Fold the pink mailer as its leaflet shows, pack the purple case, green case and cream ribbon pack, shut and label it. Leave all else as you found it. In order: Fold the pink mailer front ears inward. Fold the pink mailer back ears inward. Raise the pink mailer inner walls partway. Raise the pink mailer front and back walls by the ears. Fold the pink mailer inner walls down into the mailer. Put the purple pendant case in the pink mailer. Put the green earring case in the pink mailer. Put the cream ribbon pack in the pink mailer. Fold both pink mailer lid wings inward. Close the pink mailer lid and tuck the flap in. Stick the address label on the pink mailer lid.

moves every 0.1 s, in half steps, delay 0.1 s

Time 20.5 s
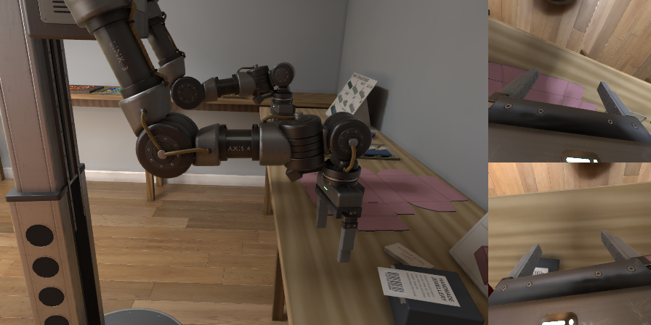C520 R544597398500600500487500599110e467549400 L531585533500600500487500599110e457546526

hold
L502498501
L509494501502506497500
L523488501504514491500
L540480501508524484500
L559468499513534477500
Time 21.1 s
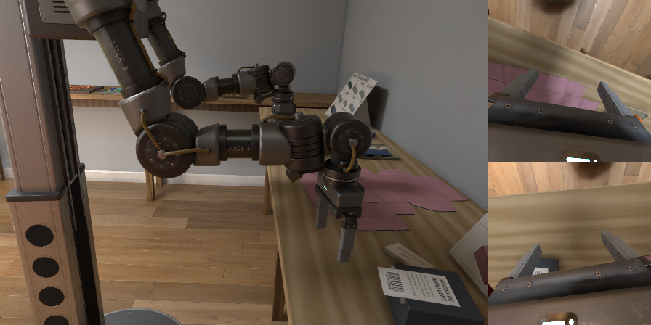C520 R544597398500600500487500599110e467549400 L533584533502600501491499600110e457545526

L574458495517546471500
L584448490523558467500
L593440481528568463500
L595434470531578461500e526480554
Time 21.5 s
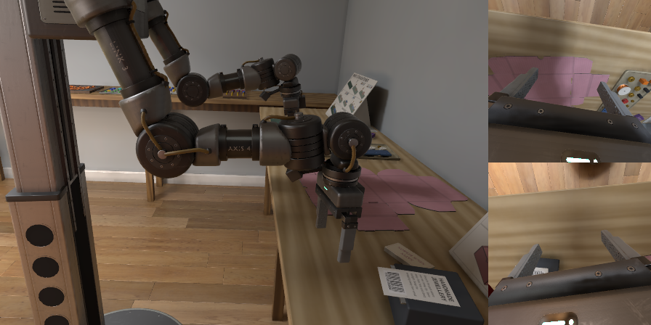C520 R544597398500600500487500599110e467549400 L546577532521598508517488598110e461543531

L594430458537588460500e528478558
L587430443541598460500e530472562
L574436430548604462500e533466566
L555448419552612466500
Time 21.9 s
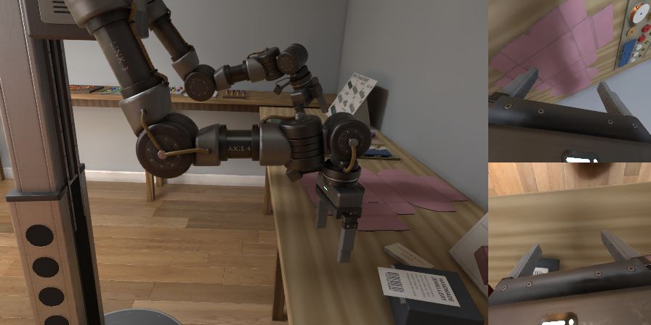C520 R544597398500600500487500599110e467549400 L563564525550586511558458570110e467539542

L534466412555618469500
L508484414557618473500e530450576
L486498418556616478500e531444579
L465506428554612481500e533434580
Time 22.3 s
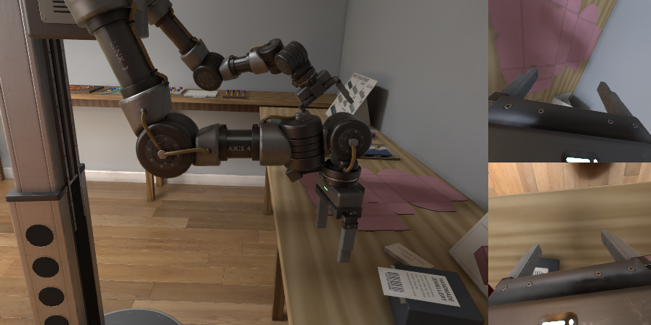C520 R544597398500600500487500599110e467549400 L571557509568573494573432498110e474531555

L447506440548604487500e534424574
L434504455542592492500e535414572
L424500473537578496500e536404571
L416500491532566500500e535398565
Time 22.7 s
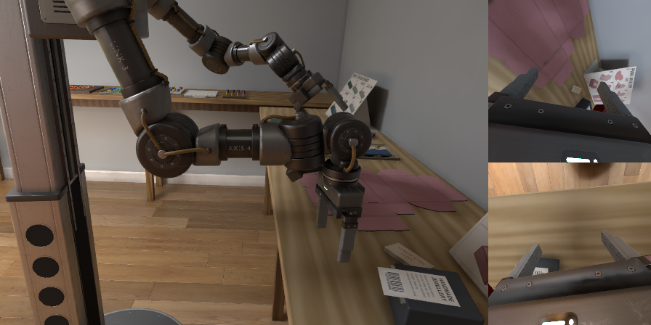C520 R544597398500600500487500599110e467548400 L563558497564571472542437435110e480517569

L411504514529556507500e530394562
L405510537527548514500e523390559
L399516559528542519500e514392553
L393520579529534522500e506394552
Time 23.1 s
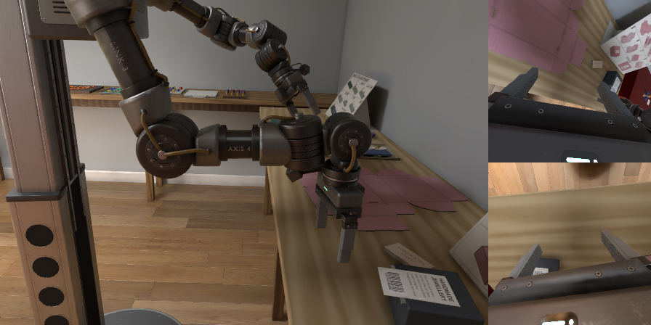C520 R544597398500600500487500599110e467549400 L546559499550579465514453413110e486498581

L393520594528528526500e499400548
L394518602525520527500e492408543
L396514606524516529500e487414540
L397510604521510529500e484422535
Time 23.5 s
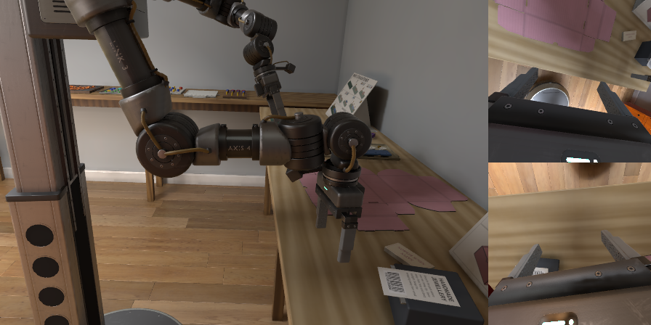C520 R544597398500600500487500599110e467548400 L527562515531591472501470405110e485480590

L401504599520506528500e481428531
L410500589518504527500e482440526
L417496579515502525500e481448521
L428494567513500521500e483454518
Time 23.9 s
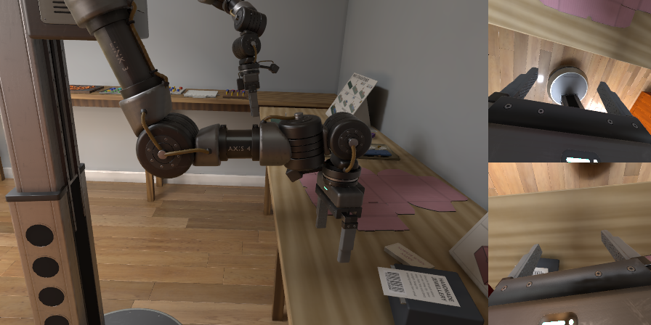C520 R544597398500600500487500599110e467549400 L509564534514598483500483401110e482467597

L440494553510498517500e485466514
L454494539508498513500e489476509
L469496527505498511500e494484505
L483498515
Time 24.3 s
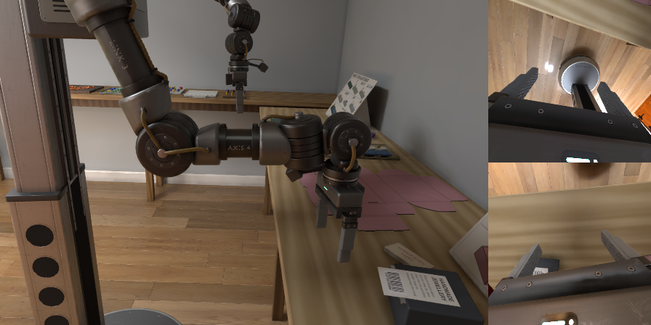C520 R544597398500600500487500599110e467548400 L497563545503599490502490401110e479460600

hold
hold
hold
hold
R503496502498500499500
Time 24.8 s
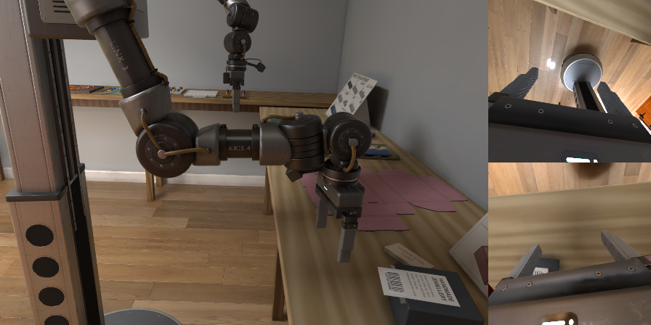C520 R544597398500600500487500599110e467549400 L495563547500600491503491400110e478459601

R511490505498498496500
R522482510496496492500
R533474515493494488500
R542464524491494484500
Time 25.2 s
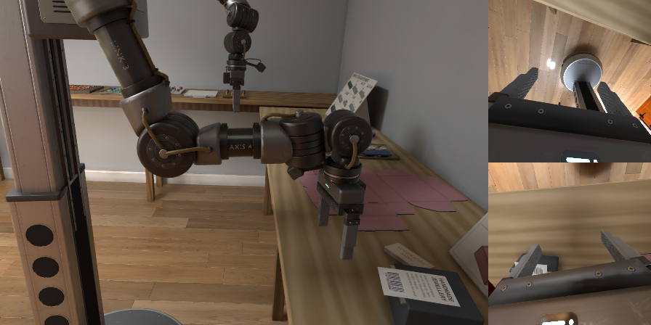C520 R546595399502600499486502599110e468548400 L495563547500600491503491400110e478459601

R549456531489492480500
R555448540489490478500
R558442547486488474500
R558436557489486470500
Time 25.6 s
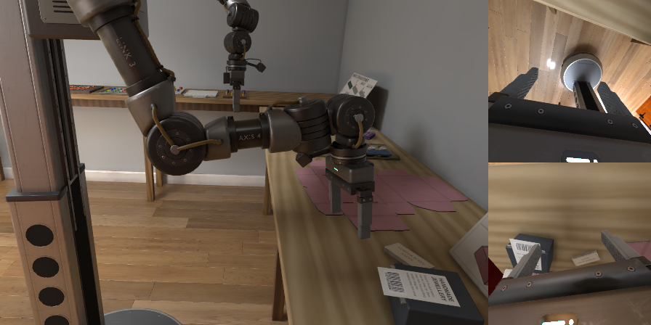C520 R555587404514599492482510598110e471547397 L495563547500600491503491400110e478459601

R556432567488482468500
R551430578489480466500
R542432587489478466500
R532436595490476464500
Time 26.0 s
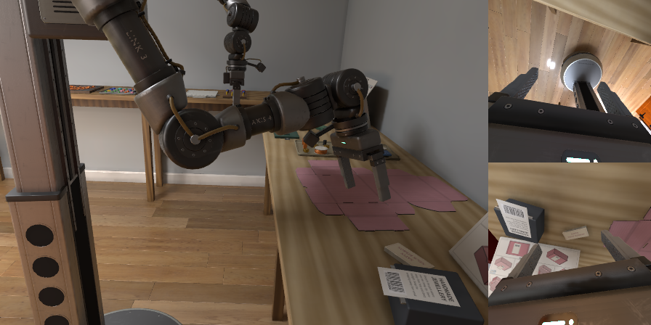C520 R566575416534593486475523594110e477543394 L495563547500600491503491400110e478459601

R521442601492474466500
R504454604494472467500
R486466606496468471500
R469480602496466473500e535470470
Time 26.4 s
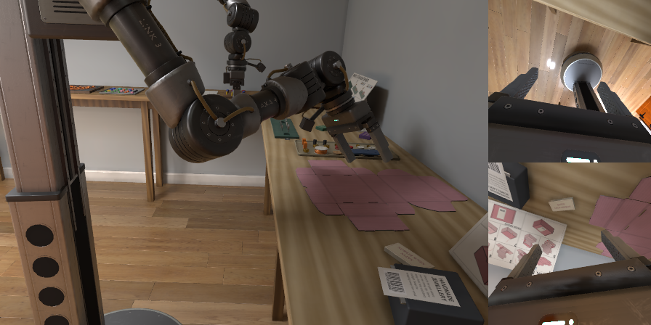C520 R570564435556582488467535587110e485538389 L495563547500600491503491400110e478459601

R451494604497458479500e533470469
R428502616494442481500e536466469
R400498647491414482500e537464481 L500498500
R362478692487382479500e551454503
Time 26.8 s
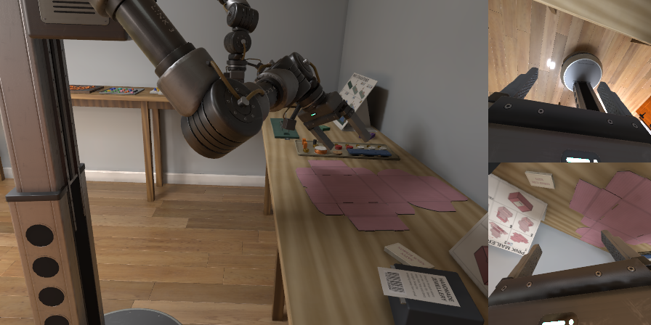C520 R562562454570572503451544575110e491532383 L495563547500600491503491400110e478459601

R326458716484358477500e567440529
R291456708479344474500e577426550
R268474659474344475500e580412557
R259504588467348477500e577402557
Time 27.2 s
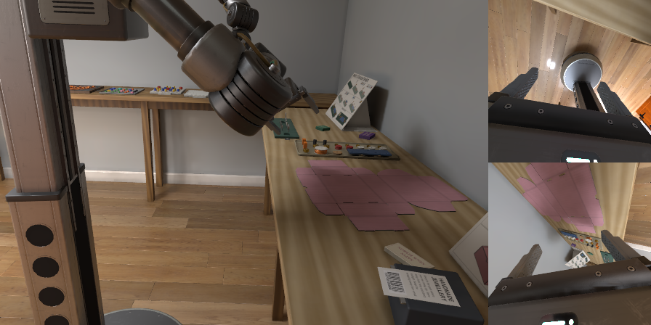C520 R533556491557564551421560513110e503521387 L495562547500600491503491400110e478459601

R266532510458354484500e572394554
R291556438450364485500e564390551
R327566377444376491500e554388549
R369564333438388494500e544390545
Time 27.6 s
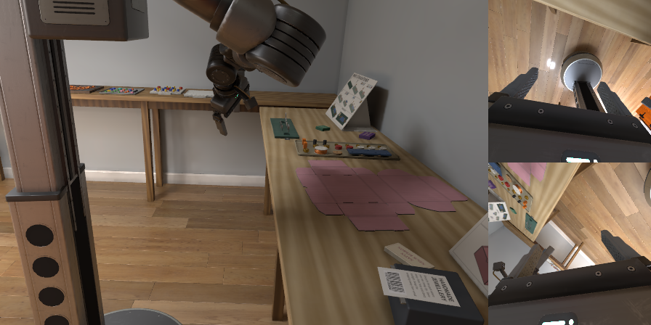C520 R490560498508576564455561434110e516503397 L495563547500600491503491400110e478459601

R418552308435402497500e537392542
R467532306437424496500e528394536
R513510332446450494500e523400523
R551490380461478490500e517406511
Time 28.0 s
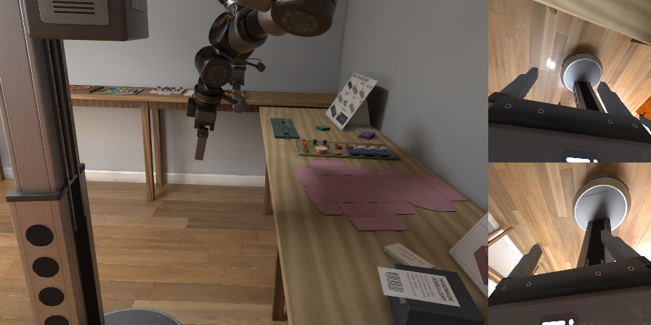C520 R472571465481595526510528404110e524484404 L495562547500600491503491400110e478459601

R576476431474500485500e512412508
R588470470486514481500e510420500
R587468496496522481500e505436493
R576472509502522482500e504448491
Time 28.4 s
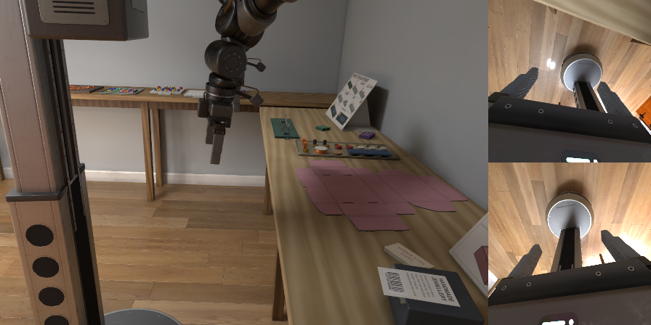C520 R484568448488599506516508402110e526467404 L495562547500600491503491400110e478459601

R561476510505520486500e502458494
R543480508504514491500
R525488505502508494500
hold
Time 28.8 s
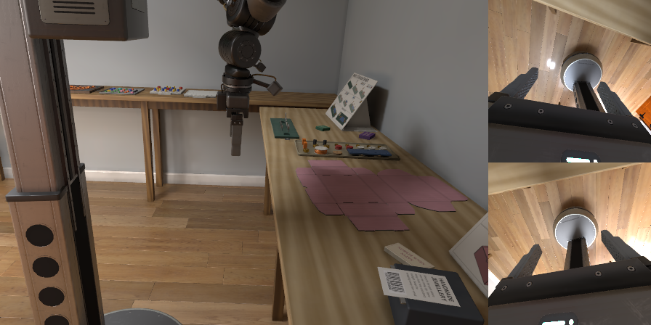C520 R496563449498600508504508400110e526459402 L495563547500600491503491400110e478459601

hold
hold
hold
hold
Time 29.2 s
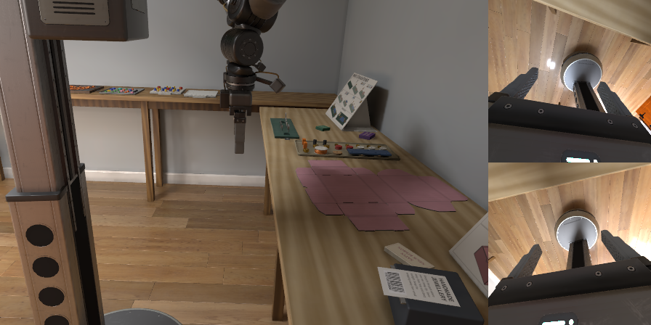C520 R498562450500600508503508400110e526458403 L495562547500600491503491400110e478459601

B503500500
B512500501
B525500502
B538500504
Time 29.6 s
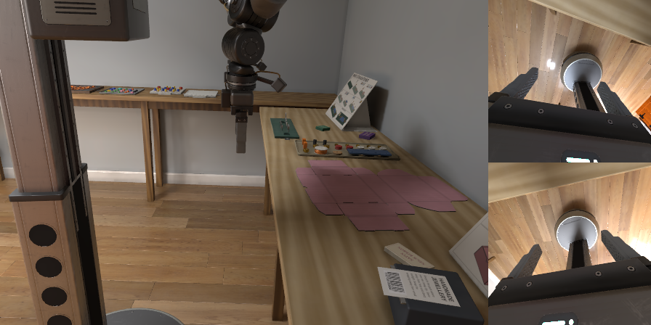C520 R499562450500600508503508400110e528458403 L497562547501600491503491400110e479459601

B548500505
B556500505
B562500505
B567500506
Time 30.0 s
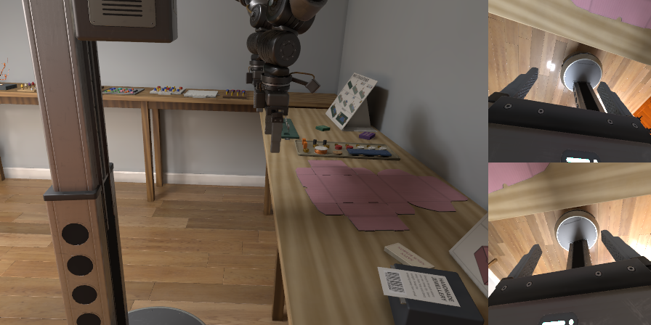C520 R521563454500600508504508400110e547458407 L517563551501600491504491400110e496459604

B567501507
B565501506
B560500505
B554500503
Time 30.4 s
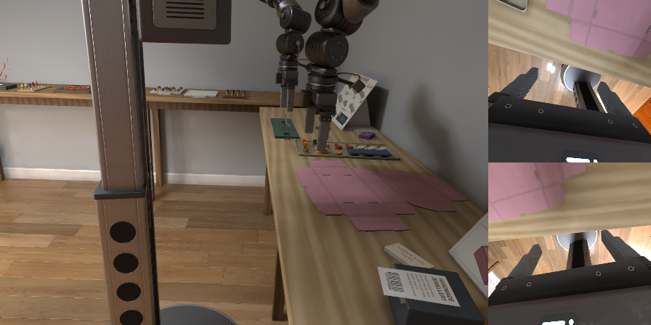C520 R548563460499600508506508401110e575458413 L542563557501600491506491401110e520459610

B544500504
B534500504
B521500502
hold
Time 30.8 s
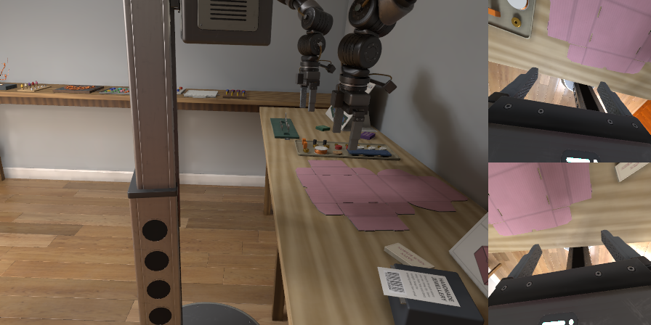C520 R565563464499600508507508401110e594458417 L559563560500600491507491401110e538459613

hold
hold
hold
hold
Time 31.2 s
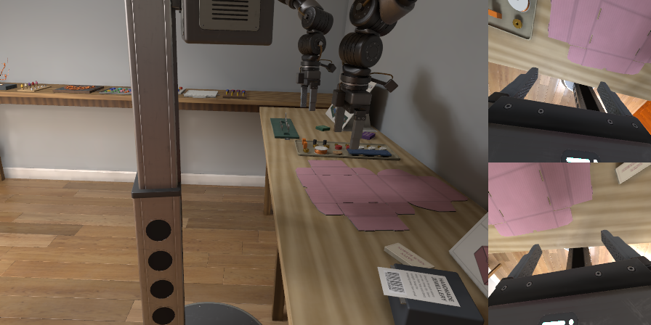C520 R565562464500600508507508401110e596458418 L558562560501600491507491401110e539459614

hold
hold
hold
hold
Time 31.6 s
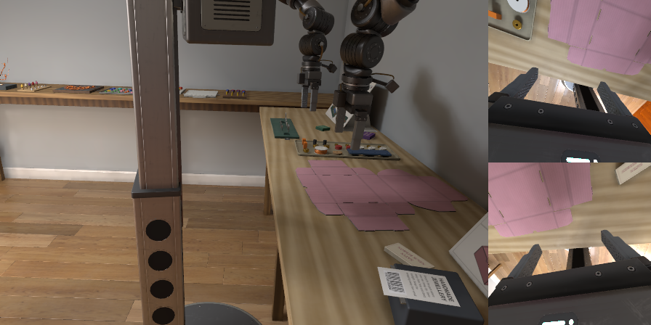C520 R566563464499600508507508401110e596458418 L559563561501600491507491401110e540459614

R498500499 L498500499
R500508500e500508500 L500508500e500508500
R502524501e500522500 L502524501e497522501
R500540500e500540500 L500540500e500540500
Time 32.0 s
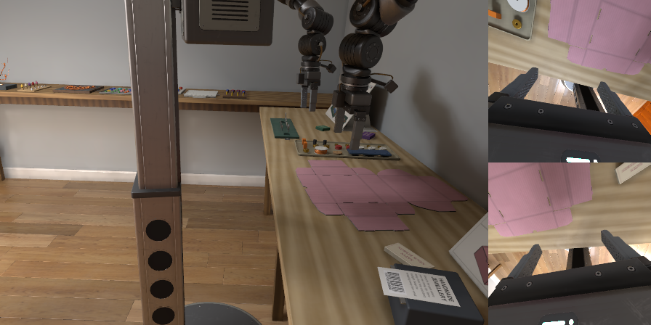C520 R565563464499600508507508401110e596458418 L559563560501600491507491401110e540459614

R500554500e500554500 L500552500e500552500
R500558500e500558500 L500558500e501556498
R498558499e500558500 L500558500e501558498
R500554500e500556500 L500556500e500556500
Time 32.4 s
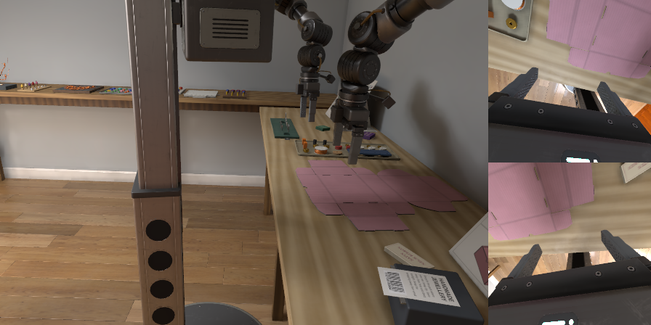C520 R566574464499600508507508401110e596467418 L559574561501600491507491401110e540468614

R500552500e500552500 L501552498e500554500
R500554500e500554500 L498552499e500552500
R498550499e500550500 L498550499e500550500
R500548500e500548500 L498546499e500548500
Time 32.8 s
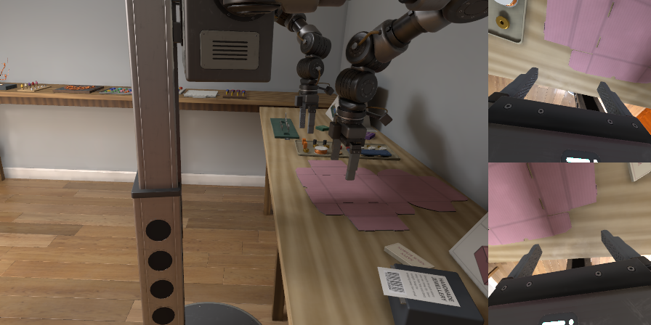C520 R566584464499600508507508401110e596478418 L559584560501600491507491401110e540478614

R500544500e500544500 L500544500e500546500
R500538500e500538500 L500538500e497540501
R500524500 L500524500e500528500
R500508500
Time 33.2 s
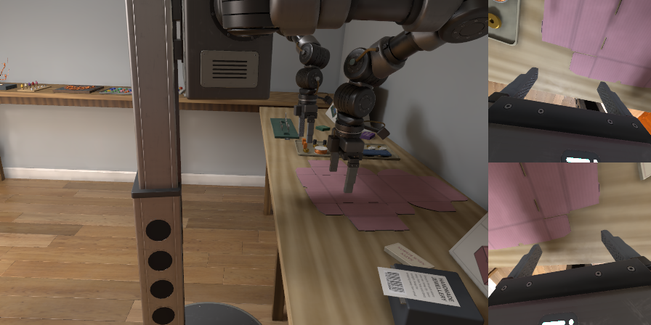C520 R566592464499600508507508401110e596486418 L559592560501600491507491401110e540487614

hold
hold
hold
hold
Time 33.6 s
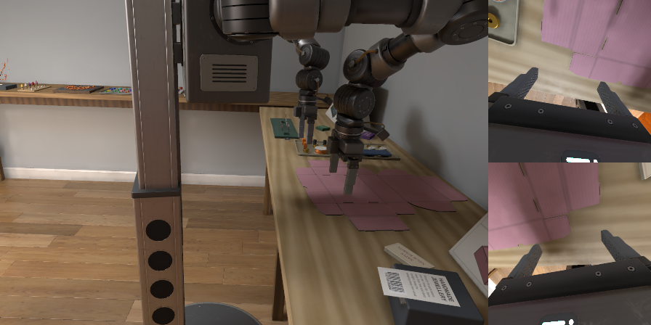C520 R566592464499600508507508401110e596487418 L559592560501600491507491401110e539488614

R503518521500500500460 L506514473500500500460e519524486
R505538539500500500460 L512530450500500500460e537544467
R503568541502500501460 L512564447500500500460
R503588524502500501460 L510590468500500500460
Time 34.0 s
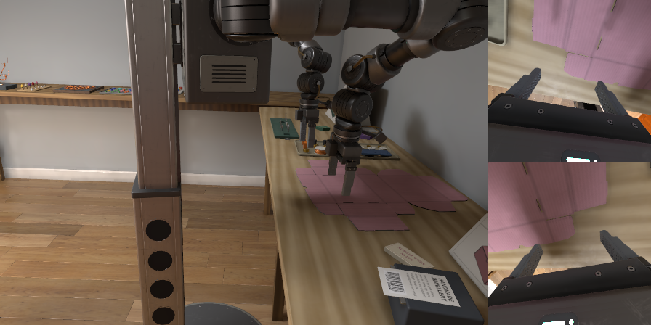C520 R566596468499600508507508401099e596490421 L560595555501600491507491401093e543492611

R501590506500500500460 L502596487500500500464
R500576500501500498473 L501580496
R500544500e493548493 L497546501
L497520501
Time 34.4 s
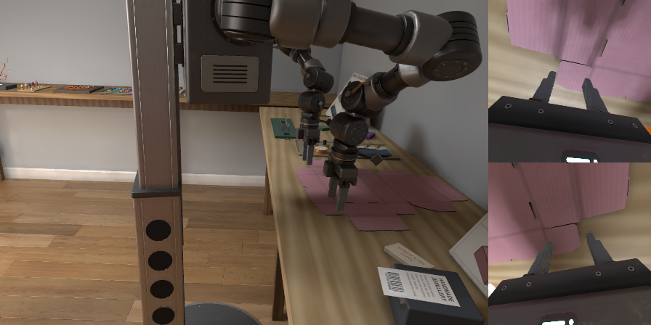C520 R566612470499600509507509401054e595504423 L561612552500600491507491401050e546505606

R500502500
hold
hold
hold
hold
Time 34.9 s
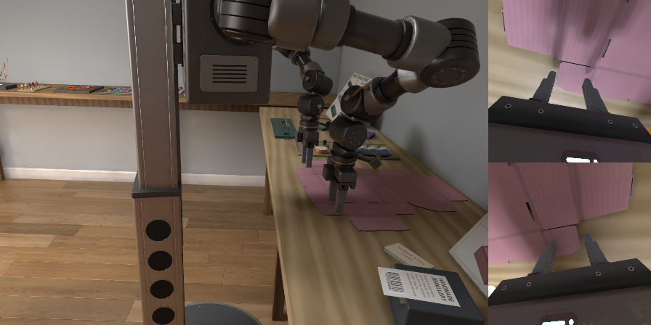C520 R566613470499600509507509401051e595507422 L561613552501600491507491401050e546507606

R500502500 L500502500
R500508500 L500506500
R500512500 L500512500
R500514500 L500514500
R500512500 L500514500
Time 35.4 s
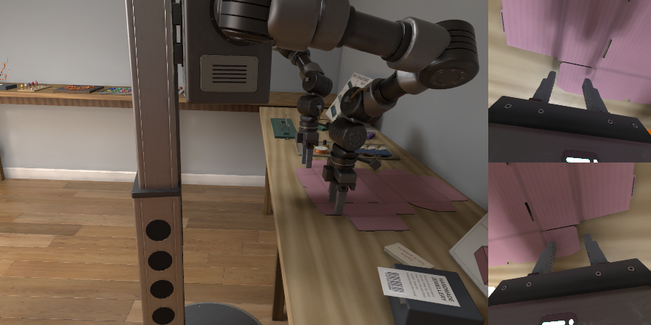C520 R566614470499600509507509401051e594508422 L561614552501600491507491401050e546508606

R500514500 L500512500
R500514500 L498512499
R500514500 L500514500
R500512500 L500514500
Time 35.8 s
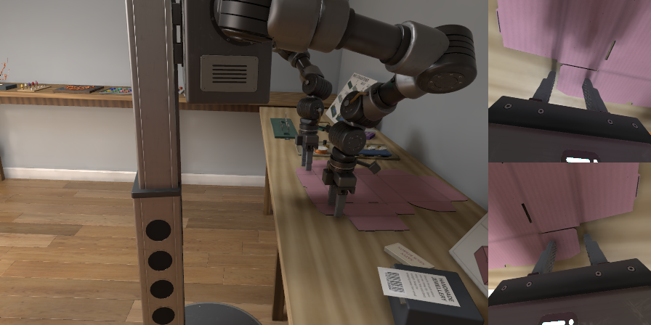C520 R566616470499600509507509401051e594510422 L561616552501600491507491401050e546510605

R500512500e496518495 L500514500
R500500500e500500500 L500500500
hold
hold
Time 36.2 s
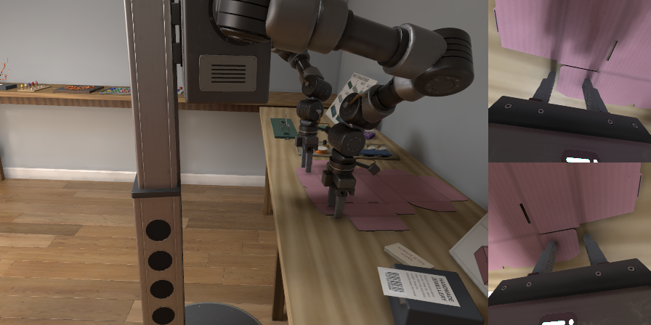C520 R566617470500600509507509401050e594512422 L561617552501600492507492401050e546510605

hold
hold
hold
L501500498
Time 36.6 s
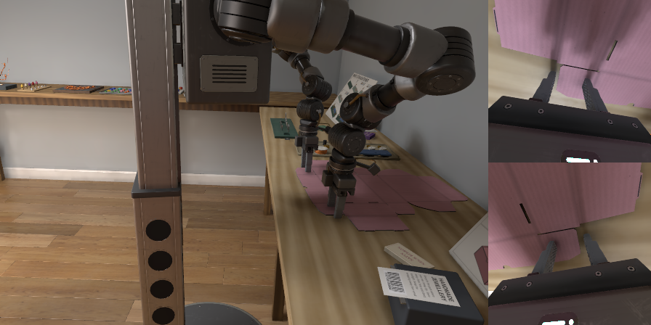C520 R566617470499600509507509401051e594511422 L561617552501600491507491401050e546510605

R500502500499502502500 L502502497500502500500
R499502504 L501502491
R498502511 L502502487
R498502513 L502502487
R498500513 L502500487
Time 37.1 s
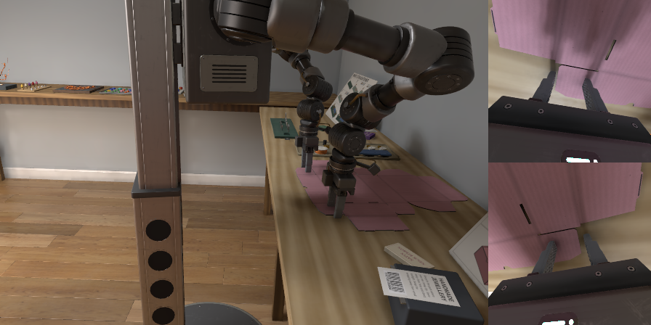C520 R566617471499600508506508401052e594511423 L561617551501600492506492401051e547510604

R500488510 L501488488
R499474509 L501474491
R500462514 L502462487
R498460518 L501460484
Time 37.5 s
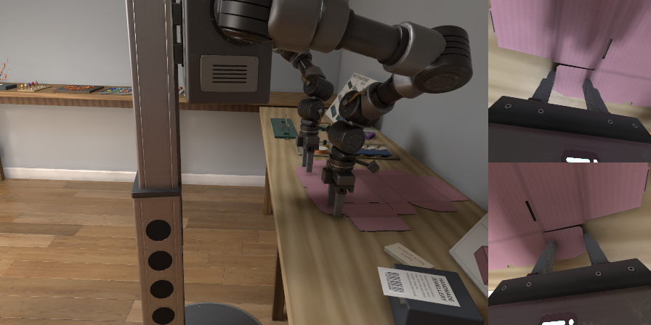C520 R566616472499600508506508400052e594510424 L561616550501600492507492401051e548510603

R497460522503500499500 L501462477
R497464522 L501466477497500501500
R499482504 L501482496
R501506481 L499504519
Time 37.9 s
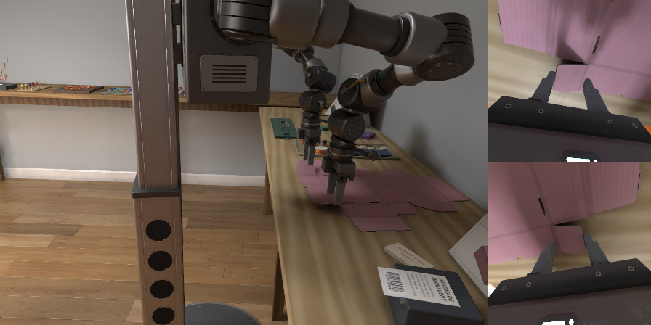C520 R566608475499600508506508400052e594504427 L561608547501600492507492401052e550505603

R503530468 L497530532
R502542472 L495542528
R500544486 L498544513
R499538497 L499536502
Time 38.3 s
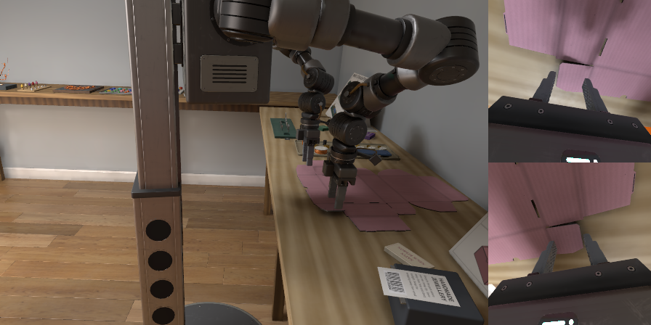C520 R566612471499600509506509401051e595507422 L561612551500600491507491401050e546507606

R499520509 L502520489
R499502516e497496522 L501502481e516500484
R498474525 L502476475
R499456530 L501456470
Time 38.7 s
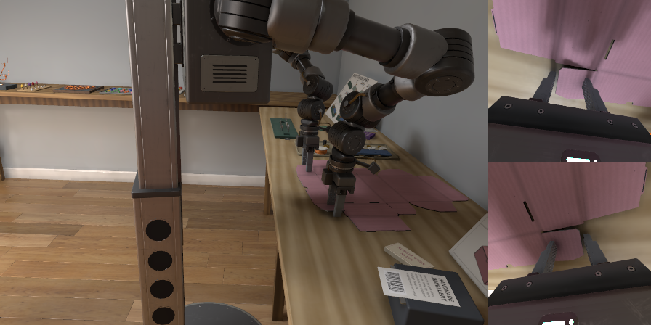C520 R566616472499600509506509401051e594511423 L561616550500600491507491401050e547511604

R497446544 L502446458
R496450560503500499500 L504450440
R495460579512500501500 L504462423488500499500
R494474583523500501483 L506474417478500500484
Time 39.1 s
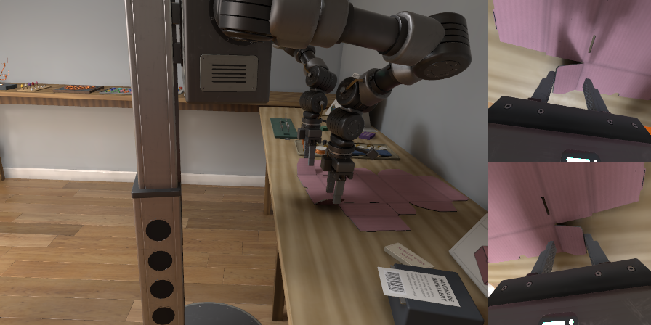C520 R566608478499600508507508401052e594504430 L561607544501600492507492401051e552505600

R496488570532500503500 L505488433468500500500
R496500553537500503500 L503500449463500497500
R495514543537500503500 L502512458461500497500
R496522541537500503500 L502520458463500497500e456540536
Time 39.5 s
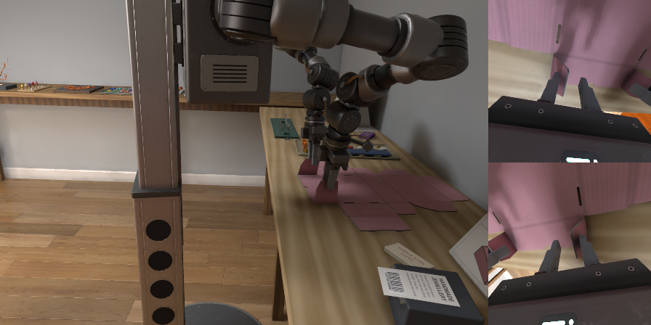C520 R565605491498597524506524403035e594506428 L562605531501597476507476403035e550508601

R498528535529500500500 L503528463471500497500e472538517
R500530524521500502500 L502530472481500496500e481534506
R499526516512500501500 L501528484488500499500
R499522509507500500500 L500520490493500500500
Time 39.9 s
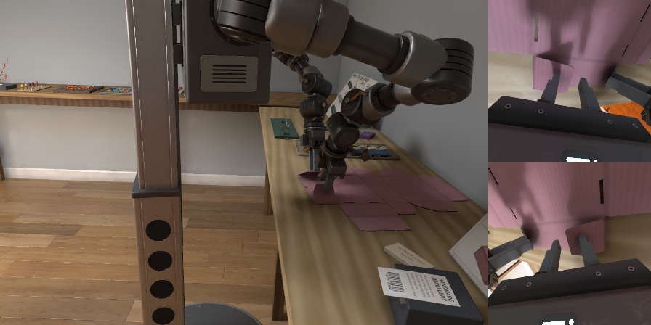C520 R565609498497591542506542410035e593517419 L563609524503590458506457410035e544515605

L499514497
R499506502
L500502500
hold
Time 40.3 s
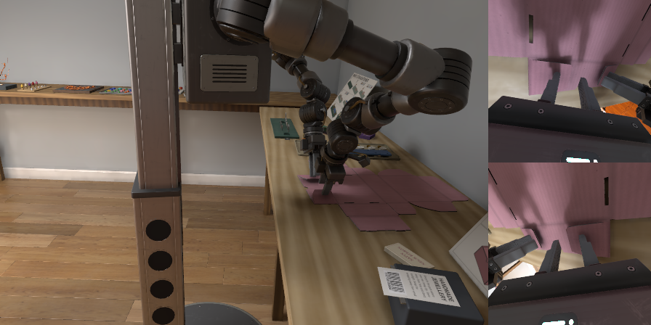C520 R565612499497589545506545411035e592520418 L563612523503589455506454411035e543518605

hold
R501480488490500500500e509470516 L498480513509500501500
R502456472481500499516e517434528 L498456528519500501515
R503430449474500499500 L497430551528500502500
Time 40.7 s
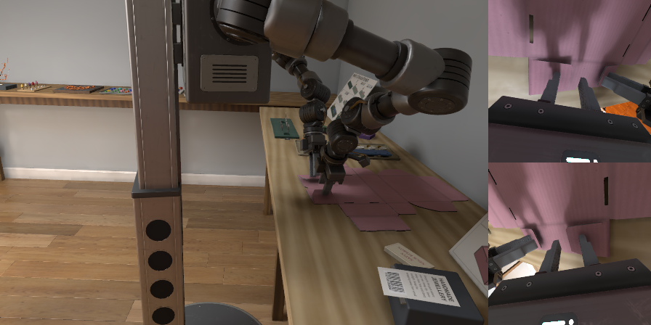C520 R564612498497590544506544410035e592519418 L563612524503590456506456411035e544517605

R507420430471500497500 L498420571530500501500
R526418419466500496500 L514418582535500502500
R547428416462500496500 L535428587537500503500
R576462414465500498500 L561462595534500504500
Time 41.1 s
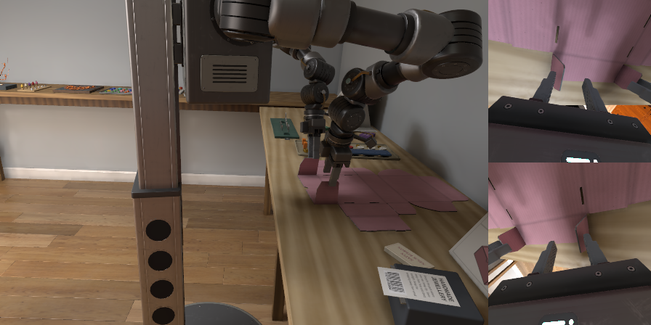C520 R566598487498596527507527404051e596501422 L563598535502596473506473404050e546502606

R597498414471500500500e506456466 L583498598527500504500e518464484
R620526437e505484472 L607526578517500504500e525492474
R630536472493500500500e503506478 L625536544e540508452
R636538499 L635540519
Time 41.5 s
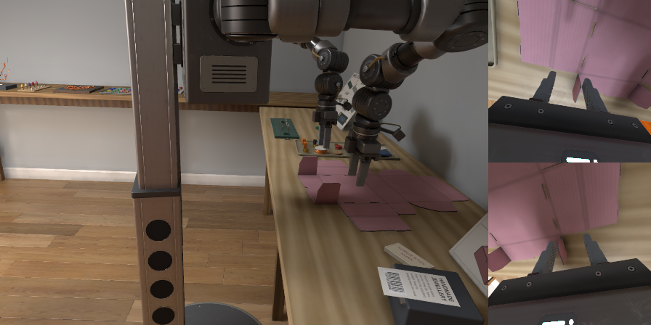C520 R582595472499600509507509401051e596491417 L577595552500600490507490401050e550494603

R635540507 L636540510
R627542512 L629542506
R613548512 L613548504
R575556507 L577558501
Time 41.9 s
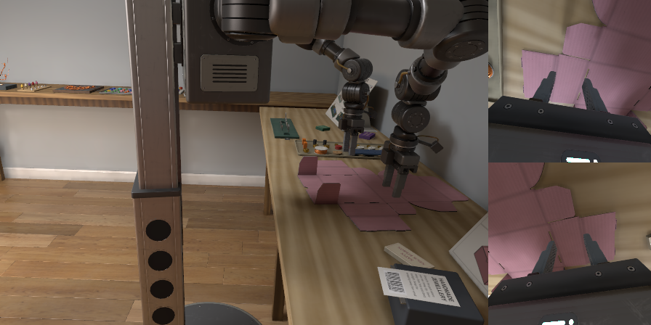C520 R608602472498600508507508401051e596496419 L602602555499600491507491401050e560499590

R538562504 L542562499
R509544504 L511546498
R501520503
hold
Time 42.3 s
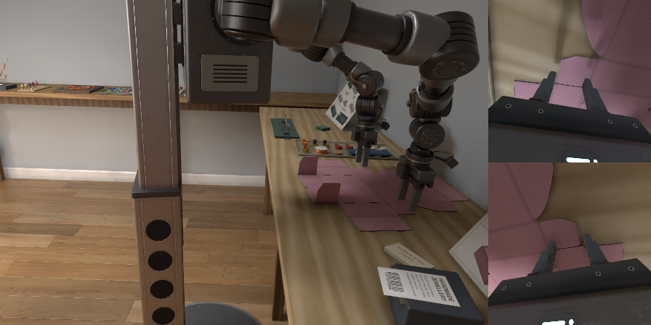C520 R618613473498600508507508401051e595505425 L612613555499600491507491401050e565508579

hold
hold
R504514498 L501516498
R505528496 L502528497
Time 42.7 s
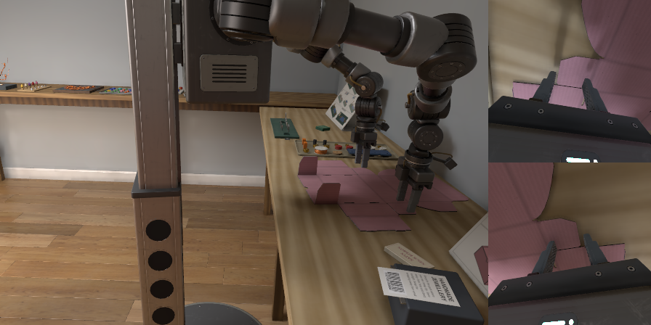C520 R618613473499600508507509401051e595505425 L612613555500600491507491401050e564508579

R504530498 L499530497
R503518499e496522499 L502516497
R501506506 L499506494
R499504509 L501502488
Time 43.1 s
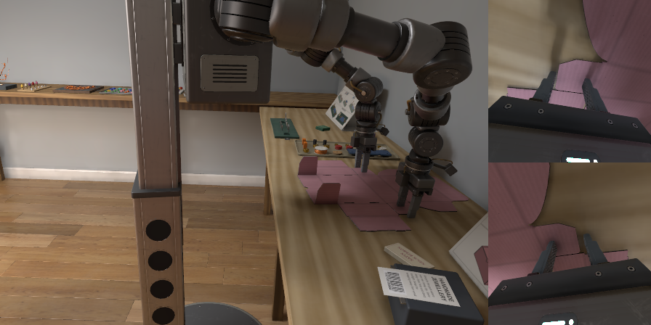C520 R619617473499600508507508401051e594509426 L612617555500600491507491401050e565511577

R498502513 L500502486
R497500515 L502500487
R498488513 L502488489498500499500
R498474511 L501474491
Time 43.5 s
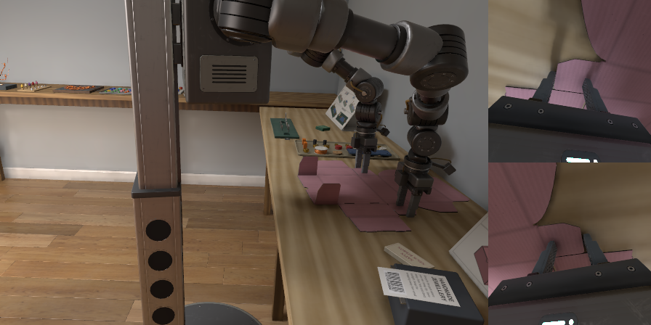C520 R618617475499600508507508401051e593510427 L612617553500600492507492401050e565511576

R498462513 L502462487
R498458518 L501458481
R499460523 L501460477
R497466522 L501466477
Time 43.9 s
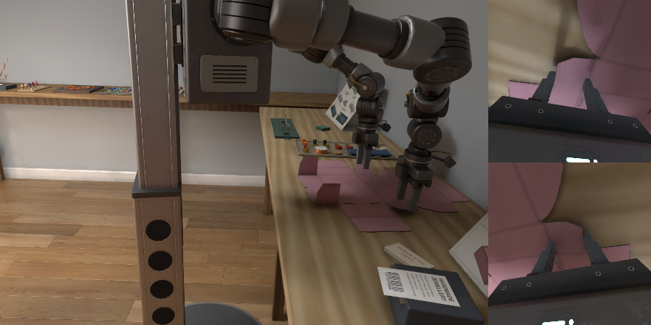C520 R618612476499600507507507400052e594506427 L613612552500600492507492401051e565507578

R499484504 L501484496
R500504483 L499506519
R501530470 L499530530
R503542471 L498542528
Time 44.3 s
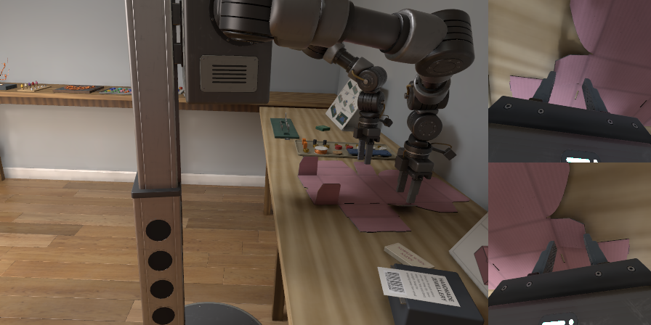C520 R618608477499600508507508401051e595503426 L613608551501600491507491401050e565505579

R500544486 L498544513
R499536497 L499536502
R499520512 L500520490
R498502518 L501500484
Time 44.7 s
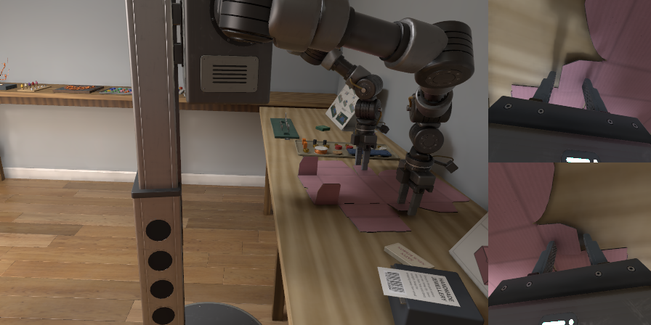C520 R618616473499600508507509401051e594509425 L612616555500600491507491401050e564510578

R498476525 L502476475
R497454529 L501454470e508460498
R497444544 L503446456e513458492
R496448560504498501500 L506450438
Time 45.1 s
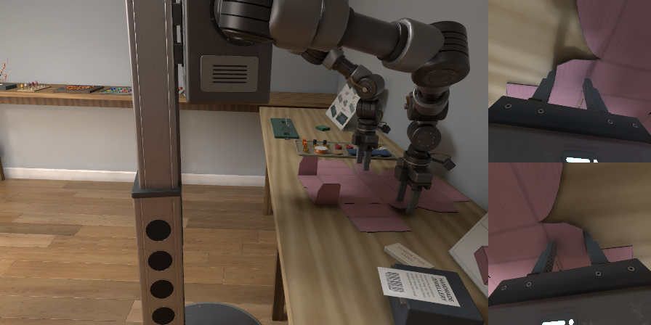C520 R618613476499600508506508401052e594507427 L613613552501600492507492401051e565508577

R493464578512498501500 L505464421488500499500
R494476583521498502484 L507476415478500500484
R496490570530500501500 L506490431468500497500
R496500553537500503500 L504500447463500497500
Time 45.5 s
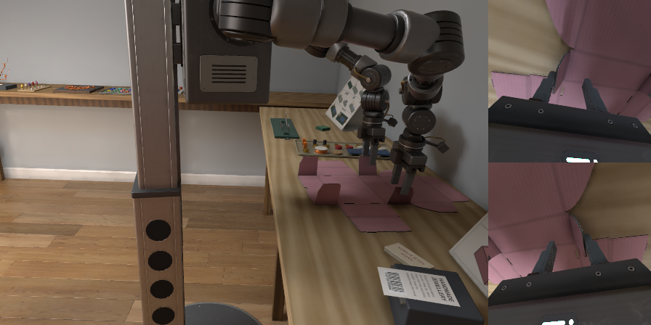C520 R617605488499599513507513401051e593503433 L613605539501599487507487401050e567504575

R496514541539500503500 L502514458461500497500
R495520543538500504500 L503522456463500497500
R498528535529500503500 L503528463472500498500
R498530528521500502500 L502530475481500499500
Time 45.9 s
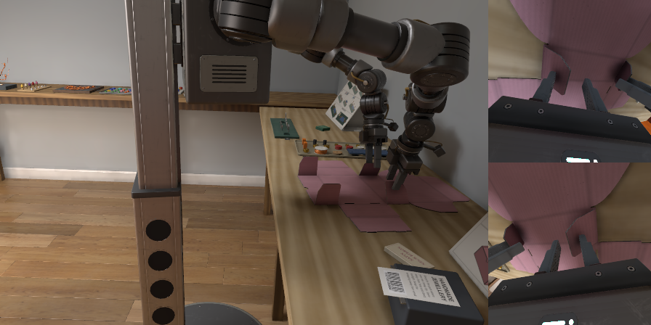C520 R617607497497593536507536407036e594510425 L614606530502593464507464407050e564510579

R499528516512500501500 L501526484488500499500
R499522509507500500500 L500522490492500497500
R499512504 L499514494
hold
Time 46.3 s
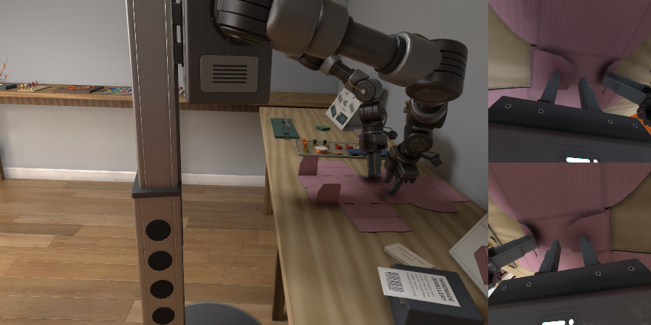C520 R616612501496589545507545411035e592516424 L614611526503589455506455411035e563515578

hold
L500500500
hold
R500490493496500499500 L500488507506500502500
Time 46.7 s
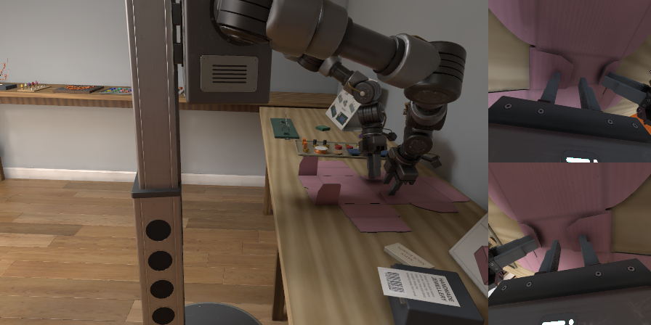C520 R617612502496589545507545411035e592517424 L614612526504589455506455411035e563516578

R501470481487500498500 L499468519515500503500
R504444459472500498515e514428507 L496444541527500504515
R506424434459500496500e516400516 L495424564539500503500
R500416415453500497500 L486418585545500502500
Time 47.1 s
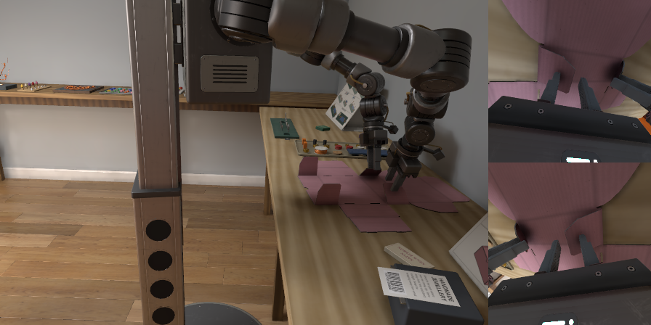C520 R617606497497594535507535407042e594511424 L614606531502594465507465407035e564511579

R488422404455500496500 L473422593544500503500
R471448393465500498500 L456448601535500505500
R458488384479500498500 L441488608519500504500
R442524376 L425526611e445494588
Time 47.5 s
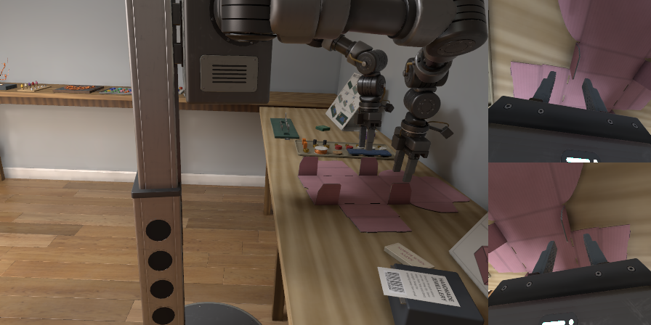C520 R614593479500599511507511401050e596494424 L609593548501599490507490401050e564495584

R429544384 L413544603
R421552396 L406552591
R422556405e491530417 L409556581
R439562427e490536440 L427562561
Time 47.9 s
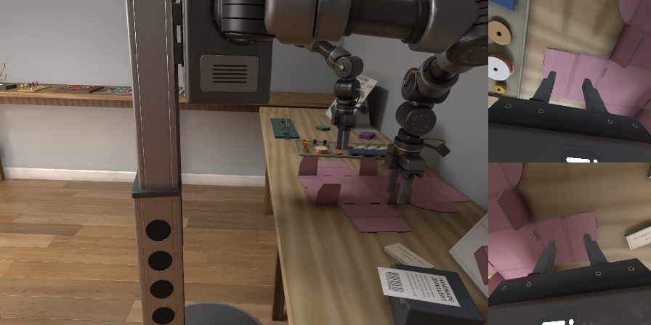C520 R601601458500600509507509401050e596496404 L593601567500600491507491401050e553496600

R463568455 L455568537
R485558483 L483558515
R499534494
hold
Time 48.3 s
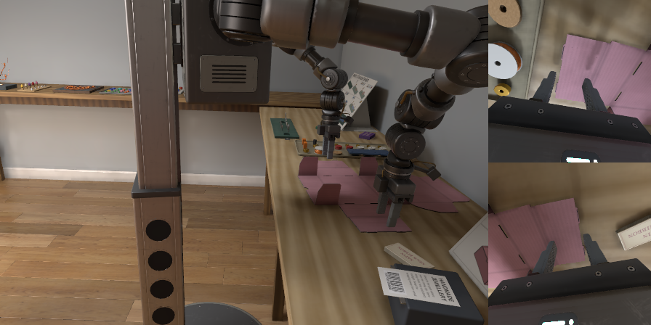C520 R594612450500600509507509401050e594504396 L585613574500600491507491401050e546503607

R500500500 L500500500
hold
hold
R501514496 L501514496
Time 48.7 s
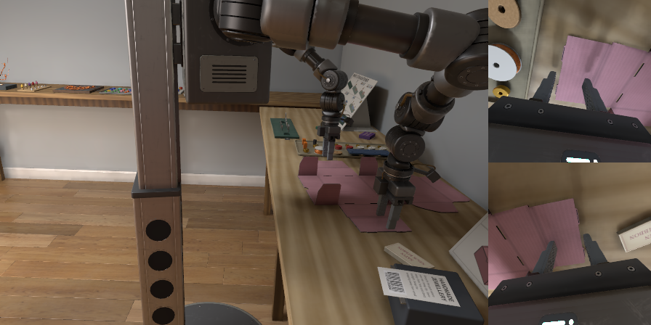C520 R594613450500600509507509401050e594505396 L585613574500600491507491401050e546504607

R501526491 L501526491
R498528492 L501528491
R499518497 L502516494
R498508506 L501508491
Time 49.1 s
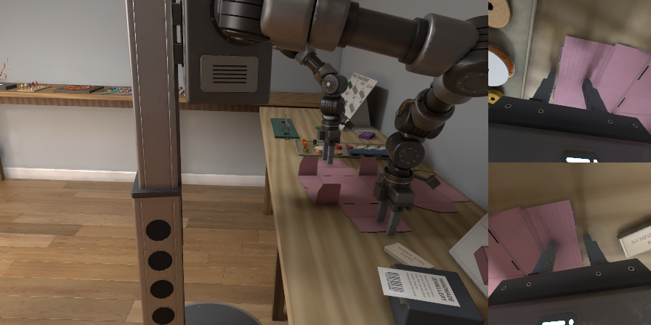C520 R594617449499600508507509401050e594507396 L585617573500600491507491401050e547506605

R498502513 L501502488
R499502516 L500502486
R500500514 L500500486
R501486513 L501488488
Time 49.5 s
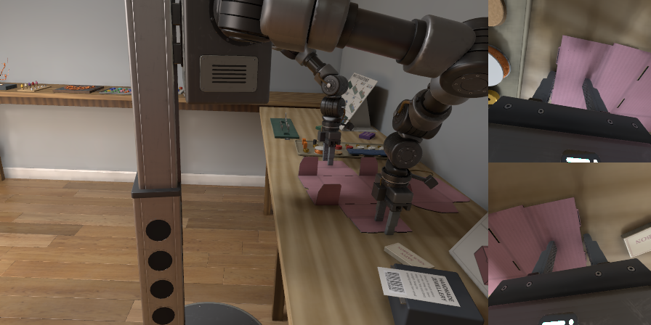C520 R594617451500600508507508401051e594508398 L585617571500600492507492401050e548507604

R500472510 L501472488
R499458516 L503458485
R496456519 L502456479
R498460525 L502460475
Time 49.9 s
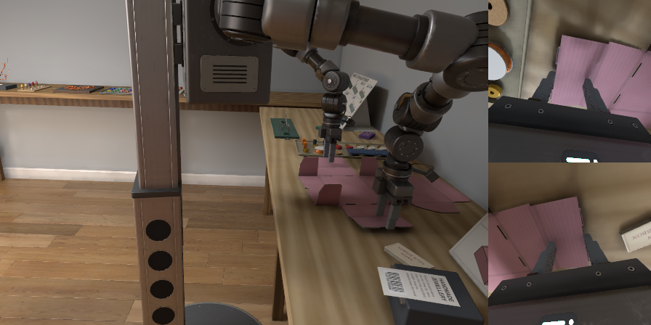C520 R594613451500600507507507401052e594505398 L585612570500600492507492401052e548505605

R498464528 L502464472
R497468532 L503468468
R499472530 L503472471
R500484507 L501486496
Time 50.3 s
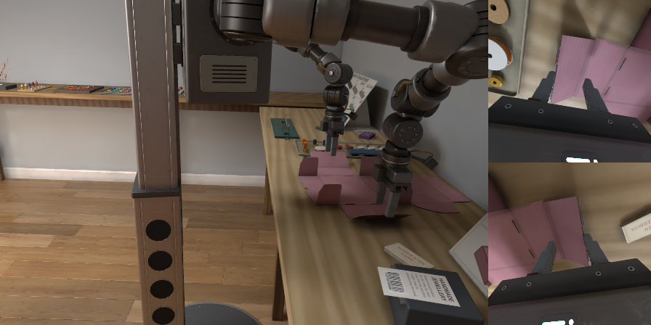C520 R594606455500600507507507400052e595501400 L586606567500600493508493401052e548500605

R501502477504500501500e496498471 L499504523
R503526456e493508457 L497528544
R504544459 L496544541
R502560472 L498558525
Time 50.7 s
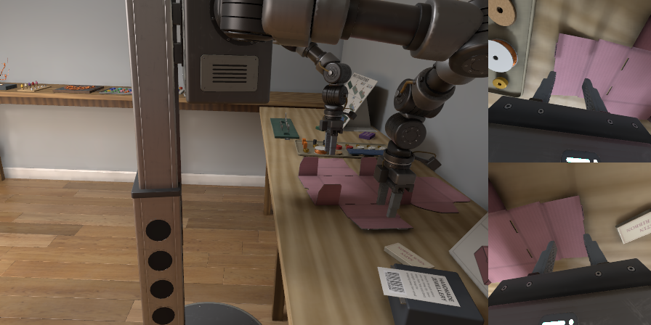C520 R594607451499600508507508401050e595500397 L585607571500600491507491401050e547500606

R500560493 L499560509e506534487
R499542509 L501542491
R499514519 L502514482
R498478521 L503478478
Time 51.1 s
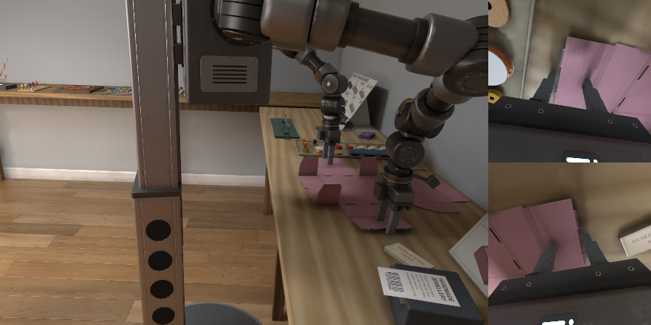C520 R594617450499600509507509401050e594507396 L585617572500600491507491401050e547506605

R498448521 L500448478
R497424529 L502424472
R496412541 L503412461
R496412553 L505412450
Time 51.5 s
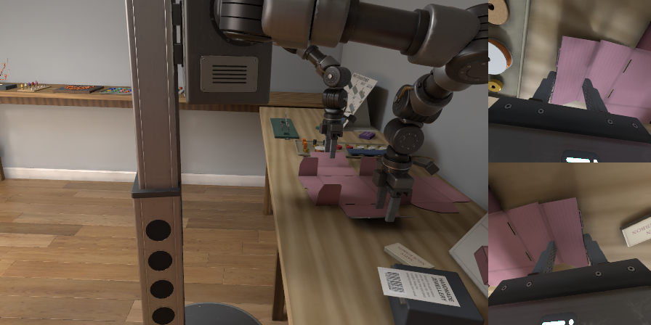C520 R594607454499600508507508401051e595503398 L586607568500600491507491401050e548502605

R496418560e508440544 L504418440
R494430569 L505430428e529454471
R494438580 L506438420e535462463
R493452592506500502500 L507450408493500500500e533472462
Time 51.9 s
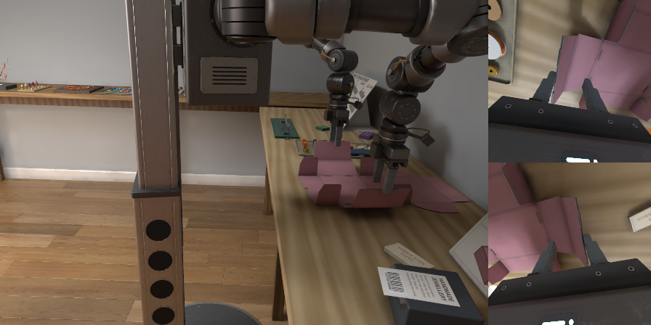C520 R593593465499600508507508401051e596492406 L586593557500600491507491401050e551493603

R493468599513500502500 L508468399488500499500
R492480601518500502500 L508482399481500499500
R493490592519500501500 L508492406481502499500
R496498560514500500500 L504496437486500500500
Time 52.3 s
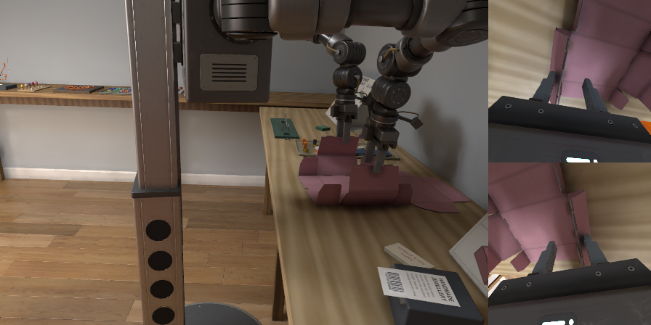C520 R592587483498599516507516402051e596489417 L588587539501599484507484402050e556490596

R498500528 L501500474493500500500
L499500494
hold
hold
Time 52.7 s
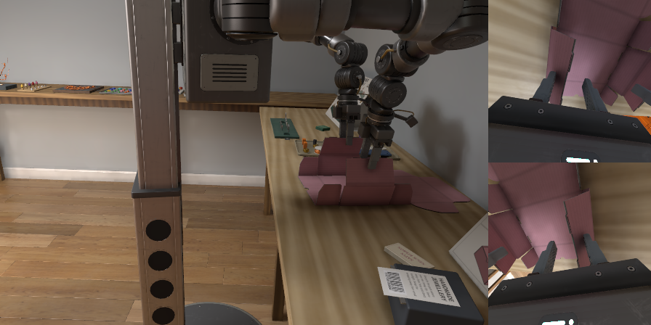C520 R592586488498598520507520402050e596491420 L588586533501598479507479402050e558492594

R504494466493500500500 L496494534507500500500
R505486436486500500500 L495486564514500500500
R507470422484500499500 L495468579516500501500
R496458435487500498480 L503458563513500502480
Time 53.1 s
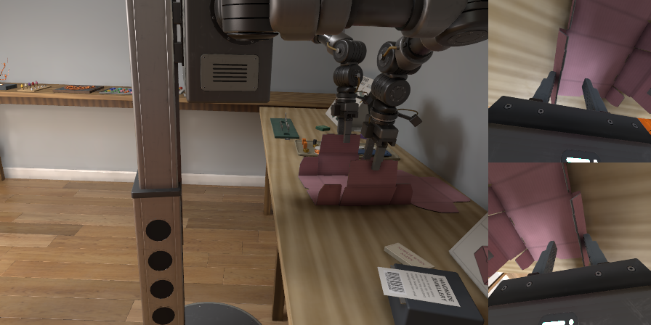C520 R592585481499599515507515401050e596489417 L588585541501599485507485401050e556490596

R457466464491502492500 L542468534509500508500
R414486495494502484500e495478543 L586488505506502516500e553480422
R396502511496500478500 L607502488504502522500e573488383
R406504514496500478500 L604506486503502524500e572496365
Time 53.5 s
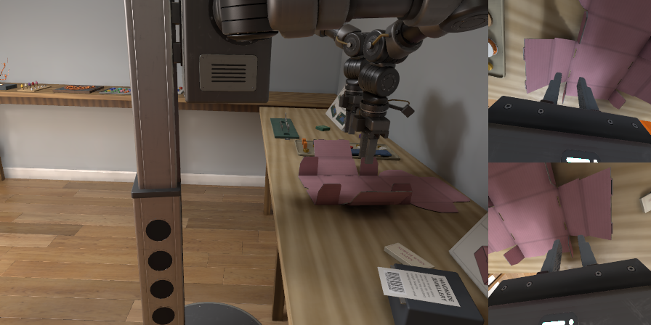C520 R582580476506599510507509401030e596483416 L597580546494599490507490401030e558485593

R412504512497502479500 L593508488503502524500
R428522514499502480500 L571522488504502519500
R446542512498502482500 L549542488503502517500
R466558511497502483500 L534560489503500517500
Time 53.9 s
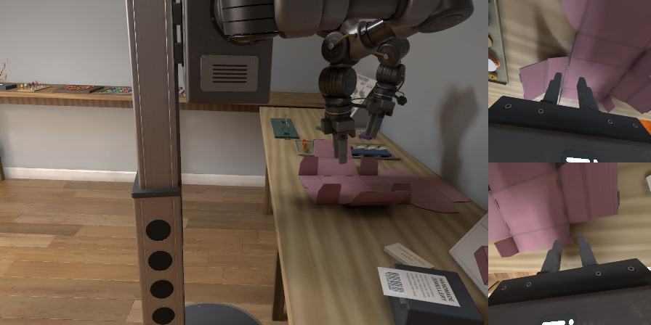C520 R567582478520598508507507401030e593483436 L613583544479597492507493400030e571487566

R487566508498502489500 L518566491502500511500
R504568508498500492500 L502566489
R511548502 L491548496502500501500
L491526499
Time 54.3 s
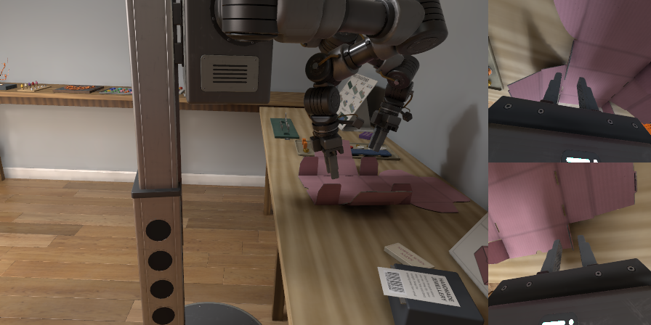C520 R566595480527596507507505400030e590494448 L615595542473596493507494400030e574502546

hold
R500500500
hold
R504510501500500500494 L498510499500500500494
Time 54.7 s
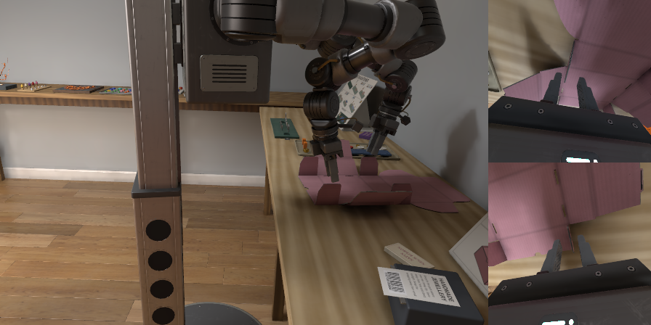C520 R566596480527596507507505400030e589496448 L615596542473596493507495400030e573504545

R511530502 L493530495503500499500
R514546505497500501500 L487548494
R515550503 L487550494
R511538502497500501476 L491536496503500499476
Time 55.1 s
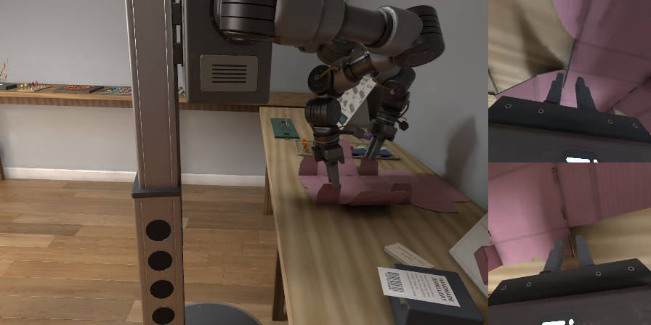C520 R568602481527596506507504400024e590500446 L613602541473596494507496400024e573507545

R505520503494500498500 L495520497507500500500
R499506504494500498500 L498506496507500500500
R499500502494500498500
hold
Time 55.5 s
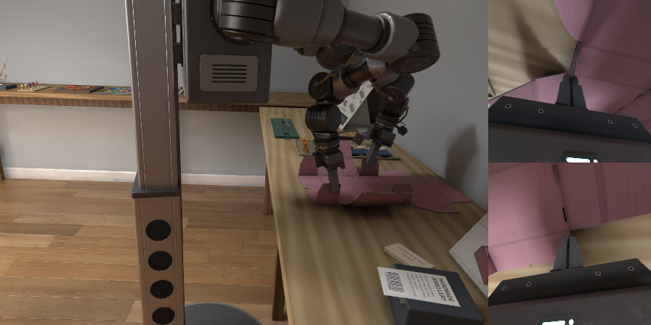C520 R569605481527596502507501400002e589504448 L612606541473596498507500400002e572510542

hold
hold
R507500500499500516500e513490470
R514498500497500532500
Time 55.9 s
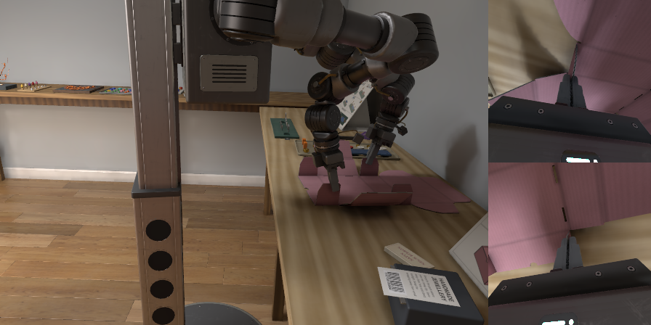C520 R569605481527596502507500400002e588504448 L612606541473596498507500400002e572510542

R522496500497500547500
R523498501497502551500
R525500502497502554500
R527500504497502554500
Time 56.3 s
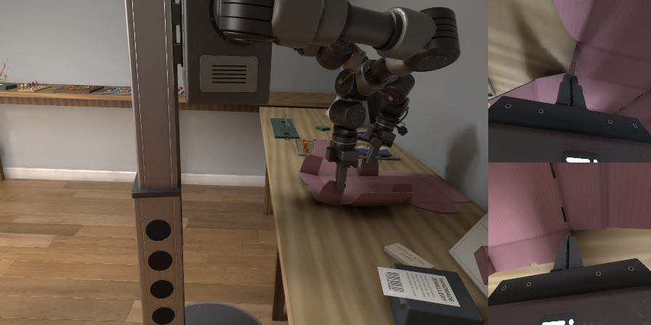C520 R572604481498600499507499400002e593502436 L612606540473596498507500400002e572511542

R527504504497502554500
R527506504498502549500
R531510504499502530500
R537516506500500510500
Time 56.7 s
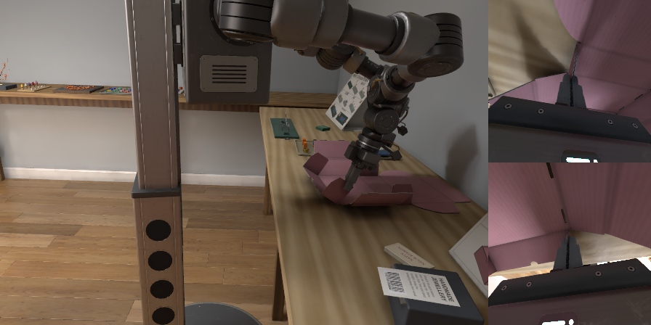C520 R577605481465594497508500400002e593504433 L612606540473596498507500400002e572510542

R542526509498494496500
R543536512495488489500 L498504496499502502500
R539542517496480488500
R531546519501478488500
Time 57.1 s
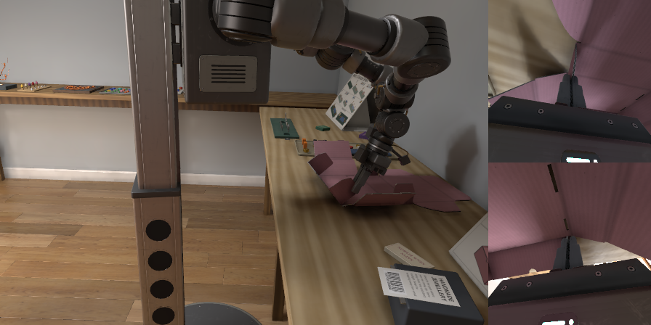C520 R583607482462592492513497401003e591506440 L613605541474596499508501400002e572511542

R522546517507478490500
R514544515513480492500e491532506
R507534512
hold
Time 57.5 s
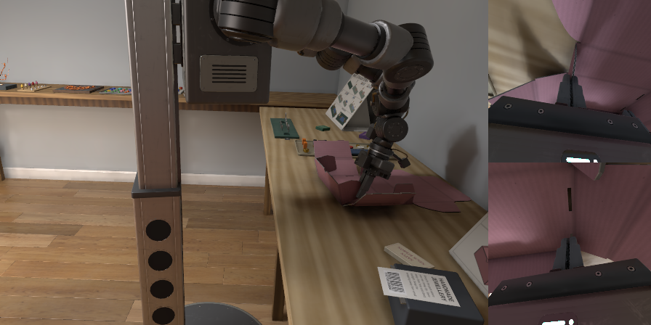C520 R587613485466593488526497404004e587509449 L613606541473596499508501400002e572511541

R499518504508498496500
hold
hold
R490498493506520492511
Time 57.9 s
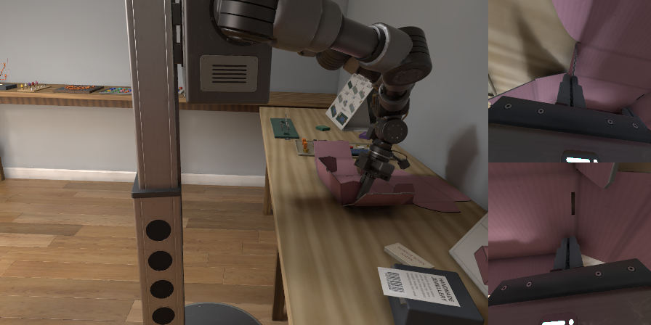C520 R588614485467594489528498404003e587511449 L613606541473596499508501400002e572511541

R486484485505536489500
R488482485505534489500
R498484492 L494506498
R507474500 L487508501500500493500
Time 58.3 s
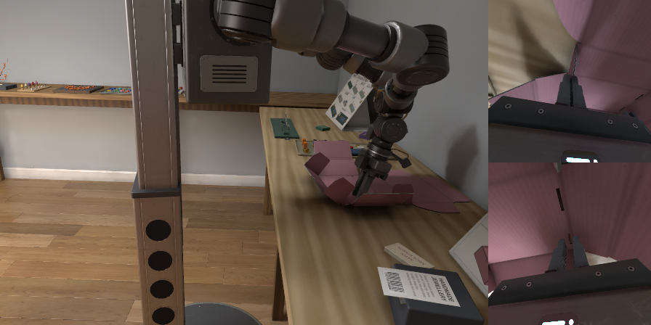C520 R586611483471596496511499401014e591509439 L613606540473596499507501400002e572511541

R514454505 L485504504500500483500
R517438507500504500516 L484502502501500474500
R511428505497522498500 L484500502501502462500e475480647
R503424499495544494500 L481500499504502452500e460498647
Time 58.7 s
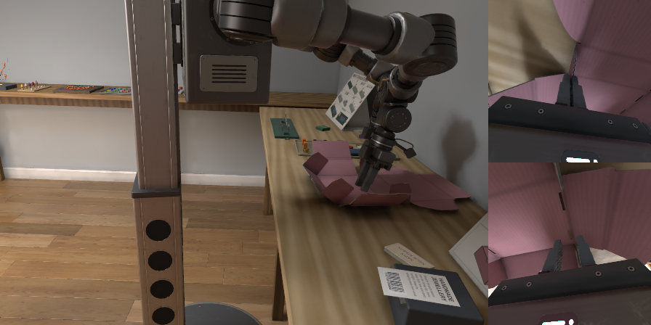C520 R588603483471596497509499400030e592504436 L611605540484599499507501400002e572506556

R493438495491574489500 L477500499503500446500e451510636
R486456495487594484500 L475502498501500445500
R481474496485608483500e506504456 L472506498503500446500
R479478495485610483500e505492472 L472508498503500446500
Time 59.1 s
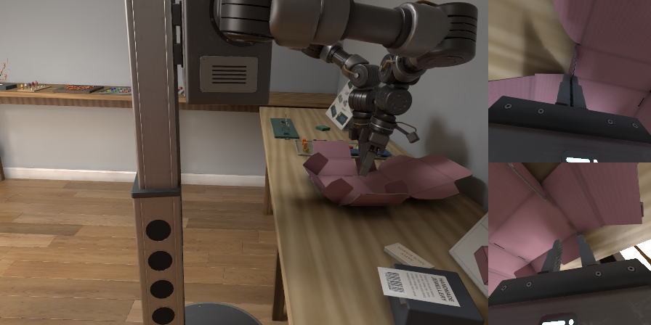C520 R587592483479598503461494408030e595499427 L607604540519598502507500400002e564505580

R478484493485612483500e503482492 L472512498502500448500
R476486493485610483500e501484503 L472516498502500451500
R473498494487608484500e498482525 L465524498503498471500
R472510495488598485500e495486535 L459534496503496492500
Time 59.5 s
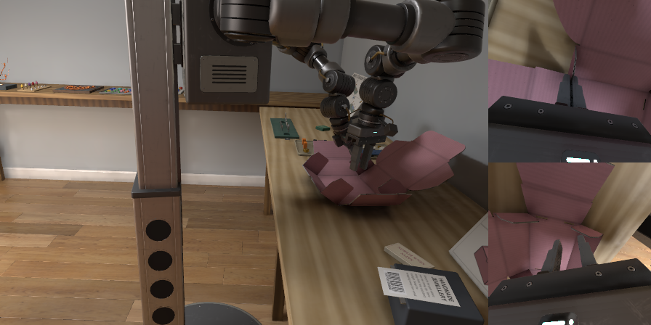C520 R582589481494600503410496457030e596497424 L602604540551586504507500400002e557510591

R482512495492566490500e496488531 L456542494502490516500
R492508497495530497500e498492518 L456552490500486529500
Re499498504 L467552487497478537500
L476550486492474536500
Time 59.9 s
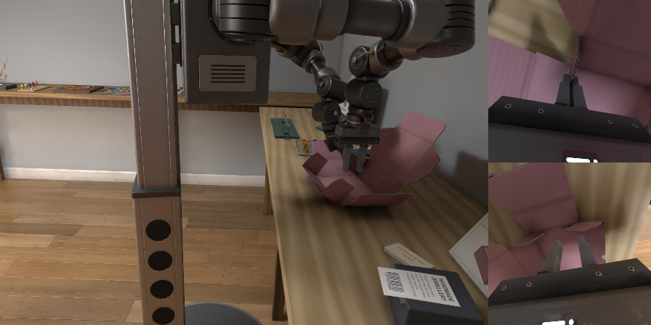C520 R578590481500600500400500493030e595495429 L595608538548588509514502401003e558514588

L485548487486474534500
L489546488486478527500
L496532495495486507500
L500522500509494487500
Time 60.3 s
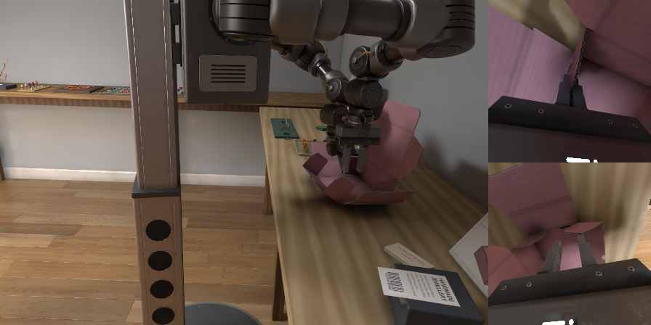C520 R579590480500600500400500493030e595495429 L592613536531594511529501404003e560517582

L503516502508498484500
R503500502 L504512501505500493500
hold
L501506503
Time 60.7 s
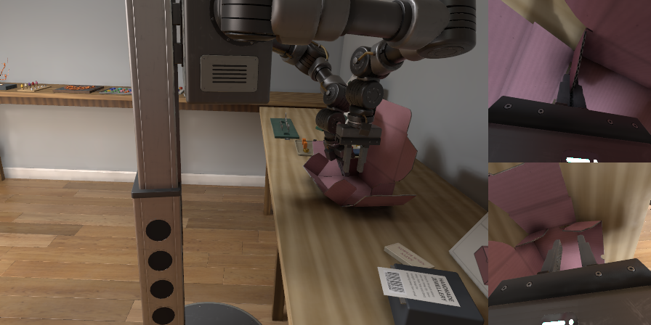C520 R579590481500600500400500493030e595495429 L593615535539591515531502405002e561520579

hold
R495510494500498500496
R485524483500496500500
R480534479500494500500
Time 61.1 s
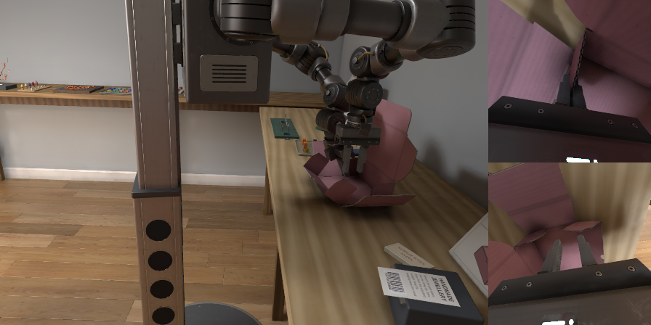C520 R578591480500600500400500492030e595495429 L593615536539591515531502405002e561520579

R488534485
R505524496
R525514502
R537510506
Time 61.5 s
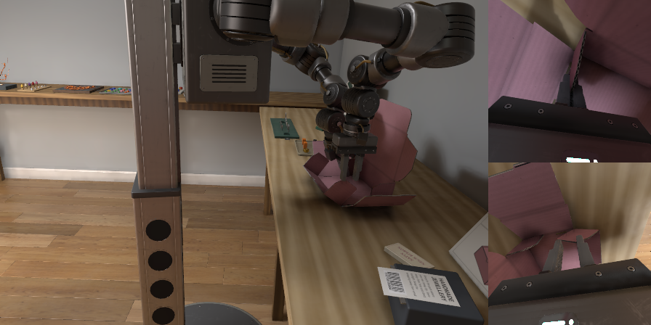C520 R577596478500600500401500490026e595500427 L593615536539591515531502405002e561520579

R544512506
R542516507
R542518507
R539520507
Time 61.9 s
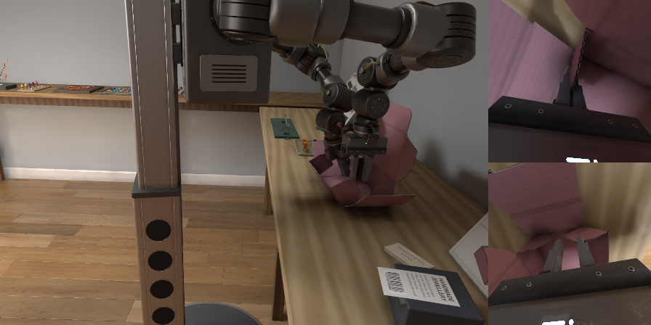C520 R584597479500600500401500490026e595500427 L593615536539591515531502405002e561520579

R539522507
R543528505
R537530506
R528526505
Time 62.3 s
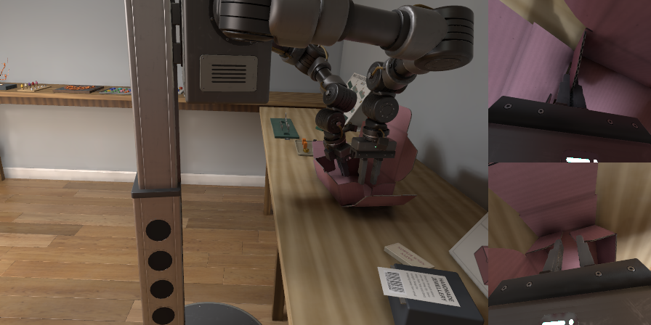C520 R591600480499600500401499490026e595501427 L593615536539591515531502405002e561520579

L501506503
hold
hold
L503502499500500500500
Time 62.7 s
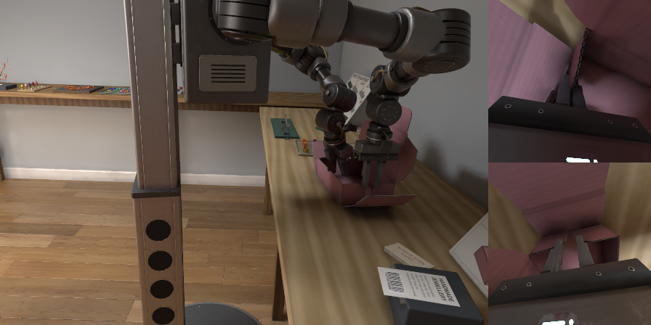C520 R593601481500600500401500490024e594502428 L593615536539591515531502405002e561520579

hold
hold
hold
L502502501500500500500
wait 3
L503502499500500500512
hold
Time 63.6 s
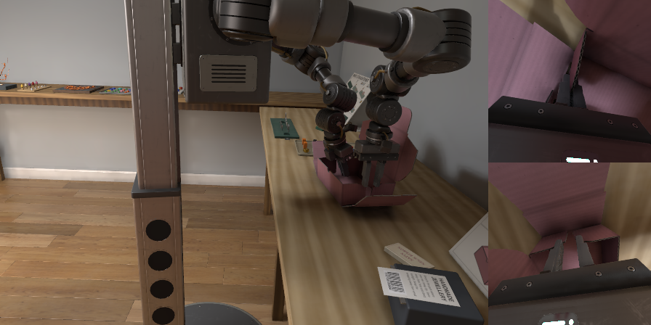C520 R593601481500600500401500490024e594502428 L593615536539591515531502405002e561520579

hold
hold
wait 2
L500494500
R503512502 L496468499502500501500
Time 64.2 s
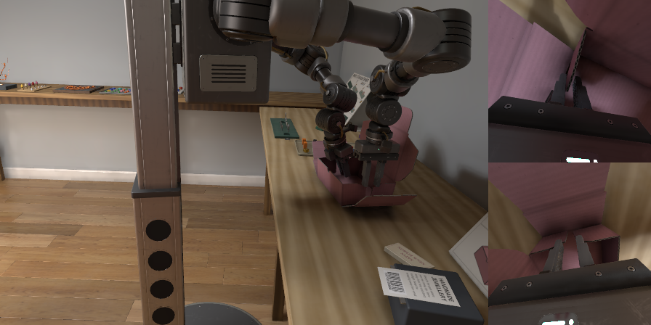C520 R594601481500600500401500490025e594502428 L593615536539591515531502405014e561520579

R502512501 L490434500500502500500
R501512503 L486398503493508503500
R500514500500498500497 L482382516486514503500e490394568
L482386548478520504500e448390619
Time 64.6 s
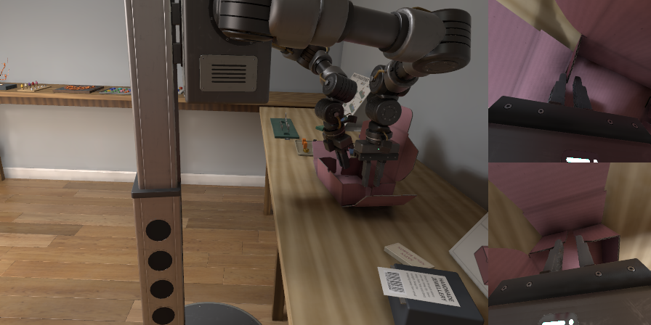C520 R593601481500600500401500490025e594502428 L591604535539591513529501404014e562514581

L479404580472524505500
R502510501 L479430609468526507500
L480454625467526506500
L483480631468526505500
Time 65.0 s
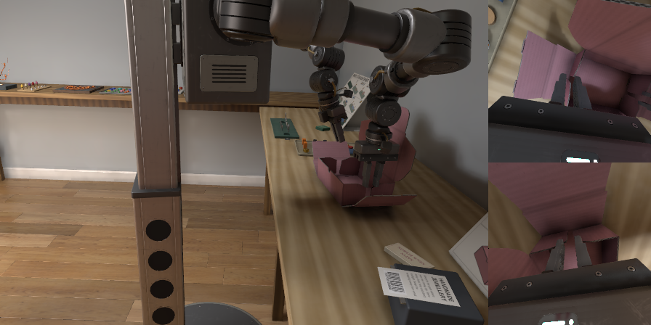C520 R593602481500600500401500489020e594503428 L587585548537593493516487402014e546497608

L487506626472524502500
L491544603480518501500
L493576570487510501500e450530519
L496592534e494536498
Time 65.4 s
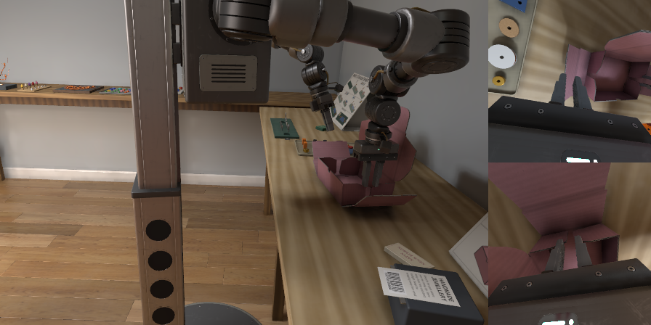C520 R593602481500600500401500489021e594503428 L584585571532590472502469405014e518499627

L502582508e512538489
L503552495
L502522497
hold
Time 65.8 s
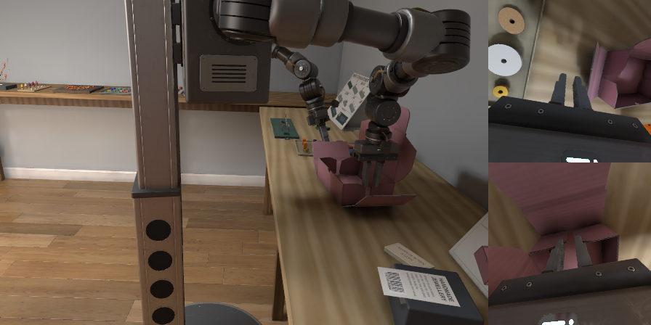C520 R593602481500600500401500489021e594503428 L583600575531590469500467406014e518505626

hold
hold
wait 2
L506502499
hold
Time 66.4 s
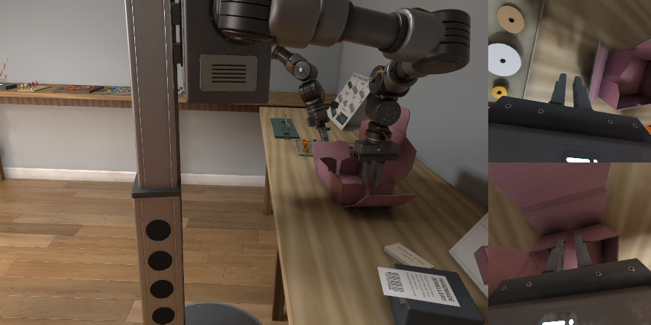C520 R593602481500600500401500489021e594503428 L583600575531590469500467406014e518505626

hold
hold
L503498492500502500536
L506486456
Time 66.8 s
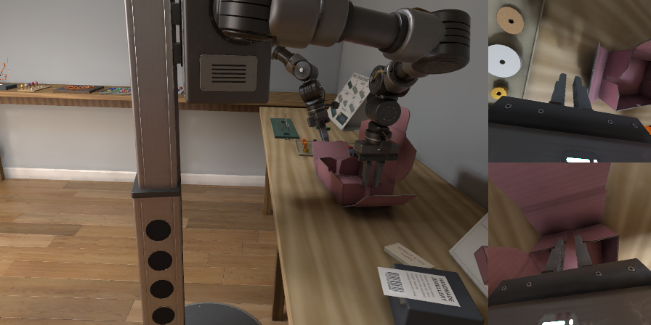C520 R593602481500600500401500489021e594503428 L584601575531590469500467406014e518505626

L510470417500500500500
L514456398
L514452401
L513464402e562490465
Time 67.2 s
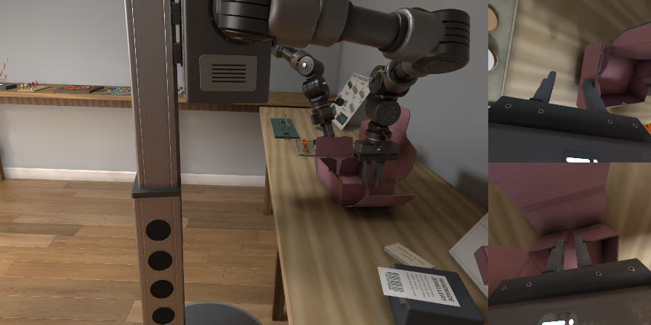C520 R593602481500600500401500489021e594503428 L585594561531590469501467406050e523505623

L514478408e565490462
L512494414e564502456
L512510421
L511526430
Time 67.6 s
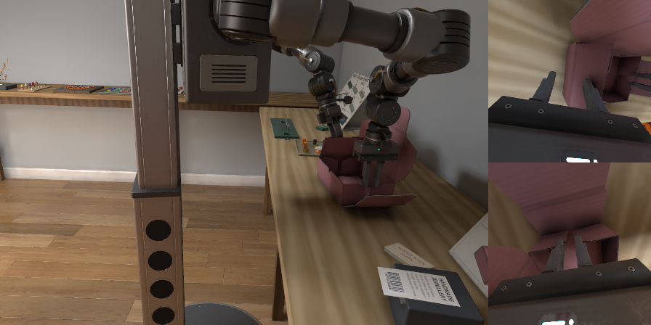C520 R593602481500600500401500489021e594503428 L587591544531590469500467406050e535503616

L509538444
L506546456
L504552469502500501500
L499554480519494504500
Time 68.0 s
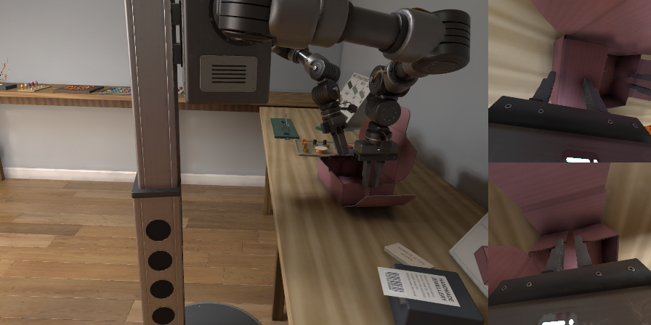C520 R593602481500600500401500489021e594503428 L588597534531590469500467406050e543509609

L493552488535490505500
L496548492544488506500
L501544498543488505500
L509538508532490500500
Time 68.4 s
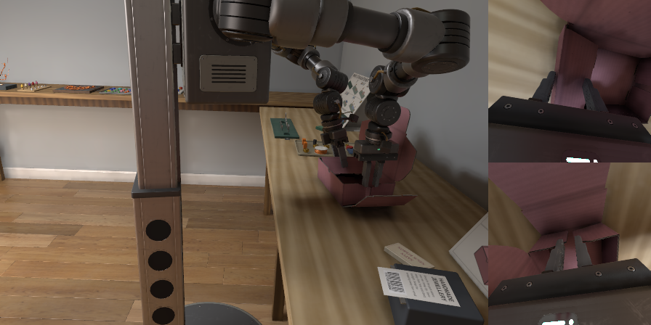C520 R594601481500600500401500489020e594503428 L587606532530595490507488401051e553513597

L514532519521494495490
L514528529511496488490e498514496
R500510500 L513522531507498483460e488512514
L511516522502498482460
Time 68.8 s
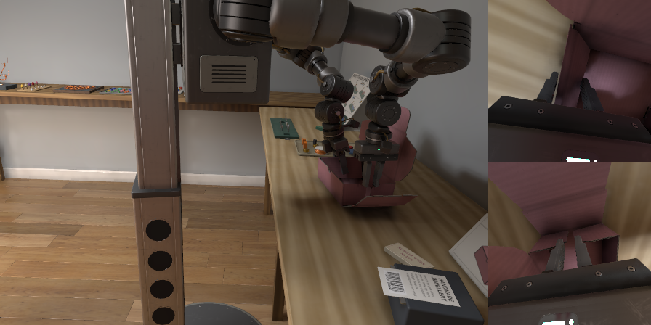C520 R594602481500600500401501489020e594503428 L589611535534594503511500401035e558515587

L510510514502500487472
L510512510
hold
hold
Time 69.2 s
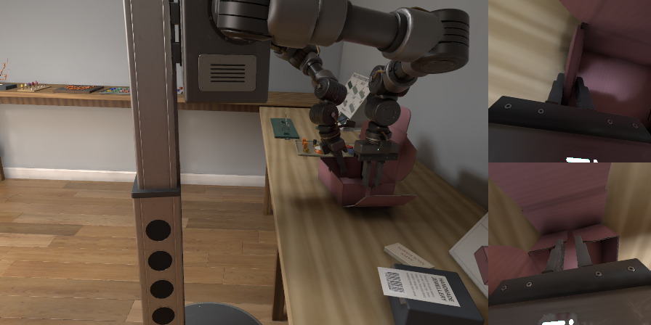C520 R593601481501600500401501489021e594503428 L590612536541591502510498401020e556517590

hold
hold
hold
hold
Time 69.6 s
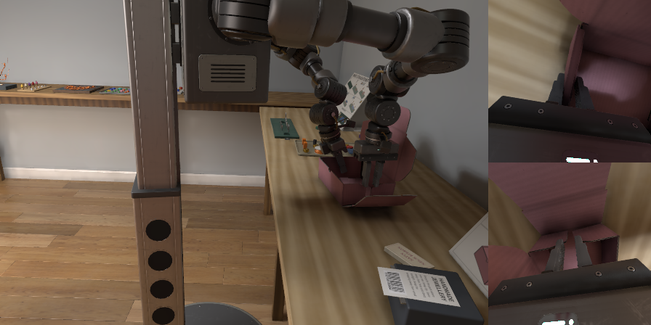C520 R593601481501600500401501489021e594503429 L590612536541591502510498401020e556517590

L510508507
L508504506
L508500506
L507498505
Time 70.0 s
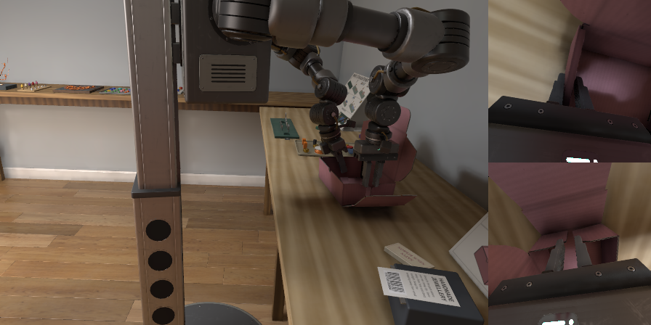C520 R594601481501600500401501489020e594503429 L590611537541591502510498401018e556517590

L505496503
hold
hold
L504500498501498498500
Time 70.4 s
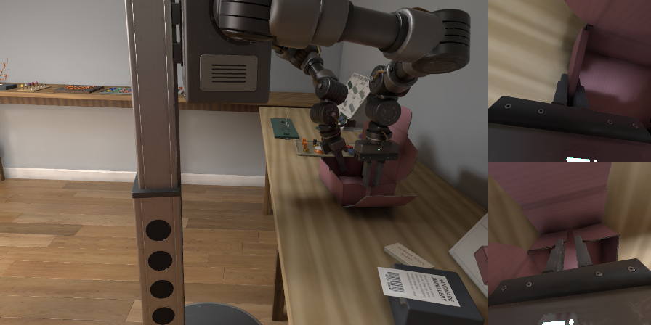C520 R594601481500600500401500489021e594503428 L591611538541591504510500401009e556516590

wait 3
L504502498501498498507
L504506498
L504512498
L504520498
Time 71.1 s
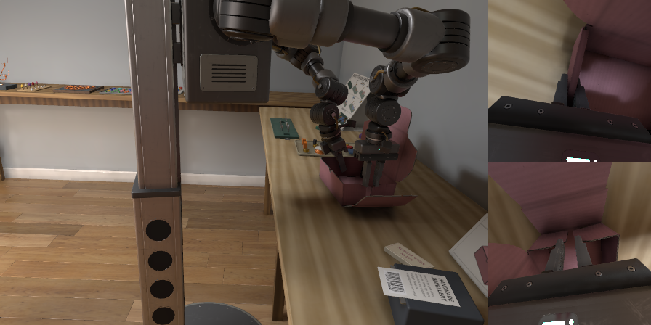C520 R594601482501600500401501489021e594503429 L591611538541591504510500401009e556516589

L504526498
L503532499500498500507
L501534498
L500532500
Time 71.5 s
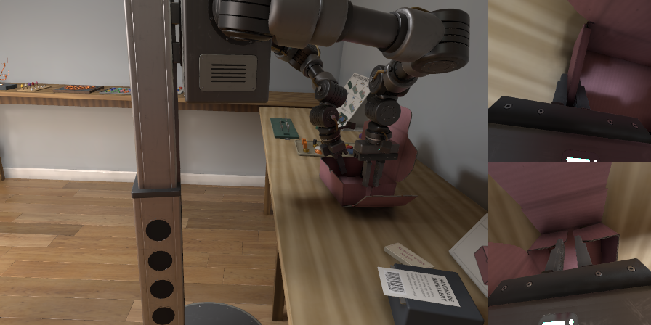C520 R594601481501600500401501489021e594503429 L591613537542591504510500401010e556518589

L502526501
L503522499
hold
hold
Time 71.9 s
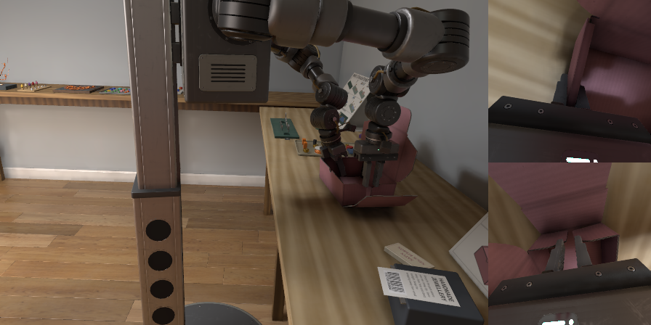C520 R594602481501600500401501489020e594503429 L590615537540592504510500401010e556519589

R500474493 L504512501501500496490
R500438483500494500496 L504504501
R504414459502462489500 L504502501
R506416434505426479500
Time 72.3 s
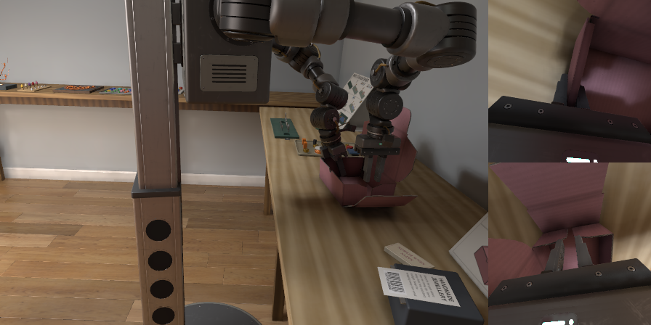C520 R594595479501600500401501487021e595500426 L590615537540592504510500401009e556519589

R507436418506400470500e508428404
R510460417505392467500 L503502499501498496500
R514482420506390466500
R514494422507392468500
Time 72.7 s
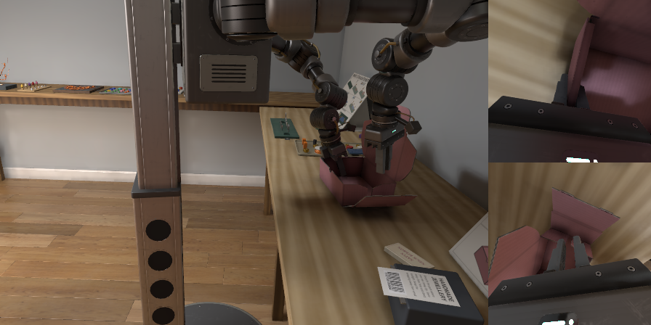C520 R595584465518598510430520432016e596486409 L591615537541591504510500401009e556519589

R512502421507398468500
R510506422506402470500e452528332
R510528425506414473500e440542343
R511558430506428477500e434564366
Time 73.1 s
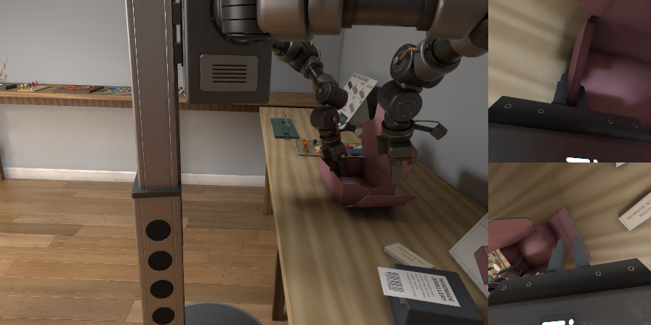C520 R597584450525593528490531406016e591489380 L591615537541591504510500401009e556519589

R508586450503450485500e450576413
R503594478e474576468
R500572500e494552501
R498540506 L502504504
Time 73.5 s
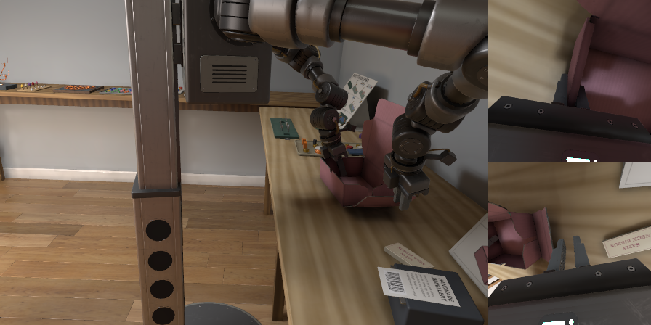C520 R598599442523590537520533408016e582501363 L591615537541591504510500401009e556519589

hold
hold
hold
R498482542500502500534
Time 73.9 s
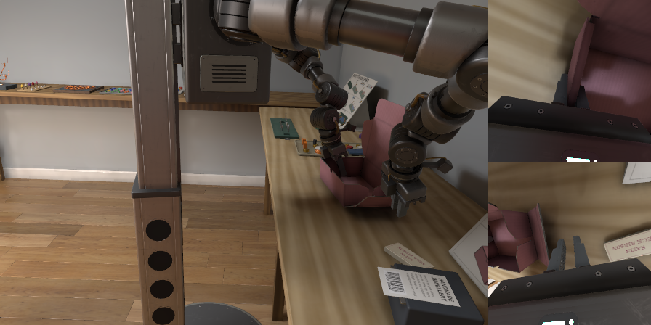C520 R598602443523590537520533408016e582505364 L591615537541591504511500401009e556519589

R497462583
R496446606
R495446600
R493460592e540468595
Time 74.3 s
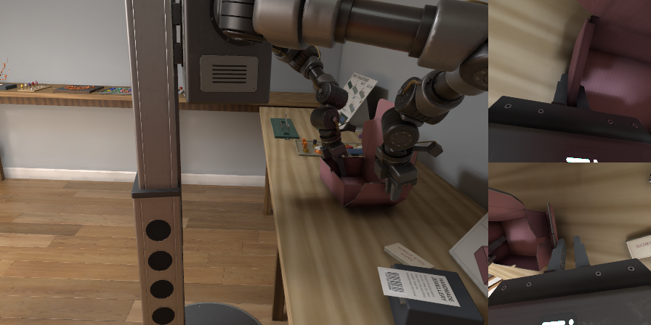C520 R597595456524590537519533407016e588502374 L591615537540591504511500401009e556519589

R494476588
R494496588
R494510583
R493526570
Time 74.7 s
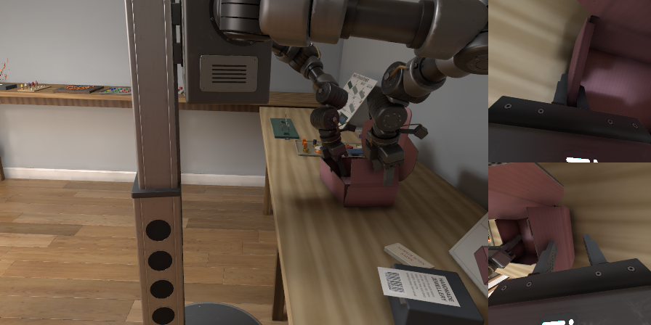C520 R596591473524590537519533407050e594498391 L591615537540591504511500401009e556519589

R493538556
R495548540
R495554528496502499500
R495554518482506498500
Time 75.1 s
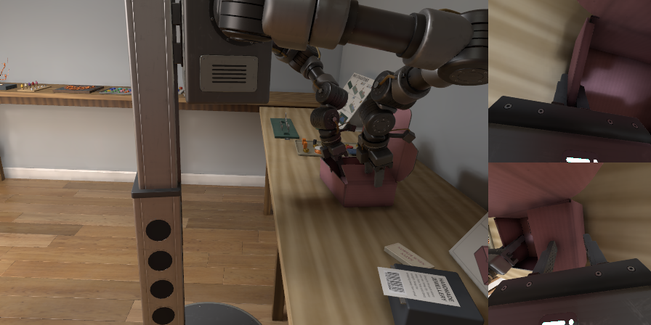C520 R595597483524590536519533407050e595504403 L591615537540591504511500401009e556519589

R492550512466510496500e497506621
R493544507455512496500
R499540502456512494500
R508536491467510492500
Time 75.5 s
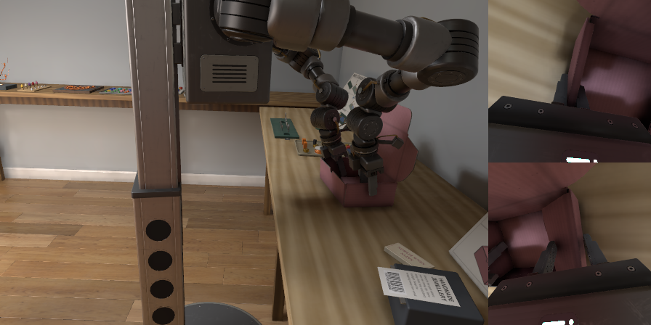C520 R594606485527595516513513402050e595507422 L591615537540591504511500401009e556519589

R516534480481508489460
R522526471491504484460
R521516473498502482460
R517504482500500483463
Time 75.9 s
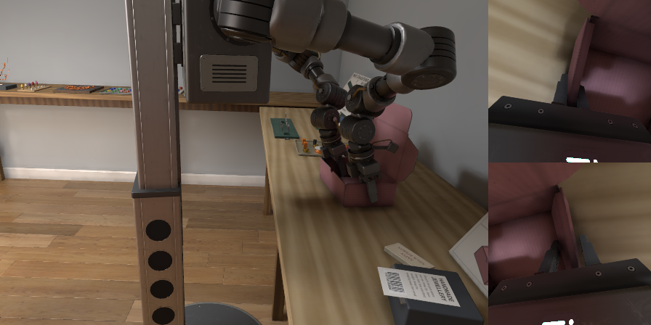C520 R596612482534594504509501400031e592510433 L591615537540592504511500401009e556519589

R513502485497500486500
hold
R508504491496502495500
R506504495
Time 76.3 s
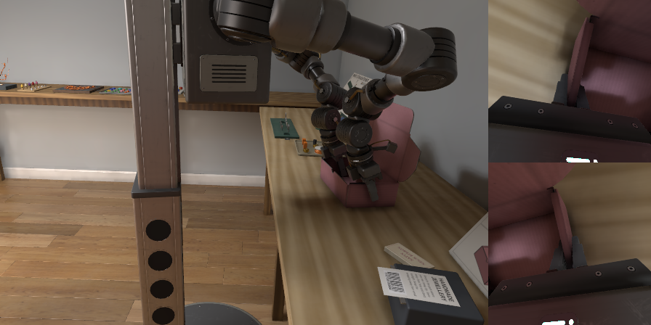C520 R598611481541591505510501401009e592511433 L591615537540592505512500401009e556519588

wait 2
R505506496498502499497
R505510496
R505516496
R505522496498502499507
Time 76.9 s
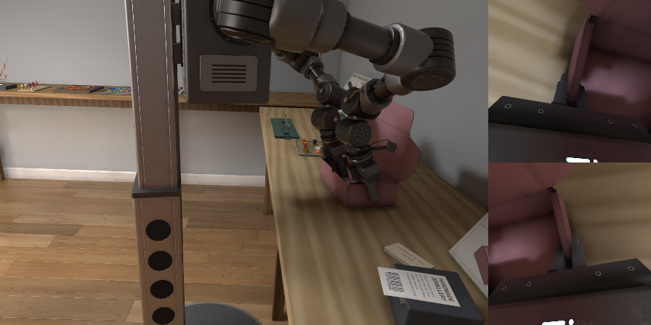C520 R598611481541591505510500401009e592511434 L591615537540592505512500401009e556519588

R505530496
R503532495498502499507
R503532495
R503530495499502502500
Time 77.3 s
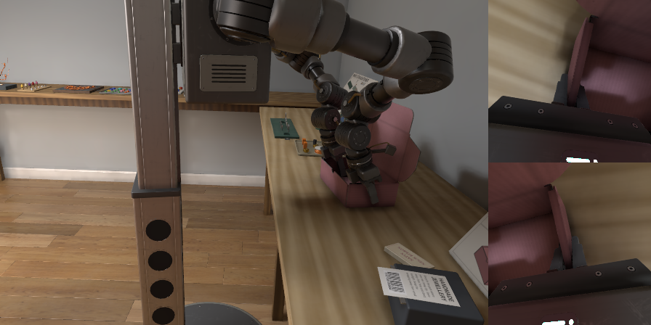C520 R598614481542590505510500401010e591513434 L591615537539592505512500401009e556519588

hold
hold
hold
R506520495
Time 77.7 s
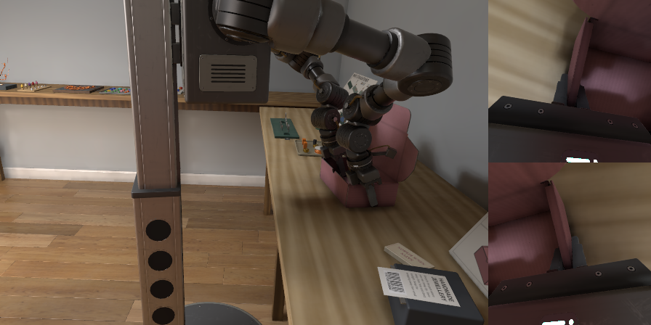C520 R597615481540592505510501401010e591514433 L591615537539592505512500401009e556519588

hold
R506514495499502494520 L507500500502504494521
R506502495 L515498496
R506498495 L519498494502506494500
R507498497
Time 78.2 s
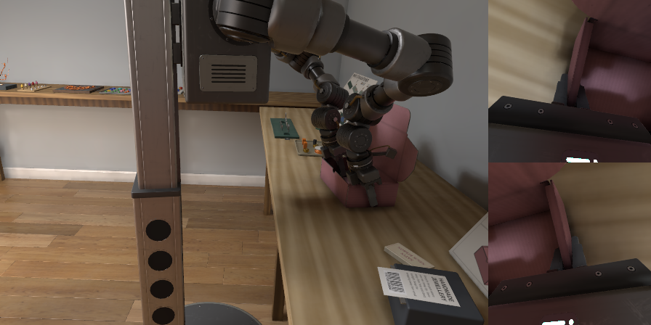C520 R597615481539592504510500400015e591514433 L591615537540592505511500401014e556519588

R498484499499500497500 L499484497499502497500
R485458497501500503500 L485458497498500503500e508466506
R471430500499500509500e513446499 L473428496499500509500
R461410497500500514500e515426496 L462410496500500514500
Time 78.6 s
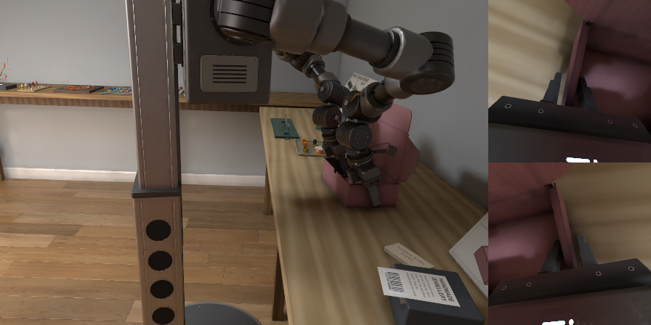C520 R597612480540592503509500400030e592512433 L592612536540592504510500400030e557517588

R459406496499500516500e511424498 L459406496499500516500
R465414495498500513500e508414506 L462414499499500516500
R473438496498500511500e501426513 L474436499499500512500
R486466500e500454510 L486468500
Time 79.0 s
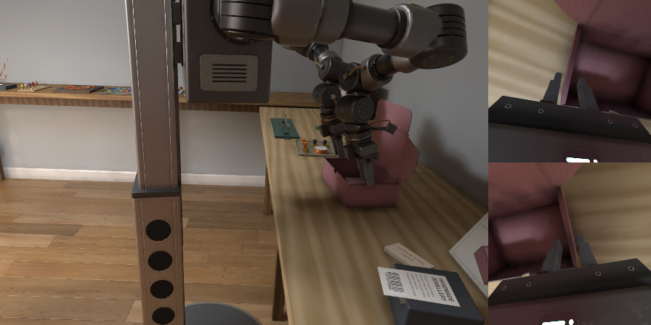C520 R590596479532595503509500400030e594498433 L585595535532595502509499400030e560504589

Re499480504
L500500500
hold
hold
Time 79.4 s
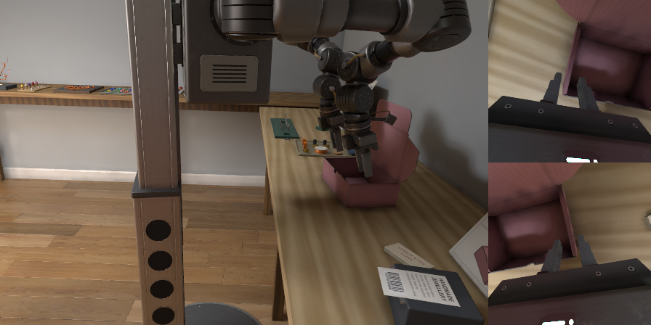C520 R588591479529596503509500400030e594491434 L583591535529596503509500400030e560500589

hold
L497500501
L496500499
hold
hold
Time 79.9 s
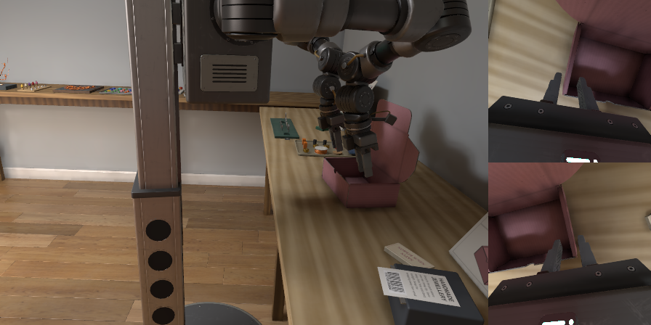C520 R588591479529596503509500400030e594491434 L583591535529596503509500400030e560500589

hold
R500496464501514503540 L504490519499498512500
R502492426501528506540 L508480542496494524500
R504486384501534506540 L515468566496492531500
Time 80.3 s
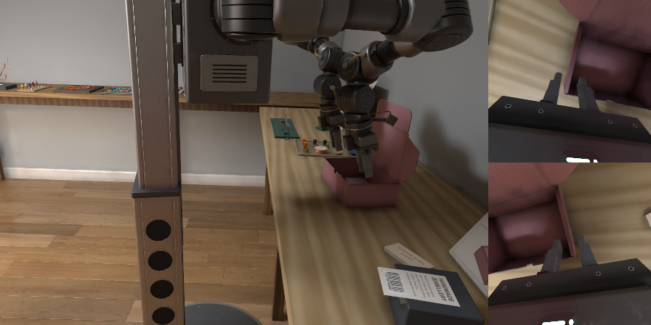C520 R588591476528596501505500400030e594491433 L583591537525597503510500401030e560500589

R504484367501530506540 L516466572496492531500
R504484355499526504538 L516466569497494529500
R504482355501524503500e499478364 L512472557496494527500e488464518
R504482355501524503500e486476360 L507482536498496518500e499472504
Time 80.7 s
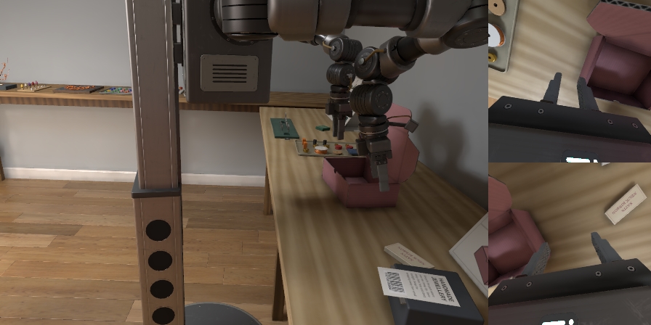C520 R589588451525597497485501401084e597489412 L586584550506600501515500401030e555493598

R504482355499524504500e476478353 L503492517499498509500
R503484357499526504500e464482350
R501484363499526504500e452484351 L498500499
R502486380499530504500e448488370 L498502499
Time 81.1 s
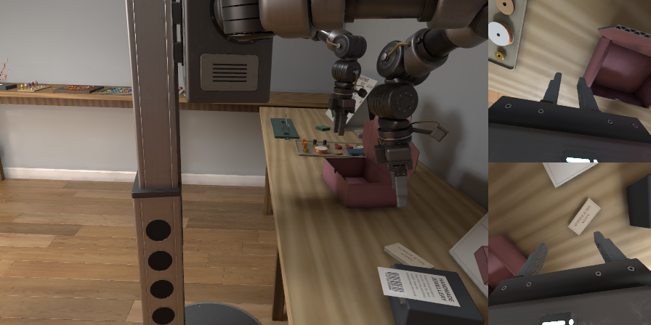C520 R590585425522597493470500405086e593485385 L587583553500600500516500401030e555489598

R502488402501530506500e450488396
R501494442501522503500
R501496477
hold
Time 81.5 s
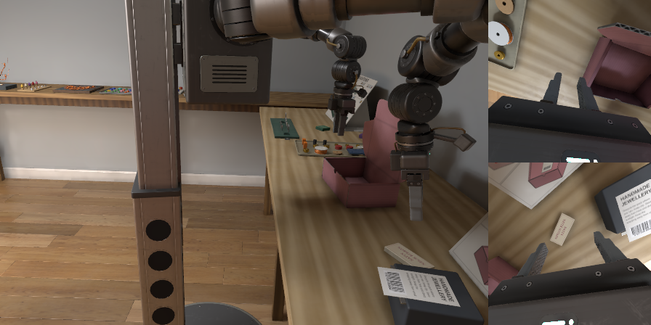C520 R590583408519598491455501411086e583483364 L587583553500600500516500401030e555489598

hold
R500500500
B499500502
B498500508
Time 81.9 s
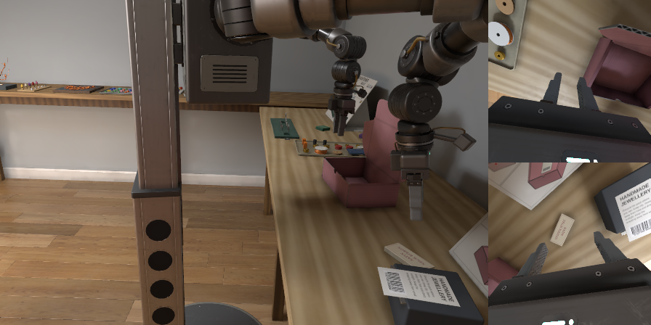C520 R590583409519598491454500411086e583483364 L587583553500600500516500401030e555489598

B495500517
B492500528
R499498504 B489500537
L495500504500498500500 B487499546
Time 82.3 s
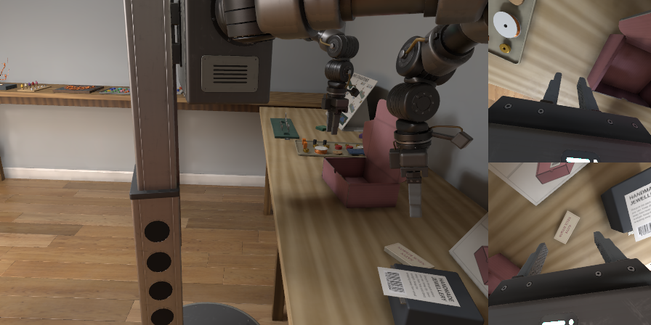C520 R591583414519598492459500409086e586483368 L580583559500600500522500402030e547489601

B485499553
B482499560
R499500502 B481499565
B479499572
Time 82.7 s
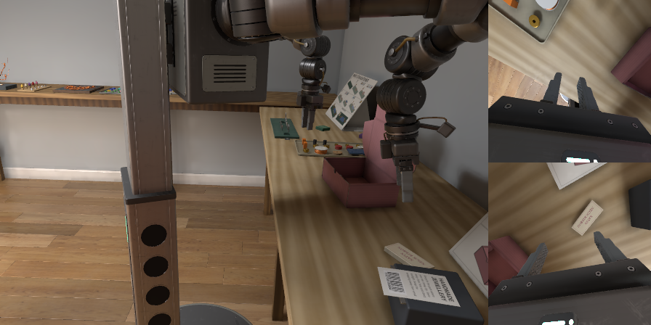C520 R592583432520598495474500403086e594483385 L558583573500600500538500407030e522490609

L497498501 B478498577
R499498502 B476498582
B476498584
B475498584
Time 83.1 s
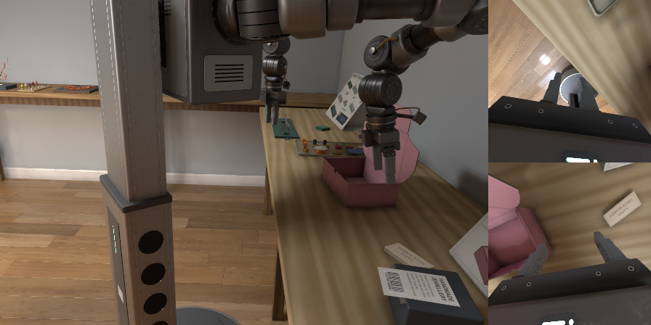C520 R589583458521598499497500400086e602483411 L524583587500600500557500418030e482489614

B474498587
B475498586
L498498499 B476498584
B476498582
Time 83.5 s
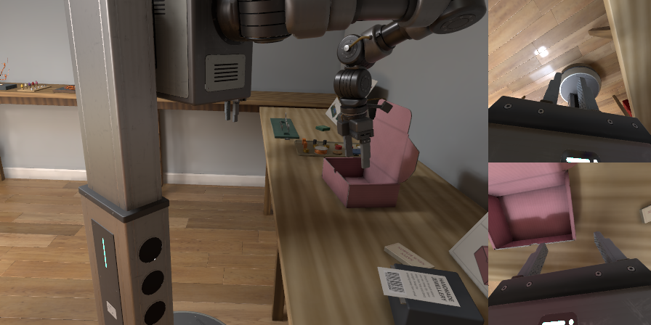C520 R580583484520598504521500402086e603483442 L485583593500600500576500435030e437489609

B477498577
B479498573
B480498568
B482498561
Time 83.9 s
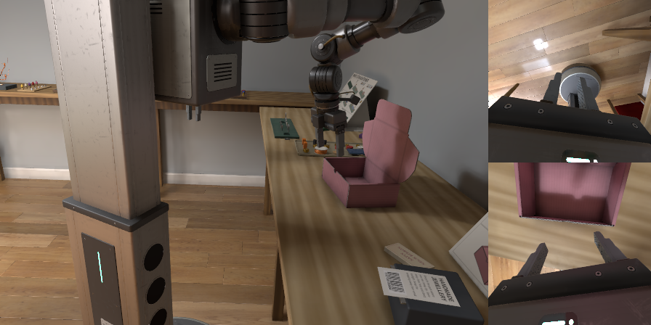C520 R566583504519598509542500409086e598483469 L449583590500600500588500453030e398489595

L503500499 B484499554
L503500499 B487499546
R503502499 B489499538
R504502498 B492499530
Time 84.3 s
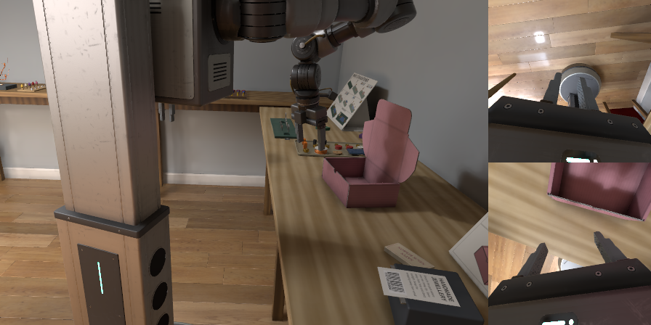C520 R554583516517598512555500417086e590483487 L426583584500600500594500467030e373489579

B494499520
L503500499 B497499511
R501500498 L504500501 B502499504
B509499504
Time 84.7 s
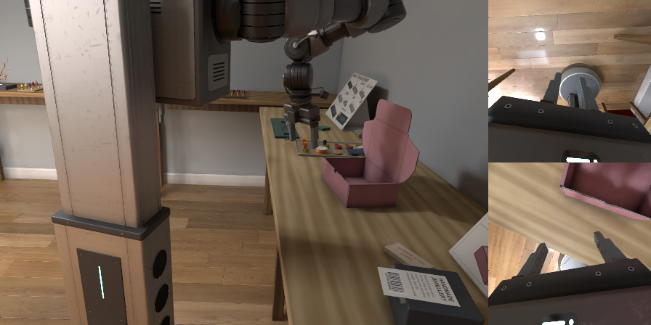C520 R550583519517598512559500419086e587483494 L419583581500600500596500471030e364489572

B518499508
B527500514
B537500519
B545501522
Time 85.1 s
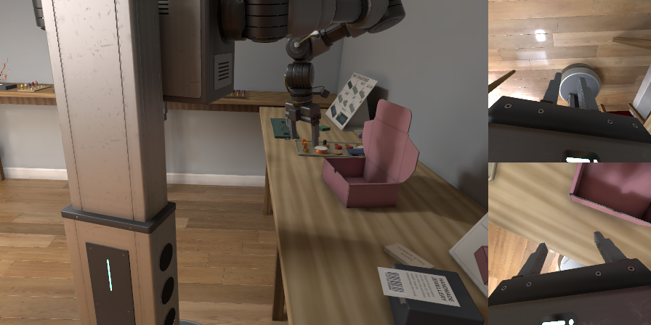C520 R552583528517598513560500420086e588483501 L420583588500600500596500473030e366489578

B552501523
B557501526
L500500500 B564502527
R501500503 B569502529
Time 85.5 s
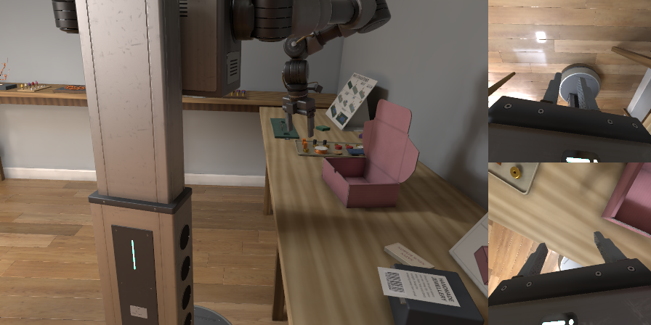C520 R552583555516598514565500424086e591483528 L418583608500600500598500478030e364489593

B571502529
B573503528
L498500499 B575503530
B574503527
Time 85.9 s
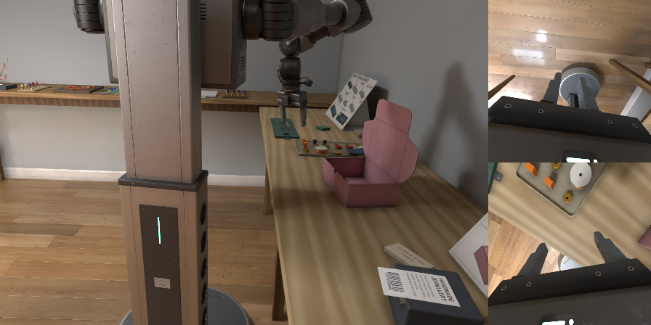C520 R551583593515598515571500429086e591483568 L412583634500600500599500486030e360490615

B571502525
B569502524
B566502523
B561502522
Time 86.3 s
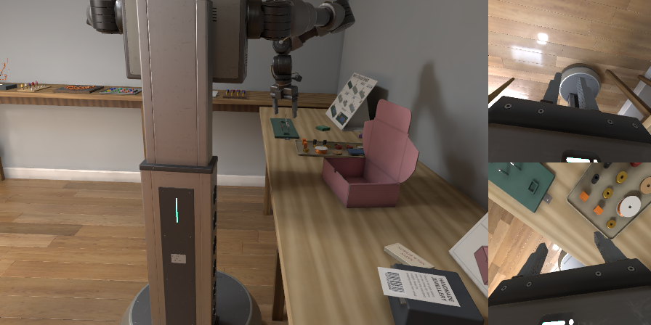C520 R547583629514598516576500435086e589483607 L406583660500600500600500493030e355490637

B553502519
R501498496 L499498497 B546502515
R500498493500500500500 B539501512
R502498494 B531501508
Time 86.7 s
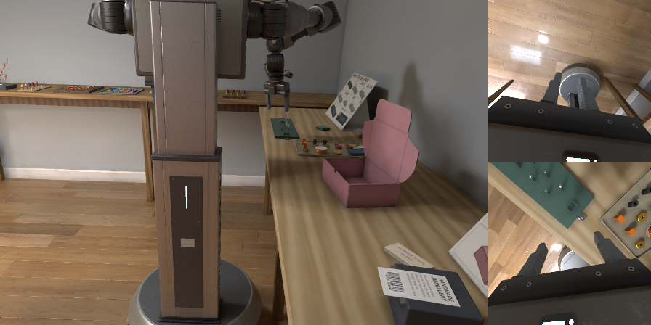C520 R542583656513598516579500439086e585483638 L399583679500600499600500499030e349490653

B522501506
B512501504
hold
hold
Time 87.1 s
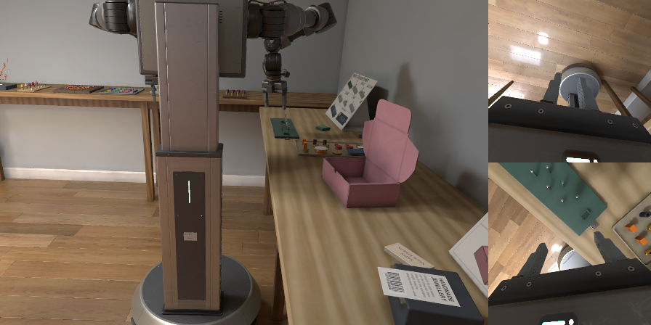C520 R541583665512598516580500440086e583483651 L397583686500600499600500501030e348489661

hold
hold
hold
R537508510 B500500500
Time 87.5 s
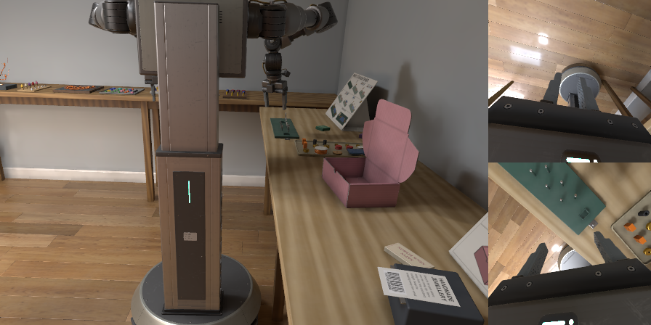C520 R541583664512598516580500440086e583483650 L397583685500600500600500500030e348489661

R576516513
R616522514e598534402
R635524515
R647524515
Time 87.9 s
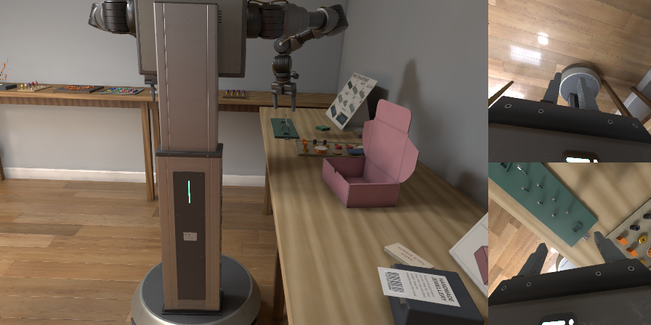C520 R555586666512598516580500440086e593485641 L397583685500600500600500500030e348489661

R647522515500498500500
R644518513
R645516511
R647518508
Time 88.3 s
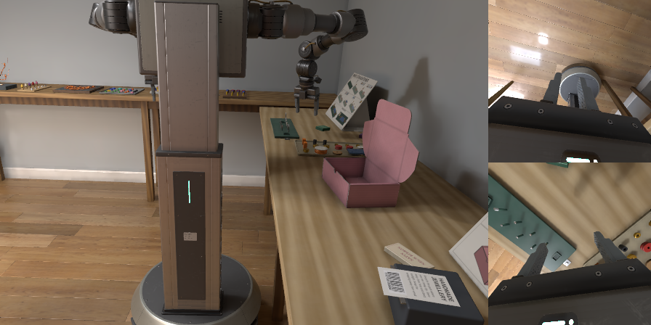C520 R583590669512598516581500441086e608490620 L397583685500600500600500500030e348489661

R647518508
R647518508
R646516510
R647516508
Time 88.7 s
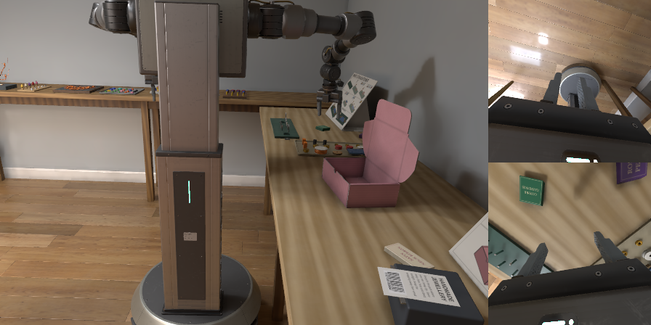C520 R610593670512598516581500441086e612492609 L398583685500600500600500500030e348489661

R647516508
R642516507
R641516509
R626514511
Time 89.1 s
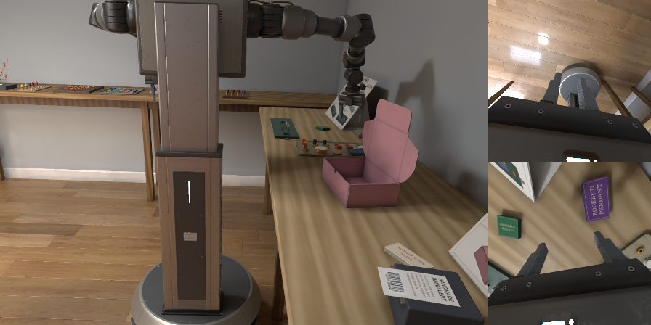C520 R638596671512598516581500441086e612495610 L397583685500600500600500500030e348489661

R601512508501500498500
R559508506
hold
hold
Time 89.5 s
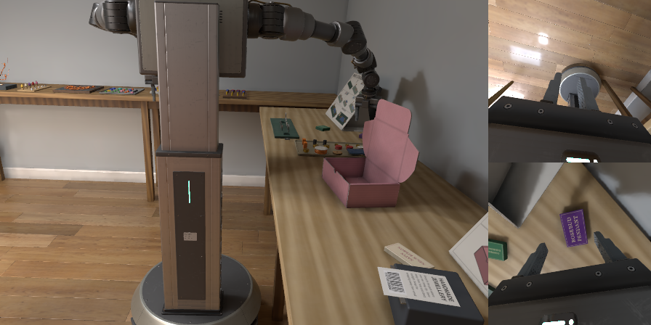C520 R655599672512598516581500441086e607501620 L398583685500600500600500500030e348489661

hold
hold
R499500502
R502504501
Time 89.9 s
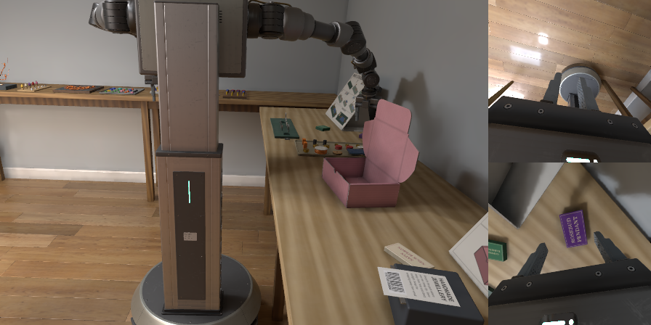C520 R655598672512598516581500441086e607502620 L397583685500600500600500500030e348489661

R513520499
R526542498500502500500
R526564498
R514574500500502500500
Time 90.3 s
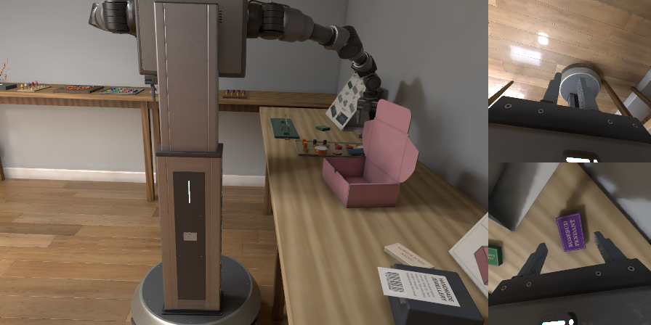C520 R658603672512598516580500440086e604506623 L397583685500600500600500500030e348489661

R504570501
R501554498
R500530500
hold
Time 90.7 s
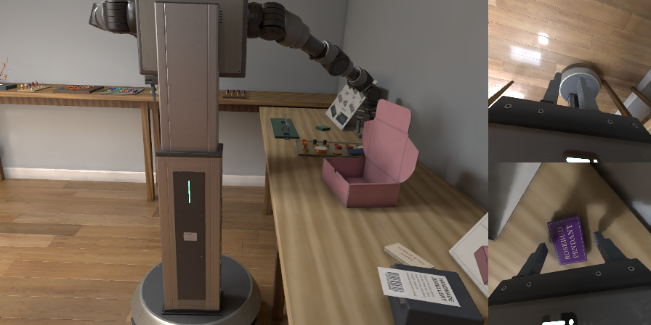C520 R659615672512598516580500440086e595524629 L397583685500600500600500500030e348489661

hold
R500500500501500498497
hold
R500500500500500500497e506492499
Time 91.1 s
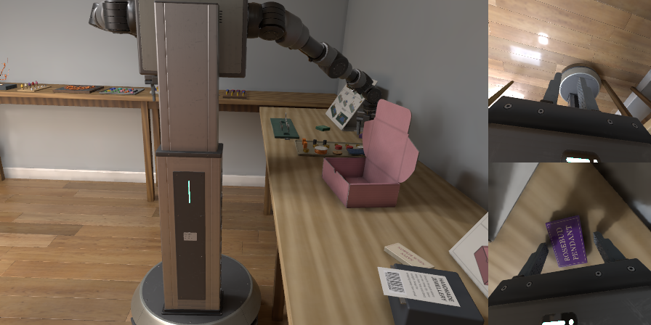C520 R659616672513598516580500440083e594527629 L397583685500600500600500500030e348489661

R501500498500500500497e504496498
R501500498500500500497e504496498
R500500500500500500497
R500500500500500500497
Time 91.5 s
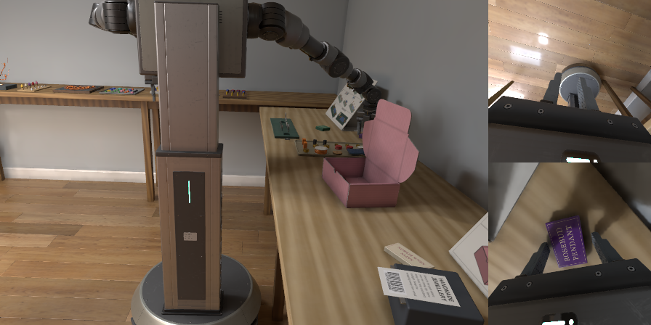C520 R659616672513598516580500440077e595526629 L397583685500600500600500500030e348489661

R499498502500500500497
R500498500500500500497
R498498499500500500497
R498500499500500500497
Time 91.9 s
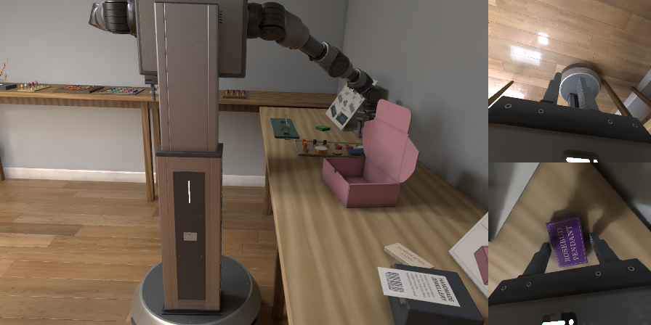C520 R659616673513598516580500440071e595526629 L397583685500600500600500500030e348490661

R500500500500500500497
R500500500500500500497
R500500500500500500497
R500500500500500500497
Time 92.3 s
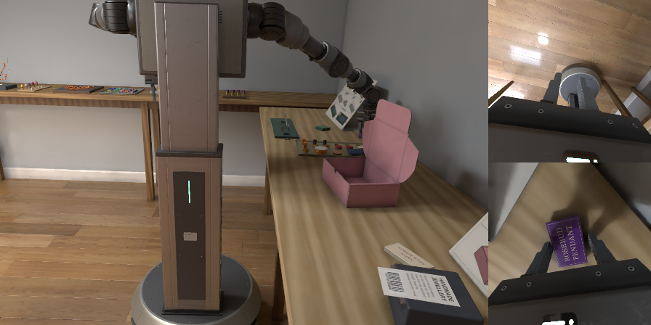C520 R659616672513598516580500440065e595526629 L397583685500600500600500500030e348490661

R500500500500500500497
R500500500500500500497
R500500500500500500497
R500500500500500500497
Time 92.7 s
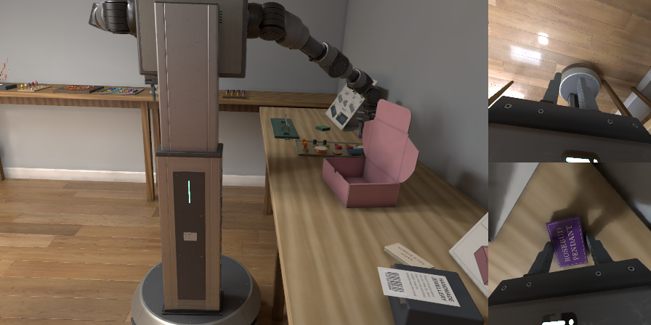C520 R659616673513598516580500440059e594526629 L397583685500600500600500500030e348490661

R498498499500500500497
R499498497500500500497
R501498498500500500497
R500500500500500500497
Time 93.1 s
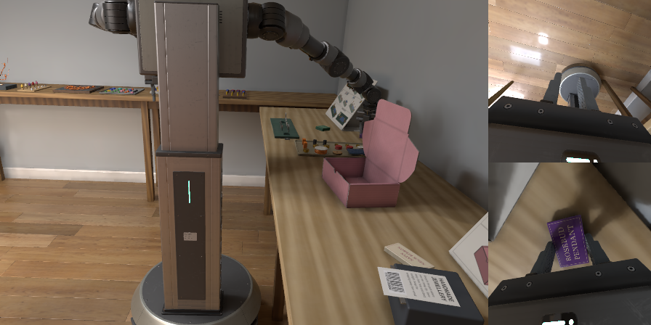C520 R659616672513598516580500440055e595525629 L397583685500600500600500500030e348490661

hold
R500500500500500500497
R500498500500500500497
R500498500500500500497
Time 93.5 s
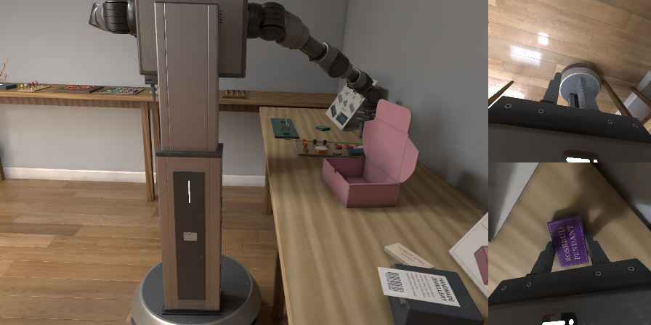C520 R659616672513598516580500440054e594526629 L397583685500600500600500500030e348490661

hold
R500500500500500500497
hold
hold
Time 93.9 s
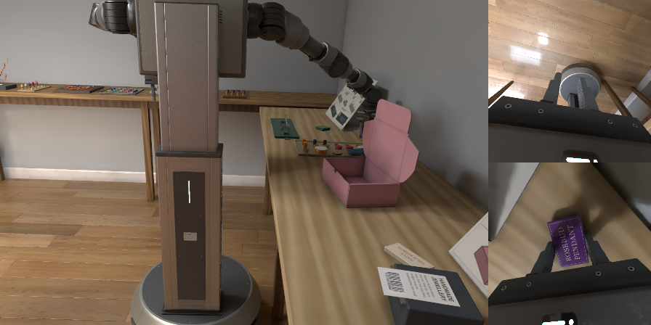C520 R659616673512598516580500440054e594526629 L397583685500600500600500500030e348490661

hold
R502462501e529440496 L466504501506490502540
R497428501500502500500e553394483 L431510502512482503540
R475414498504504501500e577372444 L409512499512480503540
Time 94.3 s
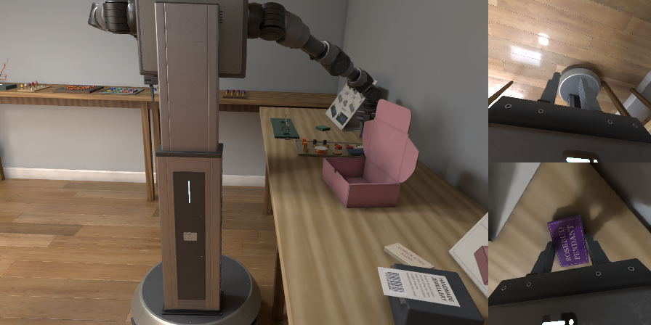C520 R660613673513598516580500440054e595524629 L394583685499600502600501504042e347490661

R441430494508506503500e576402414 L411512495511484502533
R427442494511508502500e566430392 L416510496508488503500
R413452496512510503500e550452391 L409510496508490503500
R394456496515510503500 L391512496508488503500
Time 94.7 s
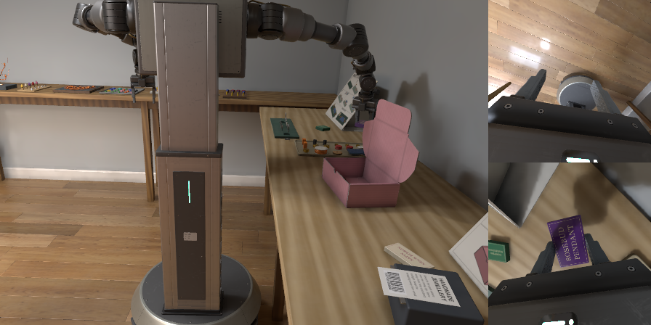C520 R650600672513597521577503436054e609504615 L378586685497600508599502514082e335491653

R369460493517510504500 L371516497508486503500
R354462490515510503500 L361518495508486503500
R349468491512508503500 L359516494508488503500
R348476493508506503500 L359516494509488504500
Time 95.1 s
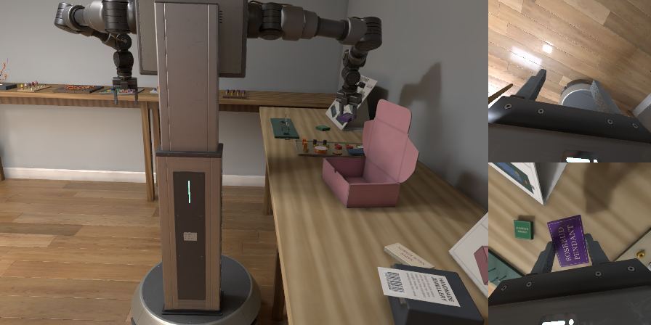C520 R626592671514595529573510432054e615498597 L354588684494599512597503522082e321492640

R349482494504504505500 L362516496509488504500e446504422
R349486491 L362516496508488503500e455502428
R346486492498500506500 L361516495509488501500e463502436
R345488489495498504500 L359516494508488503500
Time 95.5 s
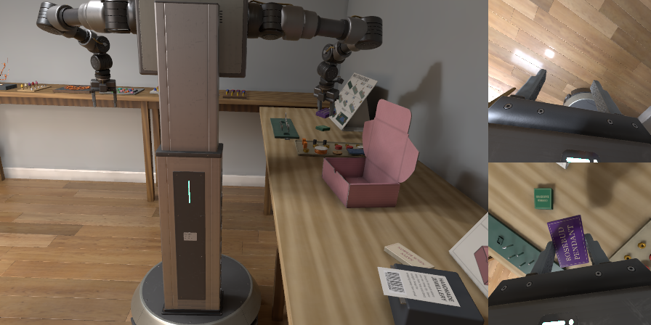C520 R599588670513594532571513431054e615497597 L329591684492598517595503530082e311493626

R347488490492498504500e471512592 L359516494509488504500
R349490491489496505500e462508609 L362516496509488504500
R349492491489496505500e445502627 L362516496509488504500
R347496490487494505500e428486642 L362516496509486504500
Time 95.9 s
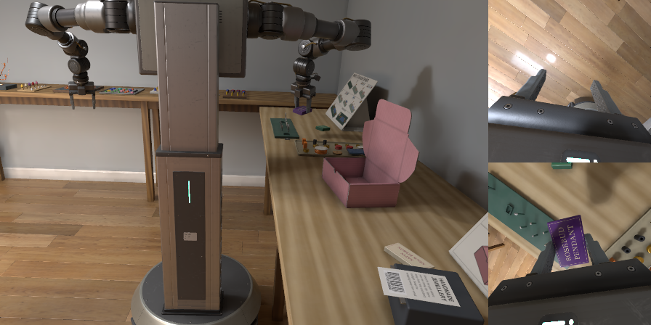C520 R570586668510595528572513432054e611499612 L302595683489597522593502537082e306494616

R345494489485494504500e406462656 L362516496509484504500
R345494489482492505500e385440659 L364514494511484502500
R348494489481492504500e369446646 L374514494512482503500
R351494488481492504500e363464627 L391512496515478506500
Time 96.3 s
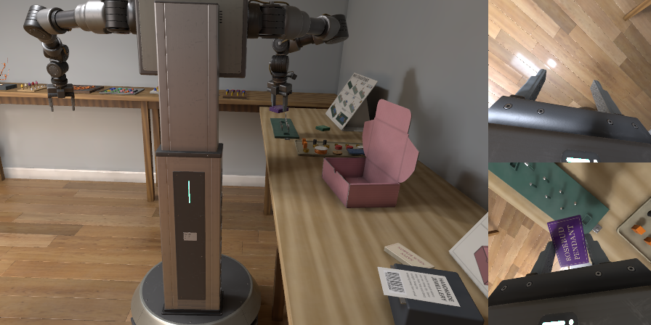C520 R542585667506598520575509434054e595494639 L277597682485595526589501546082e305497614

R351494488481492504500e360484606 L423506499513480506500
R354496487479492505500e361484587 L461502500
R364498487479492505500e373476569 L490498500503496502500
R379498490481492506500e389482550
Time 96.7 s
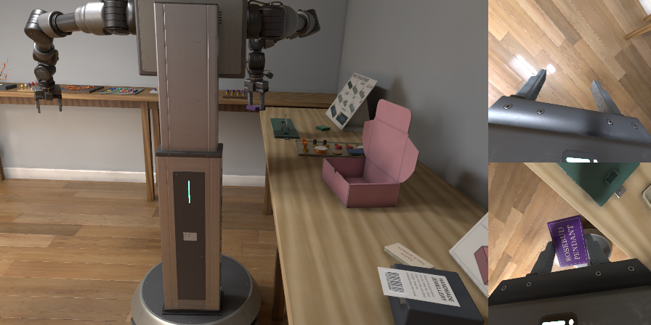C520 R514584664503600508578502437054e569489661 L264599681480593530583500555082e306501614

R414498492486494507500e430494528
R455500496
hold
R503500499
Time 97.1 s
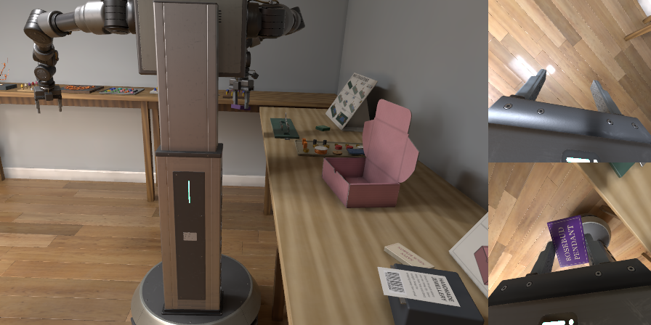C520 R499583663500600500580500440054e553486668 L264599681479593531583500555082e306501614

hold
hold
hold
L499502502
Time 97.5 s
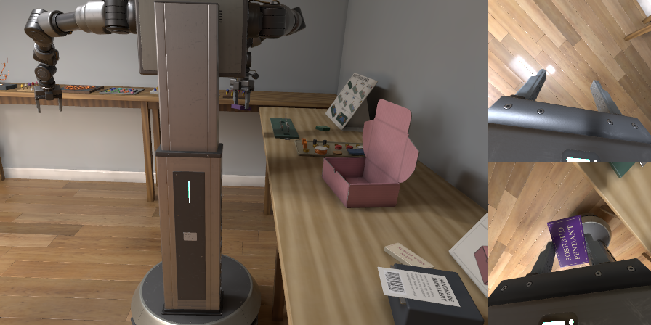C520 R500583663500600500580500440054e554486668 L264599681479593531583500555082e306501614

hold
hold
hold
hold
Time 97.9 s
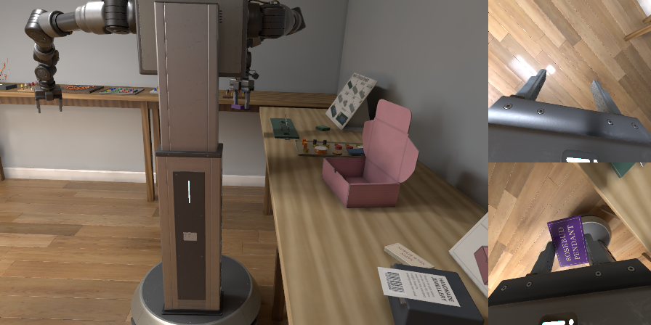C520 R500583663500600500580500440054e554486668 L264599682479593531583501555082e306501614

hold
B499500497
B495500490
B488500478
L503498499 B481501465
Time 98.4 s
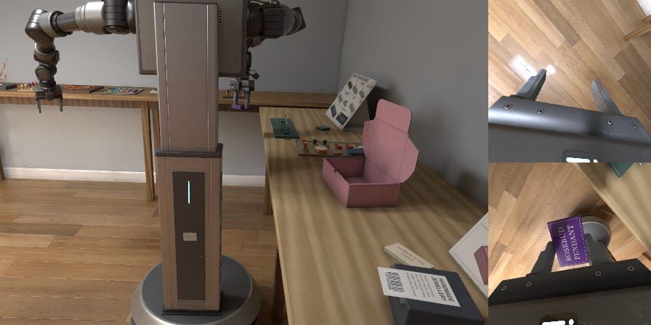C520 R501584662500600500579500439054e555486666 L265599683479593531584500555082e306501615

R503498495 L504496498 B476501453
B471501444
R504498498 L503496499500500500500 B466502436
L502500501 B462502428
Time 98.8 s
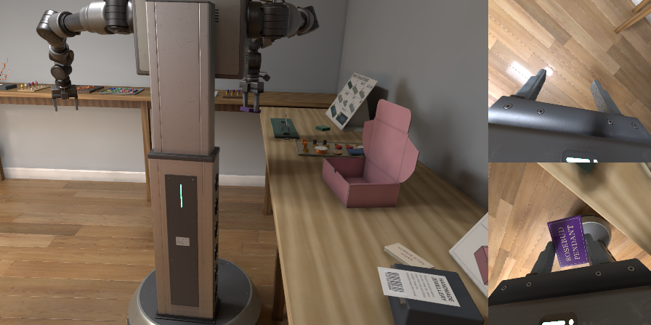C520 R513583647500600500571500430054e566486644 L281599696483593533590500544082e314501624

R501498496 L502498501 B460503423
B458503420
L503498499 B457503418
B456503418
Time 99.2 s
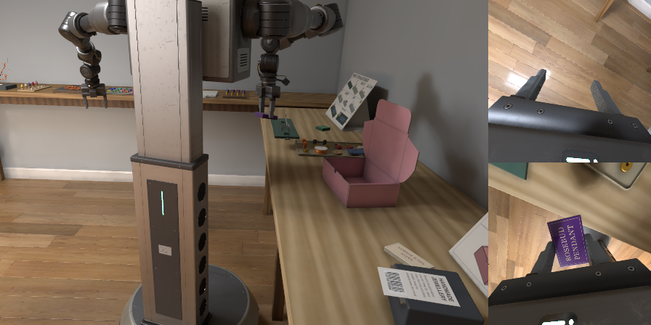C520 R529583617500600500554500416054e581486602 L314599716491593536597500523082e330501638

L500500500 B457503419
B460503423
B463503429
B467502437
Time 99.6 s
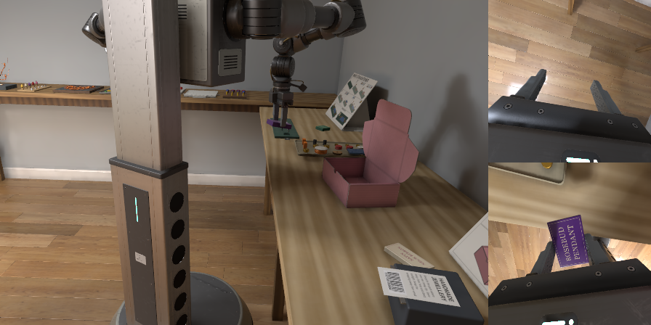C520 R538583581500600500534500406054e585487555 L351599727500593537600500500082e349501648

L497502501 B471502447
B476502457
B482501466
R501500503 L497500501 B489501479
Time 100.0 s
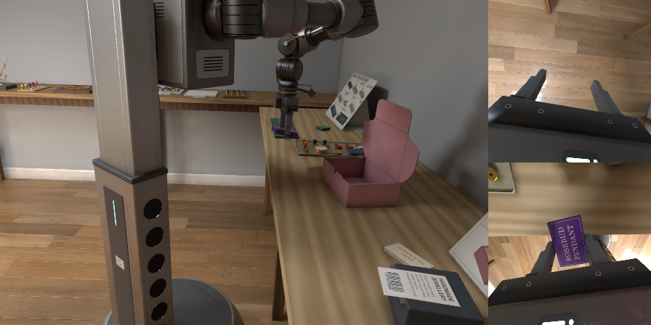C520 R539583555500600500518500402054e582487522 L379599730506593537599500484082e364501652

L496502502 B495501490
R501500506 L496504502 B501501493
R499500504 B506501486
B510501472
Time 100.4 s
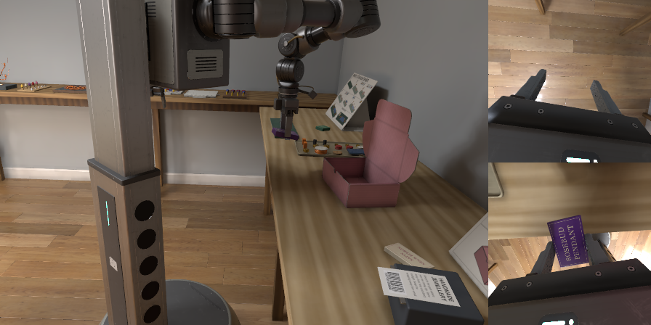C520 R539583550500600500514500401054e580487515 L384599730507593537598500480082e367501653

L509498501 B513500459
R505502496 B516500449
L510496500 B520500440
B523499433
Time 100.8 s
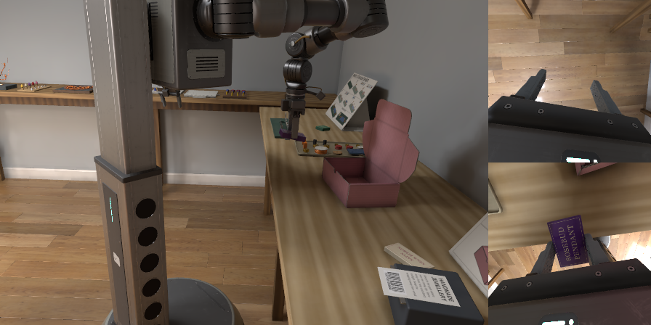C520 R546583543500600500504500400054e584486504 L411599737511593536596500471082e385501662

R500500500 B525499424
R501500498 L503500499 B527498418
L504498498 B529498413
B530498411
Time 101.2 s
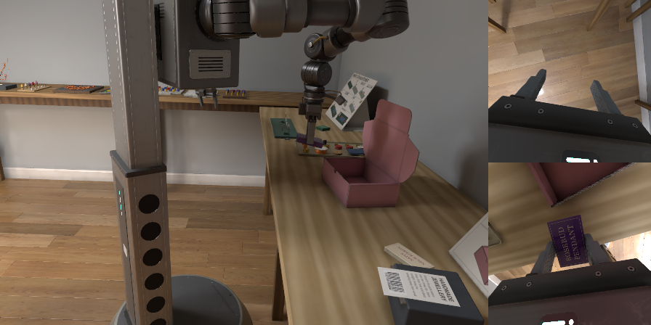C520 R558583528500600500485500401054e588487482 L463599745518593533588500453082e424501675

B530498411
B529497412
B528497415
B527498421
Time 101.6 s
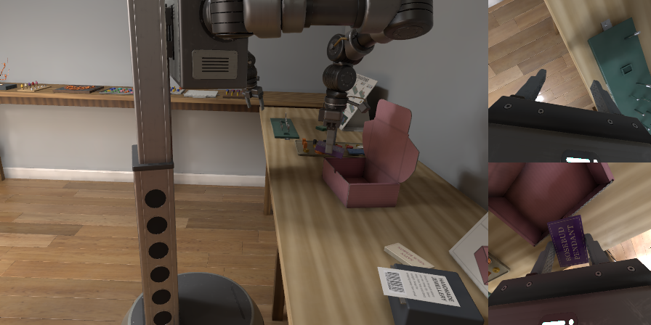C520 R570584505500600500462500408054e587486454 L529599738525593528574500433082e474501681

B524498430
L497498501 B522498436
L497500501 B519498444
L494498501 B515499458
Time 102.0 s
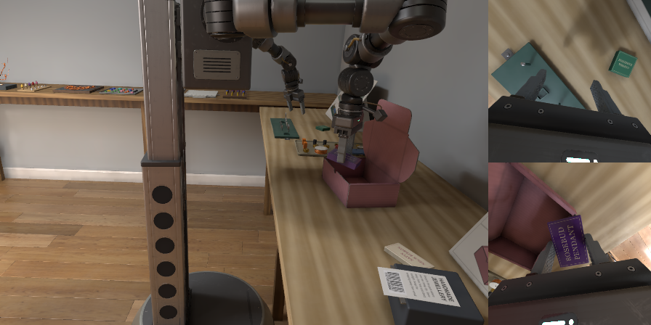C520 R574583484500600500443500418054e580486431 L583599721530593522559500419082e517501676

R499498502 B511499469
L493498503 B507499481
L495500504
R498498503 L494500505
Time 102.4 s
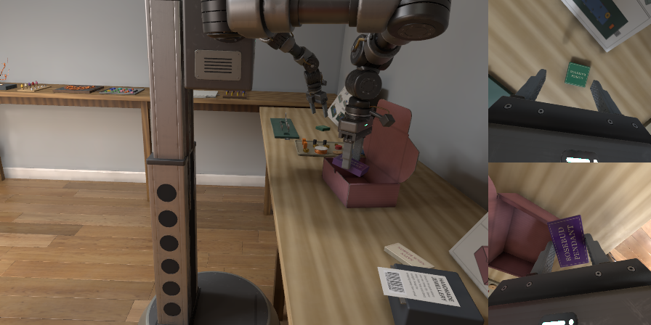C520 R575584474500600500436500424054e576486420 L606599709532593519551501414082e537501671

hold
hold
hold
hold
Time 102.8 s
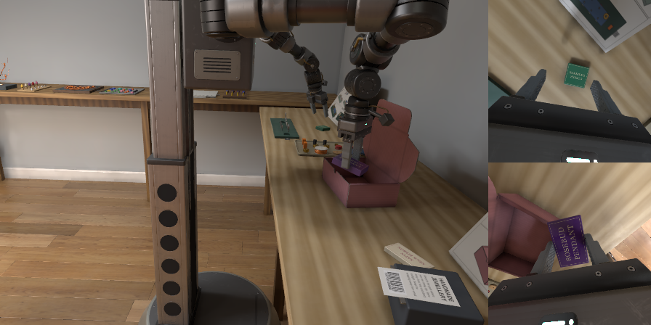C520 R575583474500600500435500424054e576486420 L606599709532593519551500414082e537501671

hold
hold
R505514521495476494500 L513516487 B500500500
R515526539492450487500 L529536476500502500500
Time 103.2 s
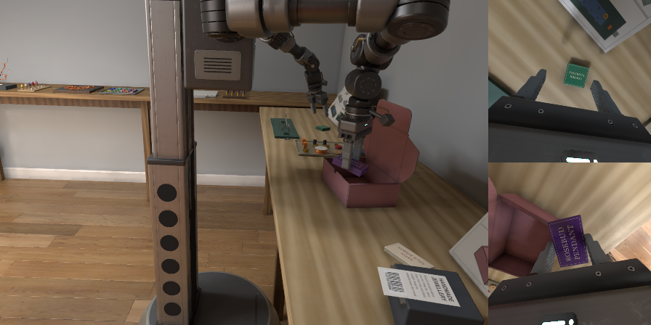C520 R575583474500600500435500424054e576486420 L606599709532593519551500414082e537501671

R530526559490432483500 L532562474
R547516566490430483500 L521574487500502500500
R566514574494428481500 L506570495
R575522575500432483500 L499552497501500498497
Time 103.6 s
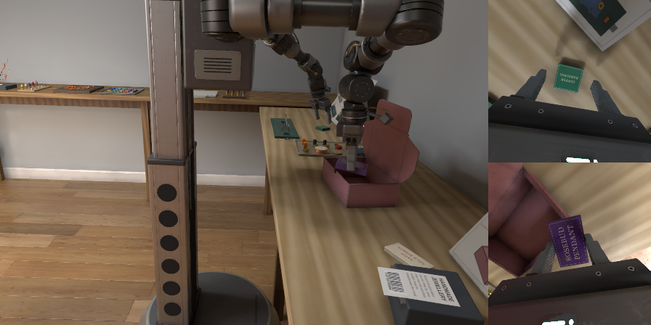C520 R580587483509599496467499405054e581489434 L611608705532593519550500413082e543508666

R563548560502442487500e505536539 L498530499
R543578536501458488500e501558530 L498512499500500500500
R520600516500476493500e498574518 L501500498500500500497
R507606505e493580510
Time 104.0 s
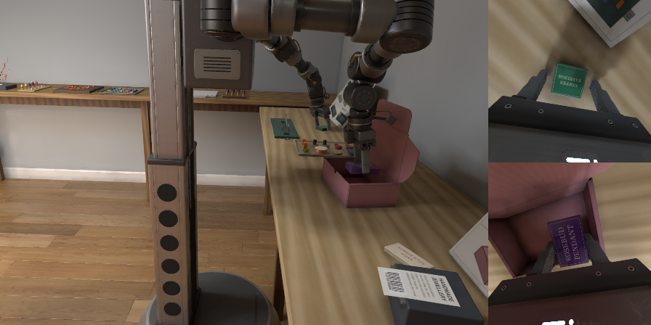C520 R592596495519598500505499400054e582495443 L611616705533593519550500413079e546514663

R500590500e491570506 L500498500500500500497
R498568499501500498517e492550504
R498538499 L500500500500500500497
R501516498
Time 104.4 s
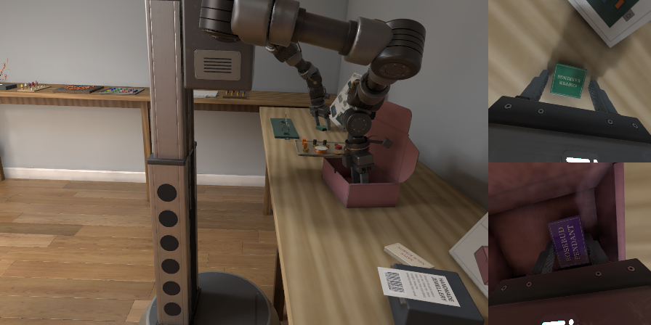C520 R592613496520598501510499400054e581508445 L611616705532593519550500413073e546514663

L500498500500500500497
hold
L498498499500500500497
hold
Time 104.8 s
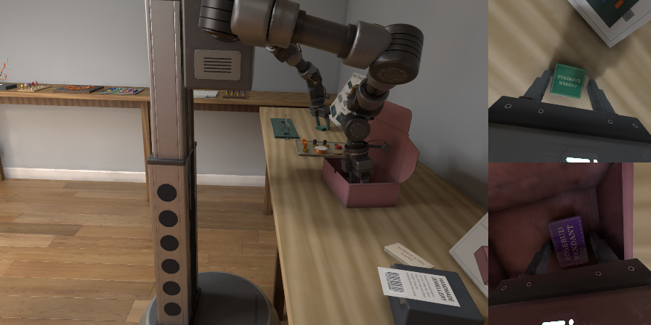C520 R593615496521598502510500401071e581509445 L611616705532593519550500413067e546514663

L500500500500500500497
hold
L500500500500500500497
hold
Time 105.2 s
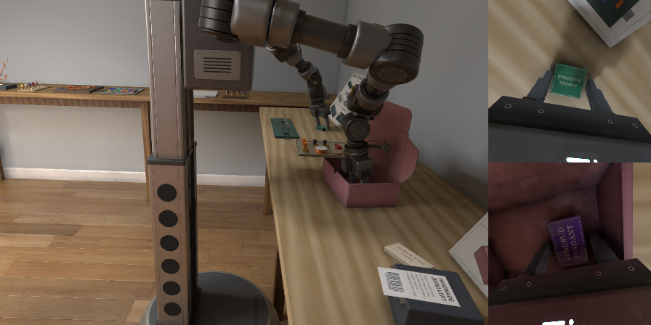C520 R593615496521598502510500400071e581509445 L611616705532593519550500413061e546514663

L500500500500500500497
L500500500
L500500500500500500497
hold
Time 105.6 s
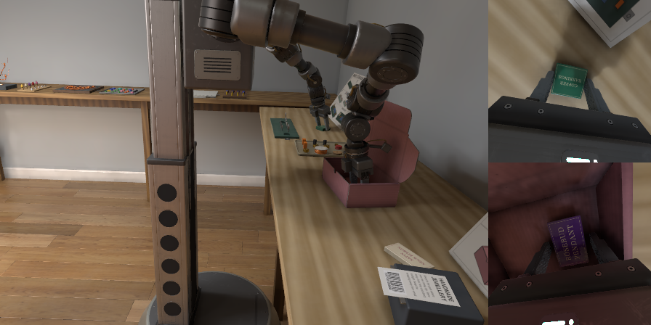C520 R593615496521598502510500400071e581509445 L611616705532593519550500413055e546514663

L500498500500500500497
hold
L498498499500500500497
L498500499500500500497
R498488499 L500488500
R498454499 L500454500500500500497
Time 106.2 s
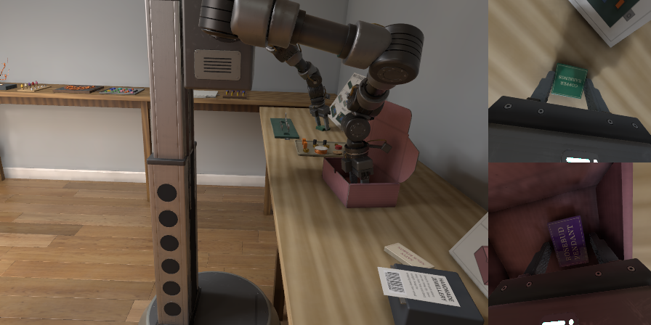C520 R593615496521598502510500400071e581509445 L611616705532593519550500413054e546514663

R500414500500502500503 L502426487500508500500
R498382499500504500500 L506432446500530500500
R495376487501512503500 L509458402500550500500
R487400448504534508500e496418446 L510480369500554500500
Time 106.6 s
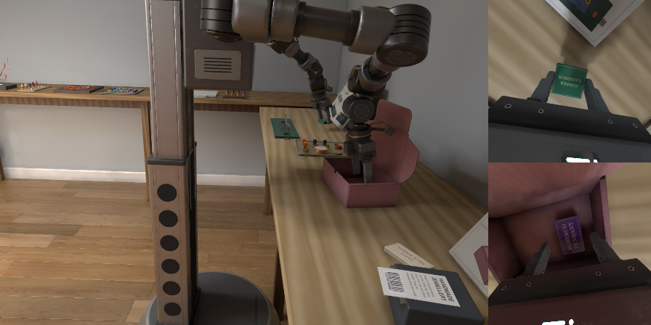C520 R592599496521598502508500400074e582500443 L611605700534593515540500408054e541505668

R483432404508554510500 L510486354500548500500
R490458370507564512500 L505486346500542500500e490478508
R503468357507562512500 L498482346500538500500e495478504
R520476357507558512500 L489482345500536500500e499482502
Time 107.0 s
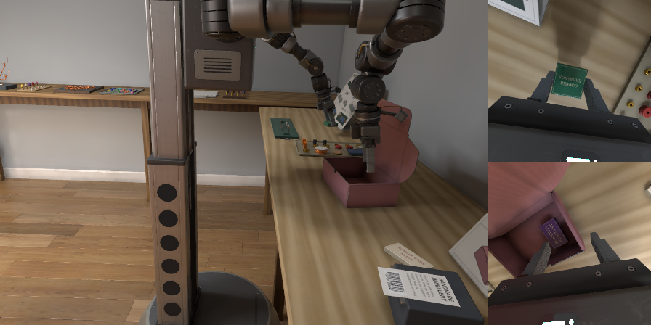C520 R590586478516599500475503403074e579488429 L613602673537593504510501401054e537500671

R534484361508556510500 L483482351498534499500e509488497
R543498365506552509500 L479482353498534499500
R545514363503550509500 L476480353499534502500
R536534362502548508500 L473478351499534502500
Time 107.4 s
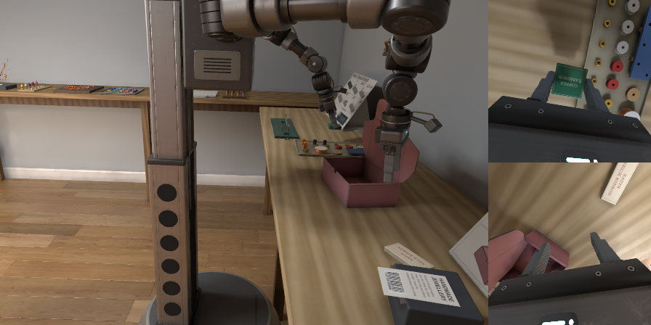C520 R597583452509600500443505418074e568485406 L609599645538592496488501401054e538497670

R521548362502546508500 L470474352500534500500
R501558367501544506500e456530444 L464474354500534500500
R486558379501544506500 L460474356500534500500
R475552401501546506500 L460474356499534502500e559494463
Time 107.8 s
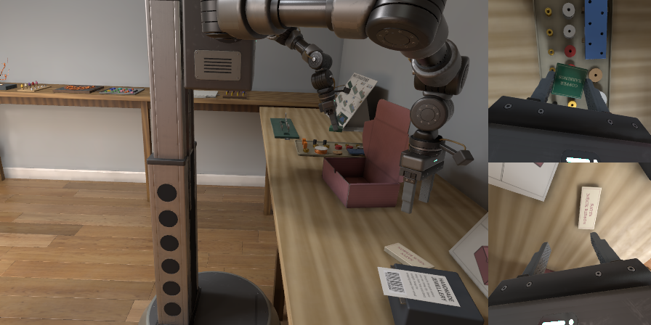C520 R599593426503600499421502439074e560490394 L603594617536593488466501406054e544496667

R475542427501542506500 L459474358499536502500e568490454
R485524458501528503500 L460476356499538502500e578488439
L460478356499538502500
R501500498500502500500 L463480356500540500500
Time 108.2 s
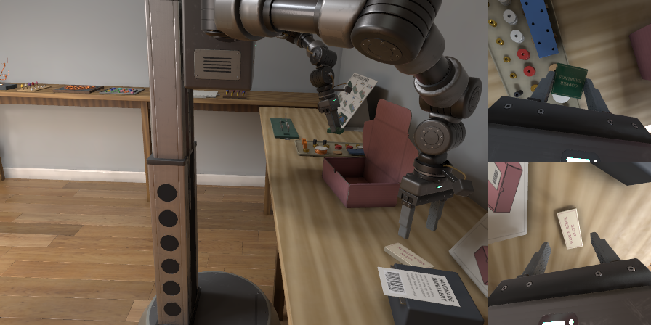C520 R596600414500600500409500459074e553495387 L595589590532593480445501417054e556495659

L465482355500540500500
L470486352499542502500e587498387
L476492351499544502500e581498378
L484498349499548502500e573500375
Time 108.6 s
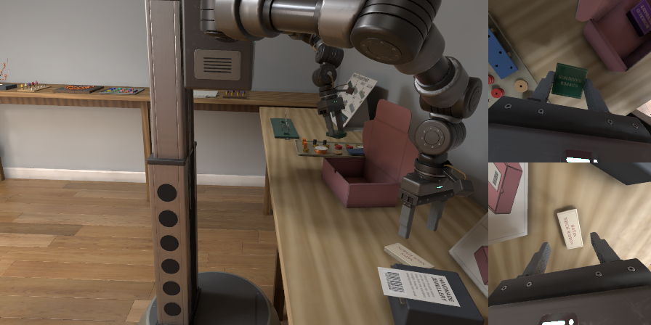C520 R596599414500600500409500459074e553495387 L589586563525593473425501434054e572495641

L494506349500552500500
L506518352499556502500
L515532365497560501500
L517550398497558501500
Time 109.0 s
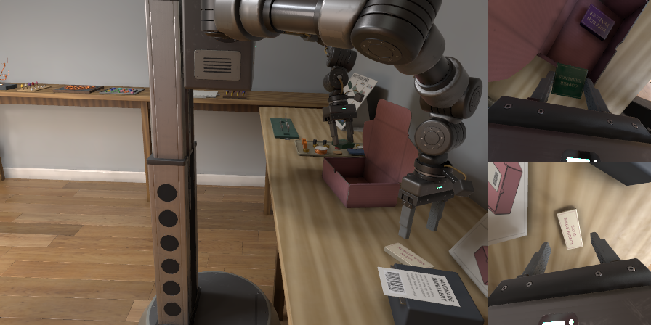C520 R596600414500600500409500459074e553495387 L588588535514593466407500463054e584496617

L513570434498550499500
L507596471498532499500e499562458
L503608492
L499598504
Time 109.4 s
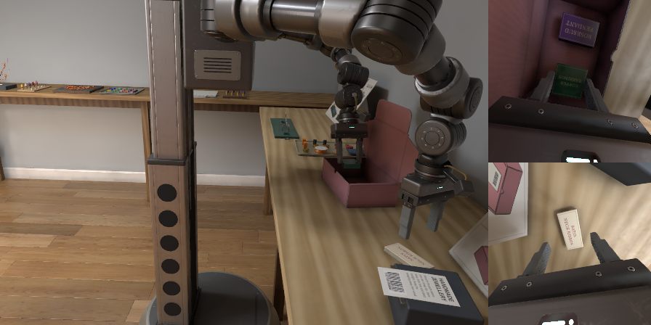C520 R596600414500600500409500459074e553495387 L590602523503593463400500491054e587505603

L501574506500498500514
L501538506
L502514501
hold
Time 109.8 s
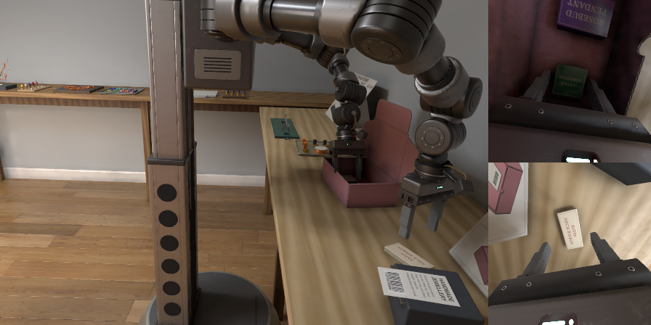C520 R596600414500600500409500459074e553495387 L591614523503593462400500491068e585515601

hold
L499500502
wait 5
L500498500
hold
hold
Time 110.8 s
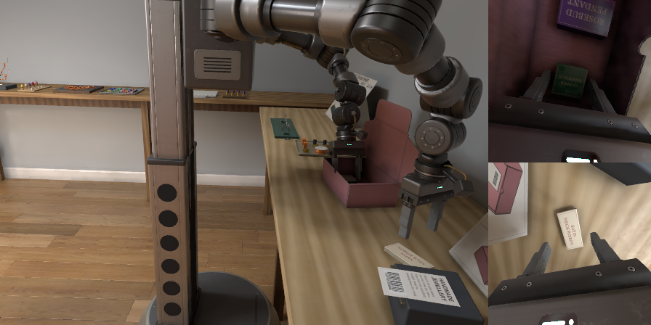C520 R596600414500600500409500459074e553495387 L590615523503593463400500490068e585516601

hold
R493540503 L500462500
R489578505 L500420500500500500497
R488596504 L501380503
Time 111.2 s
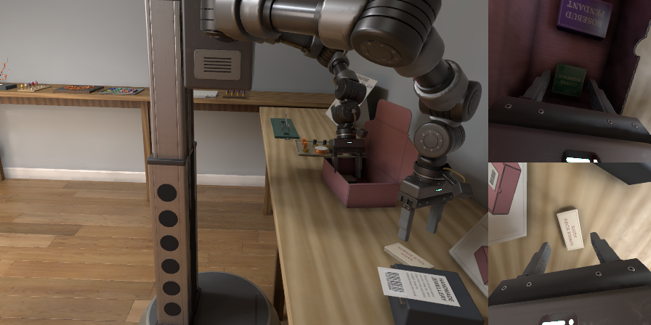C520 R595603414500600500409500459074e553496387 L590611523504593462400500490068e585515602

R494582501500500500497 L495368511504500501500
R498550499 L486380549509498501497
L478398586515496503500e494400554
R501502503501500498497 L480418622518492502497e481406574
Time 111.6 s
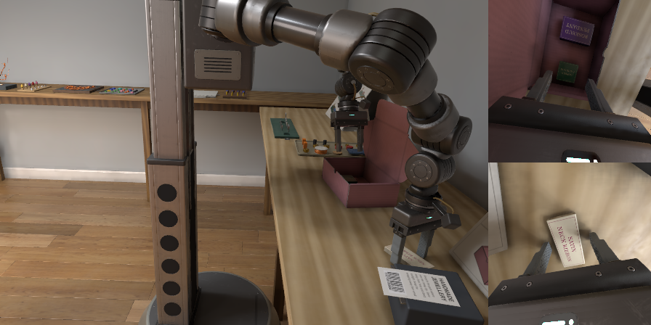C520 R594617414500600500409500459071e555506391 L589588528504594466401500489062e587498606

L493426631519490504500
R499500502500500500497 L521436636521490505497
L549440628525494505500
R501500498500500500497 L564448626528502505497
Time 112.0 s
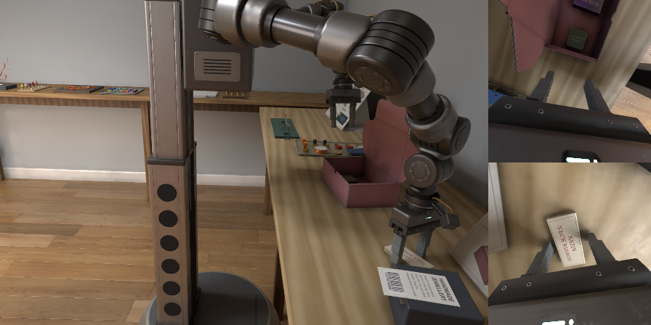C520 R594617415500600500409500459065e555507390 L590574552504597477401501484056e583482621

L564452623530510506500e479438524
R500500500500500500497 L543456614528512505497e480444518
L520460598524510504500e482454516
R500500500500500500497 L503476563517506504497e488472511
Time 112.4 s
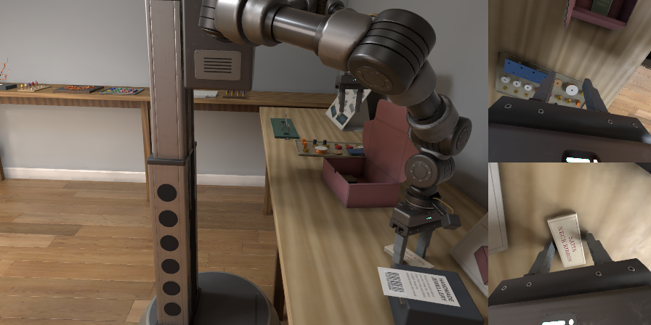C520 R594617415500600500409500459059e555507391 L600565573501600494401500489050e578470627

L501488530509502501500
R500500500500500500497 L501498506504500501497
hold
R500500500500500500497 L500500500500500500497
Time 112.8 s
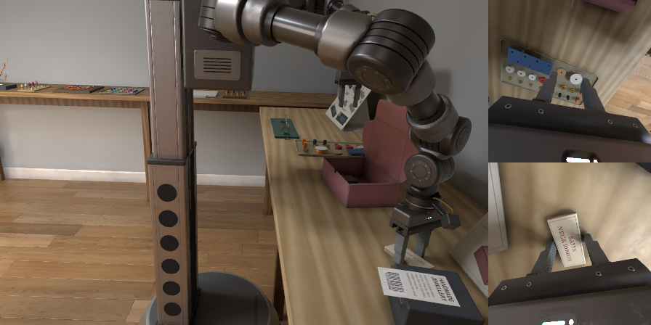C520 R594617415500600500409500459053e555507391 L600563579500600500400500491044e577467629

hold
R500498500500500500497 L499500502500500500497
L500500500500500500500
R500500500500500500497 L500500500500500500497
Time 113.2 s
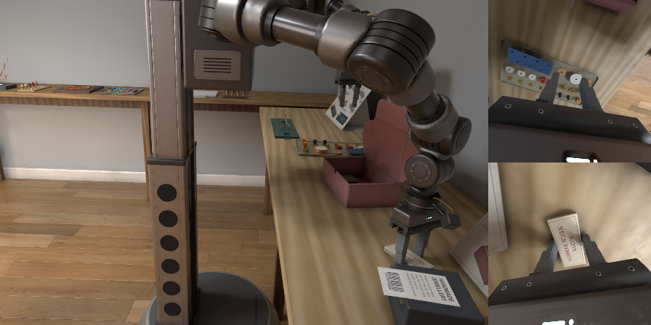C520 R594617415500600500409500459047e555507391 L600563579500600500400500491038e577467629

hold
R500500500500500500497 L500500500500500500497
hold
R500500500500500500497
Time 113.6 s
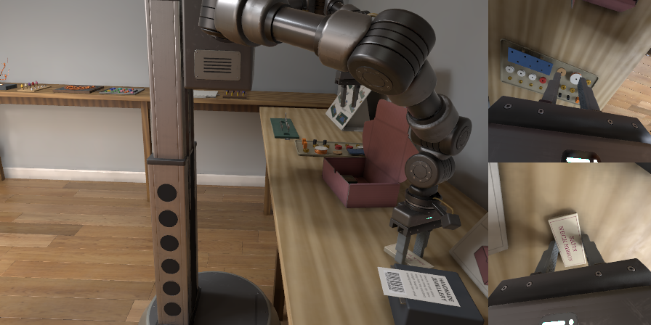C520 R594617414500600500409500459044e555507391 L600563579500600500400500491032e577467629

R500476500500500500497
R499438502500500500497
R502416533500504500500e503448492
R505424581499510502497e529460522 L497500501500500500497
R505444624499514502500e552474552
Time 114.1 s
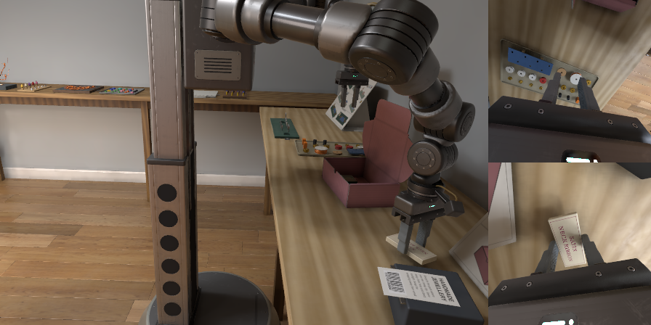C520 R595608416500600500408500460044e554501389 L600563579500600500400500491032e577467628

R503456645499514502500e559484567
R496462648499512502500e559486574
R487464646501512503500 L500500500
R480462646501514503500
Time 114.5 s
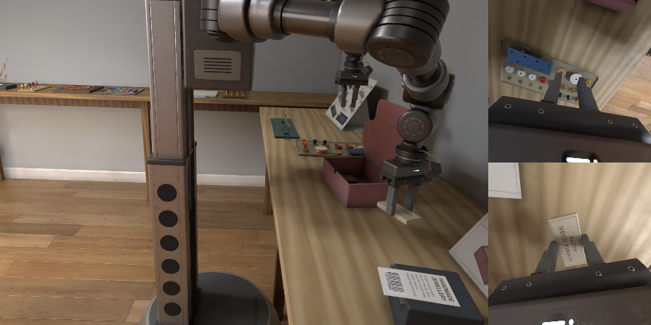C520 R595599441499600500405499468044e564497400 L600563579500600500400500491029e577467628

R474462645501514503500
R473468646500514500500
R477476647501516498500e549496616
R489494647499518497500
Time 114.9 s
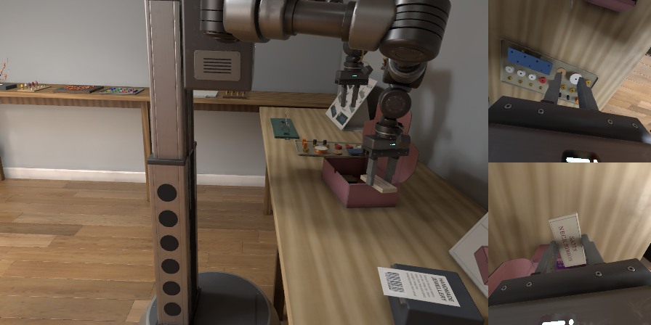C520 R591592468499600500403499476044e574496417 L600563579500600500400500491029e577467628

R503514645499520497500
R508550612501518498500
R507588561
R502604516500506500500
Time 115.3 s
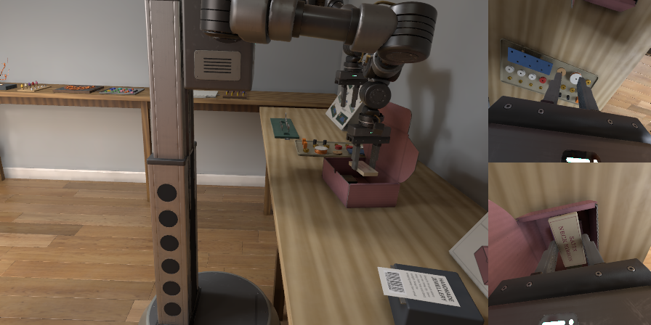C520 R591594494500600499401500488044e581500440 L600563579500600500400500491029e577467628

R499594497500502500514
R499562494
hold
R500508500
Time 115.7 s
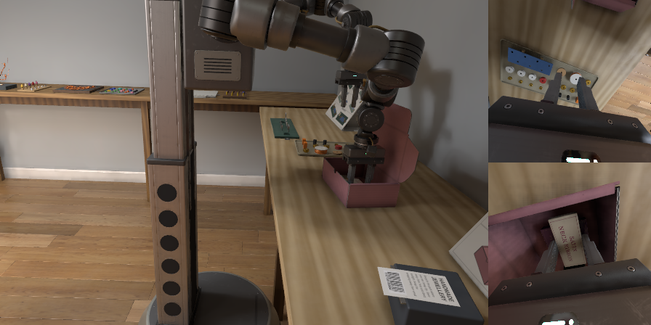C520 R591611496499600499400499491045e580512445 L600563579500600500400500491029e577467628

hold
hold
hold
hold
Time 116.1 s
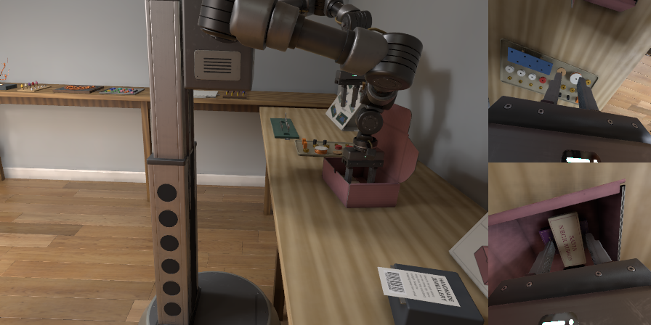C520 R591612496500600499400500491058e580513445 L600563579500600500400500491029e577467628

R500492500
R500462500e506468495
R500426500500496500497e509444487
R501398498500480500500e511422483
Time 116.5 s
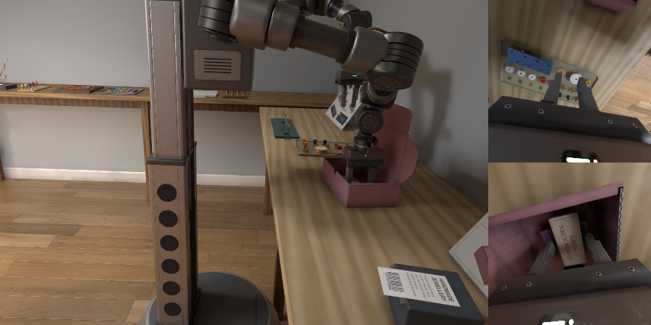C520 R591610496500600500400500491058e580512445 L600563579500600500400500491029e577467628

R499394494500460500500e510418485
R497406483500434500497e504418473
R496420471500414500500e501422470
R494432459499400502497e497428459
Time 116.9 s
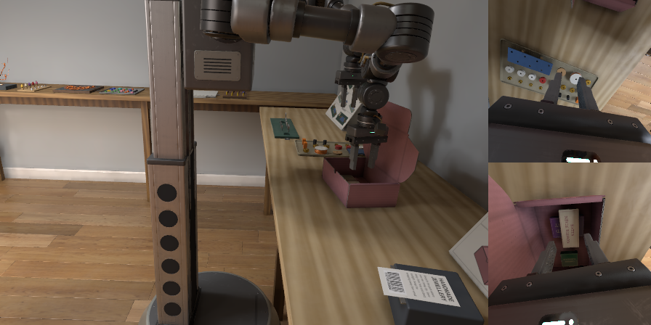C520 R591591495501600500405501469052e582497441 L600563579500600500400500491029e577467628

R494440452499398502500
R494444448499398502497
R497448444500398500500
R499452441500398500497
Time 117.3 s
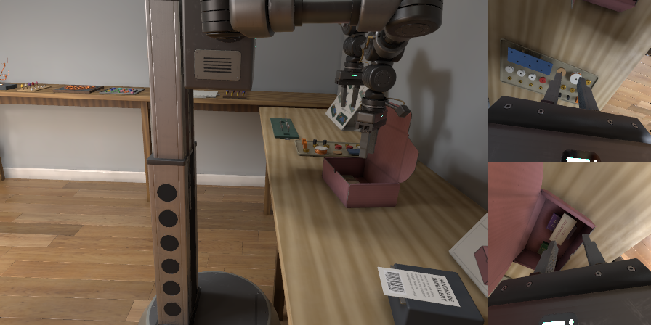C520 R590579487500600500443500418046e580484433 L600563579500600500400500491029e577467628

R502454436499398502500
R508456435499398502497e474450446
R514458437499398502500e472448452
R530460445500398500497
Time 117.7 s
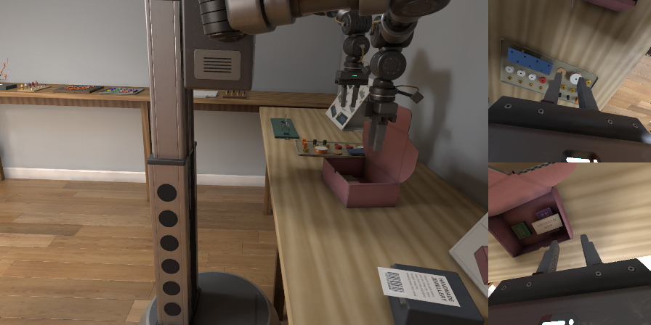C520 R590571475500600500506500400040e576475423 L600563579500600500400500491029e577467628

R543462454500396500500 L502500494
R557468469500398500497 L510500463
R568476486500398500500 L520500424
R574488502500396500497e512478542 L530500385
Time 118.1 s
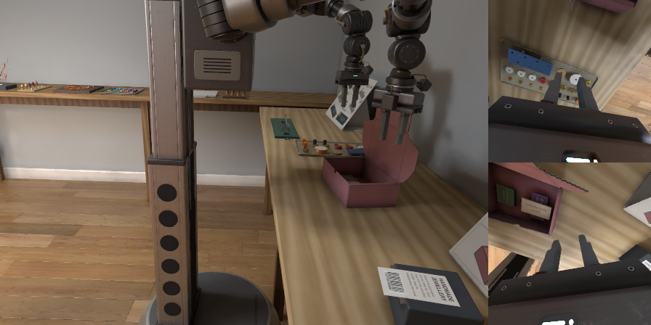C520 R597563466500600500566500425034e572468417 L601563577500600500400500490029e577467627

R574498516500396500500 L534500368
R569506527500400500500 L531500376
R560512536500406500500 L524500398
R539508529500436500500 L514500440
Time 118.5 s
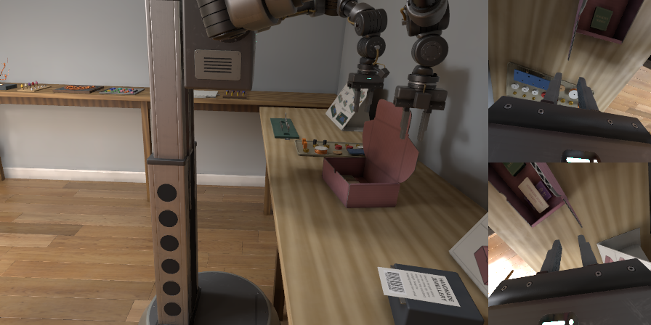C520 R611562468500600500598500481031e575465426 L607563555500600500400500491029e585468606

hold
hold
hold
hold
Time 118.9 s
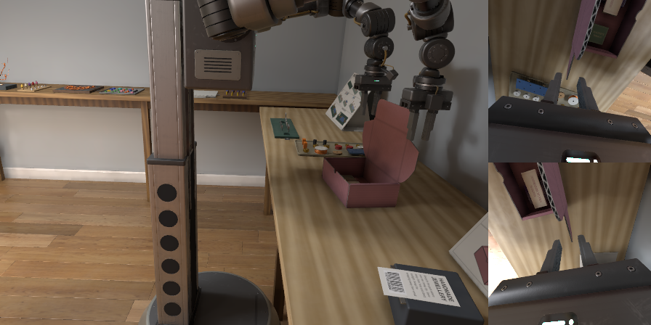C520 R616563472499600500600501510031e577465433 L608563547500600500400500491029e587469598

hold
R501528498500500500489 L498526499500498500491
R502552497500498500500 L495552497499498502500
R502568497499498502500 L495568497
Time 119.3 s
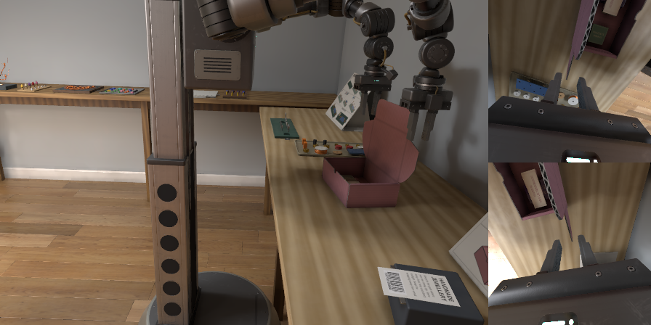C520 R616564472500600500600500509031e577466433 L608564547500600500400500490026e587469599

R503556499499498502500 L499556497499498502500
R500536500 L498536499
hold
R497502501
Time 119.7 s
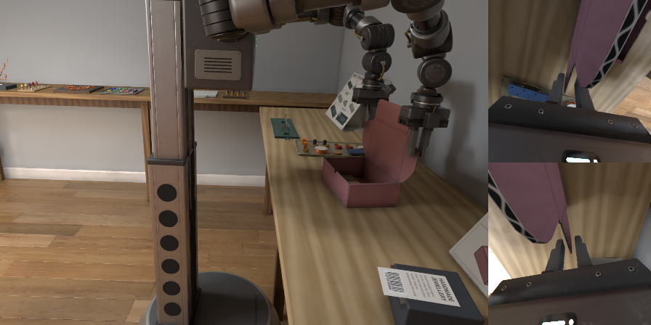C520 R616575471498600499599502511020e579474434 L608575547498600500401498489020e588477597

R497500501500500500480 L500498500500500500480
Le499490494
hold
hold
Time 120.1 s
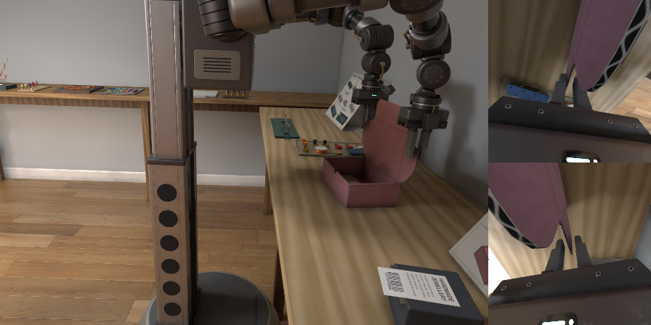C520 R616576471499600499599501511020e579474434 L608575547499600500401499489006e588477597

L497500501
hold
hold
hold
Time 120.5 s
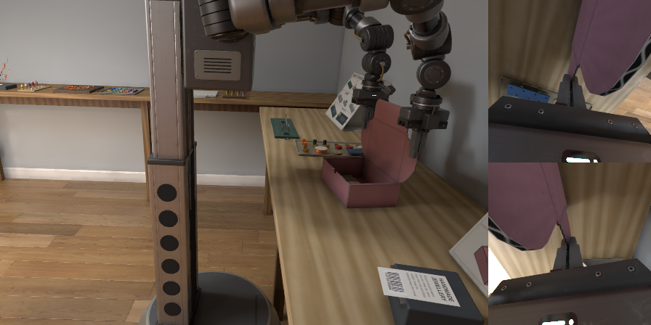C520 R616576471499600499599501511002e579474434 L608575547499600500401499489002e588476597

R488498499501522498505 L489500498501478498505
R477498499501548496500 L477500494501452498500
R464498502501578496500 L466500489501422498500
R460500509501596498500 L462500481500404500500
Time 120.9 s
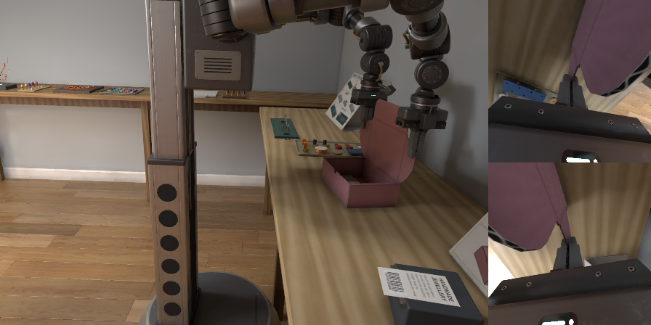C520 R614576471500600499600500498003e579474432 L606575546500600500403500476002e588477597

R459500518501610498500e498518482 L460500473499390497500
R459500525502616497500e497516486 L463502465499386497500e506518477
R460502533505618493500e500520493 L469504457497384493500e504502462
R462504537507618490500e502524497 L474506453497382491500e503504456
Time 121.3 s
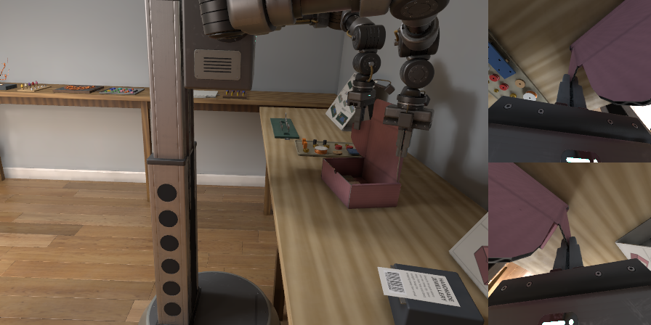C520 R607576474501600500577499436003e578478428 L599575542502600500438501421002e589481596

R467506541509612487500 L478506451495386487500e504508452
R471510539511600483500 L480510455494398481500e502500443
R475514526511568476500 L478514468494432474500e500496440
R473518511510534468500 L475520483498468467500e498496438
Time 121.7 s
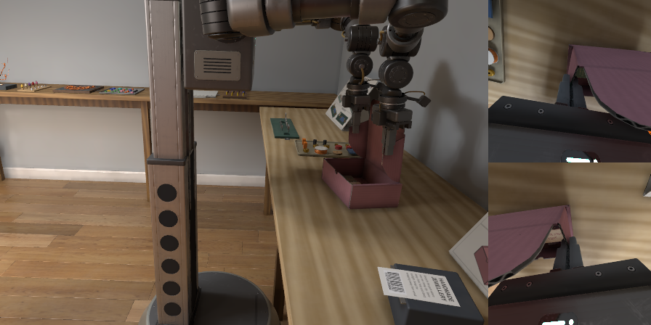C520 R601577481510600501515499401003e578482428 L595576534510599501507501400002e589481587

R471524500506508463500 L471524493501492462500e495496429
R469526496503498463500 L469528496505502465500e490496411
R473528494501494467500 L471530500506506466500e488506407
R476530493499492470500 L474534502507510468500e483522401
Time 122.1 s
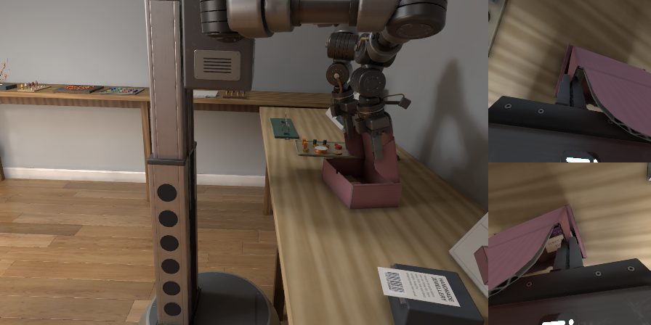C520 R596581482533594504502503400003e578487426 L590580532532595504520497402002e589480574

R479532495496490473500 L477536501508510474500e479524403
R482532495496490478500 L479536503507510478500e473522404
R486530495497492483505 L485534504507508486505e475522423
R489530498498494489500 L488534504504506491500
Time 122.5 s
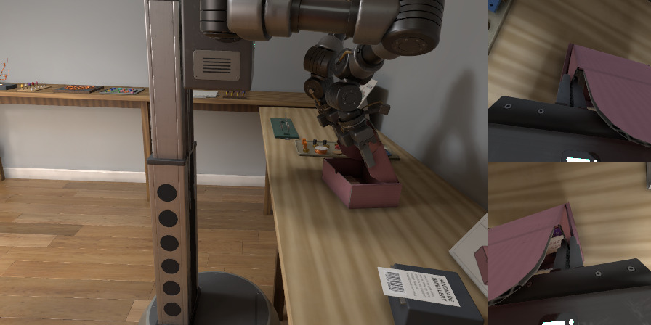C520 R591586481550586505508502400003e579495428 L586585532550586506514498401003e584483555

R496520499 L494524501502504497500
L499514502
hold
R501502503499500502500
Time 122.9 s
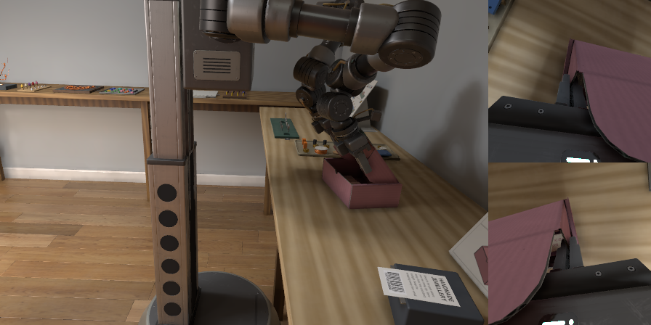C520 R589590480555583506511501401003e579500429 L584589532555583506511500401003e581486547

hold
hold
R502500501
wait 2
R500500500499500502513 L502504501499500502490
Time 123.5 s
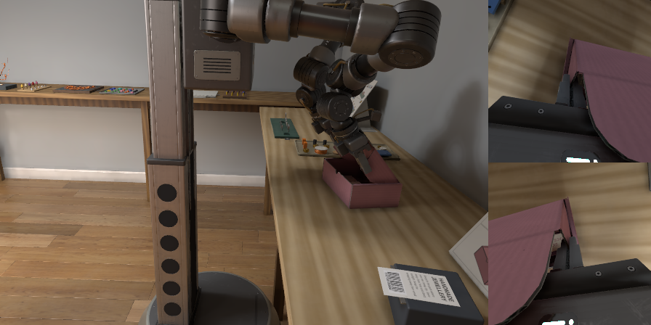C520 R589590480555583506511501401003e579500429 L584589532555584506511500401002e582486547

R496494499
R476472493e510462531
R462448481e515424546
R478438447501508503500e495420479
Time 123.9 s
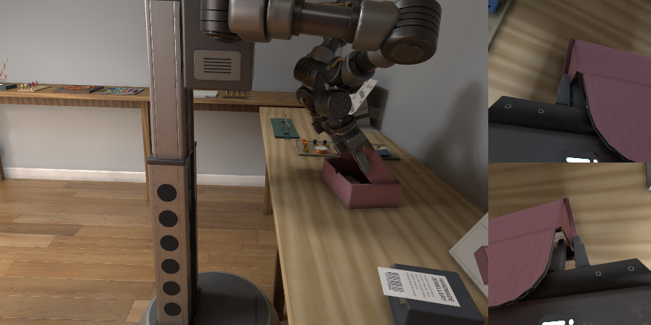C520 R587587479554584506511501401016e579498431 L584589532554584506511500401002e582486547

R514444420504518508540e465432391
R565448433513536513540
R605446470523552520540 L502504497502500501500
R629438513526564525540
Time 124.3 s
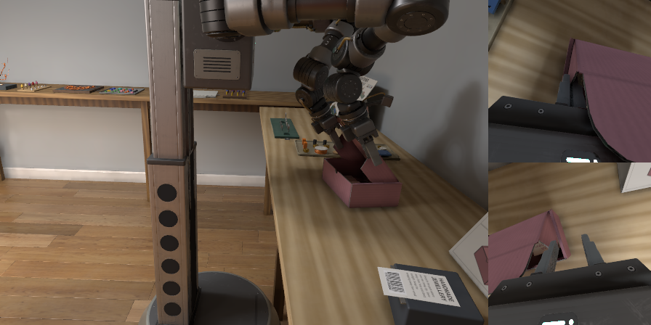C520 R591576468550586503496506400051e576484419 L584589532555584506511500401002e582487547

R624440541529572529534
R579456583529572529500
R529478617527570528500e536490604
R487502629525560524500e536506614
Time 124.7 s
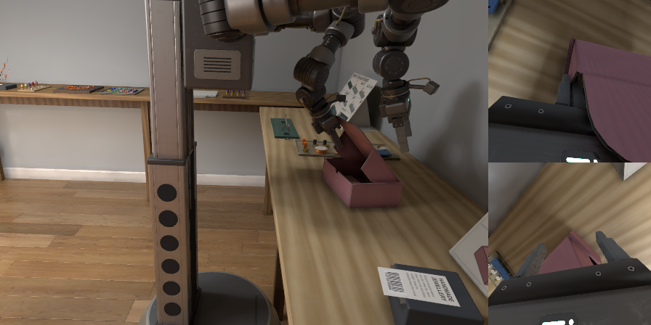C520 R611567477534594500451518415092e575475421 L584589532555584506511500401002e582487547

R469516617519548518500 L500502500499500502514
R461526582510528510500 L500502500499500502500
R461528551504512505500 L494496501
R473520522 L473472504
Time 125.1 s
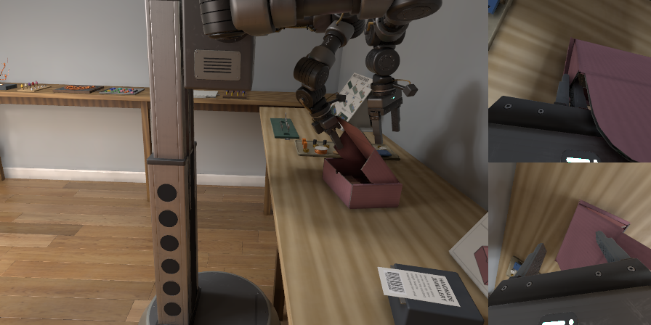C520 R606570497525597502427520434092e581478440 L584589532554584506511500401012e582487547

R486510507 L453446516e483452469
R493508500 L449448564495502507500e500446510
R489512498 L467468608488502514500e531462589
R486520500 L509494608483502518500
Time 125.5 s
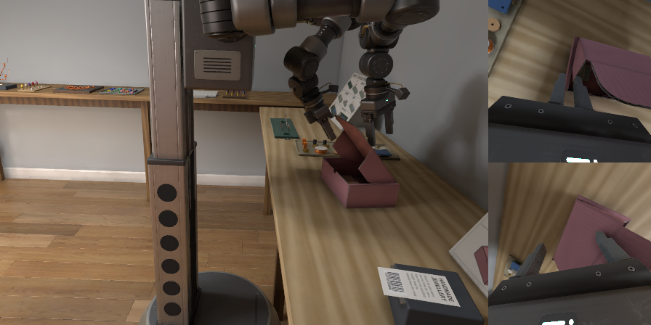C520 R603572498524597502427520434092e582480443 L576581539552585504510498401016e580480544

R484524502 L551512571482502519500
R482528502 L578520538483504518500
R478532497 L590520525482504519514
R470540494 L604520515478506521500e474538727
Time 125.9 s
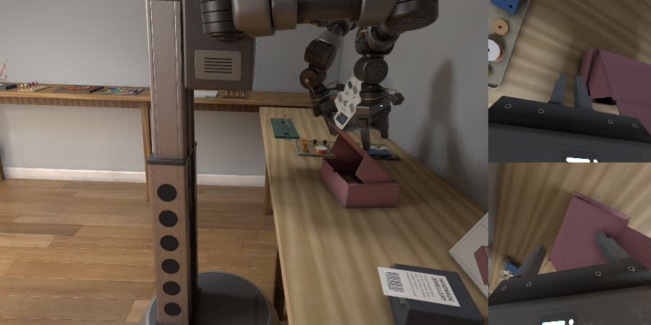C520 R600576499524597502427519434092e582483442 L585583552542591493509488401016e589480584

R470546494 L620524504473506525500e463538675
L637530487468508529500e472544609
R499506497 L641536463466508532500e488550543
R522470500 L610538413463508533500e510562471
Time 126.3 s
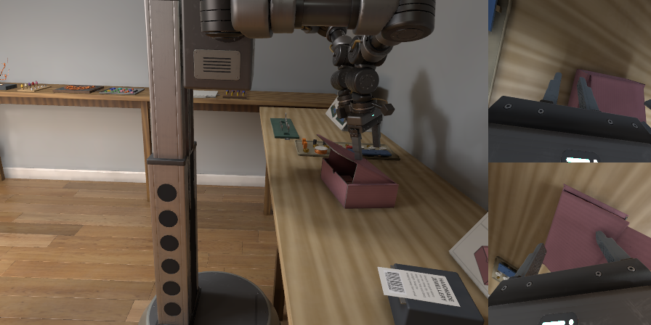C520 R595582498524597502427519434092e582488443 L607588552525594477510474404030e584487618

R538444501 L565540365466508532500e523570416
R534422506502500497500 L529538329467508531500e527570378
R520410509503500492500 L514538323472506527500e519572365
R497404515501500488500e487406515 L502538334479504520500e509568366
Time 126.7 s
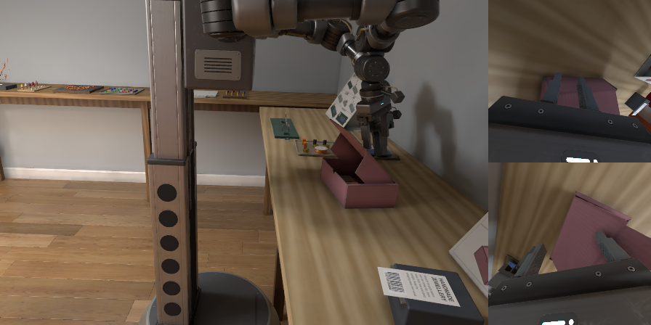C520 R601572499525597503427520434092e582482442 L620596528504590457512457411030e587498607

R479402520500500486500e483396525 L489536352487504513500e498560378
R459408521500500486500e476390532 L478528386491502506500e495542405
R445420521502500487500e472398534 L474522417
R445446513501500491500e476422532 L479514452
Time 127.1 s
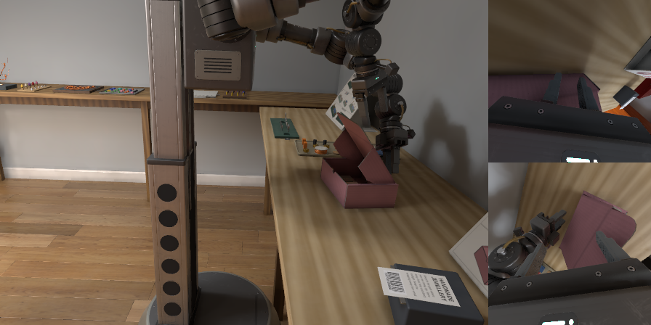C520 R596554502533594504430527435092e579464446 L618602504496586449514450414030e588509584

R452472506500500493500
R472494502
hold
hold
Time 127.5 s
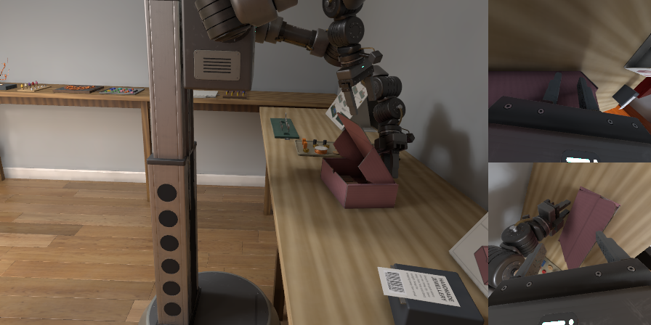C520 R588549504538593504431531435092e576453451 L616603499497586449514450415030e587511580

hold
L498500499
hold
R498500499
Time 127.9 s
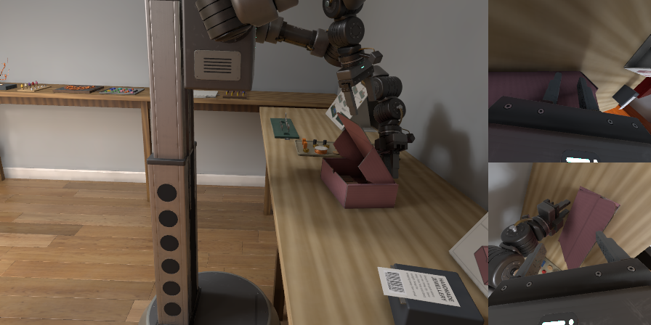C520 R588549504537593504431531435092e576453451 L616603499497586449514450415030e587511580

R496510499 L492500497
R489522498500502500500 L483500496500502500500
R491528499 L483500496
R498524499
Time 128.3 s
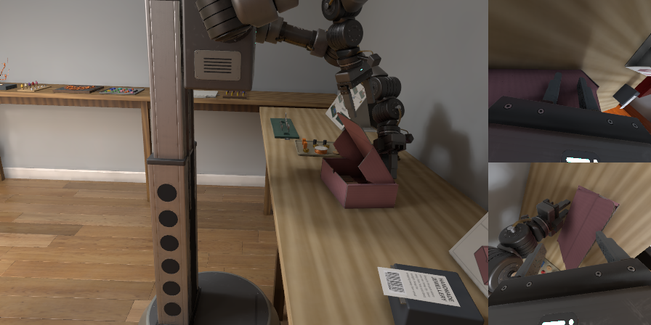C520 R587551503537593504430531435092e576455452 L614603499496586449514450415030e587511580

R500520500501500498500
R493522500502500497500
R484530499502500494500 L498500499
R478538500502500489500e505512542
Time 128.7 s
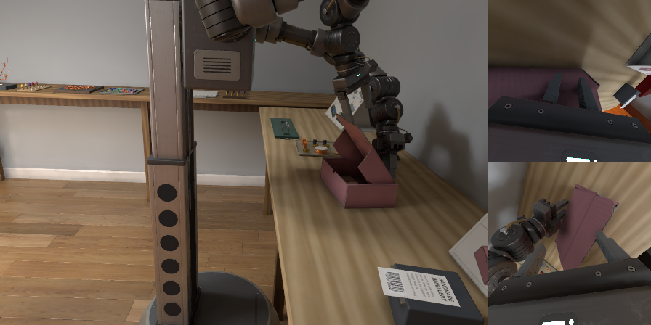C520 R586555503538592504430531436093e577458453 L614603499497586449514450415030e587511580

R477544499501500484500e502508569
R475546498502500482500e499512579
R475550498504498481500
R478554497504498481500
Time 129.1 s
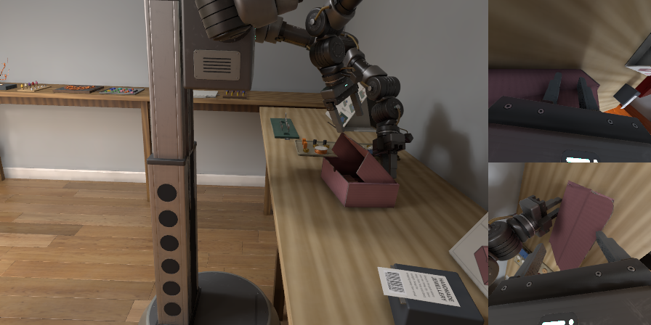C520 R579562502544590503432536436094e578459464 L615603499497586449513450415030e587511580

R486560500502498482500
R494562501503498485500
R503546502
hold
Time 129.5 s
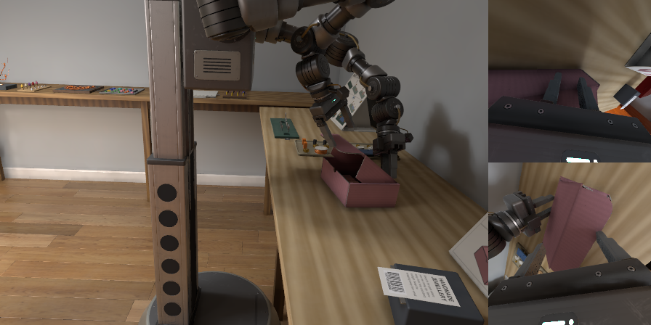C520 R575572502551586504435541436093e578468478 L615603499497586449513450415030e587511580

R506506502
hold
hold
R506504502
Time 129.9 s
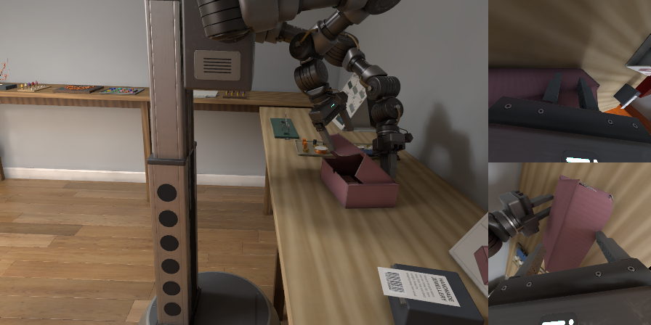C520 R575574502552585505436542436093e578472480 L614603499497586449513450414030e587511581

R508524503
R508546503502498497491
R514554505
R518546505501498498486
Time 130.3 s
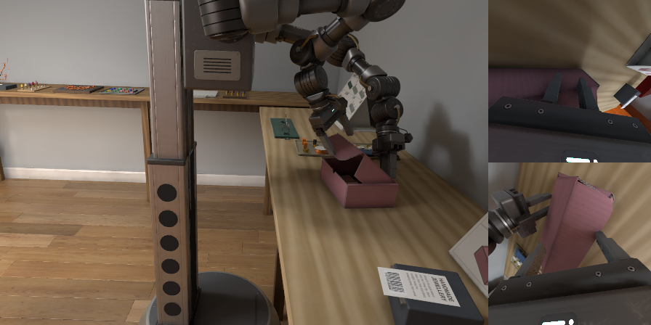C520 R576579502552585505436543436091e579476480 L614603499497586449513450414030e587511581

R527536504500498500500
R534534499499500502493
R541534497498502503500
R544536492498504503503
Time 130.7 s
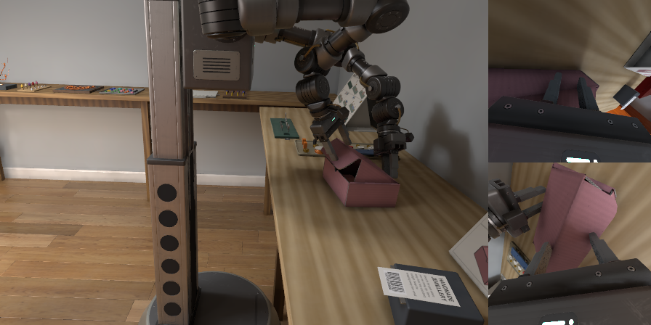C520 R577584504551586508437543435070e581483476 L616603499499586449512449415030e587511580

R542542492496506502500e508530467
R537548491496508499507
R532548495494508501500
R504536501497504505503e501538488
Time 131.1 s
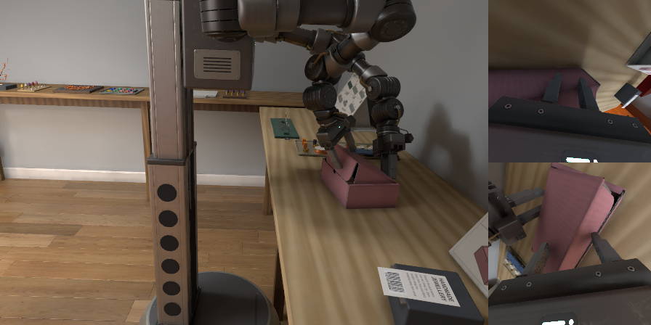C520 R582591503549587507436541435077e582487469 L614603499497586449512450414030e587511580

R494526498495502518500e503524463
R488522497495502533505 L494498498501500503500
R485520494495500547500
R480522494496500553500
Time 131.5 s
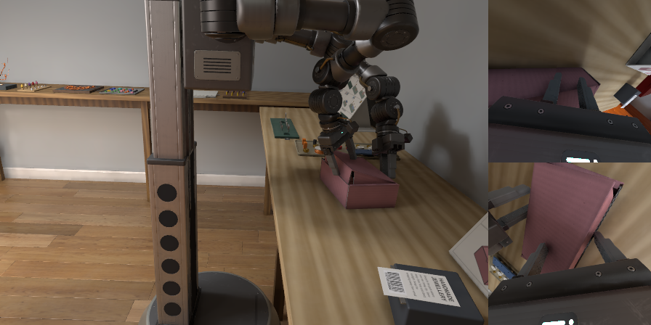C520 R581595503537593503430530435086e583492463 L614603499496586449513450414030e587511580

R480522494494500554500
R482518498494500552500
R488510499497500537500 L500500500
hold
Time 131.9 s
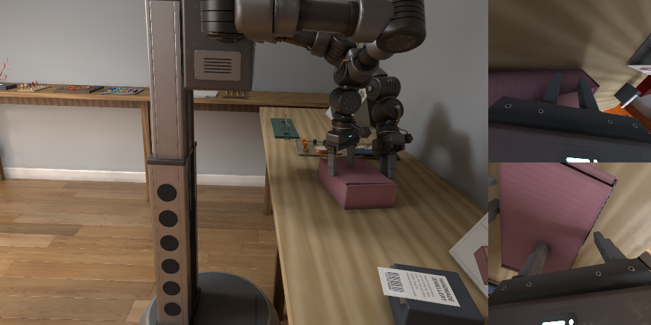C520 R577599502504600500425504434086e583493454 L614603499496586449514450414030e587511580

hold
hold
R498464499500500500460 L494476520512500501470
R500430493502502497460 L485452543523500499500
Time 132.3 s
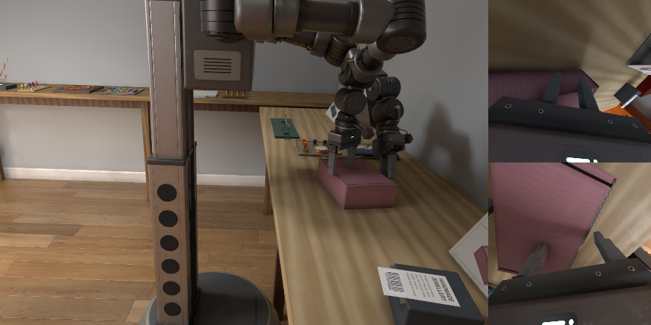C520 R577599502500600501425501434086e583494453 L614603499496586449514450414030e587511580

R505426460514514480460e493440428 L475424565530498499500
R502456419526524465460e480472366 L460418577533498501500
R498488382536530457461e461516309 L449422586535498502500
R495508366537530460500 L439436589536500500500
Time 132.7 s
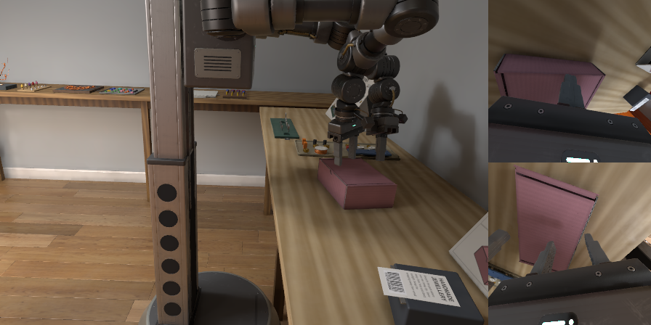C520 R578588493515598510420518443047e582485441 L608590511496594466514467407000e590498584

R490520365532528466500 L442460589536500498500
R488524376527524470500e356584278 L447482582532502495500
R483524379524522472500 L457498574531500497500
R480522377521522473500 L469500563528500498500
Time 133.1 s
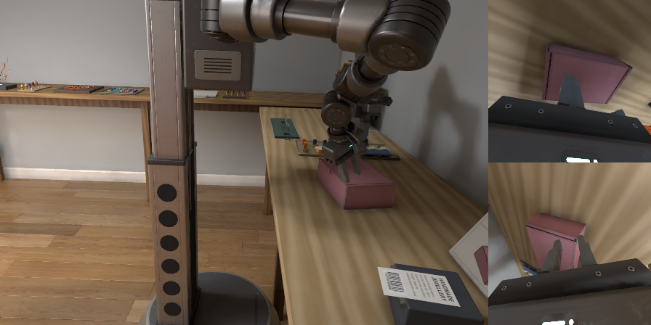C520 R576592469539589525419546464030e564498399 L598583527499599487514487402000e590485589

R475520367516522472500 L481500545524500497500
R473516356515520471500 L490500525
R472508350511518469500
R473500351510516471500 L499500504502500501500
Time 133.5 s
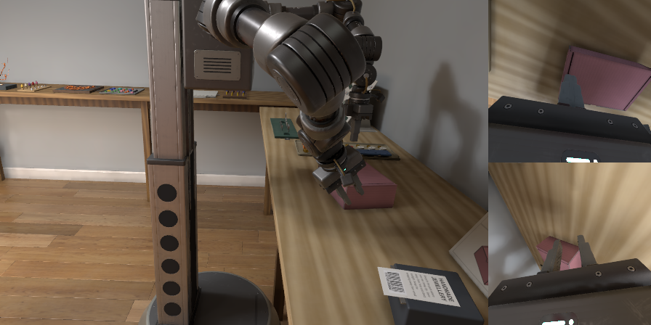C520 R570595444556578527424562480030e522510370 L595583534500600499514499401000e590482587

R470496352507516471500 L501502503
R470490352506514473500
R466488351506514473500
R468482352507512476500
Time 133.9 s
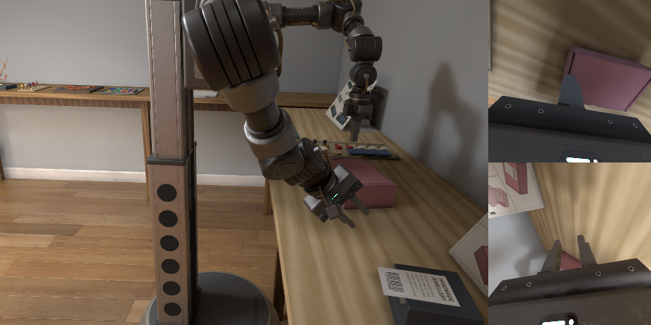C520 R564594416571566524434575490030e495503362 L595584534500600500514500401000e590482586

R466478354507512476500
R469474358508514474500
R472472367509516472500
R478472383511518469500
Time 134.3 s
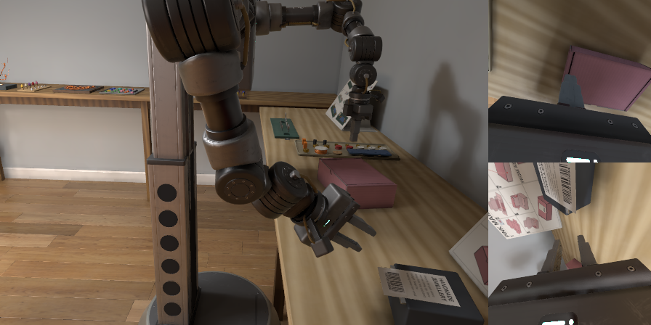C520 R558590389583552520447585499030e484496362 L595584534500600500514500401000e590482586

R485478415511514473500
R492488456507508483500
R499496487503504492500
hold
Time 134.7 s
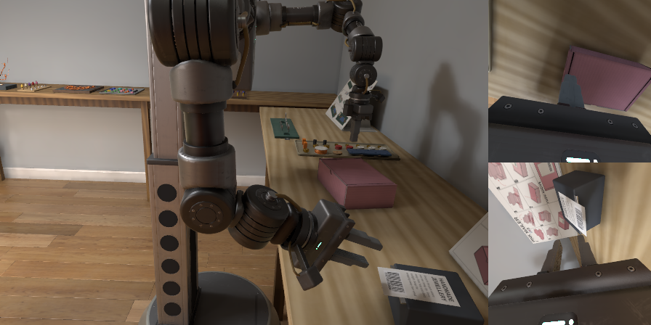C520 R555586374591538517460591508030e484498362 L595584534500600500514500401000e590482586

R501500503
R500502500500502500496
R497524501
R497552501
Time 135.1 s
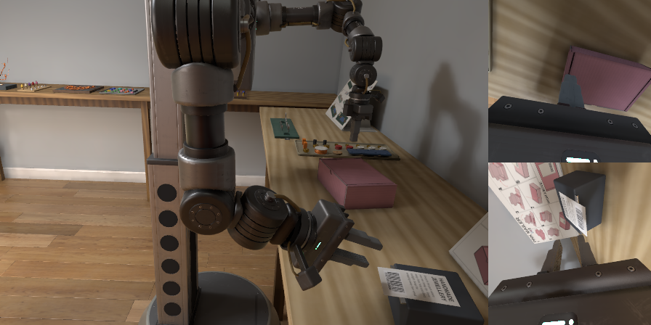C520 R555587374591538516461592508030e485499362 L595584534500600500514500401000e590482586

R511564498e532566510
R532560493e527558511
R546536490e519536508
R546514490500500500474
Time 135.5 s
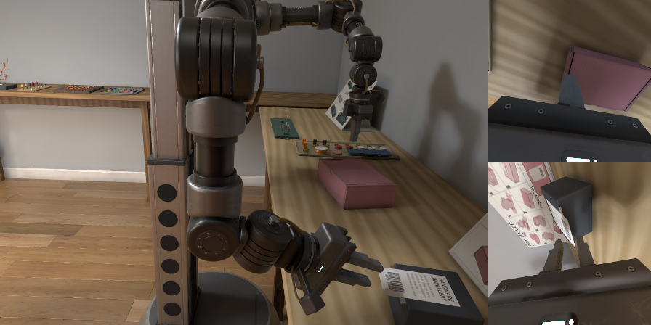C520 R558598374591538516460591508026e490509363 L595584534500600500514500401000e590482586

R532494493
R516486498
R513486499
hold
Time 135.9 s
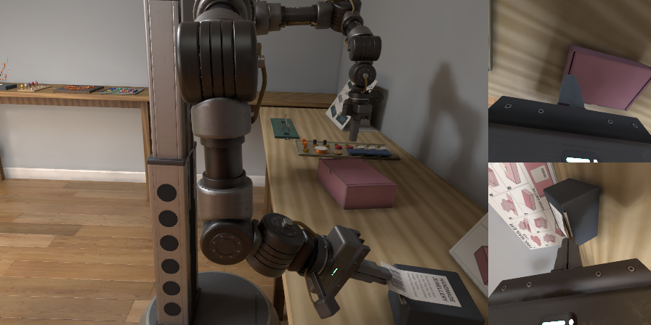C520 R562596372591537516461592508000e491510363 L594583534500600500514500401000e590482586

hold
hold
hold
R503490499
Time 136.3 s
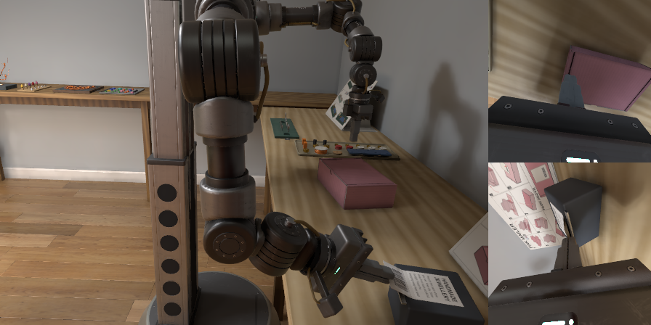C520 R563596372591537516461592508000e491510363 L595583534500600500514500401000e590482586

R506476499
R514452497
R521434497
R511416498
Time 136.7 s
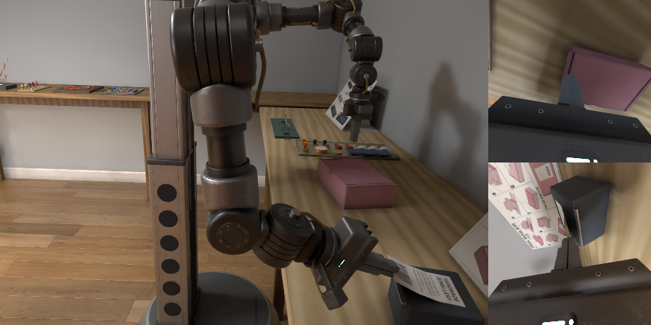C520 R565591372591538516461592508000e490506363 L595584534500600500514500401000e590482586

R499410509500498500500
R503418548500494493500
R515436595500488486500
R532454631499486480500
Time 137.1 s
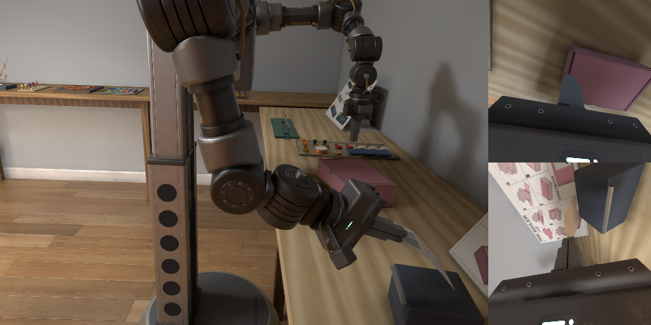C520 R566576377592536518462592507000e482493362 L595583534500600500514500401000e590482586

R540466641499488480500
R542478645500492483500
R539488645500494486500
R535496647500492490500e566580513
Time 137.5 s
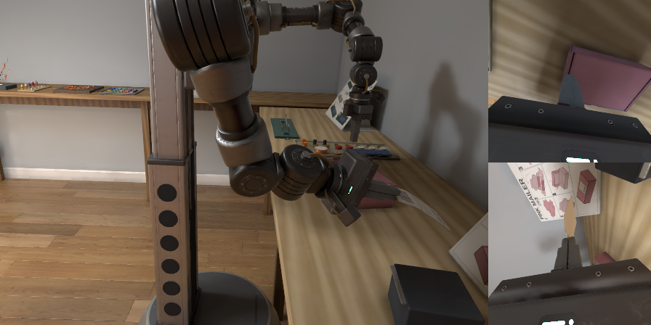C520 R573570403594525524473596504000e486498362 L595584534500600500514500401000e590482586

R535502647499492494500e574584519
R532506648498492499500
R530512648499492502500
R524516649499490504500
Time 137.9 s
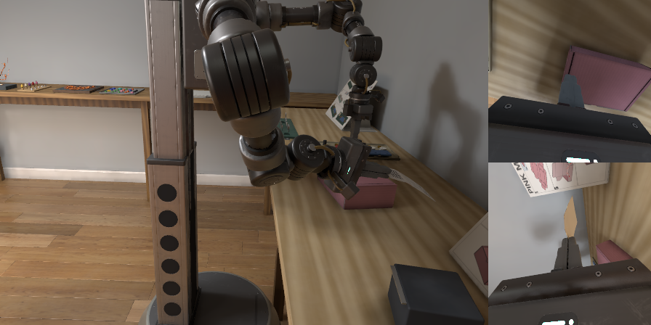C520 R580570430593522528476597503000e499514365 L595584534500600500514500401000e590482586

R521518650498490506500e583600559
R517520649499490509500e583598571
R512520649499488512500e579594583
R510522649499488512500e573594591
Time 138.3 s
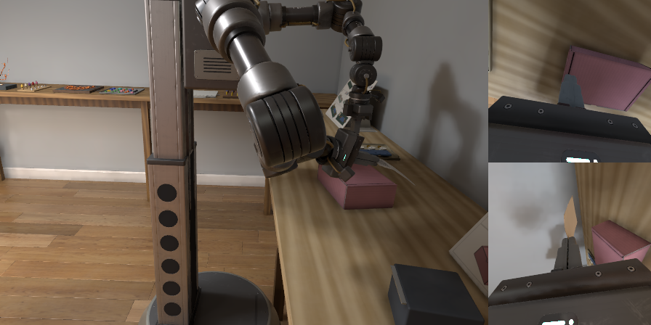C520 R584574458590527534472596500000e514533376 L595583534500600500514500401000e590482586

R502522649498488513500e569590601
R498520641498488513500e561580602
R495518632500488514500e552564598
R495516608499488512500e542542577
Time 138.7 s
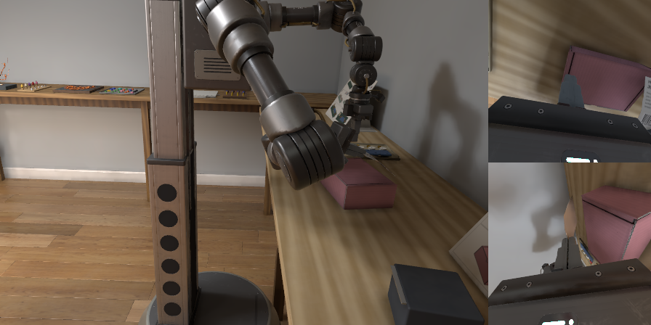C520 R585578486585534540464593497000e528550394 L595584534500600500514500401000e590482586

R494510580500488507500e533522554
R497504544
R498502518
hold
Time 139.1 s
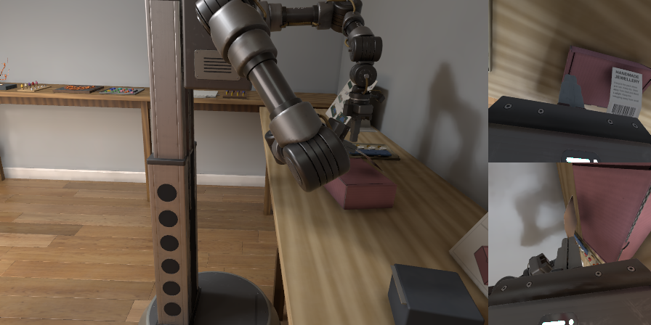C520 R584580500581538545460592495000e534556405 L595584534500600500514500401000e590482586

hold
hold
R492496497500498500500
R487496494 L501500496
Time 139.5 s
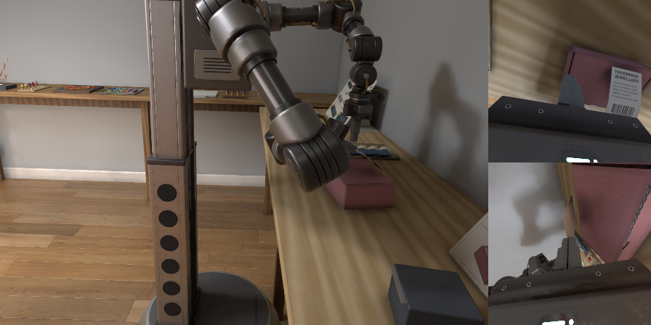C520 R584580500581538545460592495000e534556406 L595584534500600500514500401000e590482586

R487510494 L504506466
R491526496 L507512432e499510434
R489540498 L514520398e494516399
R483544496 L519522380
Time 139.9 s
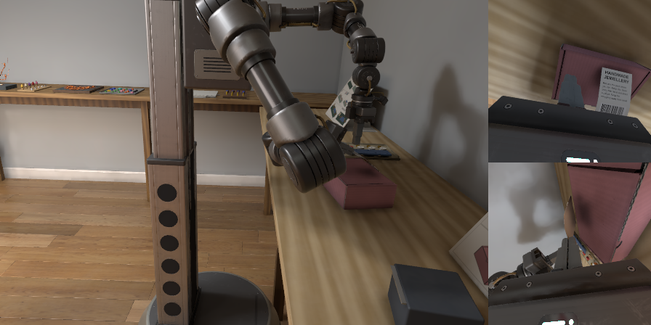C520 R582582499580538546460592494000e532556404 L596585527500600500514500401000e589483581

R479548495 L520528375
R479544498 L518532384
R484542499 L510546422
R490536500 L507554458
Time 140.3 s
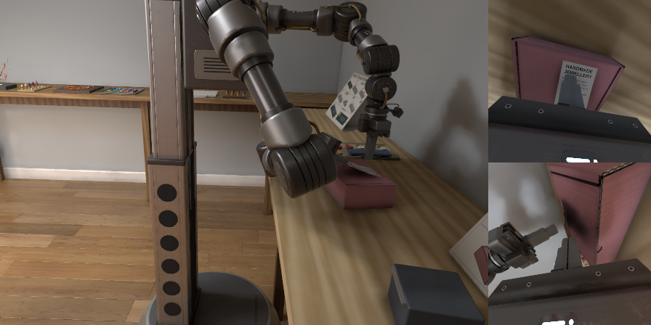C520 R578591498580538546460592494000e528559405 L599590504499600500514500401000e586489558

R497524501 L503550488
R499512502499500502513e507498500 L503534499
L500518500
R499496502
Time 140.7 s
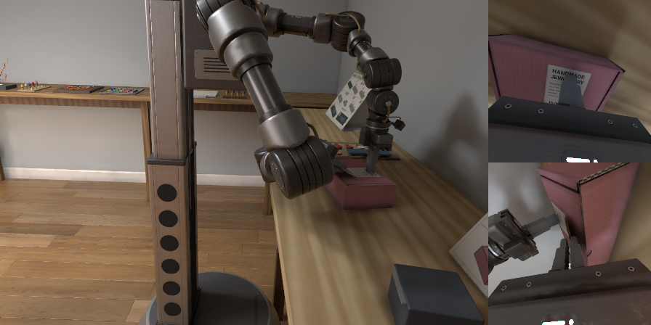C520 R578595498580538546460591494012e527560405 L600599501500600500514500401000e583497551

R500494500
R498492499
R493490493
R482488488
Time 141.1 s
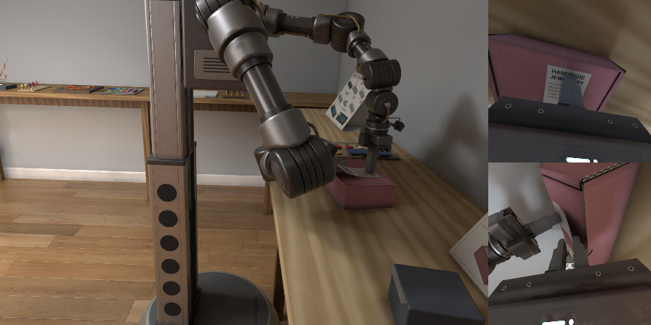C520 R577594498580538546460591494013e528560405 L599599501500600500514500401000e583497551

R466484479
R456482475
R466486479
hold
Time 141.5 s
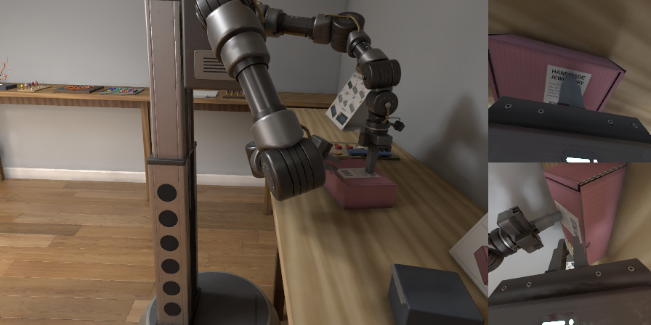C520 R571591494580539546459591494013e523560402 L599599501500600500514500401000e583497551

R498498499
hold
hold
R512480472 L494492501
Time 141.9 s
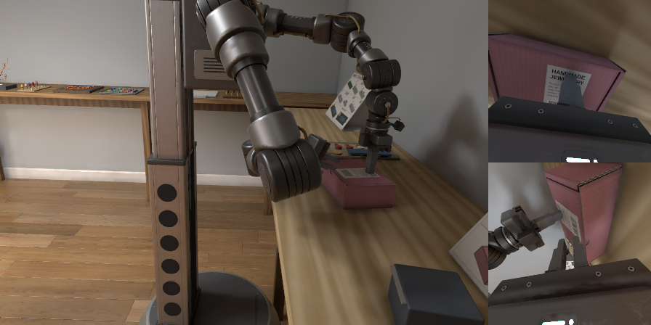C520 R570590494580538546460591494013e521560401 L599599501500600500514500401000e583497551

R527458443500500500540e520436439 L484484499
R551444414500500500540 L460486495
R568444404500498500540 L441496491
R584448398500500500540 L451510493
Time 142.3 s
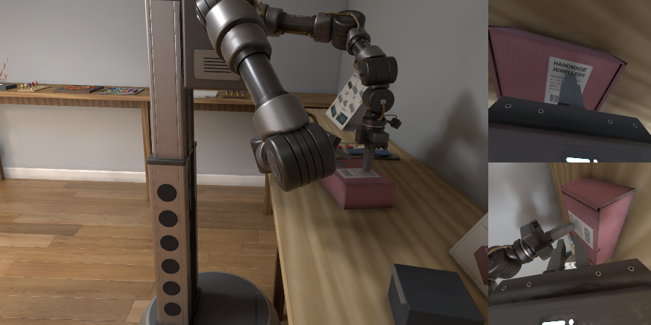C520 R576583483580538546460591494024e524550392 L595597500500600500514500401000e583496552

R590452397500500500540 L475516498
R588458403500500500534 L493516500
R582462411e495388451
R564470430 L494494498
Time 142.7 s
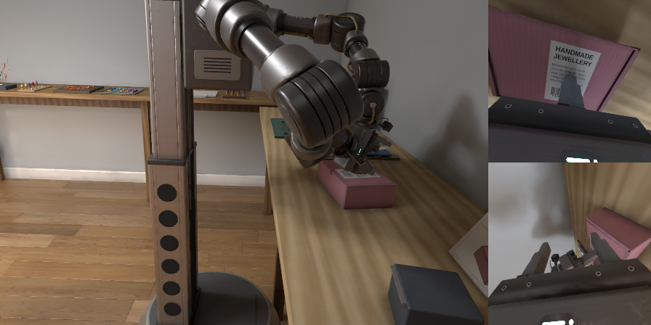C520 R593574464580538546460592494080e526524376 L590599500500600500514500401000e583498552

R548478448 L482486498
R526488472 L458484493
R511492488 L442494492
L451508493
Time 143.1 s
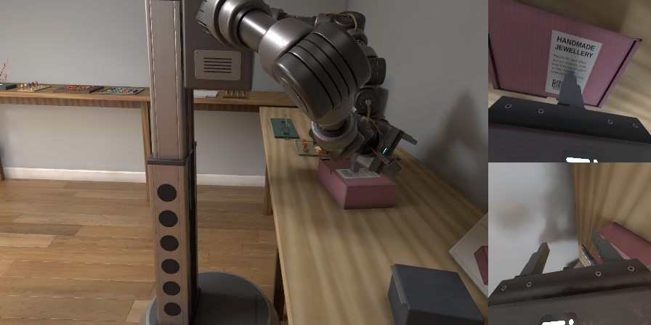C520 R601570455580538546460591494080e524513371 L585597499500600500514500401000e583496552

L475518498
L496516499
L502508501500500500540
L502492501500500500540e501488496
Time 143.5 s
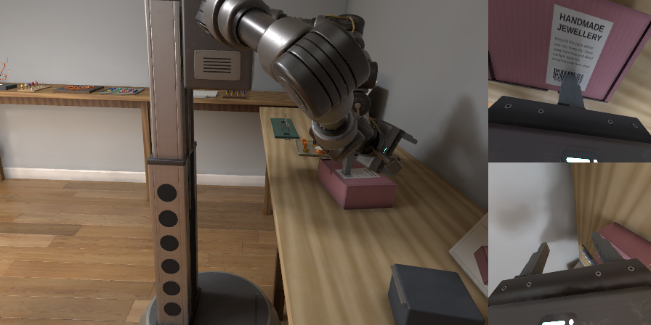C520 R601570455580538546460591494080e524512371 L581600498500600500514500401000e583499551

L502484501500500500540
R499500502 L500484500500500500527
hold
L499508502
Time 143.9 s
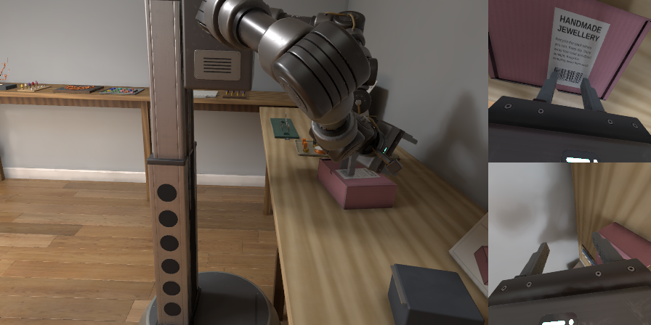C520 R601570455580538546460591494080e524512371 L581597498500600500514500401043e583496550

L500516500
L500516500
R500500500
L508492503
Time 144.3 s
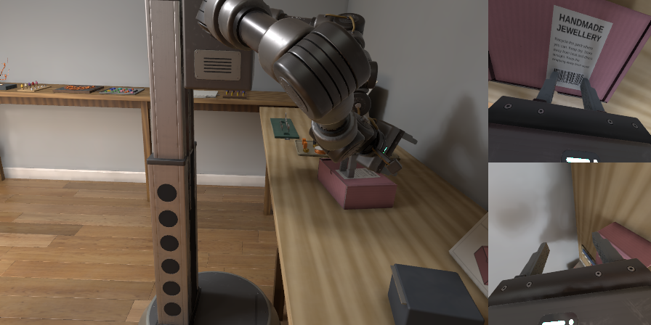C520 R601570455580538546460591494080e524513371 L581600498500600500514500401043e582498550

L518484502
L542482507
L558490508
L549504509
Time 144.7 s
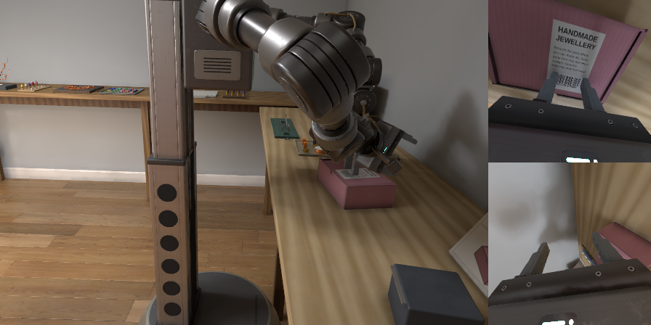C520 R601570455580538546460591494080e524513371 L586597499500600500514500401043e583496551

L524516504
L502518501
L498508499
L504492501
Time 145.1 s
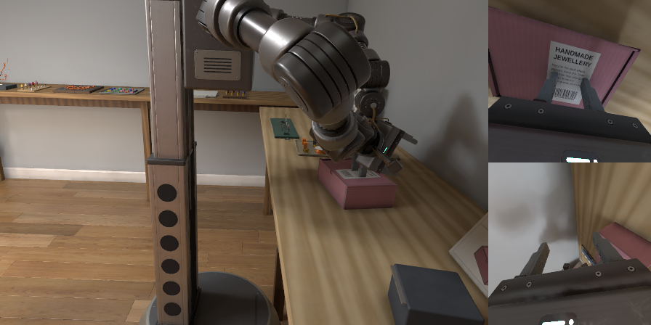C520 R601570455580538546460591494080e524513371 L590599500500600500514500401043e583498551

L518482502
L543482505
L559490509
L546506507
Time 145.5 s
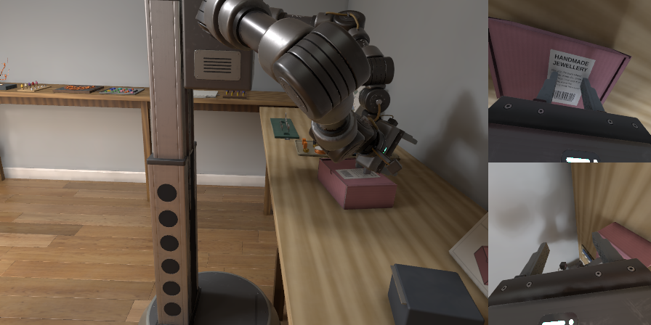C520 R601570455580538546460591494080e524513371 L595597500500600500514500401043e583496552

L522516503
L502516501
L499502502500500500537
L501466503
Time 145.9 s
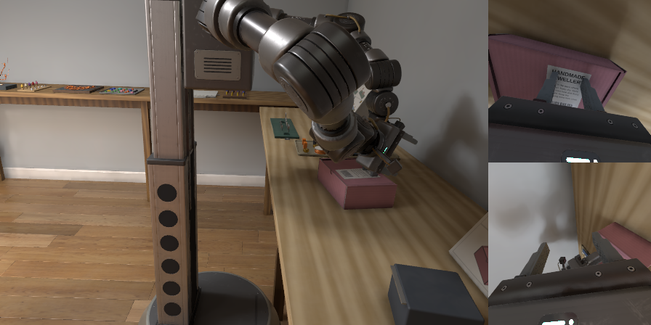C520 R601570455580538546460591494080e524513371 L599599501500600500514500401043e583498551

L499432509
L491410535e519422550
L479410563
L471422589
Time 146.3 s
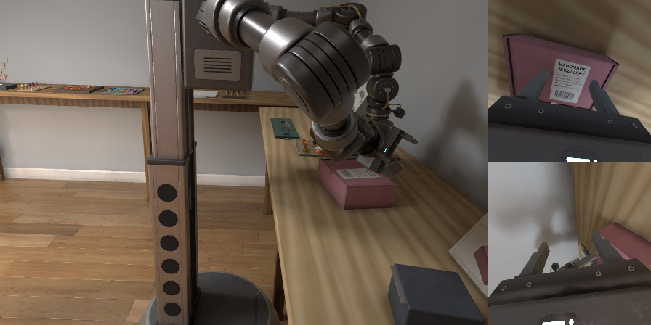C520 R601570455580538546460591494080e524512371 L599587504500600500514500401080e585490555

L465438597
L469452592
L475462575
L484478545
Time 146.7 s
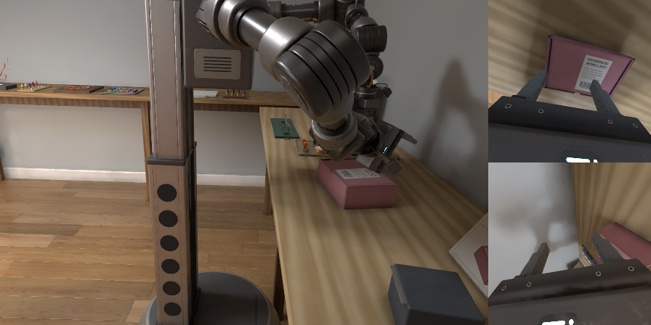C520 R601570455580538546460591494080e525512371 L593576521500600500514500401080e588479573

hold
hold
L500500500
hold
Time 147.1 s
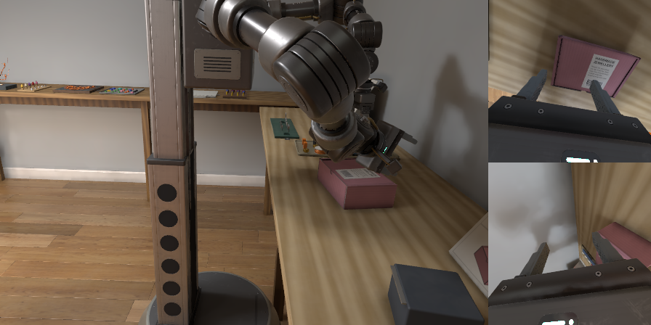C520 R601570455580538546460591494080e525512371 L592574525500600500514500401080e589476579

hold
hold
hold
hold
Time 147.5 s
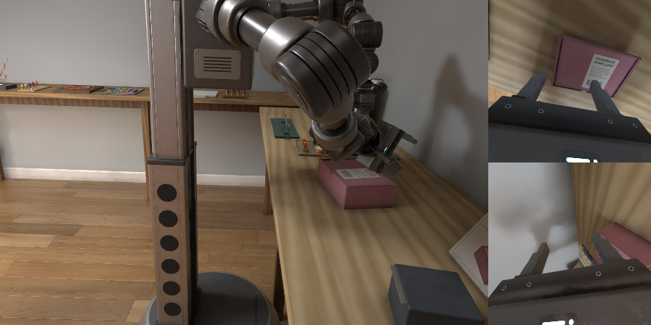C520 R601570455580538546460591494080e525512371 L592574525500600500514500401080e589476579

hold
hold
hold
hold
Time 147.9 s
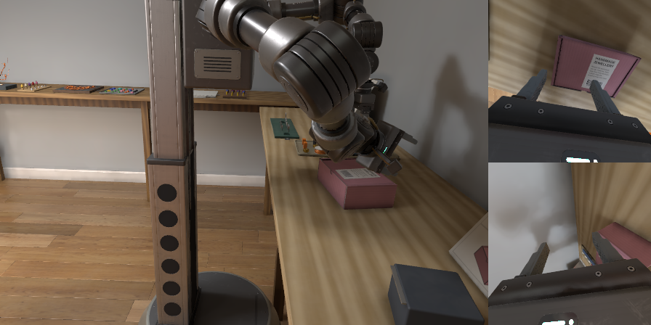C520 R601570455580538546460591494080e525512371 L592574525500600500514500401080e589476579

hold
hold
hold
hold
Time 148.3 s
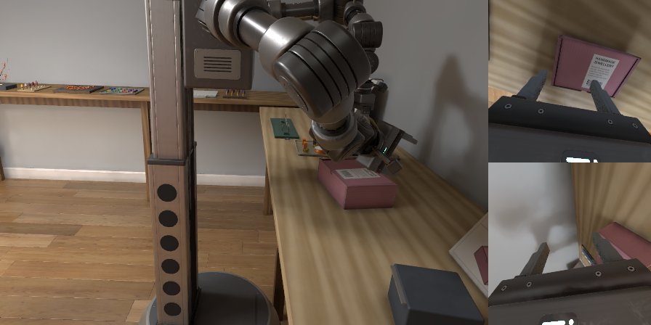C520 R601570455580538546460591494080e525512371 L592574525500600500514500401080e589476579

done
